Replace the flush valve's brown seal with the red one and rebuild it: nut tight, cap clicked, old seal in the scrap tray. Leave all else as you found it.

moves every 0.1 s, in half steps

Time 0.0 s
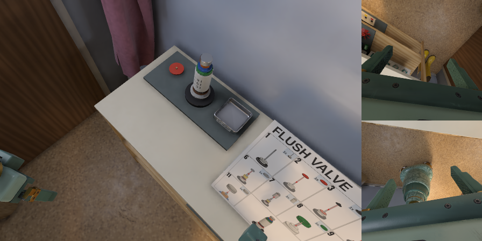C565 R512611228500600500591499459110e551558168 L419624268500600499409500541110e348580253

hold
R499498498
B502501499
L499498498 B503503498
B505504497
B507506497
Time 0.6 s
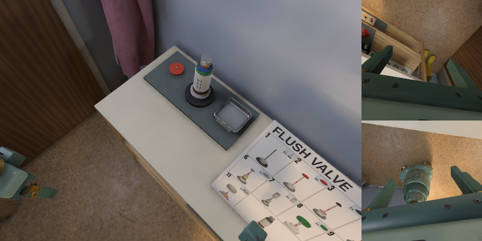C565 R512611230500600500591499459110e551558168 L419624270500600499409500541110e348580255

R500500500 B509507496
L500500500 B510508494
B511509494
B513511493
B515512492
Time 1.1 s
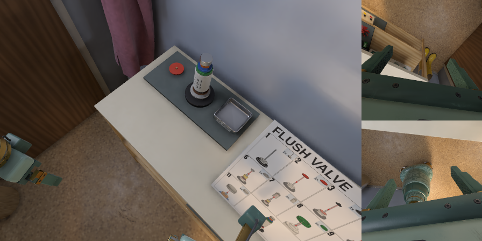C565 R512611235500600500590499457110e550558173 L420624277500600499410500543110e348580263

B516513491
B517514491
B519515490
B520516489
B521517489
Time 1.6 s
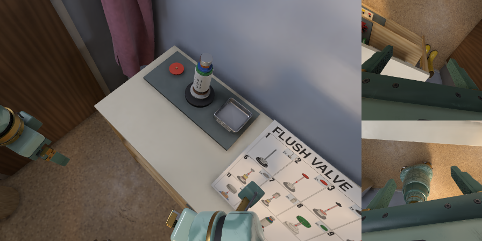C565 R513611244500600500589499454110e548558180 L422624289500600499411500546110e350580278

B522518488
B524519487
B525520487
B525520487
B526521486
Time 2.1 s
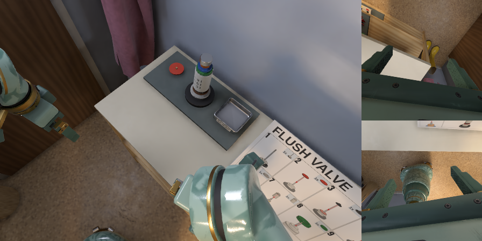C565 R513611256500600500586499449110e546558190 L425624305500600499414500551110e352580297

B526521486
B527521486
B528522485
B528523485
B528523485
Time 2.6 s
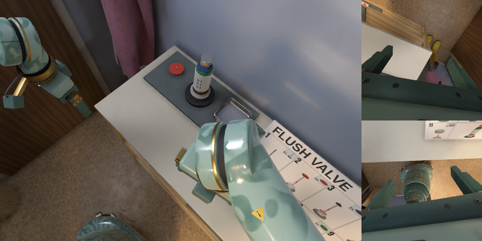C565 R515611267500600499584499445110e544558201 L429624321500600499416500555110e357580318

B528522485
B529523485
B528523485
B528523485
B528522485
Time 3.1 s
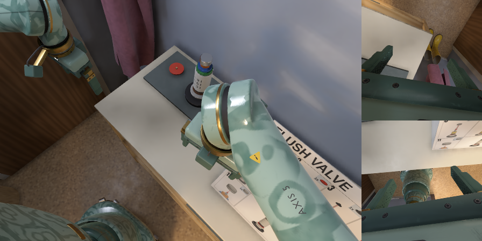C565 R517611282500600499580499440110e542558213 L435624341500600499420500560110e362580340

B527521486
B527521486
B526521486
B525520486
B525520487
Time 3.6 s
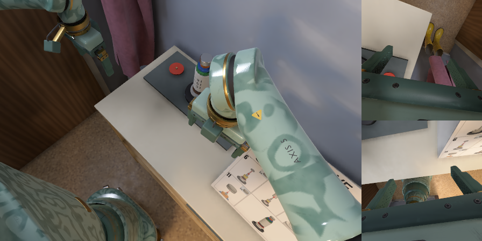C565 R521611294500600499577499436110e542558224 L441624357500600499423500564110e368580360

B524519488
B522518488
B521517488
B520516489
B519515490
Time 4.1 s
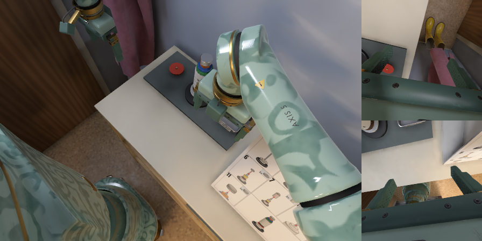C565 R524611304500600499574499433110e542558233 L447624370500600499426500567110e374580377

B518515491
B516513492
B515512492
B513511493
B512510493
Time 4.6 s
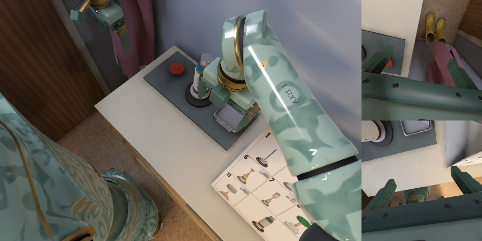C565 R526611311500600499572499431110e542558240 L451624379500600499428500569110e379580389

B510508494
B509507495
B507506497
B505504498
B503503498
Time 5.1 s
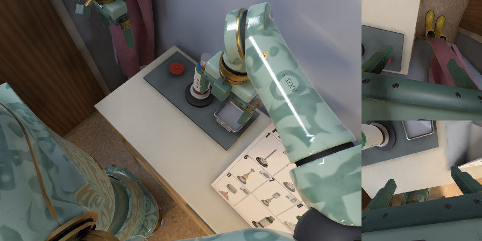C565 R527611314500600499571499430110e542558243 L453624384500600499429501570110e381580394

hold
hold
R500498500500504500460 L501500496500504500485
R499498507500522500460 L509502484503522497500
R497498516500542500465 L518506468505546491500
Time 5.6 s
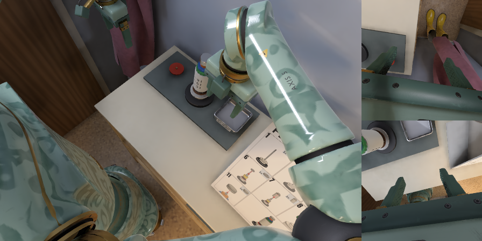C565 R527611315500600499564499423070e542558244 L454624382501600500437501577095e382581395

R496496520500556500500 L529510451510572488500
R496496523500562500500 L538512441514590483500
R496498523500562500500 L544514440520594483500e531552498
R497496524500562500500 L546518444524596481500e535560493
R497496524500562500500 L546520450530594484500e538560490
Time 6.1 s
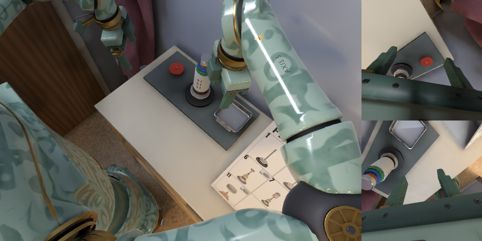C565 R526610322500600499513499401060e541559250 L465629367520598508512489599095e390592394

R496498523500562500500 L547520456534592485500e536562486
R496498523500562500500 L550520458539590486500e537566482
R496496523501562498500 L551522462542588489500e535568478
R496498523501562498500 L550524467546586490500
R497498524500562500500 L552524471552586489500
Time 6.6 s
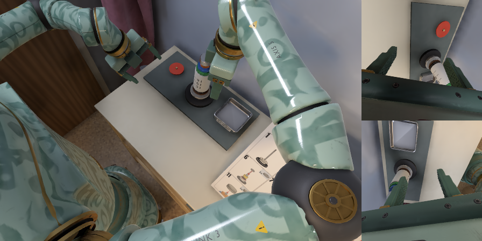C565 R525610328500600499457499410060e540560257 L478635357542589518574455550095e399609389

R496500523500562500500 L554526475557584489500
R496498526501562498500 L554528478560580492500
R495500536501558498500 L555530482565576493500
R493500547500554500500 L557530486569574494500
R493502560500554500500 L558532492573570495500
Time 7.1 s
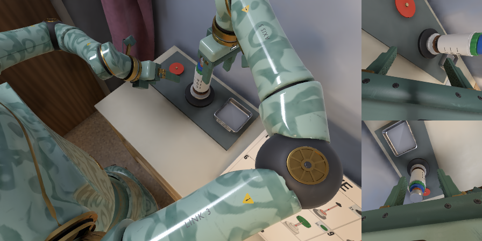C565 R524610338499600499417499444060e536562265 L493642352564572526575446462095e403622382

R492504567501556498500 L558534495576566495500
R491506572501556498500 L559536499581562496500
R492506567501554498500 L556534503579556497500
R491506559501548498500 L549532505571546501500
R493506547501538498500 L540526506557536502500
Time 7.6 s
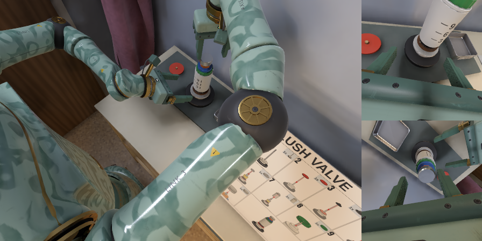C565 R522612355500600499401500489060e526564282 L508651352581550531541492409095e407621382

R496502526501522498500 L523516504531520501500
hold
R500498500 L499500502503500500500
hold
hold
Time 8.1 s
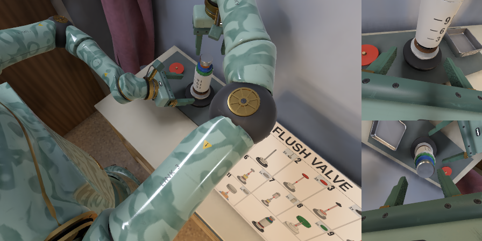C565 R522612357500600499400500495060e523565285 L509652352582547532535501407095e408619382

R494506495 L516514503
R487514491 L533526505
R489520491 L546530505
R492522493 L552528511
R495524496 L549518514
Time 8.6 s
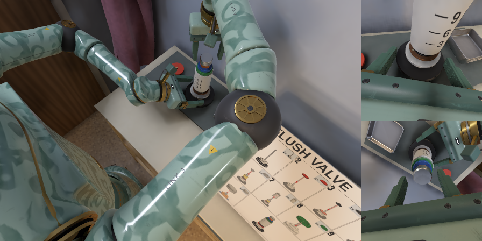C565 R520616356500600500400500495060e525567284 L520659354582547532536500407095e414620379

R497522497 L541510514
R498512499 L522502508
hold
hold
R498500499500500500466 L498500499498500499460
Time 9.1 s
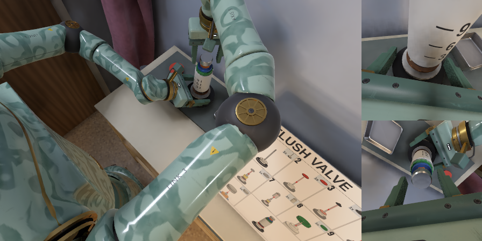C565 R520619356500600500400500495059e526569284 L524660356582547532536500407095e418620377

R500500500 L500500500500500500460
L500500500500500500460
L499498502500500500490
L499498502502500501490
L499498502500500500490
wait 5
R500490500
R500480500
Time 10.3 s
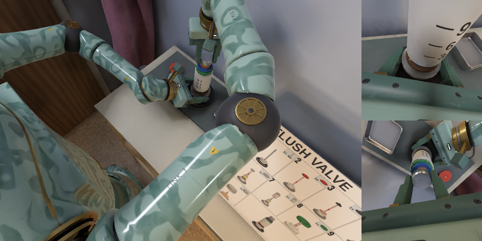C565 R520618356500600500400500495036e526569284 L524660356583547531535499406071e418620377

R500464497
R498460493
R497468479500512500500
R495482464500526500500e527500465
R492494440500540500500
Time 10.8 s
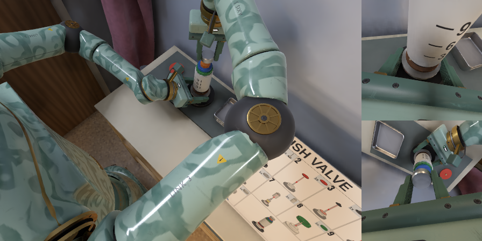C565 R519611350501600500400501508036e528565280 L524660356583547531535499406071e418620377

R490504420499552502500
R489522409499564502500
R489540409499572502500
R490556411499578502500
R490566417497576503500
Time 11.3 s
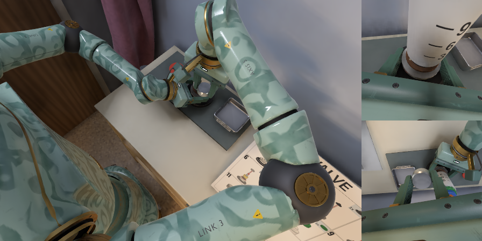C565 R517620327500600501423500564036e541573261 L524660356583547531535499406071e417619377

R490572420497576503500
R489574421497576500500
R490574420497576500500
R490574420497574500500e510572434
R490574423499574502500e504570429 Le503494503
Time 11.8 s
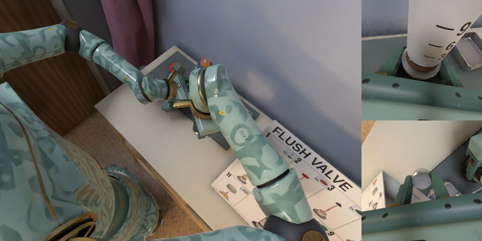C565 R515640307500600500481500598036e546591244 L524660356583547531535499406071e417619377

R490574423500574500500
R492570424498574499500
R492570427498570499500
R492568440499560502500
R494564455499544502500
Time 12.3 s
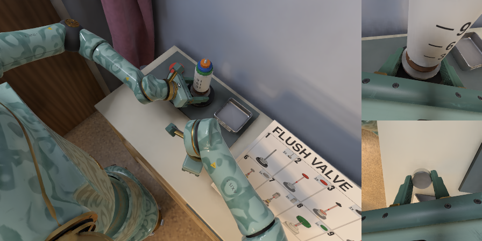C565 R513658289499600500541500591036e544605224 L524660356583547531535500406071e418619378

R497558476498524499500
R496552489
R497536497
R498520499
R500510500
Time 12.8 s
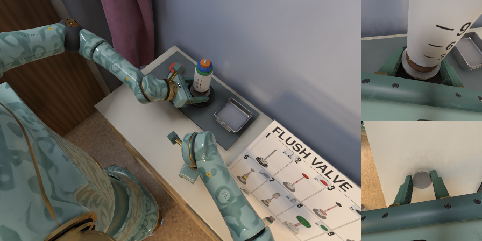C565 R513668287500600500547500588036e542610220 L524660356583547531535500406071e418619377

R500508500500500500516
hold
hold
hold
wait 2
R498490499
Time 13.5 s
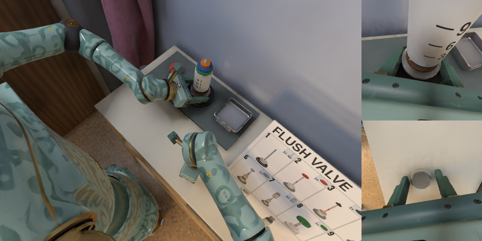C565 R513668287500600500547500588052e542610220 L524660356583547531535500406071e418619377

R499472504500502500492
R502454523500510500500
R503444540500520500500
R505438558500530500500
R505432571500538500500
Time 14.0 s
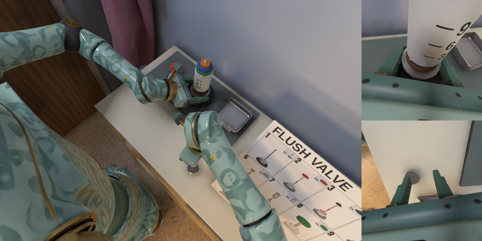C565 R514655296500600500561500579044e544607228 L524660356583547531535500406071e418619378

R505428576500540500500
R506428579500540500500
R507428577500540500500e500460579
R506428579500542500500e497450577
R507430577500542500500e491450574
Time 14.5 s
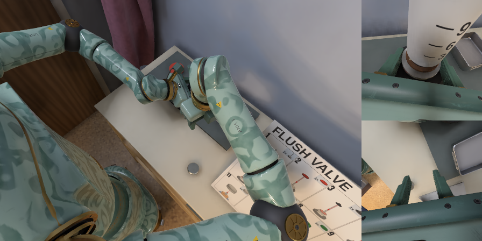C565 R516636317500600500586500551044e544598250 L524660356583547531535500406071e418619378

R507430577500540500500e485452572
R507428577501540498500e482444566
R507430577501540498500e478442565
R508434579501540498500
R507442580503540500500
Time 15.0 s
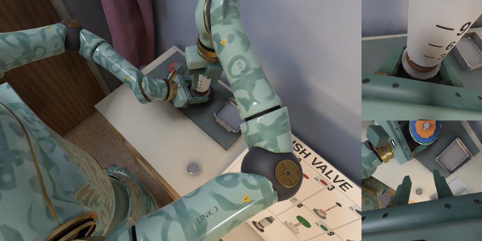C565 R518620335500600499598500520044e538584269 L524660356583547531535500406071e418619378

R507458583503542500500
R509474584501540498500
R508492570500532497500
R505502552501522498500
R503504527
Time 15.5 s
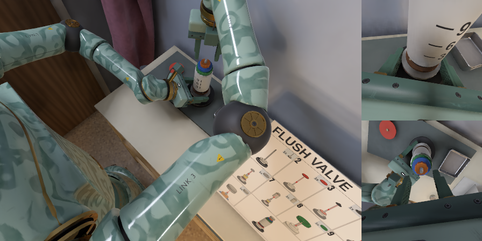C565 R519614354499600499599500488044e526578285 L524660356583547531535500406071e418619378

R502502510501504498500
R500500500501500498500
hold
hold
R500510500
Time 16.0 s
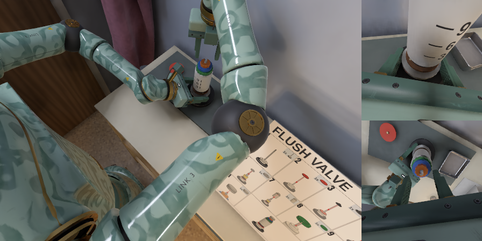C565 R520614356500600500599500487044e526578286 L524660356583547531535500406071e418619378

R499522502
R499528502
R498528499
R498528499
R498524499
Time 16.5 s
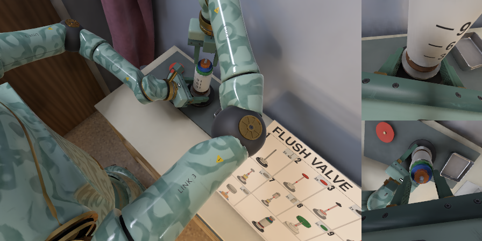C565 R520622356500600500599500487044e526582285 L524660356583547531535500406071e418619378

hold
R500504500
R500500500
R498500499500500500474
hold
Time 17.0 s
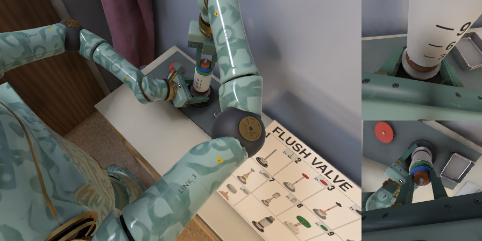C565 R520623356500600500599500487029e527584285 L524660356583547531535500406071e418619378

hold
hold
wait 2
R500498500500466500500
R500498500500430500500
R500498500500404500500
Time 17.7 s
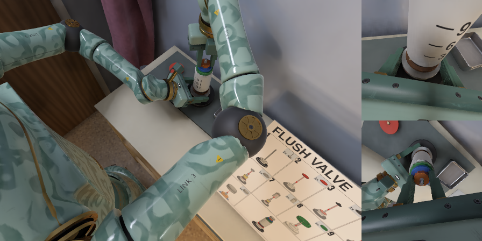C565 R520623356500600500598500520028e527582285 L524660356583547531535500406071e418619378

R500498500500390500500
R500498500501388498500
R500498500501386498500
R500498500500386500500
R500498500501386498500
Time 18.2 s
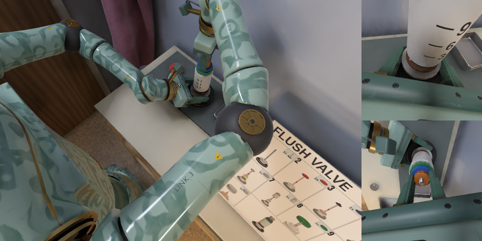C565 R520623356500600500534500594028e527577284 L524660356583547531535499406071e418619378

R500498500501384498500
R500498500500386500500e498490499
R500498500501386498500
R500496500501386498500
R500496500501386498500
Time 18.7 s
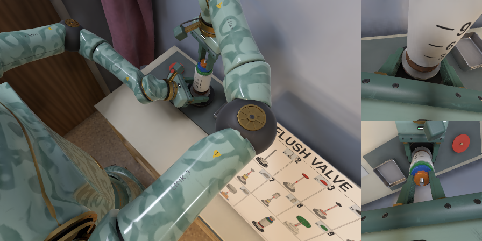C565 R520623356500600500444500583028e527574284 L524660356583547531535499406071e418619377

R500496500501386498500
R500496500500386500500
R500496500500386500500
R500496500500386500500
R500496500501386498500
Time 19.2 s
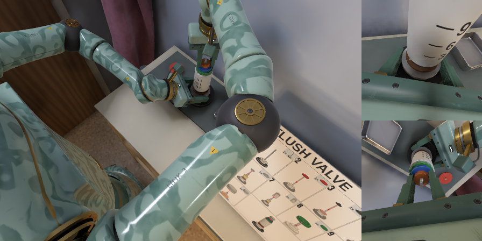C565 R520623356500600500401500483028e526570284 L524660356583547531535499406071e418619378

R500496500501386498500
R500496500500388500500
R500496500500388500500
R500496500500386500500e500498497
R500496500501384498500
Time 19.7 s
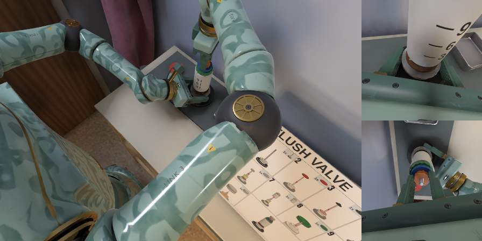C565 R520623356500600500465500406028e526567284 L524660356583547531535499406071e418619378

R500496500501386498500
R500496500500388500500
R500496500501394498500
R500496500501432498500
R500496500500478500510
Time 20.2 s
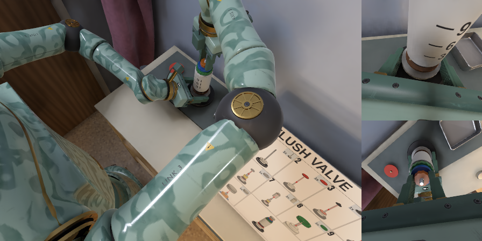C565 R520623356500600500544500410029e525566283 L524660356583547531535499406071e418619378

R500496500500530500500
R498498499500568500500
R498500499500594500500
R498500499500608500500
R498500499500614500500
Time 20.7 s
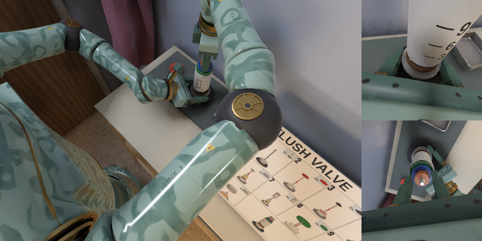C565 R520622356500600500473500404038e525566284 L524660356583547531535499406071e418619378

R498500499500614500500
R500498500500614500500
R500498500500614500500e504516498
R497500500500614500500
R498500499500614500500
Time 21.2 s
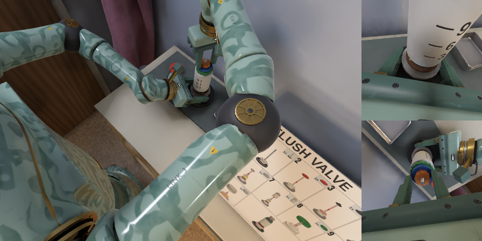C565 R520622356500600500403500475038e526569284 L524660356583547531535499406071e418619377

R498500499500614500500
R498498499500614500500
R497498500500614500500
R498500499500614500500
R498500499500612500500
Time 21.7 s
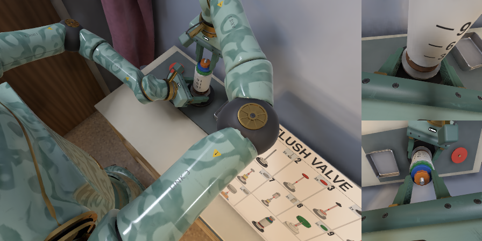C565 R520622356500600500429499570038e527572283 L524660356583547531535499406071e418619377

R498498499500614500500
R500498500498614499500e499520504
R498500499497616500500
R497500500500614500500
R498500499500614500500
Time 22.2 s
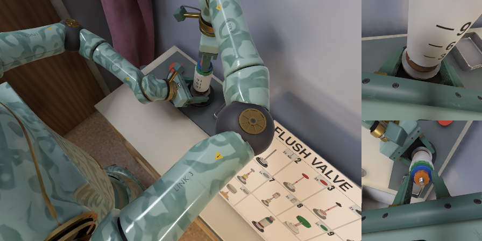C565 R520622356500600500525500597038e527576284 L524660356583547531535499406071e418619378

R500500500500614500500
R498500499500614500500
R498500499500614500500
R498498499500612500500
R498500499499614502500
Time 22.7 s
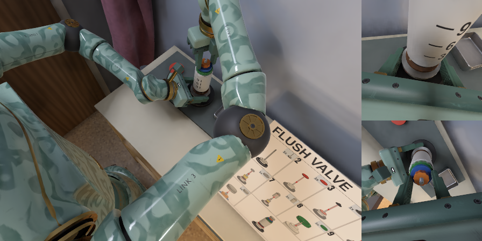C565 R520622356500600500596500528038e527580284 L524660356583547531535499406071e418619378

R498500499500608500500
R498500499500568500500
R500498500500526500500
R500498500
hold
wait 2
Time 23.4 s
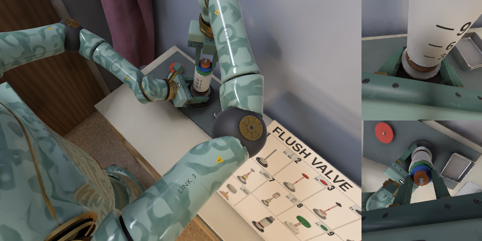C565 R520622356500600500599500486038e527582285 L524660356583547531535499406071e418619378

R498498499
hold
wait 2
R498498499500466500480
R498498499500428500500e501494498
R500498500500402500500
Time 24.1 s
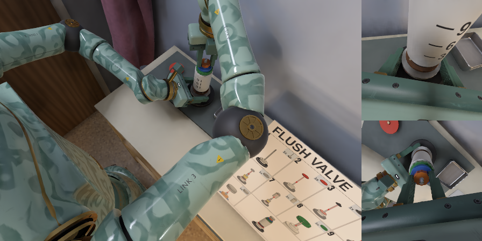C565 R520622356500600500598500520028e527582285 L524660356583547531535499406071e418619377

R500498500500392500500
R500498500500388500500
R497498500500384500500
R497496500500384500500
R497496500500384500500
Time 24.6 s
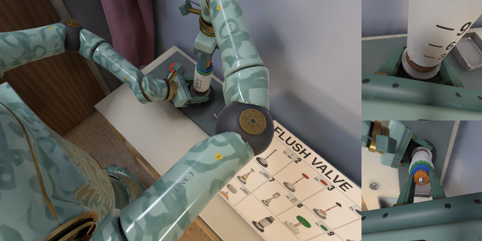C565 R520622356500600500533500594028e527577284 L524660356583547531535499406071e418619378

R498496499500388500500
R498496499500386500500
R498496499501386498500
R498496499501384498500
R498496499500386500500e498490499
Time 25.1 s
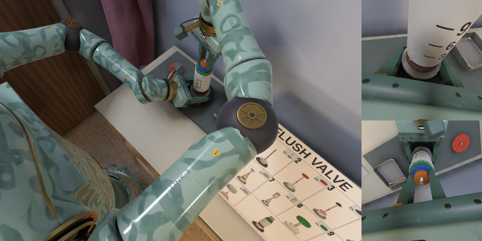C565 R520622356500600500436500577028e527572284 L524660356583547531535500407071e418619377

R498496499500386500500
R498496499502384501500
R498496499502386501500
R498496499500388500500
R500496497500388500500
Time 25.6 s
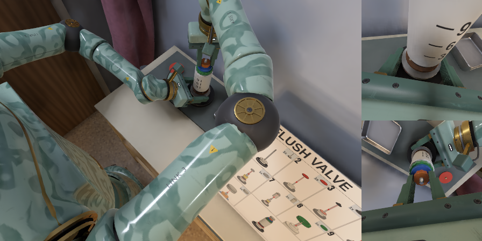C565 R520622356500600500401500484028e526569284 L524660356583547531535499407071e418619377

R500496497502384501500
R500496497500386500500
R500496497500384500500 L500498500501500498500
R501496498500386500500
R501496498501386498500
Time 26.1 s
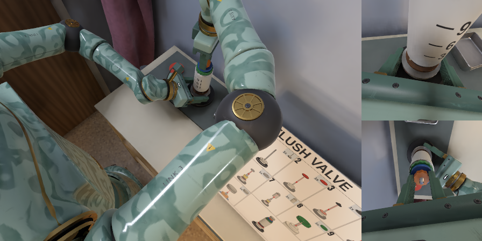C565 R520622356500600500464500407028e525566283 L524660356583547531535500406071e418619377

R501496498501386498500
R500496500501386498500e500498500
R500496500501392498500
R500496500501430498500
R500496500500480500510
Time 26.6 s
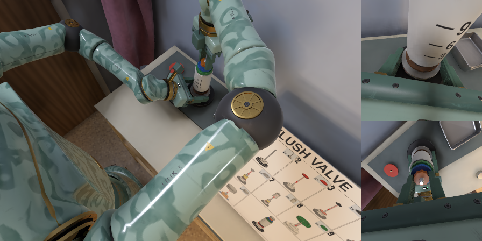C565 R520622356500600500544500410031e525565283 L524660356583547531535500406071e418619377

R500496500500530500500
R500498500500568500500
R500500497500594500500
R498500499500608500500
R498498499500614500500
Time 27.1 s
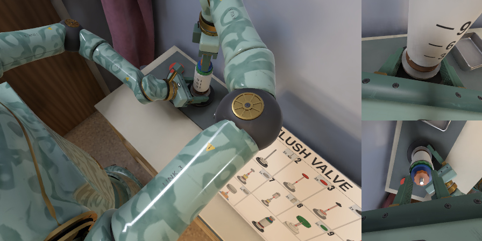C565 R520622356500600500473499404038e525566283 L524660356583547531535500406071e418619377

R498498499500614500500
R498500499500612500500
R498500499500614500500
R500500500500616500500e504514498
R498498499500614500500
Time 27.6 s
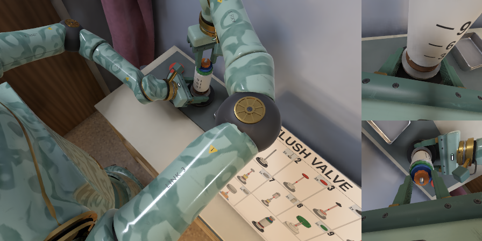C565 R520622356500600500403500475038e526568284 L524660356583547531535500406071e418619377

R498498499500614500500
R498498499500614500500
R498500499500612500500
R500500500500616500500e503516500
R500500500500614500500
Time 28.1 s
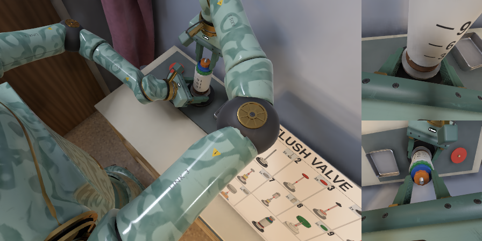C565 R520622356500600500429499571038e527571283 L524660356583547531535500406071e418619378

R500500497500616500500
R500498497498614499500
R498498499500612500500
R497500500500614500500e500522503
R498500499499614502500
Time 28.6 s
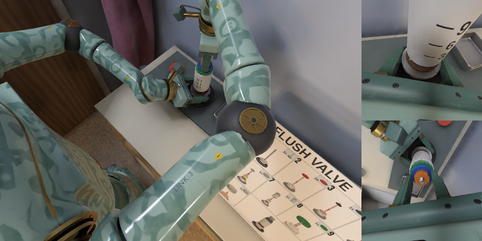C565 R520622356500600500525500597038e527575284 L524660356583547531535500406071e418619378

R498500499499616502500
R498498499500614500500
R498500499500612500500
R500500497500616500500
R500500500498616499500
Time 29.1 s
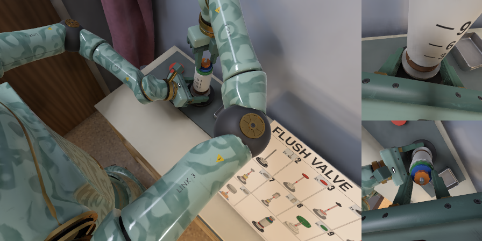C565 R520622356500600500596500527038e527580284 L524660356583547531535500406071e418619378

R498500499500606500500
R498498499500568500500
hold
hold
hold
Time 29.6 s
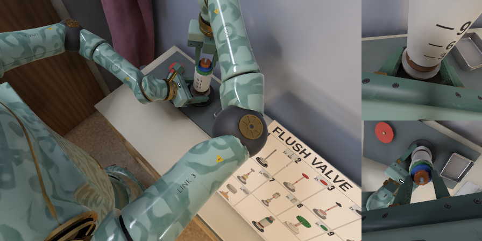C565 R520622356500600500599500487038e527582285 L524660356583547531535500406071e418619378

R498498499500466500480
R498498499500430500500
R500498500500404500500
R498498499500390500500e500490500
R498498499500386500500
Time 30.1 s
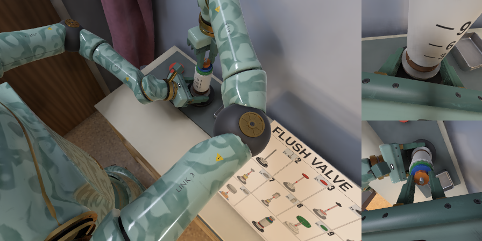C565 R520622356500600500583500556028e527579284 L524660356583547531535500406071e418619377

R498498499500386500500
R498498499500384500500
R498498499500384500500
R498498499500386500500
R498498499500386500500
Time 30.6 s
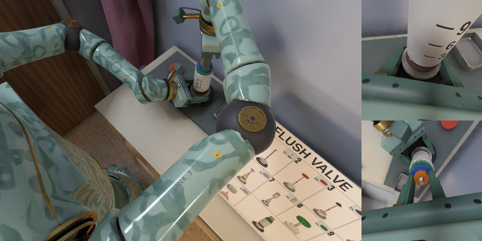C565 R520622356500600500493500600028e527575284 L524660356583547531535500406071e418619377

R498498499500386500500
R498498499500384500500
R498498499500386500500
R498498499500386500500
R498498499500386500500
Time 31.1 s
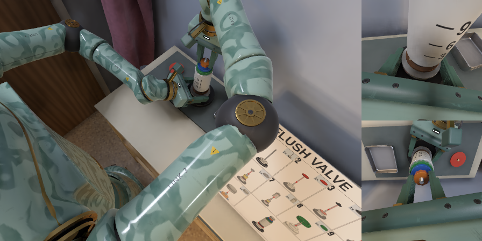C565 R520622356500600500410500545028e526571284 L524660356583547531535500407071e418619377

R498498499501384498500
R500498497501386498500
R500498497500386500500e500496500
R500498497500386500500
R500496497500388500500
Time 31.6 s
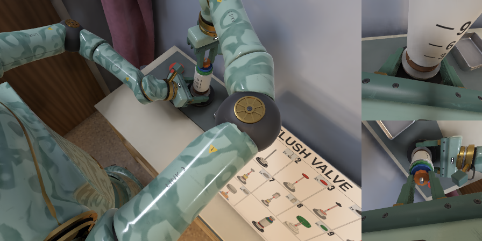C565 R520622356500600500416500445028e526568284 L524660356583547531535500406071e418619377

R500496497500388500500
R500496500500384500500
R500496500500386500500
R501496498501384498500
R501496498501384498500
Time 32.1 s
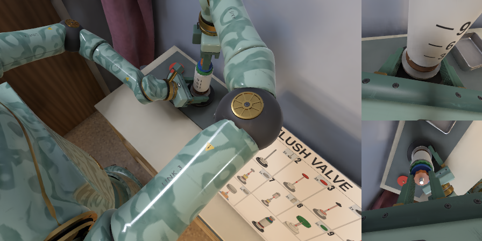C565 R520622356500600500506500400028e525566283 L524660356583547531535500406071e418619377

R500496500501394498500
R500496500501434498500
R500496500500480500510
R500496500500530500500
R498498499500566500500
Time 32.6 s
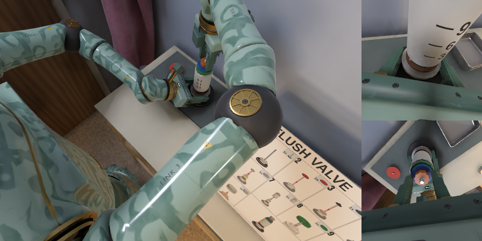C565 R520621356500600499529500404038e525564284 L524660356583547531535500406071e418619377

R498500499501594498500
R498500499500608500500e506516500
R498500499502612501500
R500500497502616501500
R500498497500616500500
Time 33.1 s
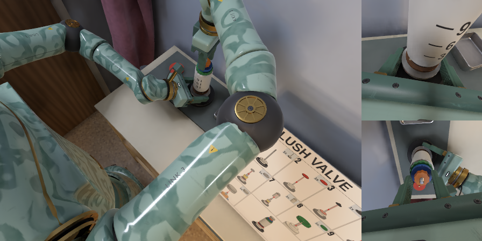C565 R520622356500600500437500423038e526567283 L524660356583547531535500406071e418619378

R498500499500614500500
R497500500500614500500
R500498500500614500500
R500498500500614500500
R498500499500616500500
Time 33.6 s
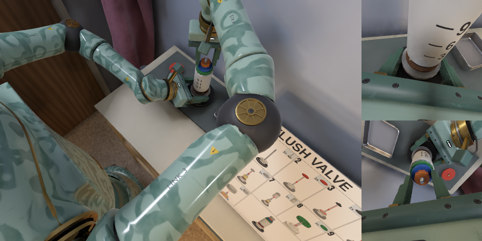C565 R520622356500600500401500516038e526569283 L524660356583547531535500406071e418619378

R498500499500614500500
R500500497500616500500
R498498499500616500500e502518501
R498498499500614500500
R498500499499614502500
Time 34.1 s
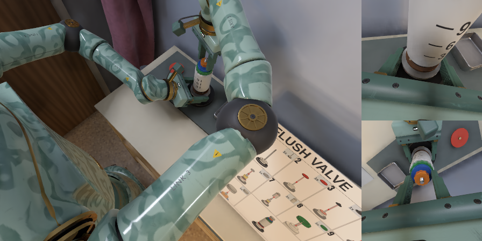C565 R520621356500600500464500593038e527573284 L524660356583547531535500406071e418619377

R498500499500614500500
R500500500500612500500
R498498499500614500500
R498500499500614500500
R498500499500614500500
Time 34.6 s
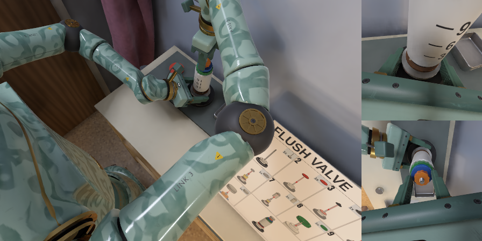C565 R520622356500600500562500578038e527576284 L524660356583547531535500406071e418619377

R500500497500614500500
R498498499500614500500e499522504
R498498499499614502500
R498500499499606502500
R498498499500568500500
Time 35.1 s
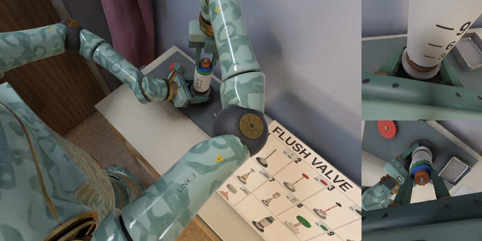C565 R520622356500600500600500491038e527581285 L524660356583547531535500406071e418619378

R498500499500526500500
hold
hold
R498498499500464500480
R498498499501430498500
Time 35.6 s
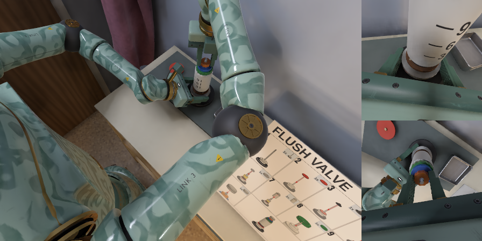C565 R520622356500600500600500503028e527581285 L524660356583547531535500406071e418619378

R498498499500404500500
R498496499500392500500
R498496499500386500500
R498496499501384498500
R498496499501384498500
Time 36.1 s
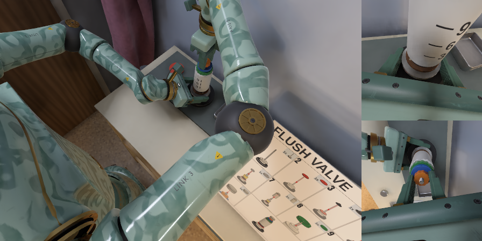C565 R520622356500600500553500585028e527576284 L524660356583547531535500406071e418619377

R498496499500386500500
R498496499500386500500
R498496499503386500500e503492497
R498496499502386501500
R498496499500386500500
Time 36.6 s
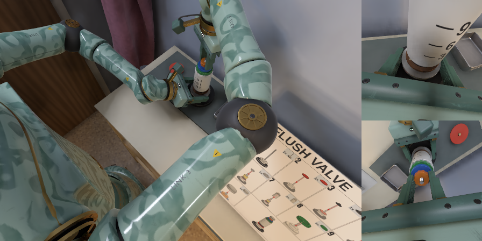C565 R520622356500600500453500588028e527573284 L524660356583547531535500406071e418619377

R498496499500386500500
R498496499502386501500
R498496499502386501500
R498496499502386501500
R498496499500388500500
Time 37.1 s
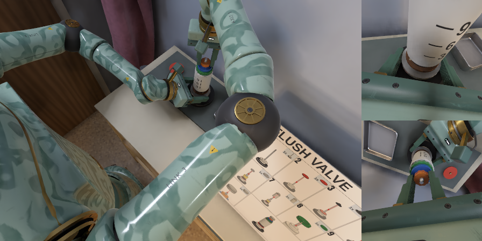C565 R520622356500600500400500504028e526569284 L524660356583547531535500407071e418619377

R498496499502388501500
R500496497502384501500
R500496497500384500500
R498496499500386500500
R498496499500386500500
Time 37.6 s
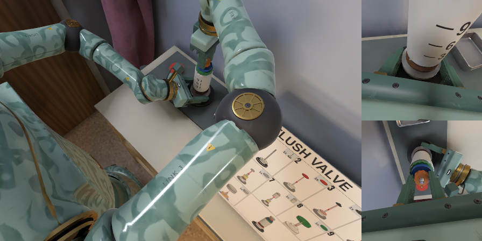C565 R520622356500600500446500416028e525566283 L524660356583547531535500406071e418619377

R500494497500386500500
R501494498500388500500
R500494500500386500500e498498499
R500494500501392498500
R498496499501430498500
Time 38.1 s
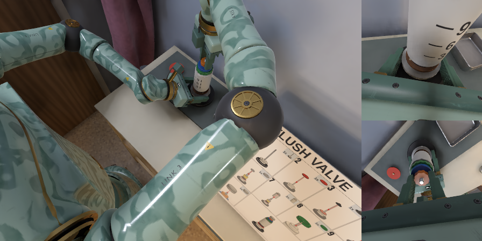C565 R520622356500600500540500408028e525565283 L524660356583547531535500406071e418619378

R500496500500480500510
R500494500500530500500
R498496499500568500500
R498500499500592500500
R500502497500606500500
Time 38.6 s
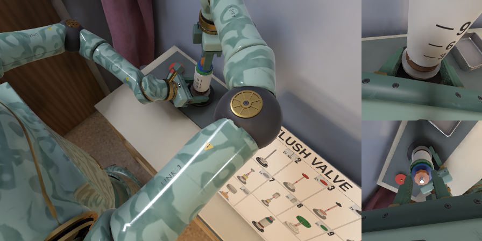C565 R520621356500600500494500400038e525565284 L524660356583547531535500406071e418619378

R500500497500614500500
R498500499500614500500
R498498499500616500500
R498498499500616500500
R498498499500616500500e504514498
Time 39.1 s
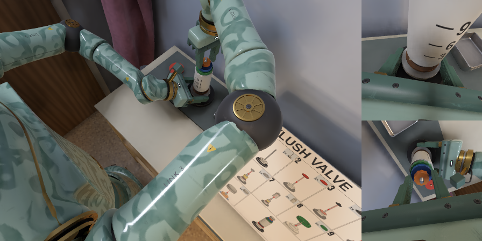C565 R520621356500600500411500455038e526567283 L524660356583547531535500406071e418619378

R498500499500614500500
R500500500500614500500
R500500500500616500500
R498500499500614500500 L498498499
R500500497500612500500
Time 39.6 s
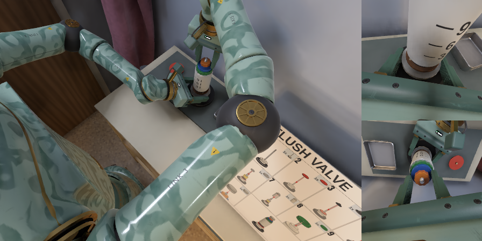C565 R520622356500600500416500555038e526570283 L524660356583547531535500406071e418619377

R498498499500614500500
R498498499500614500500
R498498499500616500500e502518504
R498500499500616500500
R498500499500614500500
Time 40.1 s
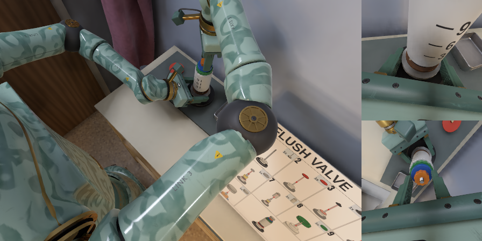C565 R520621356500600501505499600038e527574284 L524660356583547531535500406071e418619377

R498500499499614502500
R498498499499614502500
R498500499498612499500
R498498499498614499500
R498498499500614500500e499522504
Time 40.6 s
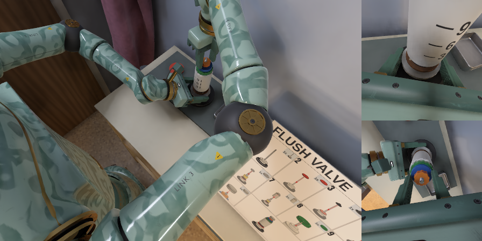C565 R520621356500600500588500547038e527577284 L524660356583547531535500406071e418619377

R500500497500614500500
R498500499500606500500
R498498499500568500500
R498498499500526500500
hold
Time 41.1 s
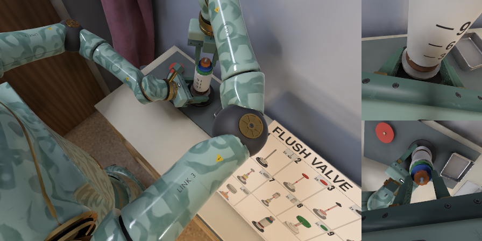C565 R520621356500600500599500486038e527581285 L524660356583547531535500406071e418619377

hold
R498498499500464500480
R498498499500428500500
R500498497500404500500
R498498499500392500500
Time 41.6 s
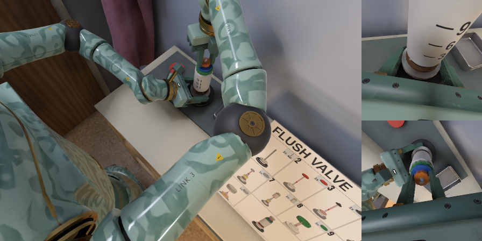C565 R520621356500600500592500539028e527579285 L524660356583547531535500406071e418619377

R498498499500388500500
R498498499500386500500
R498498499500384500500
R498498499500386500500
R498498499503386500500
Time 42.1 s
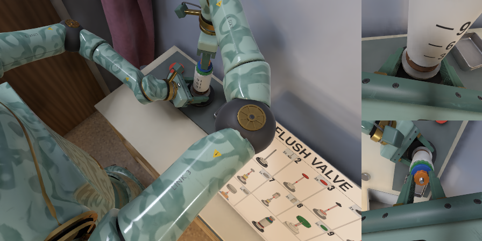C565 R520621356500600499514501599028e527574284 L524660356583547531535500407071e418619377

R498498499503386500500
R498498499500386500500e500494497
R498498499500386500500
R498496499502386501500
R498496499502386501500
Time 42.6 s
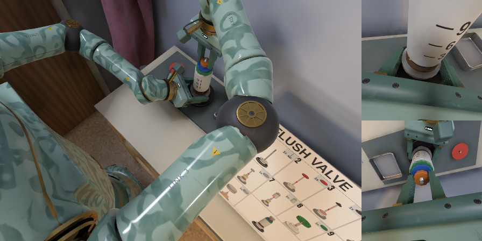C565 R520621356500600500421500562028e526571284 L524660356583547531536500407071e418619377

R498496499500384500500
R498496499500386500500
R498496499502388501500
R498496499502386501500
R500496497500386500500
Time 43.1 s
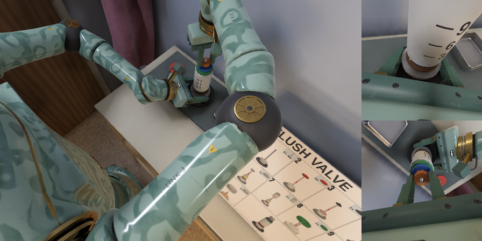C565 R520621356500600500403500474028e526568283 L524660356583547531536500407071e418619377

R498496499500384500500
R500496500500384500500
R500496500500386500500
R500496500501384498500
R500496500501388498500
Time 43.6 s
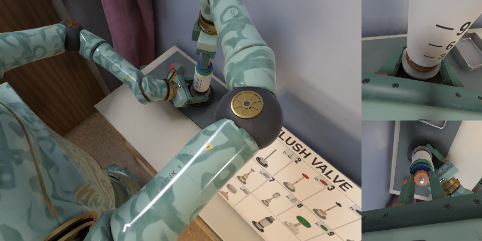C565 R520621356500600500485500401028e525565283 L524660356583547531536500407071e418619377

R500498497500386500500
R498498499500394500500
R500498500500432500500
R498498499500474500500
hold
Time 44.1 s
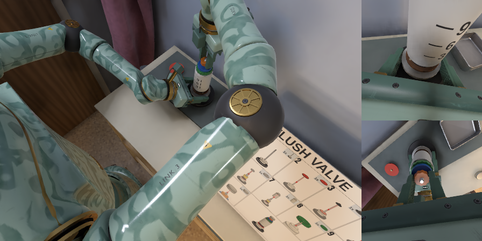C565 R520621356500600500545500411028e525564283 L524660356583547531536500407071e418619377

hold
R501496498
R501494498
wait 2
R498498499
hold
R498496499
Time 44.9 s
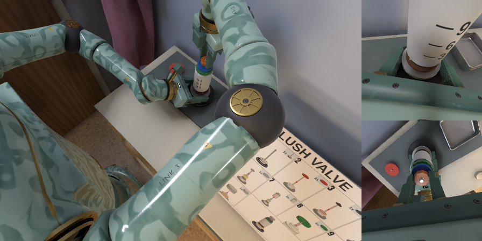C565 R520620356500600500544500410028e525563283 L524660356583547531536500407071e418619377

R498480499
R498464499
R498454496
R499454492
R500466476500506500500
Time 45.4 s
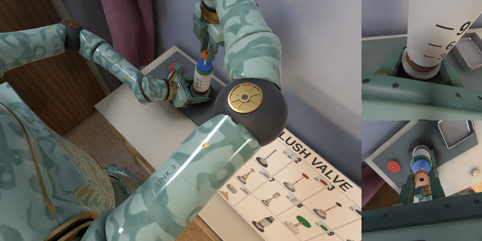C565 R520612355500600500544500410028e523558282 L524660356583547531536500407071e418619377

R500484457500512500500e529490464
R503498436500518500500e546498442
R503506423499522502500e549502431
R503526418499528502500
R503546420499532502500
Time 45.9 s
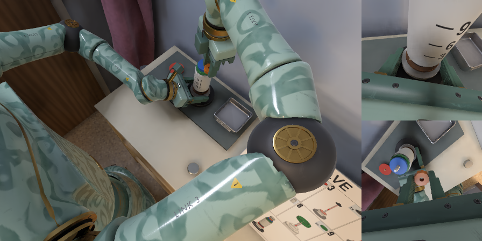C565 R520612339500600501528501404028e534558267 L524660356583547531536500407071e418619377

R502566425499534502500
R501578432499536502500
R501586435497538500500
R501586438497538500500
R501586438500536500500
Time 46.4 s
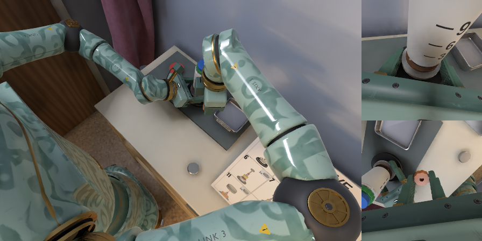C565 R521633321500600500495500400028e543570253 L524660356583547531536500407071e418619377

R501586438500536500500
R500588436500536500500
R500584442500534500500
R501580450500530500500
R500574463500522500500
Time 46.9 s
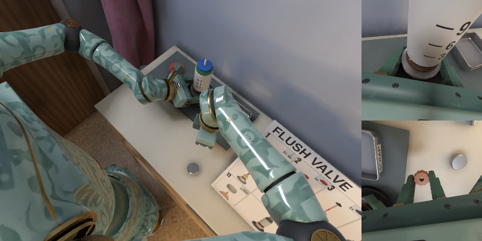C565 R522655306500600500465500406028e547583240 L524660356583547531536500407071e418619377

R500562479500512500500
R499552489
R500538497
R500522500
hold
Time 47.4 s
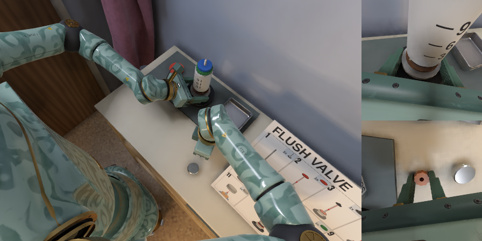C565 R522668304500600500460500408028e547590239 L524660356583547531536500407071e418619377

R498502499500500500518
hold
hold
hold
hold
hold
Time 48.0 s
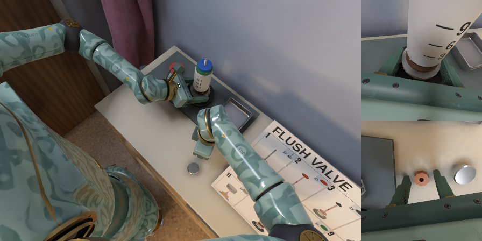C565 R522668304500600500460500408046e547590239 L524660356583547531536500407071e418619377

R499480502
R499458507500498500530
R499438523500496500500
R497430540500492500500
R495420557500488500500
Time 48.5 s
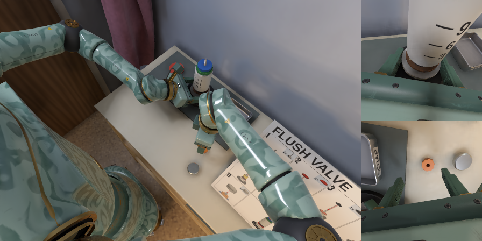C565 R522655309500600500464500407076e547584242 L524660356583547531536500407071e418619377

R495414564500486500500
R495410567500486500500
R498412567500486500500
R498414567500486500500
R498412567500486500500
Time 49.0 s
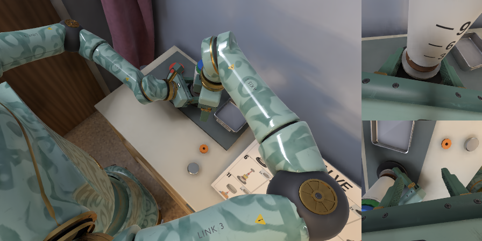C565 R521632327500600500476500403076e542571256 L524660356583547531536500407071e418619377

R495412567501486498500
R496414565503486500500
R496424568502486501500
R498440570500488500500
R495464570501490498500
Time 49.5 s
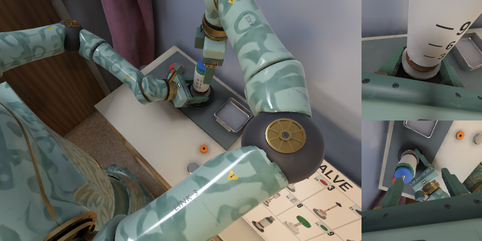C565 R520613345499600499488499401076e532560272 L524660356583547531536500407071e418619377

R496488563501492498500
R499508550501494498500
R500522537501496498500
R499542520
R499560507501498498500
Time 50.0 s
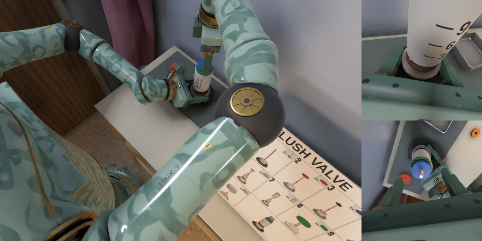C565 R519618356500600500492500400076e524562283 L524660356583547531536500407071e418619377

R500572500
R501574498
R501562498
R498544499
R498520499
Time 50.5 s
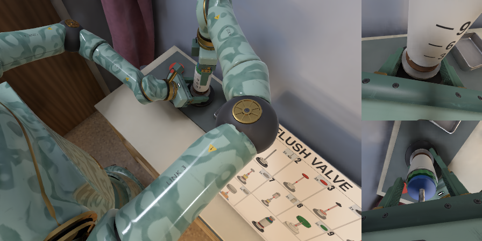C565 R520634356500600500493500400076e527572284 L524660356583547531536500407071e418619377

hold
hold
R498500499500500500476
hold
hold
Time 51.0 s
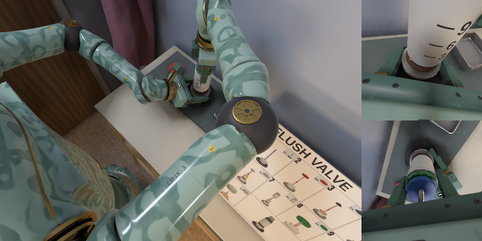C565 R520634356500600500493500400055e527572284 L524660356583547531536500407071e418619377

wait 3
R498486499
R498472499
R500452500
R500436500
R498420499
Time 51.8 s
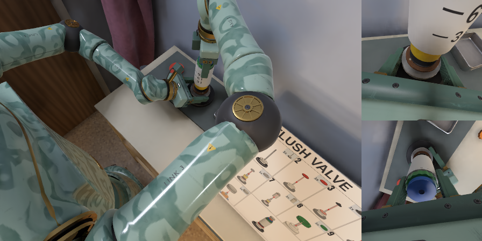C565 R520625356500600500493500400055e526567283 L524660356583547531536500407071e418619377

R498412499
R498410499
R498410499
R501414496
R506422490
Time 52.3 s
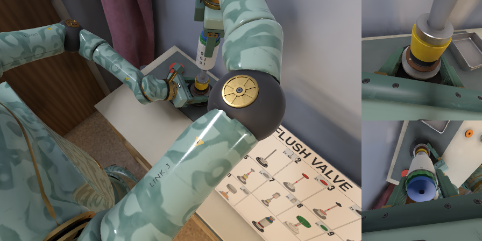C565 R520603355500600500493500400055e521554283 L524660356583547531536500407071e418619377

R517436475
R528448461
R541456443e531480450
R550458430
R557456422
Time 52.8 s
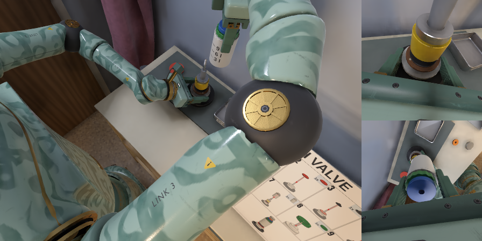C565 R528589344500600500493500400055e525547272 L524660356583547531536500407071e418619377

R558454418
R559458416
R559464416
R562472413
R562478413
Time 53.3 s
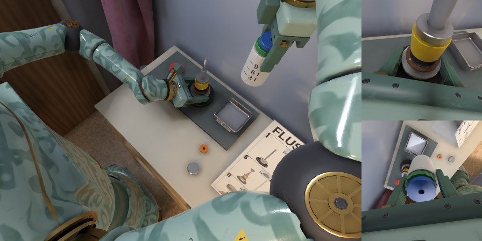C565 R544579323500600500493500400055e532542253 L524660356583547531536500407071e418619377

R561484418
R556490424
R543494439
R527496460
R514496481
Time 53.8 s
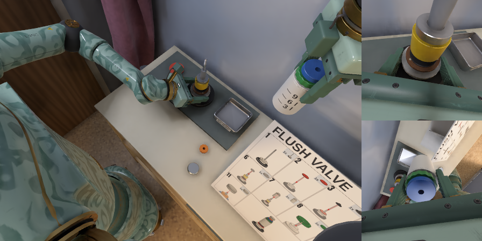C565 R557577306500600500493500400055e535541239 L524660356583547531535500407071e418619377

hold
hold
hold
L500498500502500501513
hold
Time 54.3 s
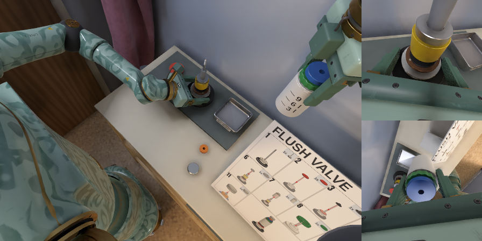C565 R557577305500600500493500400055e535541239 L524659356583547531535500407084e418619377

hold
L498500499
L498494499497500503500
L497484500495500509500
L497474500495500515500
L496466499493500520500
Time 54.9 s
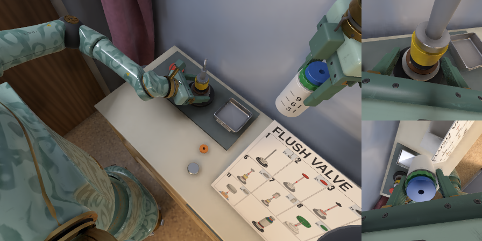C565 R557577305500600500493500400055e535541239 L524657356580552530535500407084e419615379

L496464499492500522500
L496468499493500518500
L496480499495500512500
L498488499
L498496499500500503500
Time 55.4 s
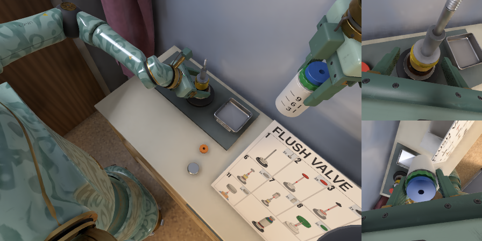C565 R557577305500600500493500400055e535541239 L523651356572564527535500406084e422607381

hold
hold
R498498499 L500500500500500500469
hold
hold
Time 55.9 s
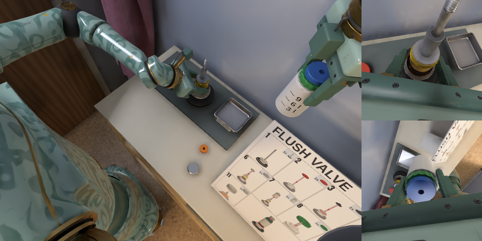C565 R557577305500600500493500400055e535541239 L523651356572564527535500406053e422607380

hold
hold
L497502500
L498508499
L498510499
L500510500
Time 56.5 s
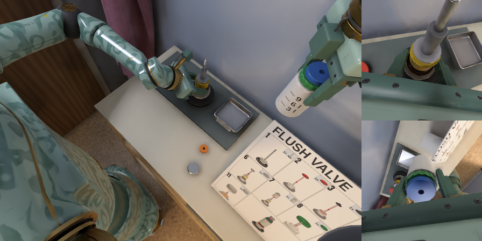C565 R557577305500600500493500400055e535541239 L523652356572564527535500406053e422608380

hold
hold
hold
hold
L498502499499500502488
hold
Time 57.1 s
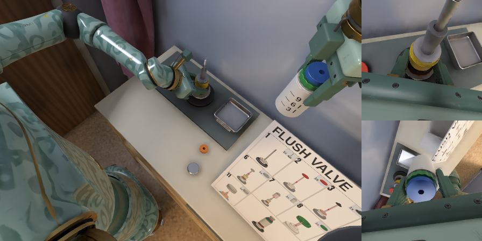C565 R557577305500600500493500400055e535541239 L523652355572564527535499406045e422608380

hold
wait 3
L499492502
L499478502
L500454500
L499436502
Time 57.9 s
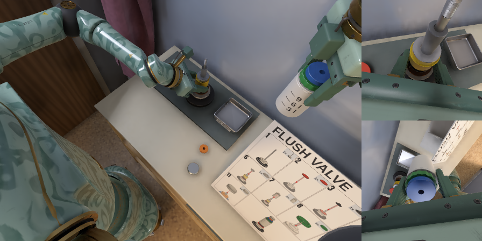C565 R558577305500600500493500400055e535541239 L523648356572564527535500406045e422606381

L499424502
L500416500
L500412500
L497410500
L497412500
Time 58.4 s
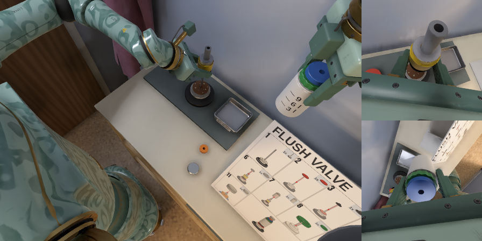C565 R557577305500600500493500400055e535541239 L523627356572565526535499406045e423594383

L500416500
L500430500
L498450499
L498472499
hold
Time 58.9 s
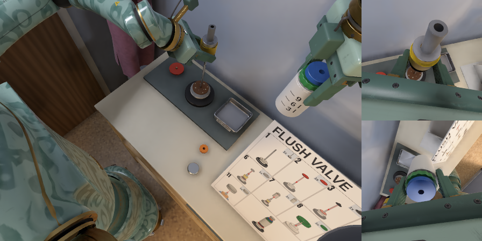C565 R557577305500600500493500400055e535541239 L523612356572565527535500406045e424584383

hold
hold
L493498481
L487498460
L481502436
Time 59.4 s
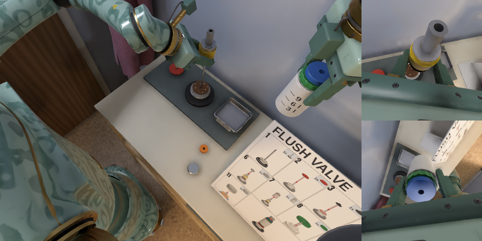C565 R557577305500600500493500400055e535541239 L521612350572564527535500406045e425584383

L477508419
L477520417
L478536425500504500500
L481558436500508500500
L485576447500510500500
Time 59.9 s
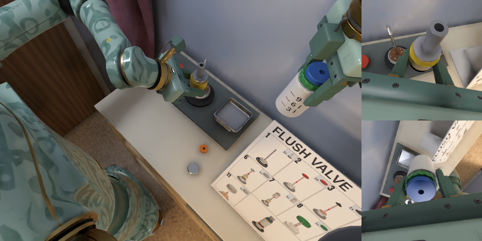C565 R557577305500600500493500400055e535541239 L516621331573564525532500405045e432586378

L487590451500510500500
L487594454500512500500
L487596454500512500500
L486594456500512500500
L486590458500510500500
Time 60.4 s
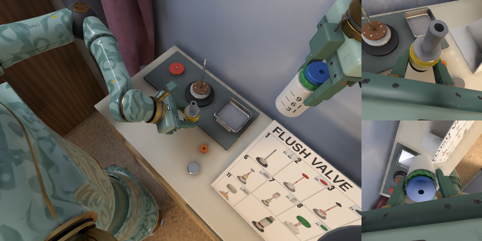C565 R557577305500600500493500400055e535541239 L513646320575564517522501403045e434602373

L487586463500510500500
L491578474
L495568488
L498552496
L498540499
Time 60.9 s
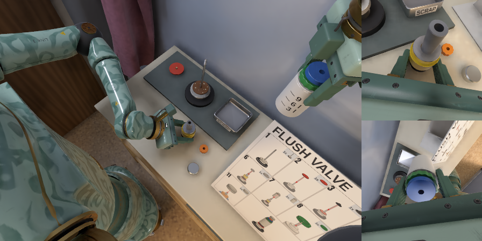C565 R557577305500600500493500400055e535541239 L511664315575564515519500402045e433613369

L498526499
L498516499
L497508500
L497508500500500503517
hold
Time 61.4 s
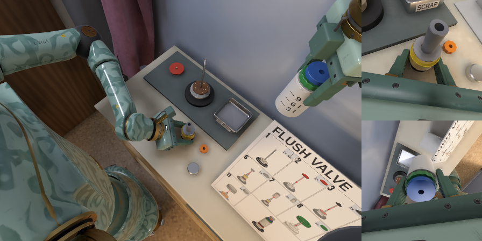C565 R557577305500600500493500400055e535541239 L511667316576563515519500402061e433615368

hold
L501508496500502503500
hold
hold
hold
L487494494
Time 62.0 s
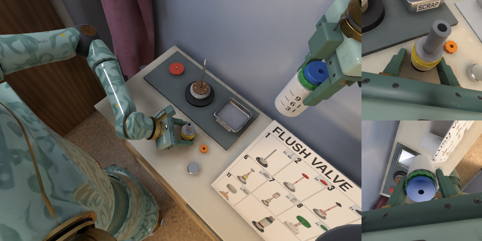C565 R557577305500600500493500400055e535541239 L511667316576563514519499402061e432615369

L472476489
L460454491
L451444495502500501516
L461448506500498500500
L477460520500496500500
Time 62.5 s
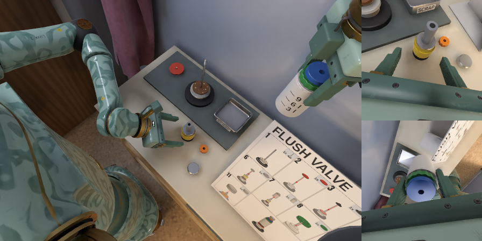C565 R557577305500600500493500400055e535541239 L502657314575564514519500402078e430613373

L496472544500492500500
L510478567500490500500
L520482586500488500500
L527480600502486501500
L529480604500486500500
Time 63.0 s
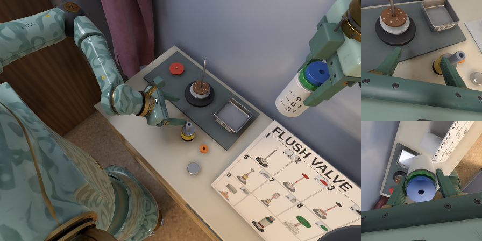C565 R557577305500600500493500400055e535541239 L505651333573564521528500404078e423605381

L527482597500488500500
L521486579501490498500
L515490556501492498500
L508492531
hold
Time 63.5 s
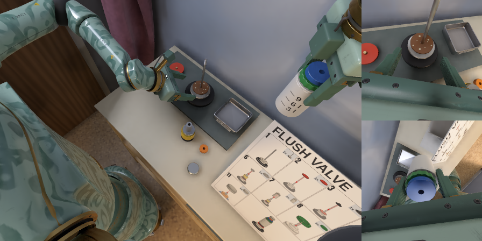C565 R557577305500600500493500400055e535541239 L510648351572564527535500406078e418600385

hold
hold
hold
L513512503
L529524509
L541528514
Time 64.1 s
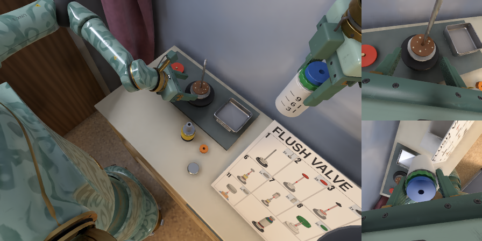C565 R557577305500600500493500400055e535541239 L513650352572564527535500406078e419601384

L545526515
L542518515
L535510512
L520502507
L506500502
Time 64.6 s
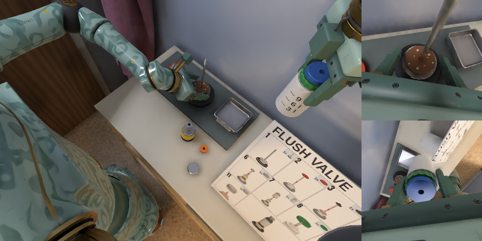C565 R557577305500600500493500400055e535541239 L523655355572564527535500406078e424603381

L500498500500500500500
L498498499500500500468
hold
hold
hold
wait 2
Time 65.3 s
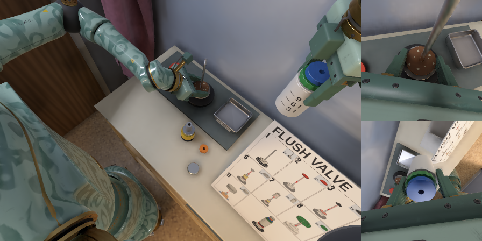C565 R557577305500600500493500400055e535541239 L523655355572564527535500406057e424603381

L498488499
L498474499
L498450499
L498430499
L498416499
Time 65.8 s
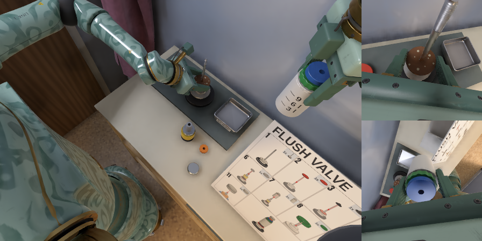C565 R557577305500600500493500400055e535541239 L523644355572564527535500406057e424598382

L498406499
L498404499
L500402497
L498404499
L498408499
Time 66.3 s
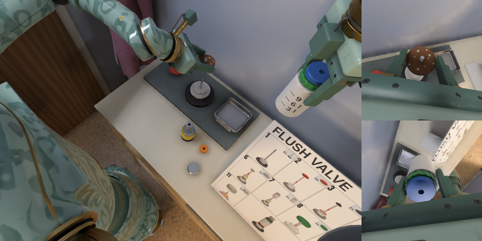C565 R557577305500600500493500400055e535541239 L523619355572564527535500406057e424583383

L502424494
L508444488
L518466476
L529482464
L546496444
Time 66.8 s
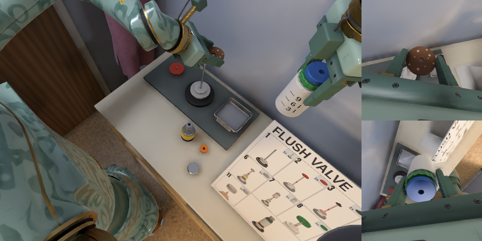C565 R557577305500600500493500400055e535541239 L528608349572564527535500406057e429574380

L558504431
L556518432
L553534442500504500500
L547556456499512507500
L540574469498522514500
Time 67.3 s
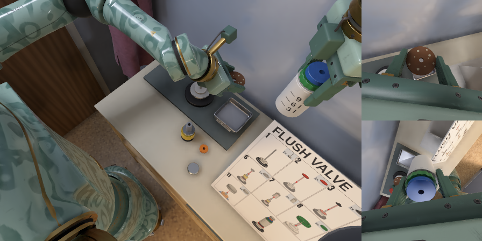C565 R557577305500600500493500400055e535541239 L542617334570567523530501405057e443578366

L533590481496528517500
L529602488494528519500
L527606494497528519500
L525600495498526517500
L518582497497522513500
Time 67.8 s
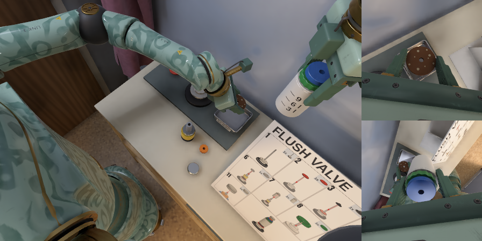C565 R557577305500600500493500400055e535541239 L549643331561579505506501400057e449592359

L513558498498516509500
L506530500499508504500
hold
hold
hold
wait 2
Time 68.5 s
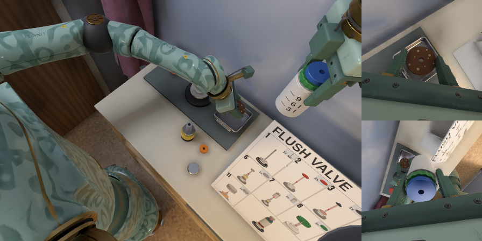C565 R557577305500600500493500400055e535541239 L551648331559581501501500400057e450596356

L498514499
L498532496500498500500
L498544496
L500548497
L498542499
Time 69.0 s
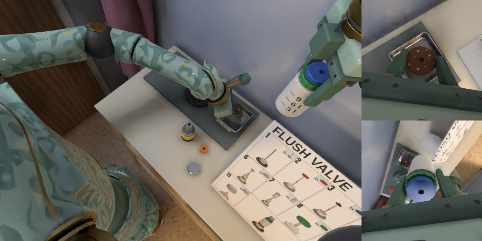C565 R557577305500600500493500400055e535541239 L551657331559581501502500400057e450601354

L498536499
L498526499
L498518499
hold
L498502499500500500510
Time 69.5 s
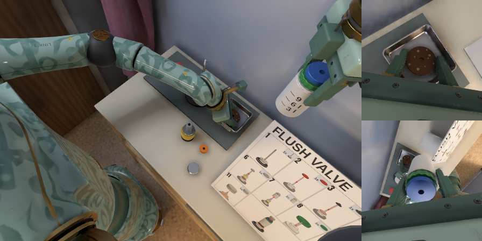C565 R557577305500600500493500400055e535541239 L551663331559581501502500400057e450604352

L498500499500500500506
hold
hold
hold
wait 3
L498496499
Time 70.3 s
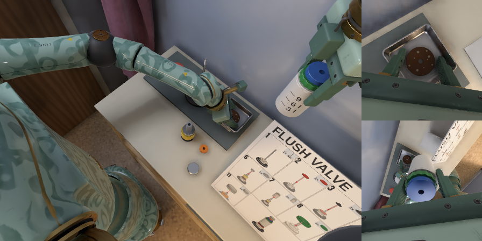C565 R557577305500600500493500400055e535541239 L551663330559581501502500400063e450604352

hold
hold
hold
L499482502
L499460502e502472513
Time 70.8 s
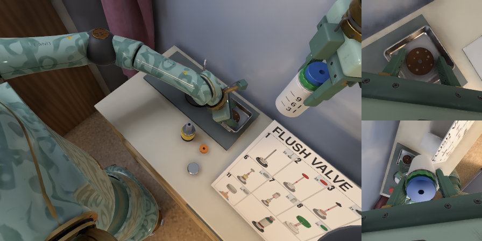C565 R557577305500600500493500400055e535541239 L551661330559581501502500400063e450604352

L497442500
L493434499500498500516
L482440500500496500500
L469454502500492497500
L448468505501484493500
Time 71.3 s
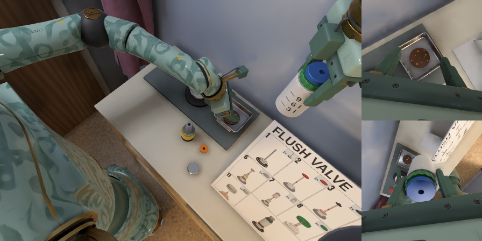C565 R557577305500600500493500400055e535541239 L546647331560580504507500400079e448595359

L428478506502478491500
L411482508504474490500
L403486511502472489500
L402490518502470489500
L406496529501470490500
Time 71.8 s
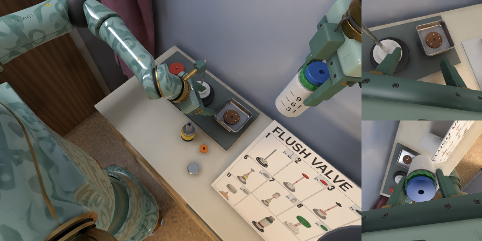C565 R557577305500600500493500400055e535541239 L522643335565573521531500405079e437592373

L415504546502472491500
L423514561502476494500
L433524574504478495500
L439528582504478495500
L441530586504478495500
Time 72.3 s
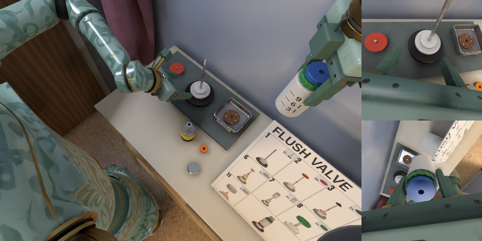C565 R557577305500600500493500400055e535541239 L505647353563568537550500413079e422594384

L441528586504478495500
L442528585504478495500
L445526579504480495500e439508521
L455520564503484497500
L469512545503488497500
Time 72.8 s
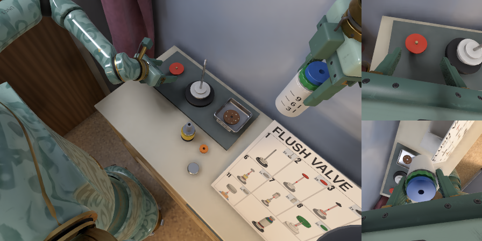C565 R557577305500600500493500400055e535541239 L492654373559565549564500423079e405597391

L483508522
hold
hold
hold
L508506507
L518516513
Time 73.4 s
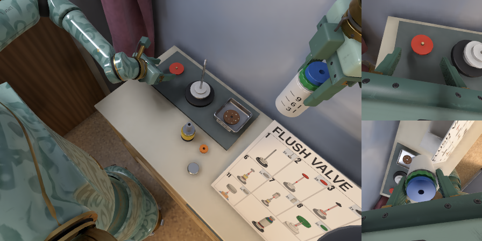C565 R557577305500600500493500400055e535541239 L491655376558564550565500424079e403598391

L527526521
L531530525
L530526526
L527520524
L523514520
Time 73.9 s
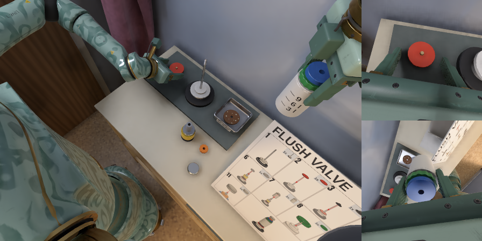C565 R557577305500600500493500400055e535541239 L499662382558564550565500424079e407601389

L518510516
L509502511
L503500503
hold
L498498499500500500468
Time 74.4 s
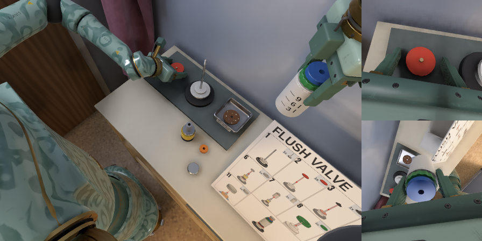C565 R557577305500600500493500400055e535541239 L501664384558564550565500424079e409601389

hold
hold
hold
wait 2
L500486500
L500470497
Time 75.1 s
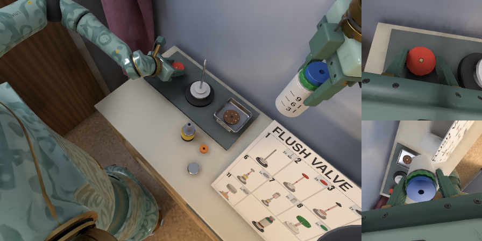C565 R557577305500600500493500400055e535541239 L501662384558564550565500424057e409601389

L501448496
L499430492
L503416479500504500500
L507408461500510500500e506444505
L511406451500512500500
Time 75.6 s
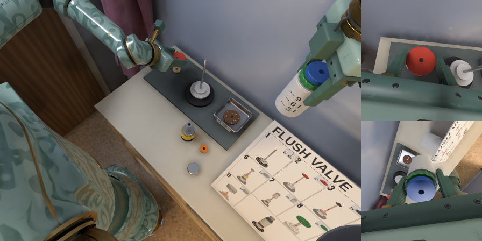C565 R557577305500600500493500400055e535541239 L502642378561564547562500421057e408591391

L512404447500514500500
L512406444500514500500
L512408444500512500500
L517416441500510500500
L524426436500510500500
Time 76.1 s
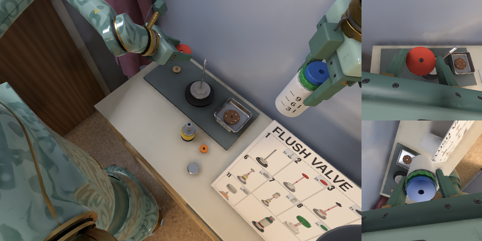C565 R557577305500600500493500400055e535541239 L505620365565564541553500415057e413576389

L524450444
L521470457
L513486476500500500500
hold
hold
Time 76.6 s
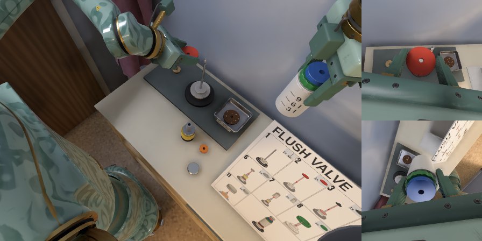C565 R557577305500600500493500400055e535541239 L510613356566564539551500414057e420571384

hold
hold
L511500499
L527500500
L541500499
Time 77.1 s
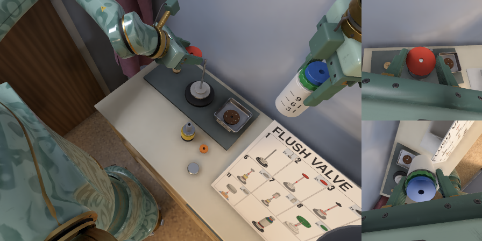C565 R557577305500600500493500400055e535541239 L513613356566565539551500414057e422571383

L548500499
L544500498
L535502499
L521508500
L508512499
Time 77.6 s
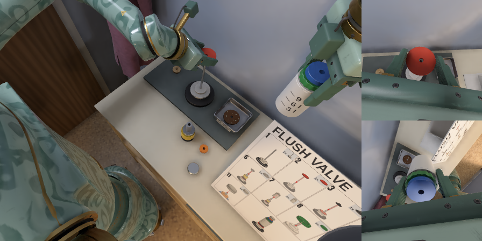C565 R557577305500600500493500400055e535541239 L523615356566564539551500414057e429573379

L503508500
hold
hold
hold
L497504500
L497508500
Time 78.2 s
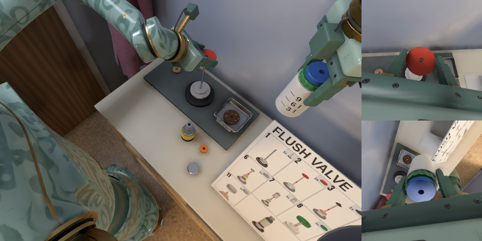C565 R557577305500600500493500400055e535541239 L523616356566564539551500414057e429574379

L497512500
L498512499
hold
hold
hold
L500508500
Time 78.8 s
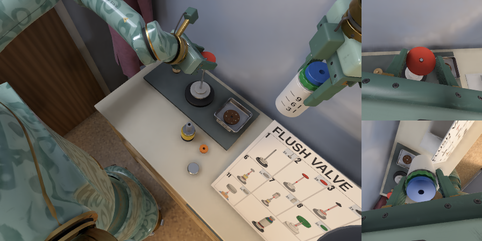C565 R557577305500600500493500400055e535541239 L523618356566564539551500414057e429576380

L500516500
L498522499
L498520499
L498518499
L498514499
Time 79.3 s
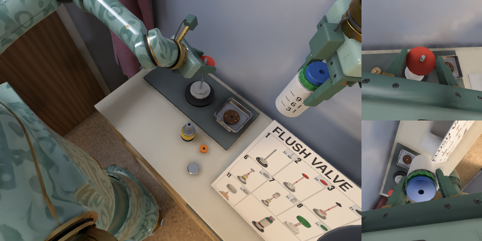C565 R557577305500600500493500400055e535541239 L523623356566564539551500414057e430579380

L498508499
hold
hold
hold
L500514500
L499532502
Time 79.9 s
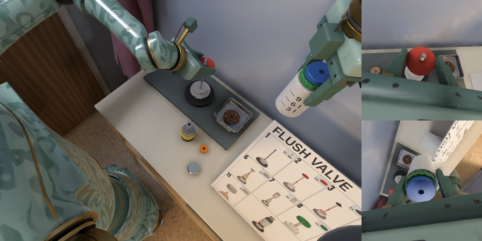C565 R557577305500600500493500400055e535541239 L523625356566564539551500414057e430580380

L497550500
L498560499
L498564499
L498566499
L497568500
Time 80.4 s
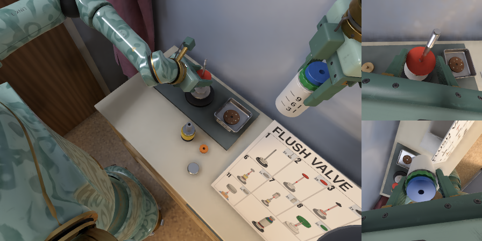C565 R557577305500600500493500400055e535541239 L523641356566564539551500414057e430590379

L497566500
L498552499
L497538500
L497524500
L497518500
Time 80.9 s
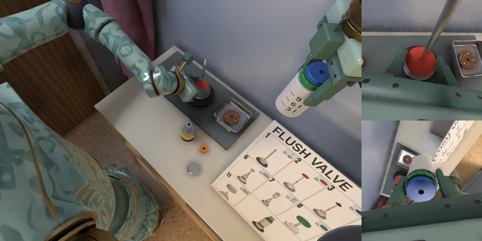C565 R557577305500600500493500400055e535541239 L523653356566564539551500414057e431598377

hold
L498504499500500500520
hold
hold
L500496500
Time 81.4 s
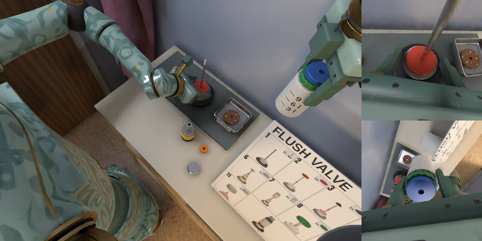C565 R557577305500600500493500400055e535541239 L523655356566564539551500414077e431599377

hold
hold
hold
L484492491e496488505
L466486478
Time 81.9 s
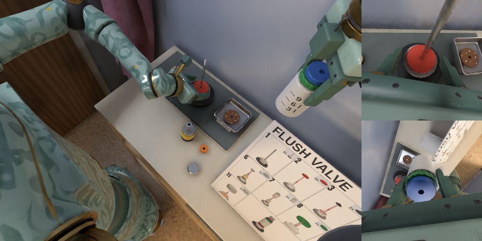C565 R558577305500600500493500400055e535541239 L521654355566564539551500414077e430598378

L445480466
L439482460
L458486472e505464504
Le524432494
L498498496499500502500e530418484
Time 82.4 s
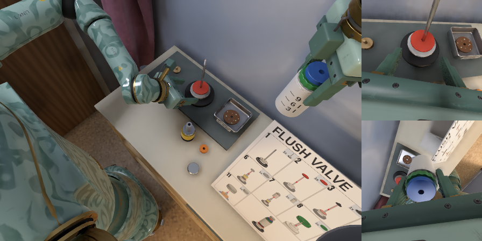C565 R557577305500600500493500400055e535541239 L511651349566564539551500414077e430590379

Le531418477
Le532418469
Le531422464
L485500484500506503492e522438469
L456502453500518503500e504468490
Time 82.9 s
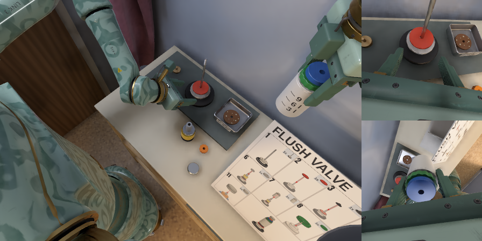C565 R558577305500600500493500400055e535541239 L509651346567564537548500412069e437571372

L435504428500528500500e495492503
L430510416500532500500e496506507
L439514415500534500500e504514498
L455514421500532500500
L473516424500524500500
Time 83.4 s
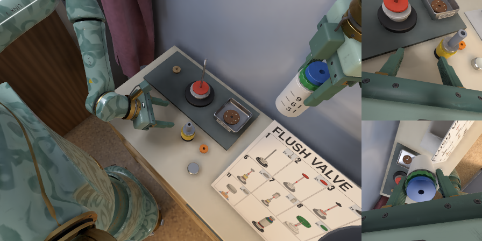C565 R557577305500600500492500400055e535541239 L494654326575564517522500402069e438571372

L495518427
L511518435500504500500e545524454
L518516446e543504450
L515510465e532492457
hold
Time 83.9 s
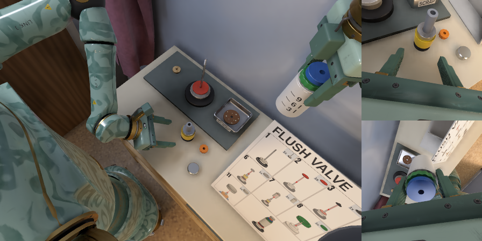C565 R557577305500600500493500400055e535541239 L496658312575564514518500402069e448575360

L500500497
hold
hold
L511506502e495518509
L524516505e493536515
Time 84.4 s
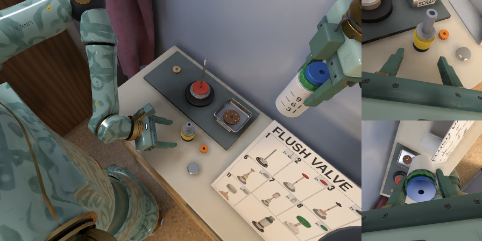C565 R557577305500600500493500400055e535541239 L497658312575564514518500402069e448577360

L535526509e496534510
L542530510e502526501
L543524508e500530500
L539518507e495534506
L532512506e496526505
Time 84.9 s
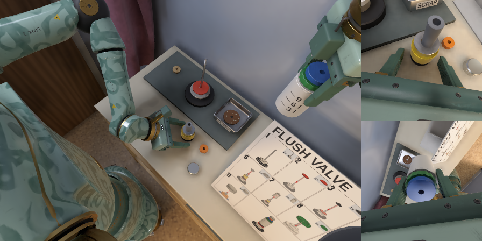C565 R557577305500600500493500400055e535541239 L509665315575564515519500402069e447585362

L524510505
L514510502
L504510501
hold
hold
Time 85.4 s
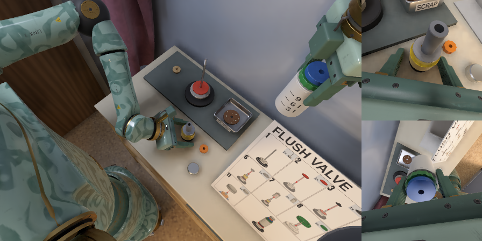C565 R557577305500600500493500400055e535541239 L511667315576564514518500402069e447588362

L500506500
hold
hold
L500504500
L498502499500500503472
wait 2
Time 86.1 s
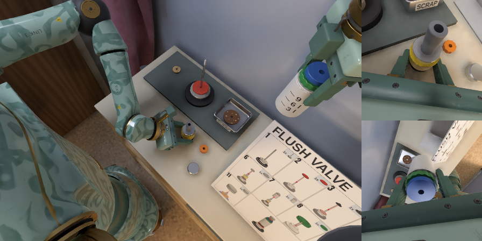C565 R557577305500600500493500400055e535541239 L511667315575564514518500402045e447587362

hold
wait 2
L500492500
L500482500
L500464500
L498452499
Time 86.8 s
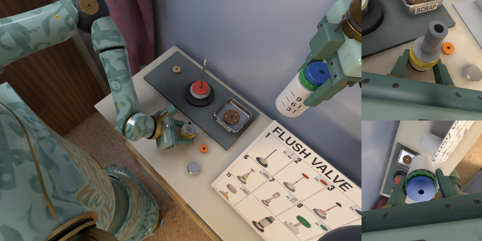C565 R558577305500600500493500400055e535541239 L512663315575565514518500402045e447584362

L498450499
L500460500
L500476500
hold
hold
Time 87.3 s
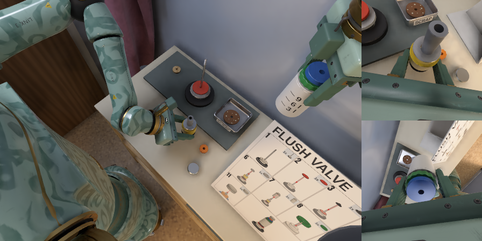C565 R557577305500600500493500400055e535541239 L511655315575565514518500402045e446578363

hold
L498478499
L498454499501500498500
L500426500
L500406500
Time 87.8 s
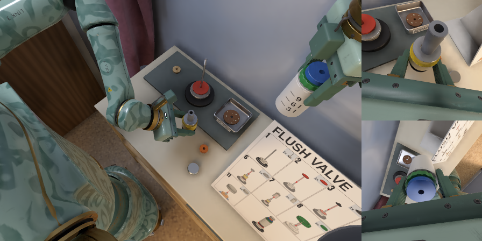C565 R557577305500600500493500400055e535541239 L511647315575564514518500402045e445571363

L500400500
L500402503
L507416514500496500500
L516430527500492500500
L529440549500486500500
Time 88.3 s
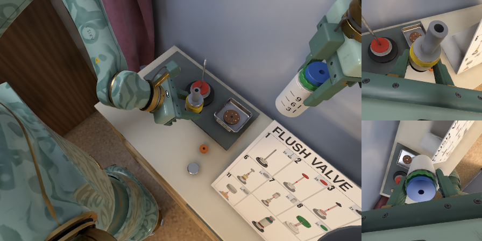C565 R557577305500600500493500400055e535541239 L514622319574565517522500402045e438554364

L534448567500482500500
L541452581500480497500
L541458581501482498500
L536470566
L527482548500496500500
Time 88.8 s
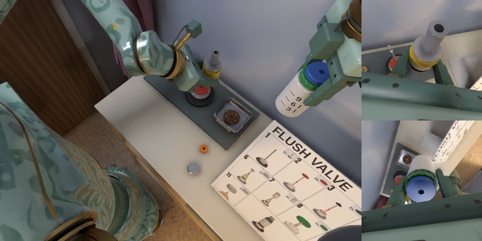C565 R557577305500600500493500400055e535541239 L524612338571565527535500406045e433550367

L513492525
hold
hold
L498498499
L499498502
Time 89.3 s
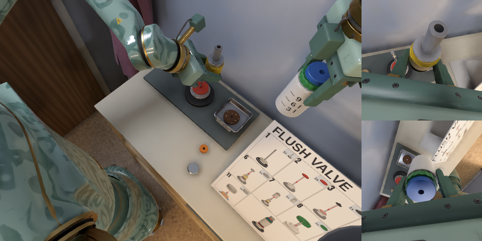C565 R557577305500600500493500400055e535541239 L526612340571565527535500406045e432551368

L495500515
L492500527
L489500543
L487500552
L488500550
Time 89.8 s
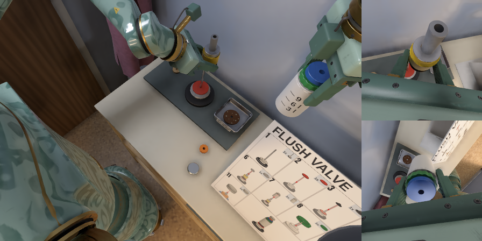C565 R557577305500600500493500400055e535541239 L524612348571565527535500406045e428552373

L490502545
L494506529
L495510515
L498508506
hold
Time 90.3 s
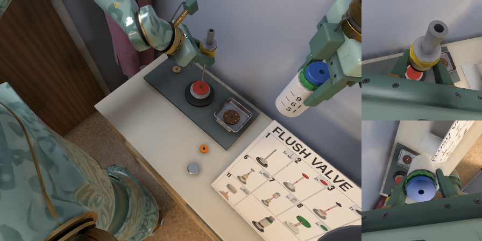C565 R557577305500600500493500400055e535541239 L523614355572565527535500406045e424554377

hold
hold
L500502497
L500508497
L498512499
L498510499
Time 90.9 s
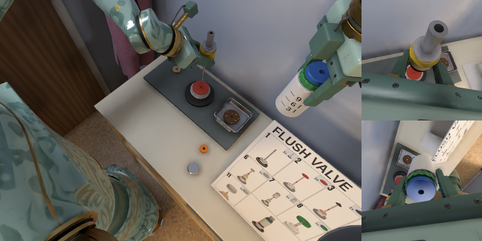C565 R557577305500600500493500400055e535541239 L523616355571565527535500406045e425555377

L498506499
hold
hold
hold
L497506497
L497516497
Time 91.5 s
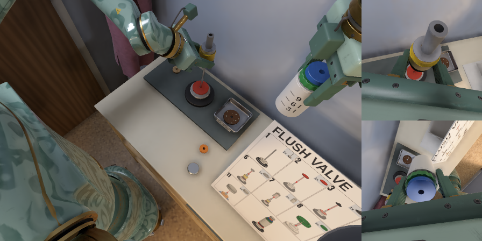C565 R557577305500600500493500400055e535541239 L523618355571564527535500406045e425556377

L498522499
L500520497
L498516499
L498512499
L497510497
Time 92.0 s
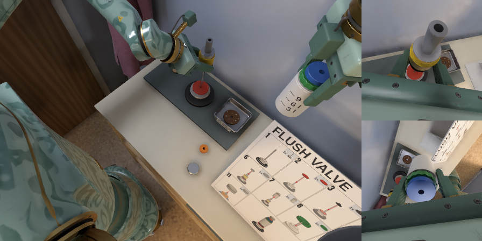C565 R557577305500600500493500400055e535541239 L523622355572564527535500406045e426559378

hold
hold
L501500496
L500488494
L500488497
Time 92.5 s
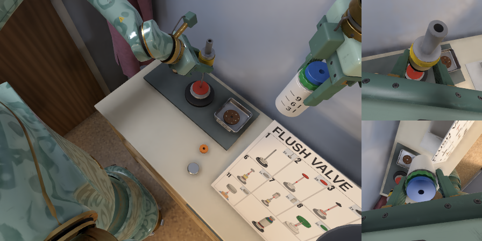C565 R557577305500600500493500400055e535541239 L523622355571565527536500407045e426560377

L499494502
L496498499
L495498496
L498498496
L503498497
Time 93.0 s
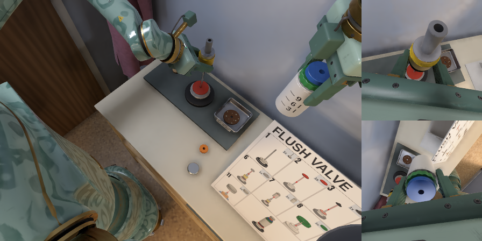C565 R557577305500600500493500400055e535541239 L523622355572564527535500406045e426559378

L498498499
L494498500
L496502499
L500506497
hold
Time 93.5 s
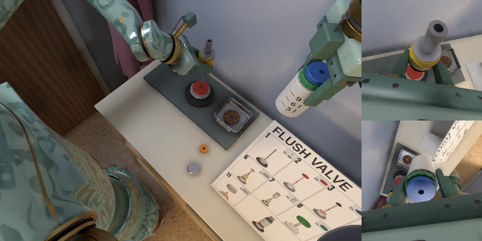C565 R557577305500600500493500400055e535541239 L523623355572564527535500406045e426560378

hold
hold
L497518497
L497540497
L498562499
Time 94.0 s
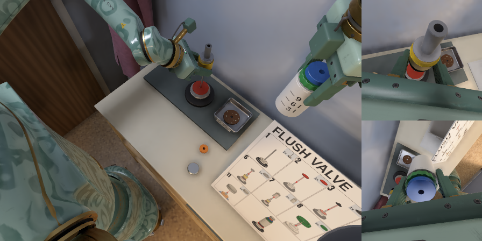C565 R557577305500600500493500400055e535541239 L523628355571565527535500406045e427563378

L498574499
L498576499
L498576499
L498568499e513546498
L498556499
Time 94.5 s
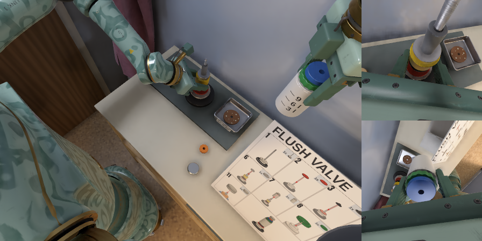C565 R557577305500600500493500400055e535541239 L523648355572564527535500406045e431577379

L498538499
L498522499
L497508500
L498502499500500500540
L498502499502500501540
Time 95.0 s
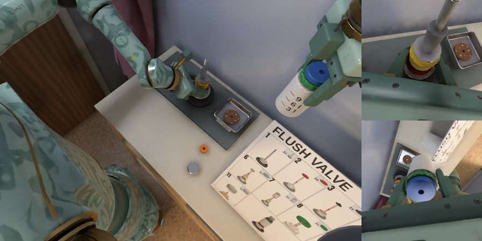C565 R557577305500600500493500400055e535541239 L523652355572564527535500406069e431581378

L498502499502500501534
L500498500500500500500
hold
hold
hold
R491504508 L499508502504500493500
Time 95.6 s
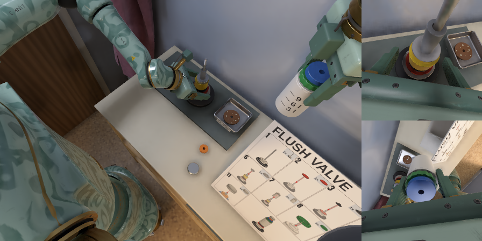C565 R557577305500600500493500400055e535541239 L523652355572565527535500406088e432581378

R476510519 L502516501506500487500
R459518535 L502524501507500482500
R445524548 L503524503507500480500
R437530557 L502524501507500480500
R432532560502500501500 L500520500507500482500
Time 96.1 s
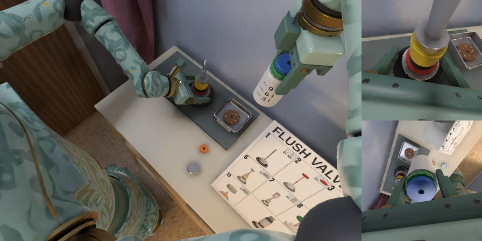C565 R547582315500600499492499400055e535543245 L524658356580551530535500406088e430593379

R431534562 L498510499505500488500
R431534562 L498502499
R426534563
R429534563
R433532559
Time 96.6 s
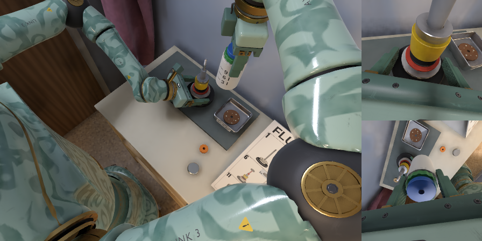C565 R529592331500600500492500400055e533547260 L523660356583547531535500406088e429597379

R440530554
R455522540
R471512525
R485504511
hold
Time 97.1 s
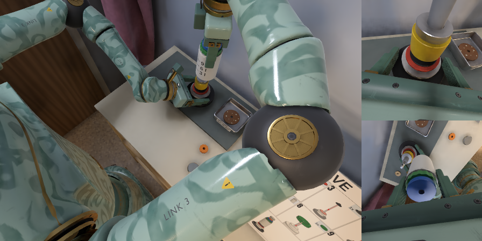C565 R518597341500600500493500400055e529550269 L523660356583547531535500406088e429597379

hold
L500500500500500500460
L500500500500500500460
L498498499500500500460
L498498499500500500490
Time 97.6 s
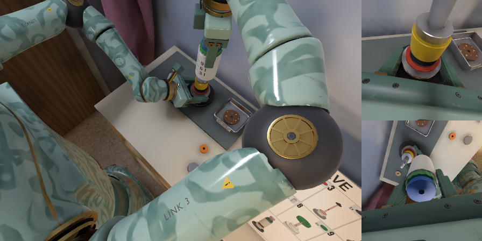C565 R518597341500600500493500400055e529550269 L524660356583547531535500406071e429597379

L498498499500500500490
L498498499500500500490
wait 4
R500500516
R501500533
R502500547
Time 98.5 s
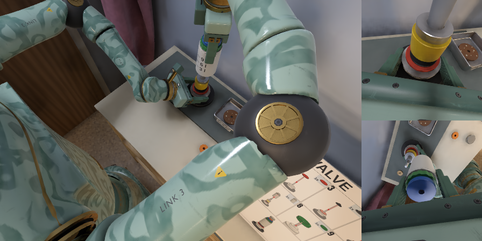C565 R519597345500600500493500400055e527550272 L524660356583547531535500406071e429597379

R504500554
R502500549
R501504538
R502516523
R499530510
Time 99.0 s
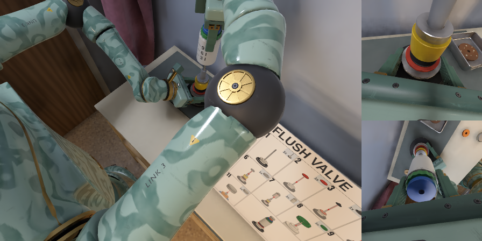C565 R520600355500600500493500400055e520553283 L524660356583547531535500406071e429597379

R500546503
R498560499
R498566499
R498566499
R498554499
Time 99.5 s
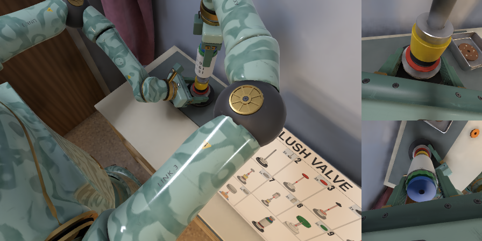C565 R520616356500600500493500400055e524561283 L524660356583547531535500406071e429597379

R497542497
R498520499
R498506499
hold
hold
R500502497
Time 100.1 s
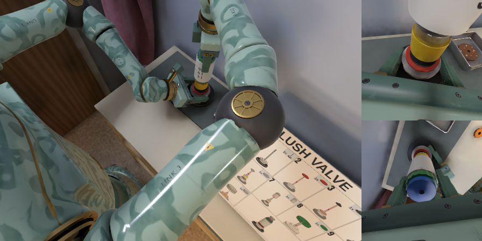C565 R519621356500600500493500400055e525564283 L524660356583547531535500406071e429597379

R500508497
R500512497
R498510499
R498506499
hold
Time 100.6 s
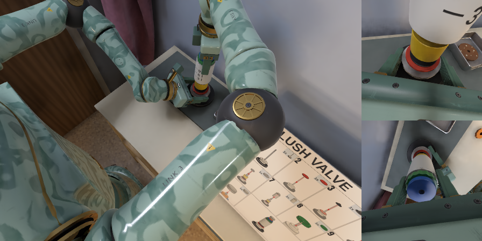C565 R520623356500600500493500400055e526566283 L524660356583547531535500406071e429597379

hold
hold
R498508499
R498516499e504516501
R498520499e506520500
R498518499
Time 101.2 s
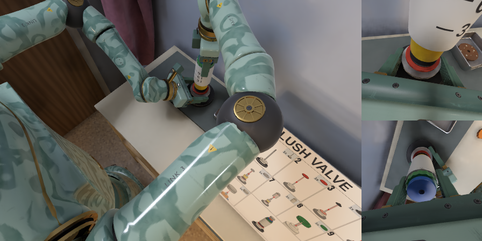C565 R520626356500600500493500400055e526568283 L524660356583547531535500407071e429597379

R497516500
R498514499
hold
hold
R498498499
hold
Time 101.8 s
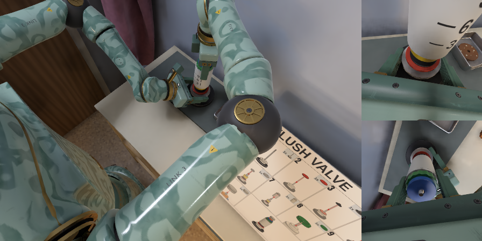C565 R519629356500600500493500400055e527570283 L524660356583547531535500407071e429597379

R498500499
R498510499
R500520497
R500522497
R500518497
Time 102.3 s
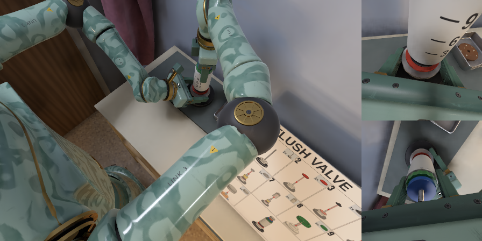C565 R520633356500600500493500400055e527572283 L524660356583547531535500407071e429597379

hold
R498502499500500500517
hold
R498500499
hold
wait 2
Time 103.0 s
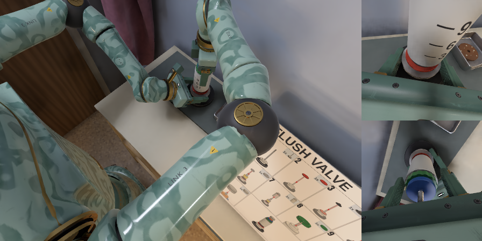C565 R519634355500600500493500400072e527573283 L524660356583547531535500406071e429597379

R498478499
R498456499
R498434499
R500420500
R500422497
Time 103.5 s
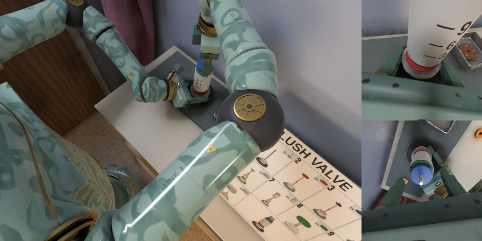C565 R520620355500600500493500400072e526566283 L524660356583547531535500406071e429597379

R498434493
R500456482500502500500
R500476466500504500500
R503494442500506500500
R504506422500506500476
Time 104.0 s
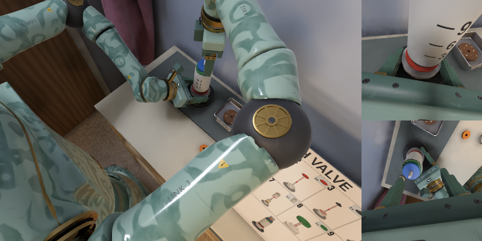C565 R520613346500600501490501401072e529559276 L524660356583547531535500406071e429597379

R504522413499508502500
R503538415497510500500
R503560420497512500500
R502576428499514502500
R502584433499514502500
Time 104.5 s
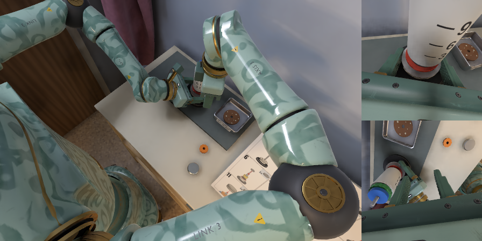C565 R521627326500600501479501402048e541565258 L524660356583547531535500406071e429597379

R502588433499514502500
R501586435498514499500
R501586435498514499500
R500586436500514500500
R502580440500512500500
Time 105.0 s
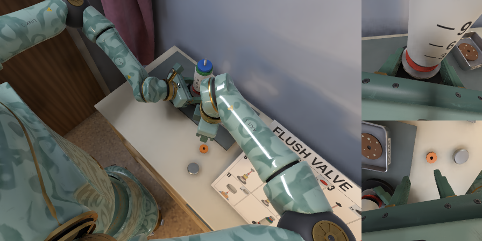C565 R522650309500600500467500405048e546578244 L524660356583547531535500406071e429597379

R501564450500510500500
R500544466499506502500
R499522480499504502500
R500506494
hold
hold
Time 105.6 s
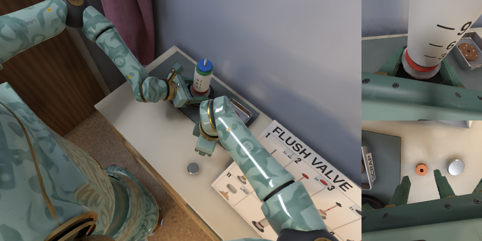C565 R522658304500600500463500407048e547583238 L524660356583547531535500406071e429597379

R498514499
R498528499
R498538499
R501538498
R500530500
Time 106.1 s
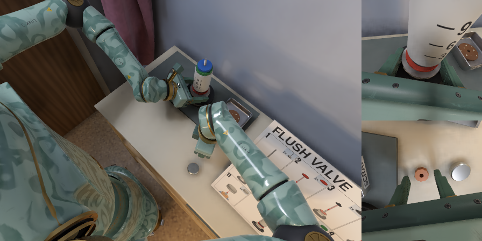C565 R522665304500600500463500407048e547587239 L524660356583547531535500406071e429597379

R498520499
R498508499501500498500
hold
hold
hold
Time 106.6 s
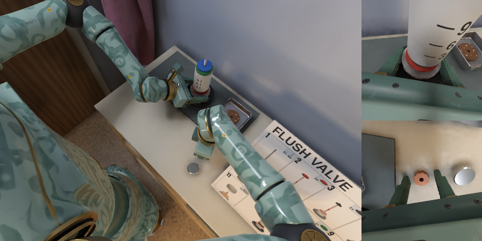C565 R522668303500600500463500407048e547589239 L524660356583547531535500406071e429597379

R500500500500500500470
hold
hold
hold
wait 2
R497480500
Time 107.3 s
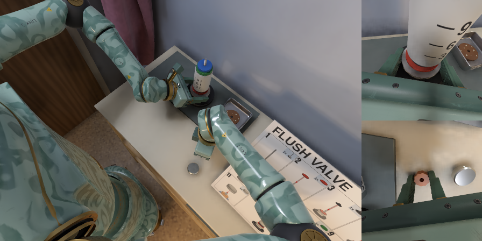C565 R522668304500600500463500407028e547589239 L524660356583547531535500406071e429597379

R499460504500498500500
R501444517500488500500
R502436528500474500500
R504424544500462500500
R507416556500456500500
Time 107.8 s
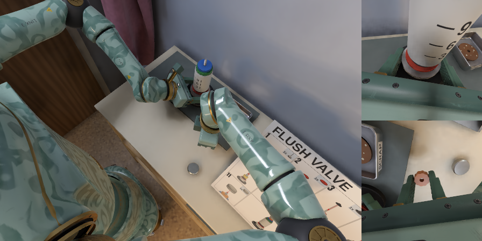C565 R523653309500600500480501402028e547580243 L524660356583547531535500406071e429597379

R507414562500452500500
R507414562500450500500
R508414560500450500500
R507412562500450500500
R507412562500450500500
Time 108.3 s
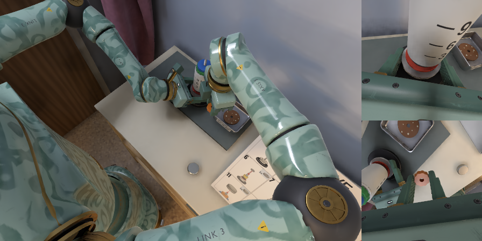C565 R525631325500600500524500403028e542567255 L524660356583547531535500406071e429597379

R507416562501452498500
R508426568501454498500
R509442569501458498500
R507464559501468498500
R506482545501478498500
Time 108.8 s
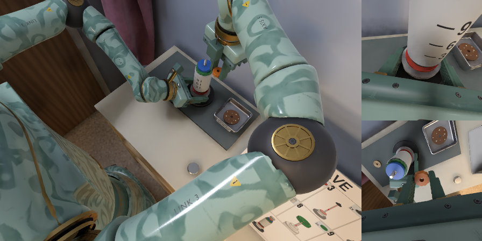C565 R527614341500600500557500418028e532558270 L524660356583547531535500406071e429597379

R503494527
hold
hold
R500498497
R497498500
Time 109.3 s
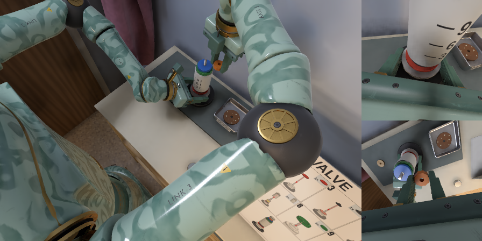C565 R527613346500600500562500422028e530558273 L524660356583547531535500406071e429597379

R488500514
R478500526
R467500538
R466502539
R472508529
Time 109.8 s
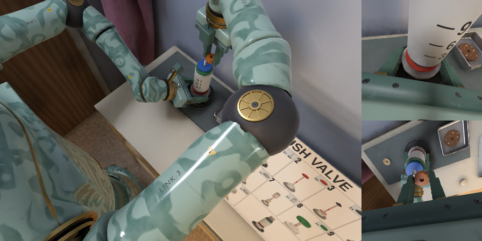C565 R522614353500600500562500422028e525558281 L524660356583547531535500406071e429597379

R484510515
R495506506
R497502503
hold
hold
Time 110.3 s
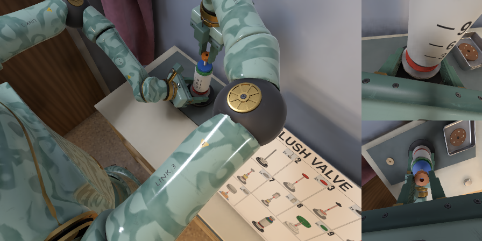C565 R520615356500600500562500422028e523560283 L524660356583547531535500406071e429597379

R498504499
R498508499
R498512499
R498512499
hold
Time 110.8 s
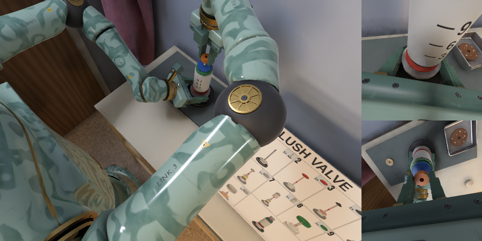C565 R520618356500600500562500422028e524561283 L524660356583547531535500406071e429597379

hold
hold
R500506497
R500514497
R498518499
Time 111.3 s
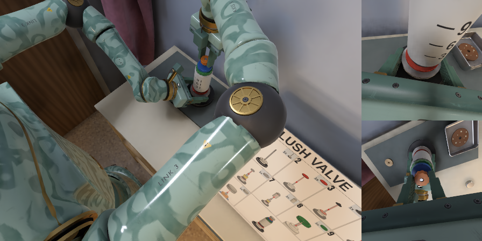C565 R520620356500600500562500422028e524562283 L524660356583547531535500406071e429597379

R498518499
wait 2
R500500497
hold
R500502497500506500500
R500502497500534500500
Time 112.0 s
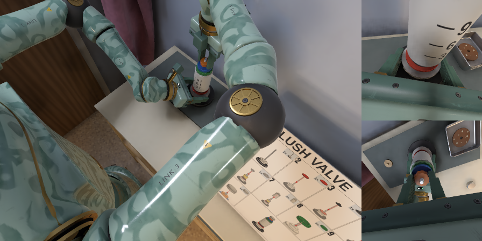C565 R520622356500600500561500421028e525563283 L524660356583547531535500406071e429597379

R500502497500566500500
R500502497500594500500
R500502497500608500500
R500502497500616500500e506516500
R500502497499618502500
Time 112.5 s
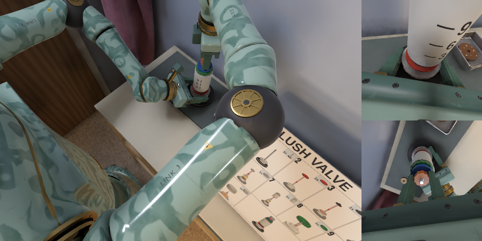C565 R520622356501600500485500401028e525565283 L524660356583547531535500406071e429597379

R500502497500618503500
R500502497500616500500
R500502497500614500500
R500502497500614500500
R500502497500616500500
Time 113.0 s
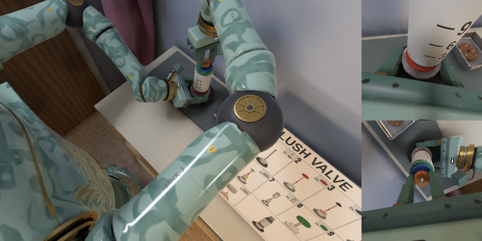C565 R520622356500600500407500463028e526567283 L524660356583547531535500406071e429597379

R500502497500616500500
R500502497500618500500
R500502497500618500500
R500502497500616500500
R500502497500614500500
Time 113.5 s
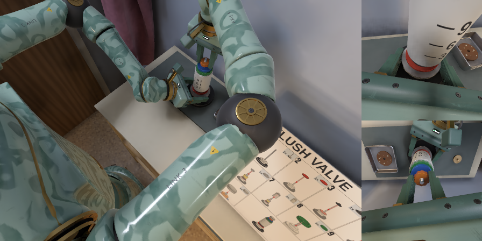C565 R520622356501600500422501562028e526569283 L524660356583547531535500406071e429597379

R500502497500616503500e504518501
R500502497502616501500
R500502497500614500500
R501502498500614500500
R500502497500618500500
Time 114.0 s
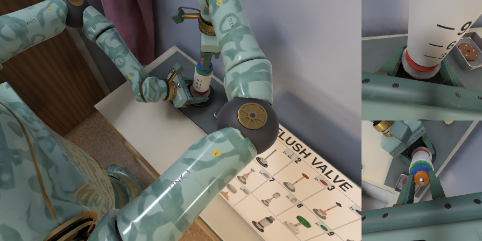C565 R520622356501600500514500599028e527572284 L524660356583547531535500406071e429597379

R500502497500616500500
R500504497500616500500e503526500
R500504497500616500500
R500504497502616501500
R500504497500608500500
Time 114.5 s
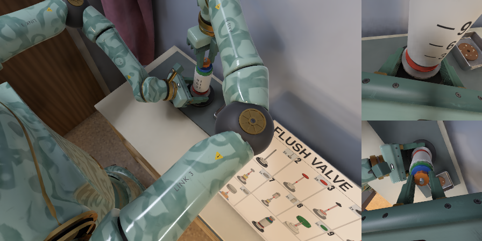C565 R520622356500600500592500539028e527577284 L524660356583547531535500406071e429597379

R501504496500572500500
R500504497500522500510
R500502497500472500500
R500500497500432500500
R498496499500406500500
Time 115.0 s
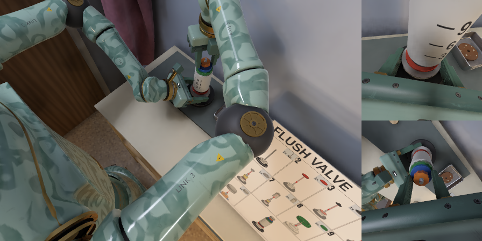C565 R520622355500600500595500532038e527577284 L524660356583547531535500406071e429597379

R498498499500394500500
R498498499500386500500
R500496500500386500500
R500496500501384498500
R498498499501386498500
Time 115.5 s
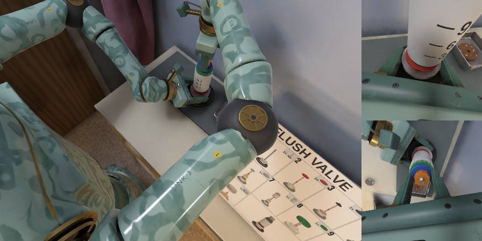C565 R520622355500600500523500597038e527573283 L524660356583547531535500406071e429597379

R498498499500386500500
R500496500500386500500
R497498500500386500500
R498498499500384500500
R498498499500386500500
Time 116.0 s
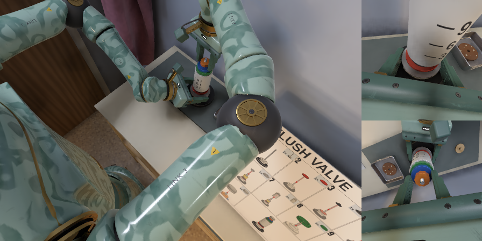C565 R520622355500600500428500569038e526569283 L524660356583547531535500406071e429597379

R500498500501386498500
R498498499501384498500e500494500
R498496499500388500500
R498498499500386500500
R498498499500384500500
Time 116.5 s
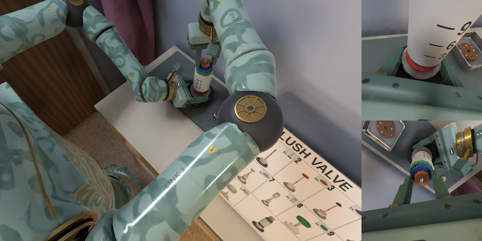C565 R520622355500600500403500474038e526567283 L524660356583547531535500406071e429597379

R498498499500384500500
R500498500500386500500
R500498500500384500500
R498498499500384500500
R498498499500386500500
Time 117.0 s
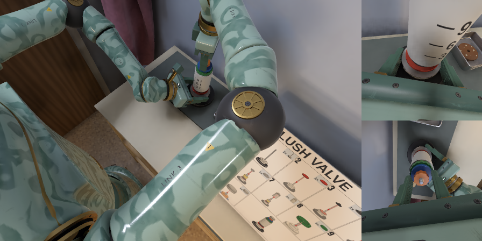C565 R520622355500600500465500406038e525564283 L524660356583547531535500406071e429597379

R498498499500386500500
R498498499500384500500
R498498499501392498500
R498498499501432498500
hold
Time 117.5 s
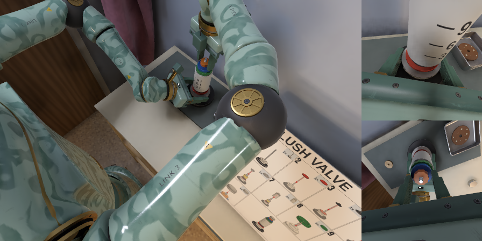C565 R519621355500600501561500421038e525563283 L524660356583547531535500406071e429597379

hold
hold
R500498500500534500480
R500498500499570502500
R500500497499596502500e504514501
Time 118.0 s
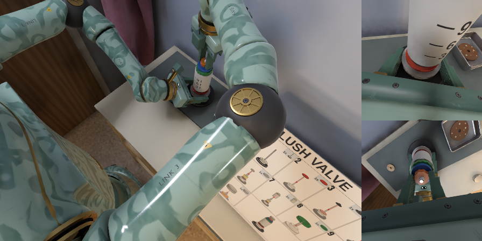C565 R519621355500600500542500409028e525563283 L524660356583547531535500406071e429597379

R500500497500610500500
R500500497500616500500
R500500497500614500500
R500500497500616500500
R501500496500614500500
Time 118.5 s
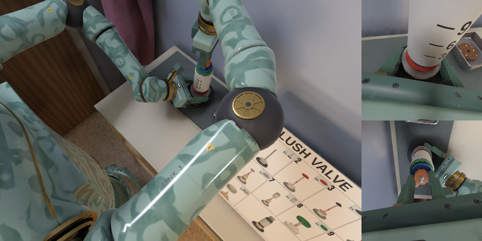C565 R519621356500600500446500416028e525565283 L524660356583547531535500406071e429597379

R501500496500616500500
R501500496499618502500
R498500496499618502500
R498500496500616500500
R498500496500614500500
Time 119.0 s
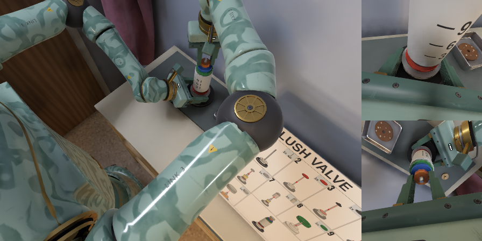C565 R520621356501600500400501504028e526567283 L524660356583547531535501406071e429597379

R498500496499616502500
R498500496499614502500
R498500496499614502500e504516498
R497500495500614500500
R498500496500614500500
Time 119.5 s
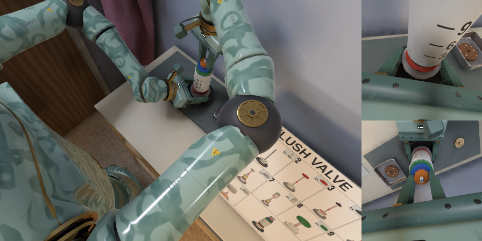C565 R520621356501600500453500588028e527570283 L524660356583547531535500406071e429597379

R497502497499616502500
R497502497499616502500
R495502496500616500500
R495502496502614501500
R497502497502614501500e504524501
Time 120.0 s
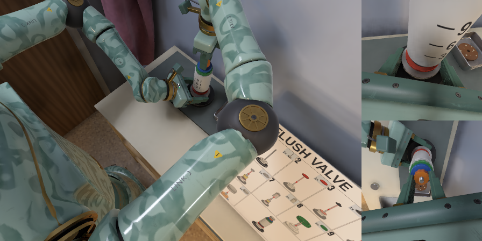C565 R520621355501600500544500590028e527573283 L524660356583547531535500406071e429597379

R497502497499614502500
R497502497500616500500
R497502497500608500500
R498502499500568500500
R498502499500522500510
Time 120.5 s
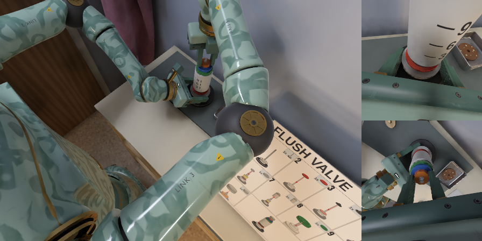C565 R520621355500600500599500510028e527577284 L524660356583547531535500406071e429597379

R498502499500472500500
R498500499500432500500
R498498499500404500500
R498498499500394500500
R498498499500388500500
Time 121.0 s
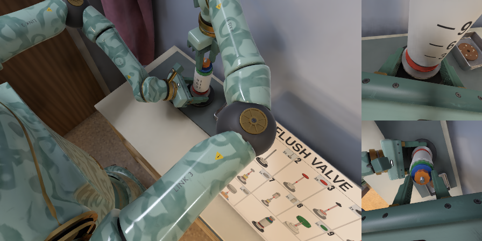C565 R520622355500600500576500565038e527575284 L524660356583547531535500406071e429597379

R498498499500386500500
R500498500500384500500
R500498500500386500500
R497498500502384501500
R497498500502386501500
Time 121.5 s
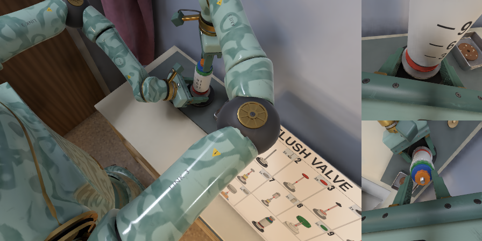C565 R520622355500600500493500600038e527571283 L524660356583547531535500406071e429597379

R498498499501386498500
R500498500501386498500
R500498500500384500500e498496499
R498498499500386500500
R498498499500386500500
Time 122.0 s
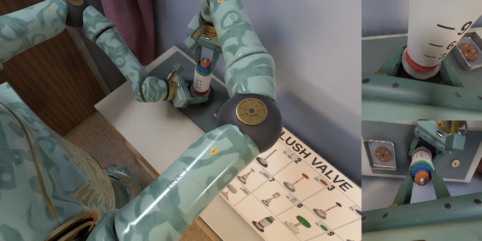C565 R519622355500600500406500534038e526568283 L524660356583547531535500406071e429597379

R498498499501386498500
R500498500501384498500
R500500497500386500500
R498498499500386500500
R498498499500386500500
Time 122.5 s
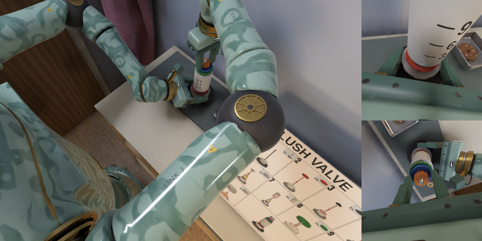C565 R520622355500600500423500436038e526566283 L524660356583547531535500406071e429597379

R500498500500386500500
R500498500500384500500
R498498499500384500500
R498498499501386498500
R498500499501386498500
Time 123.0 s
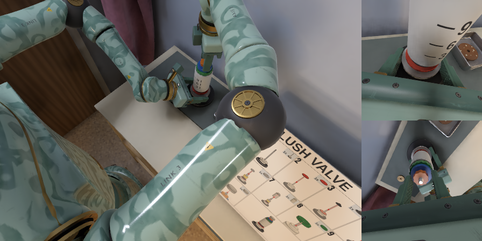C565 R519622355500600500516500401038e525563283 L524660356583547531535500406071e429597379

R500500500498394499500
R500498500498434499500
R498498499500474500500
hold
hold
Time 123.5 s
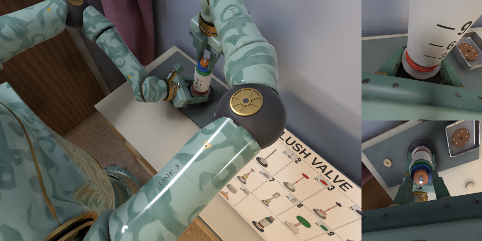C565 R520622355500600500563500422038e525563283 L524660356583547531535500406071e429597379

R500498500500534500480
R500500500500568500500
R498500499500594500500
R500500497500606500500
R500500497500608500500e504512501
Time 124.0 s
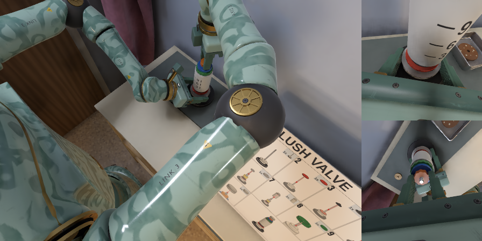C565 R519622356500600500508500400028e525563283 L524660356583547531535500406071e429597379

R500500497500610500500
R500500497502612501500
R500500497502612501500
R500500497500610500500
R500500497500610500500
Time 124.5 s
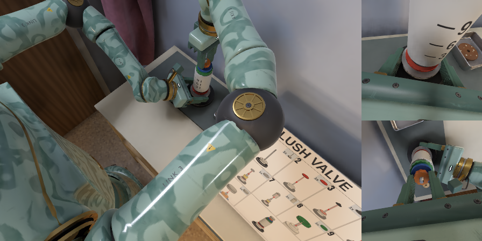C565 R519622356500600500421500439028e526566283 L524660356583547531535500406071e429597379

R498500496500612500500
R498500496502610501500
R498500496500610503500
R498500496499610502500
R498500496499610502500e504520501
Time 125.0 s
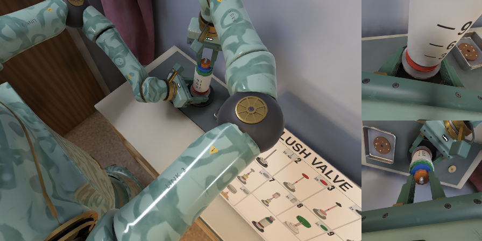C565 R520622356500600500406500535028e526567283 L524660356583547531535500406071e429597379

R498500496499610502500
R498500496499612502500
R497502497499612502500
R497502497500610500500
R497502497502610501500
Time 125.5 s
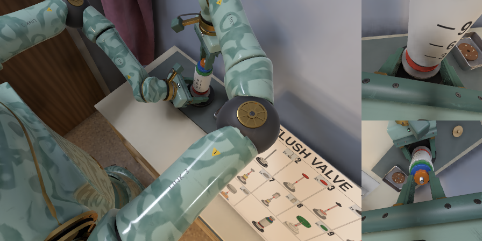C565 R520622356501600500478500597028e527571283 L524660356583547531535500406071e429597379

R498502496502610501500
R497502497500612503500
R497502497499610502500
R497502497500610500500
R497502497500610500500
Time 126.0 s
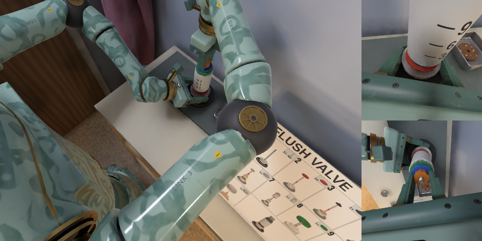C565 R520622356500600500562500578028e527574284 L524660356583547531535500406071e429597379

R497502497500610500500
R497502497500610500500
R497502497500604500500
R497502497500566500500
R500502497500522500510
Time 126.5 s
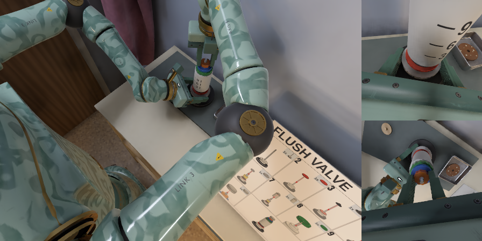C565 R520622356500600500600500493028e527578284 L524660356583547531535500406071e429597379

R500502497500472500500
R498500499500434500500
R497498500500406500500
R497498500500392500500
R500498500500388500500
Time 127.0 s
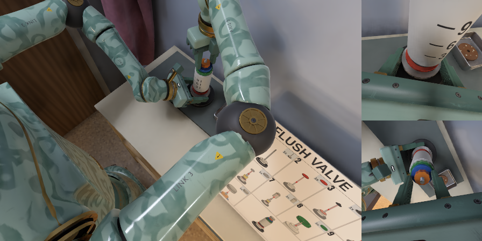C565 R519622355500600500586500551038e527575284 L524660356583547531535500406071e429597379

R498498499500390500500e500490497
R498496499502388501500
R500498500500388500500
R500498500501386498500
R498498499501386498500
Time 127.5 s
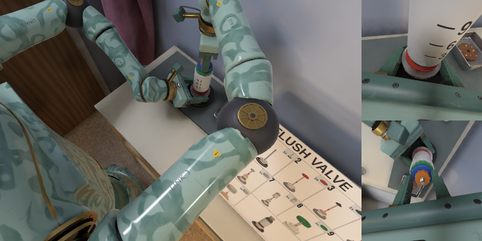C565 R519622355500600500502500600038e527572283 L524660356583547531535500406071e429597379

R498498499500386500500
R500498500500388500500
R500498500500388500500
R498498499500388500500
R498498499500386500500
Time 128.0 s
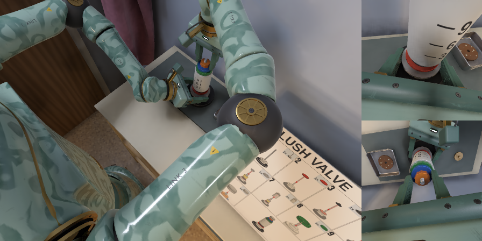C565 R519622355500600500415500553038e526568283 L524660356583547531535500406071e429597379

R500498500500388500500
R500500500500388500500
R498500499500388500500
R498498499501386498500
R498498499501388498500
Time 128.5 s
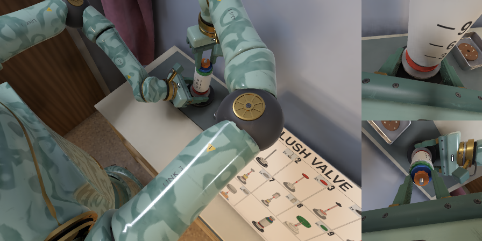C565 R520622355501600500411500455038e526565283 L524660356583547531535500406071e429597379

R498498499500388500500
R500498500500388500500
R500498500500384500500e501502498
R500498500500386500500
R498500499500386500500
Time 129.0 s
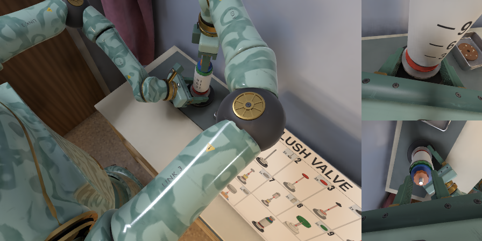C565 R520622355500600500494500400038e526565283 L524660356583547531535500406071e429597379

R498498499500388500500
R498498499498388499500
R498498499498396499500
R498498499500434500500
R498500499500474500500
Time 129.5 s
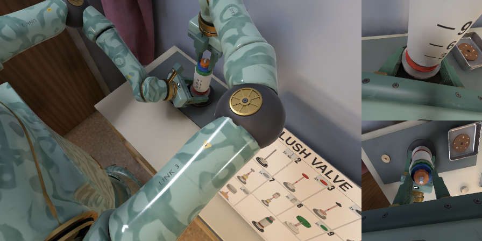C565 R519622355500600500574500433038e525563283 L524660356583547531535500406071e429597379

R500500500500496500500
hold
hold
R498498499500534500480
R498498499500570500500
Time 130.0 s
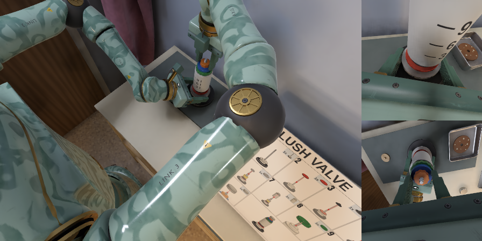C565 R520622355500600500569500428033e525563283 L524660356583547531535500406071e429597379

R498498499500596500500
R500500497500608500500
R500500497500612500500
R500500497500612500500
R500500497500614500500
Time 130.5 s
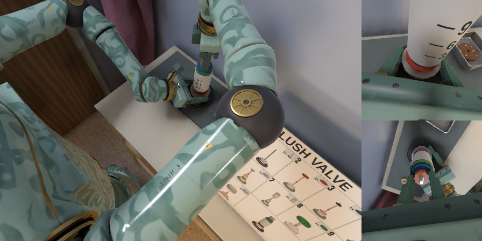C565 R519622356500600500482500402029e525564283 L524660356583547531535500406071e429597379

R500500497500614500500
R500500497500612500500
R500500497500614500500e505514497
R500500497500614500500
R498500496502614501500
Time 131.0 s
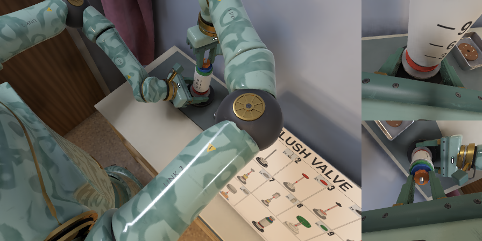C565 R520622356500600500406500465029e526566283 L524660356583547531535500406071e429597379

R498500496500612500500
R498500496500614500500
R498500496499614502500
R498500496499612502500
R498500496499612502500
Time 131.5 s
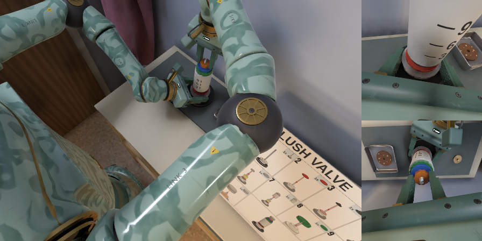C565 R520622356500600500416500554029e526569283 L524660356583547531535500406071e429597379

R497500497499614502500
R497500497500614500500
R497500497500614500500e504520498
R498500496502614501500
R498500496502612501500
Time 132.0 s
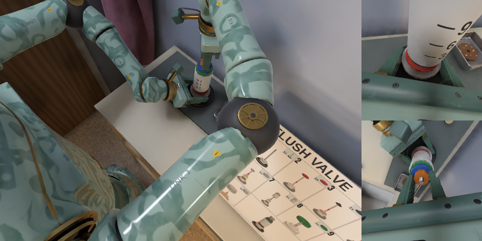C565 R520622356501600500503500600029e527572283 L524660356583547531535500406071e429597379

R497502497500612500500
R498502499500612500500
R498502499502614501500
R497502497502614501500
R497502497500612500500
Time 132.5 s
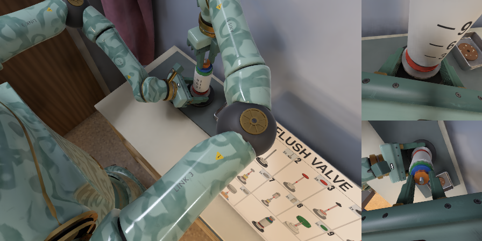C565 R520622356500600500592500540029e527576284 L524660356583547531535500406071e429597379

R497502497500606500500
R500502497500568500500
R500502497500520500510
R500500497500470500509
R498500499500432500500
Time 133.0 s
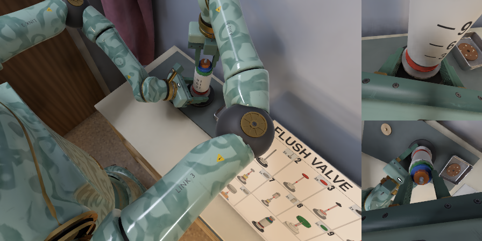C565 R520622355500600500600500500038e528578284 L524660356583547531535500406071e429597379

R497498500500408500500
R497498500500394500500
R498498499500388500500
R498498499501388498500
R500498500501388498500
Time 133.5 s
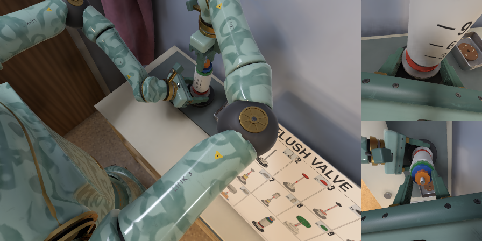C565 R519622355500600500559500581038e527573283 L524660356583547531535500406071e429597379

R500498500500388500500
R498498499500386500500
R498498499500386500500e498492499
R500498500501390498500
R500498500501388498500
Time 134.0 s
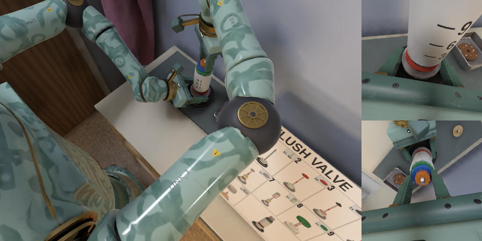C565 R520622355500600500462500592038e527570283 L524660356583547531535500406071e429597379

R498498499500386500500
R498498499500388500500
R498498499500388500500
R500498500501388498500
R500498500501388498500
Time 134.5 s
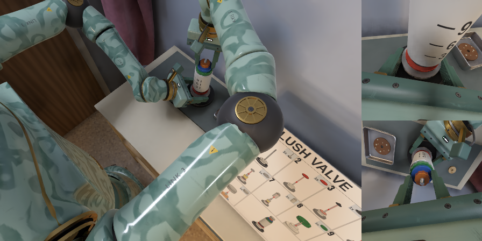C565 R520622355500600500401500515038e526567283 L524660356583547531535500406071e429597379

R498500499500386500500
R497500500500386500500
R500498500500388500500
R498498499500388500500
R498498499500388500500
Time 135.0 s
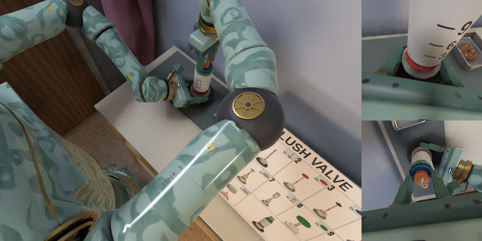C565 R520622355500600500437500422038e525565283 L524660356583547531535500406071e429597379

R498498499500388500500
R500498500501388498500
R500498500501388498500
R500498500500388500500
R498500499498386499500
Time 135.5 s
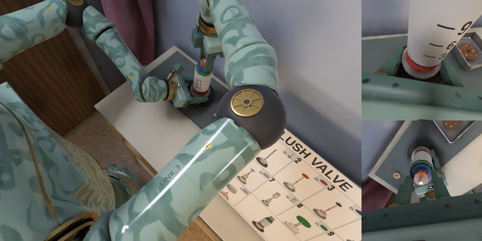C565 R520622355500600500533500406038e525563283 L524660356583547531535500406071e429597379

R498500499498394499500
R498498499500432500500
hold
R498498499500496500500
hold
hold
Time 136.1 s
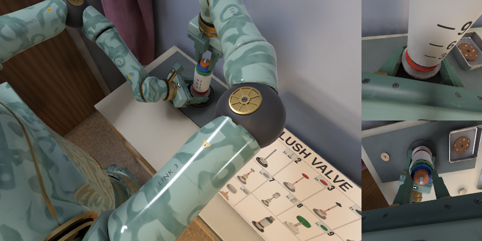C565 R519622355500600500575500434038e524562283 L524660356583547531535500406071e429597379

R500500500500536500480
R500500500500572500500e504512498
R498500499500596500500
R500498497500608500500
R498498499500612500500
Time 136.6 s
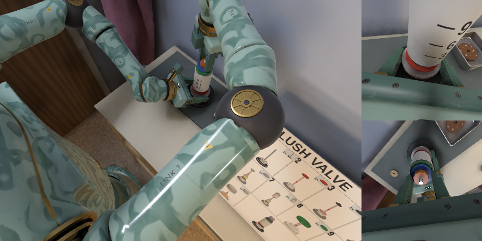C565 R519622355500600500522500402029e525564283 L524660356583547531535500406071e429596378

R501500498500614500500
R500500497500616500500
R500500497502616501500
R500500497502616501500
R500500497500614500500
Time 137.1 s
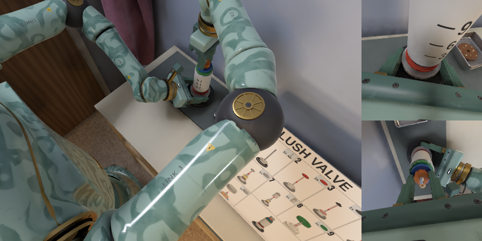C565 R519622356500600500427500431029e526566283 L524660356583547531535500406071e429597378

R500500497500616500500
R500500497500614500500
R500500497500614500500
R498500496500616500500
R498500496500614500500
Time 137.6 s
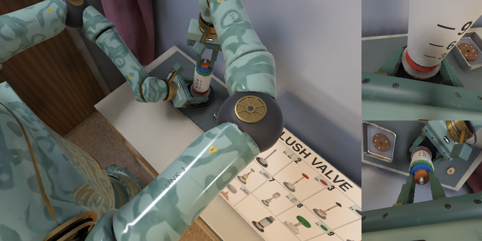C565 R520622356500600501404500529029e526567283 L524660356583547531535500406071e429597379

R498500496499614502500e504516501
R498500496499612502500
R498500496499614502500
R497500495499614502500
R497500497499616502500
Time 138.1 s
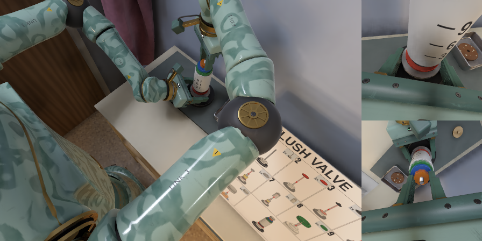C565 R520622356500600501477500597029e527571283 L524660356583547531535500406071e429597379

R497500497499614502500
R497500497499614502500
R495500496500614500500
R498500496500616500500
R498500496499618502500e502522501
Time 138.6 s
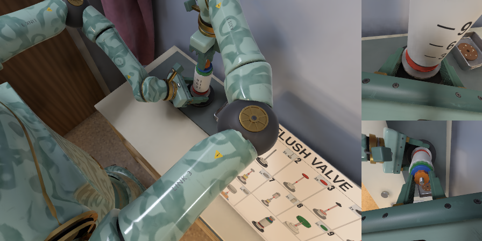C565 R520622356501600500571499571028e527574283 L524660356583547530535500406071e429597379

R497502497499610502500
R497500497499572502500
R497500497500532500500
hold
hold
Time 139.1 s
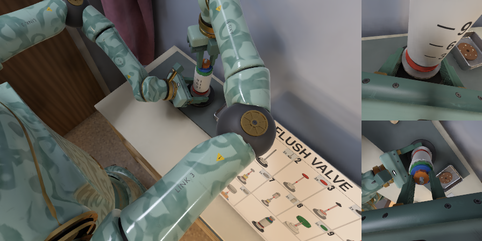C565 R520622355500600500597500525028e528577283 L524660356583547530534500406071e429596379

R498500499500518500500
R498500499500538500500
R497500500500550500500
R497500500500554500500
R498500499500538500500
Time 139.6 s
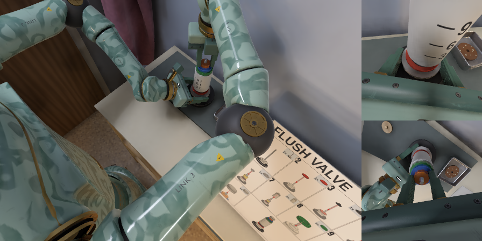C565 R520622355500600500600500495029e527578284 L524660356583547530534500406071e429596379

R498500499500518500500
hold
R498500499
R498500499500504500517
hold
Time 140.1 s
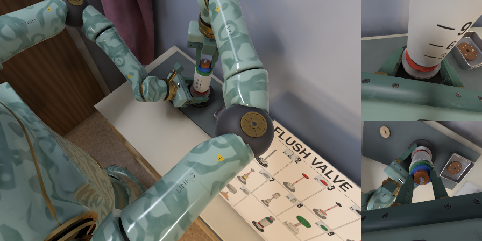C565 R520622355500600500599500488046e527578284 L524660356583547530534500406071e429596379

hold
R498498499500500500500
R498496499
R498478499
R498460499
R498454493500498500500
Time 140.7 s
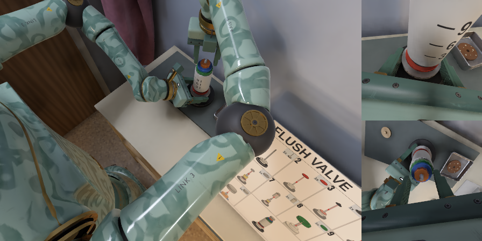C565 R520619355500600500599500487046e527576284 L524660356583547530534500406071e429597379

R498460485500494500500
R496474462500486500500
R493490441500476500510
R493508417500466500500
R490522401499458502500
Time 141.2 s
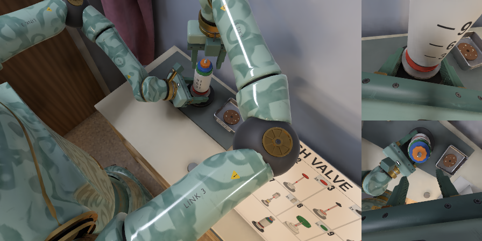C565 R519614344501600501600499503056e534573274 L524660356583547530534500406071e429597379

R489540397499450502500
R489556403499446502500
R489570409497444500500
R490574411497444500500
R490576414499446502500
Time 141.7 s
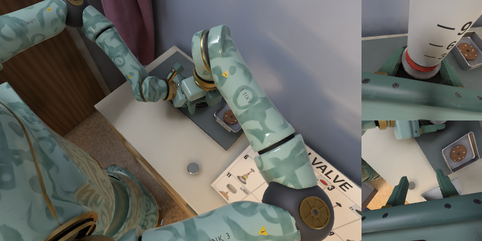C565 R516629319501600501587499549056e545582253 L524660356583547530534500406071e429597379

R490576414499446502500
R491574416497446500500
R491574416498446499500
R491572416500448500500
R490570420499450502500
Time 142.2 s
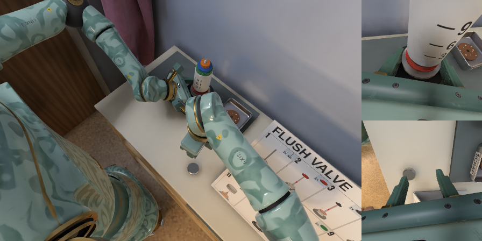C565 R514649297501600501553499585056e547591232 L524660356583547530534500406071e429597379

R493556435499460502500
R494538455500472500500
R497518476500486500500
hold
hold
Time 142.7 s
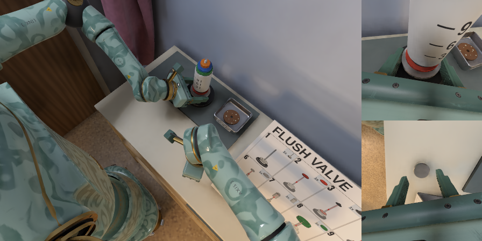C565 R513658287500600500533500594056e546593223 L524660356583547530535500406071e429597379

hold
R500514500
R498530499
R498538499
R498538499
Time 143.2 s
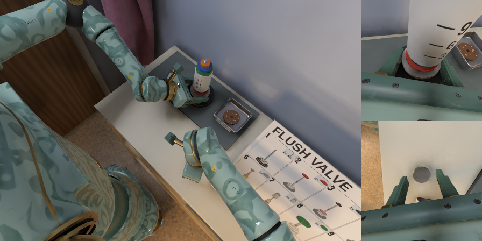C565 R513664287500600500533500594056e546596223 L524660356583547530535500406071e429597379

R498530499
R500520500501498498500
hold
R498502499
hold
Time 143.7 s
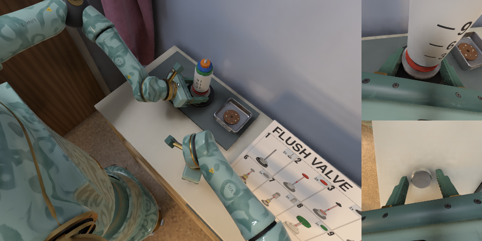C565 R513668287500600500533500595056e545598223 L524660356583547530535500406071e429597379

R498500499500500500470
hold
hold
hold
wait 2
R499482502
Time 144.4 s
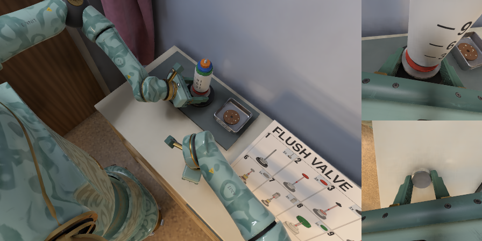C565 R513668287500600500533500595037e545599223 L524660356583547531535500406071e429597379

R499462504
R501448517500498500500
R504444532500494500500
R504438551500492500500
R505432565500490500500
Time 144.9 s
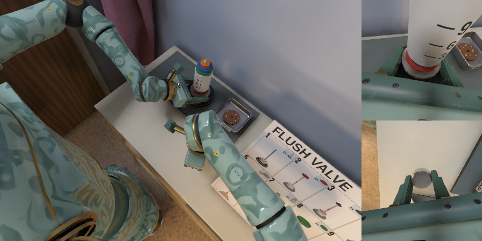C565 R514653295500600500528500596037e547593229 L524660356583547531535500406071e429597379

R506428572500488500500
R508426573500488500500
R508424573500488500500
R507426575500486500500
R507426575500486500500
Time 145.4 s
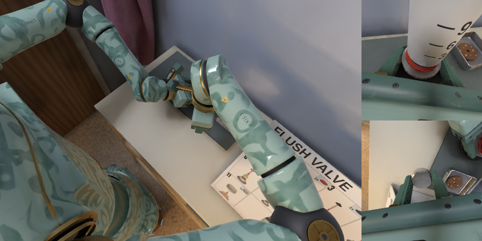C565 R516634314500600500517500599037e546582246 L524660356583547531535500406071e429597379

R506426572501488498500
R508426573501488498500
R508430573501488498500
R507438577503488500500
R507450577503488500500
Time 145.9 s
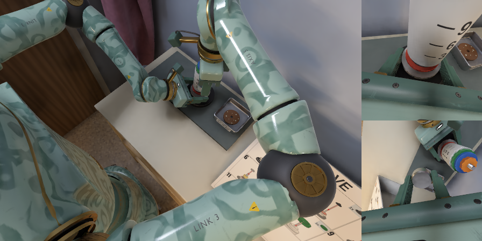C565 R518616334500600500506500600037e540570263 L524660356583547531535500406071e429597379

R508466568501492498500
R506484548501496498500
R505494525501498498500
hold
R500500500
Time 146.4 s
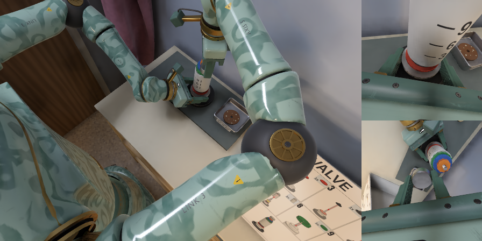C565 R519613343500600500502500600037e534566272 L524660356583547531535500406071e429597379

hold
R499500502
R498500517
R501500535
R502502549
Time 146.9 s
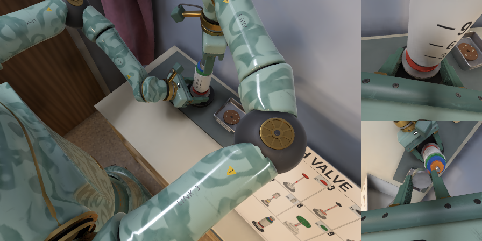C565 R520613348500600500502500600037e532566276 L524660356583547531535500406071e429597379

R502502552
R500508540
R499512523
R501508508
hold
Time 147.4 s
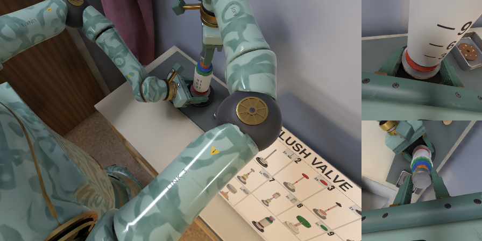C565 R520615355500600500502500600037e526567283 L524660356583547531535500406071e429597379

hold
hold
R498504499
R498508499
R500512500
R500512500
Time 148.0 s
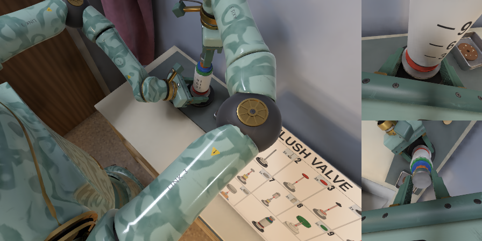C565 R520617356500600500502500600037e526568283 L524660356583547531535500406071e429597379

hold
hold
hold
R498502499
R498506499
R498508499
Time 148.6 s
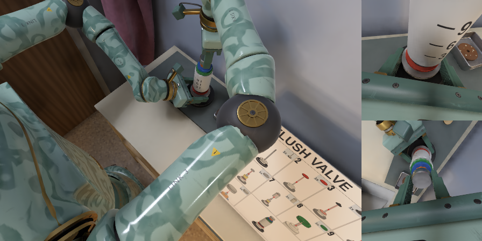C565 R520619356500600500502500600037e526569283 L524660356583547531535500406071e429597379

R498508499
R498512499
R498516499
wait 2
R501510498
R500504497
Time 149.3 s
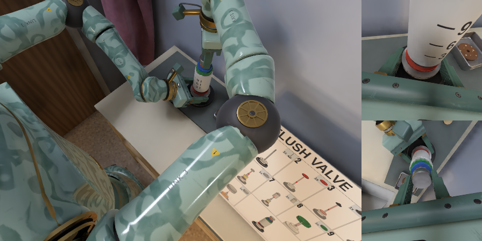C565 R520619356500600500502500600037e526570283 L524660356583547531535500406071e429597379

R500500497
R500496497
R500494497
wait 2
R498494499500500500523 L500498500500500500524
hold
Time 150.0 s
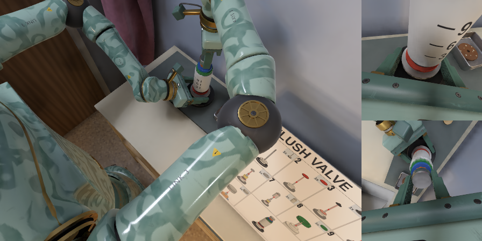C565 R520619356500600500502500600039e527570283 L524660356583547531535500406092e429597379

hold
hold
R500492500 L491500495
R500474500 L477496490
R498460496 L462490486
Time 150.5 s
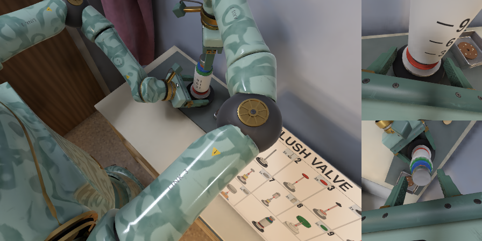C565 R520616356500600500502500600060e526568283 L522659355583547531535500406095e428597380

R498456490 L453486481
R501462477 L447482478e480494514
R504474461 L449478479
R506484441 L450466478
R507490419 L450450478
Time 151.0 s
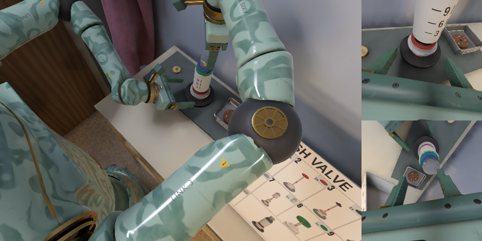C565 R521608348500600500502500600060e530563276 L509654350583547531535500406095e422595384

R509492404 L458446482
R509492399 L469456487
R510494397 L481470491
R509494399
R508494412
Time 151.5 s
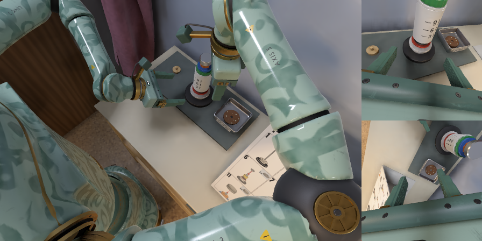C565 R523606323501600501502499600060e542563253 L501645347583547531535500406095e418591386

R505496433
R503498460 L499500502
hold
R498498496
hold
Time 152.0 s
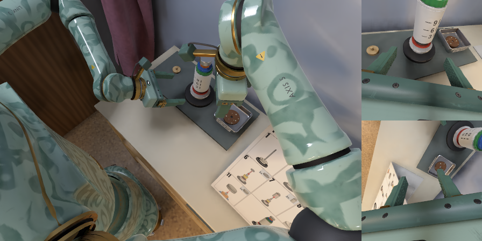C565 R524606313500600500502500600060e544563244 L501645347583547531535500406095e418591386

hold
hold
hold
hold
hold
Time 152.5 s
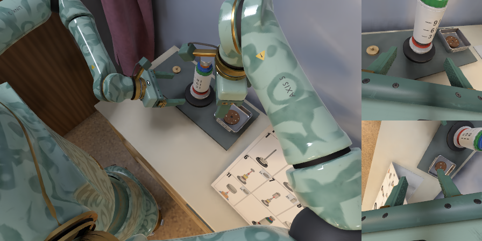C565 R524606313500600500502500600060e544563244 L501645347583547531535500406095e418591386

hold
hold
hold
hold
hold
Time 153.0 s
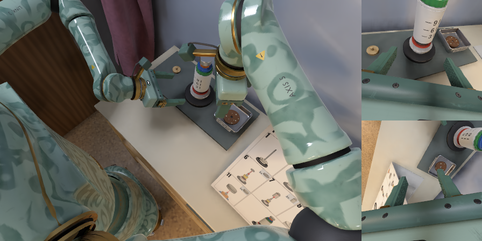C565 R524606313500600500502500600060e544563244 L501645347583547531535500406095e418591386

done
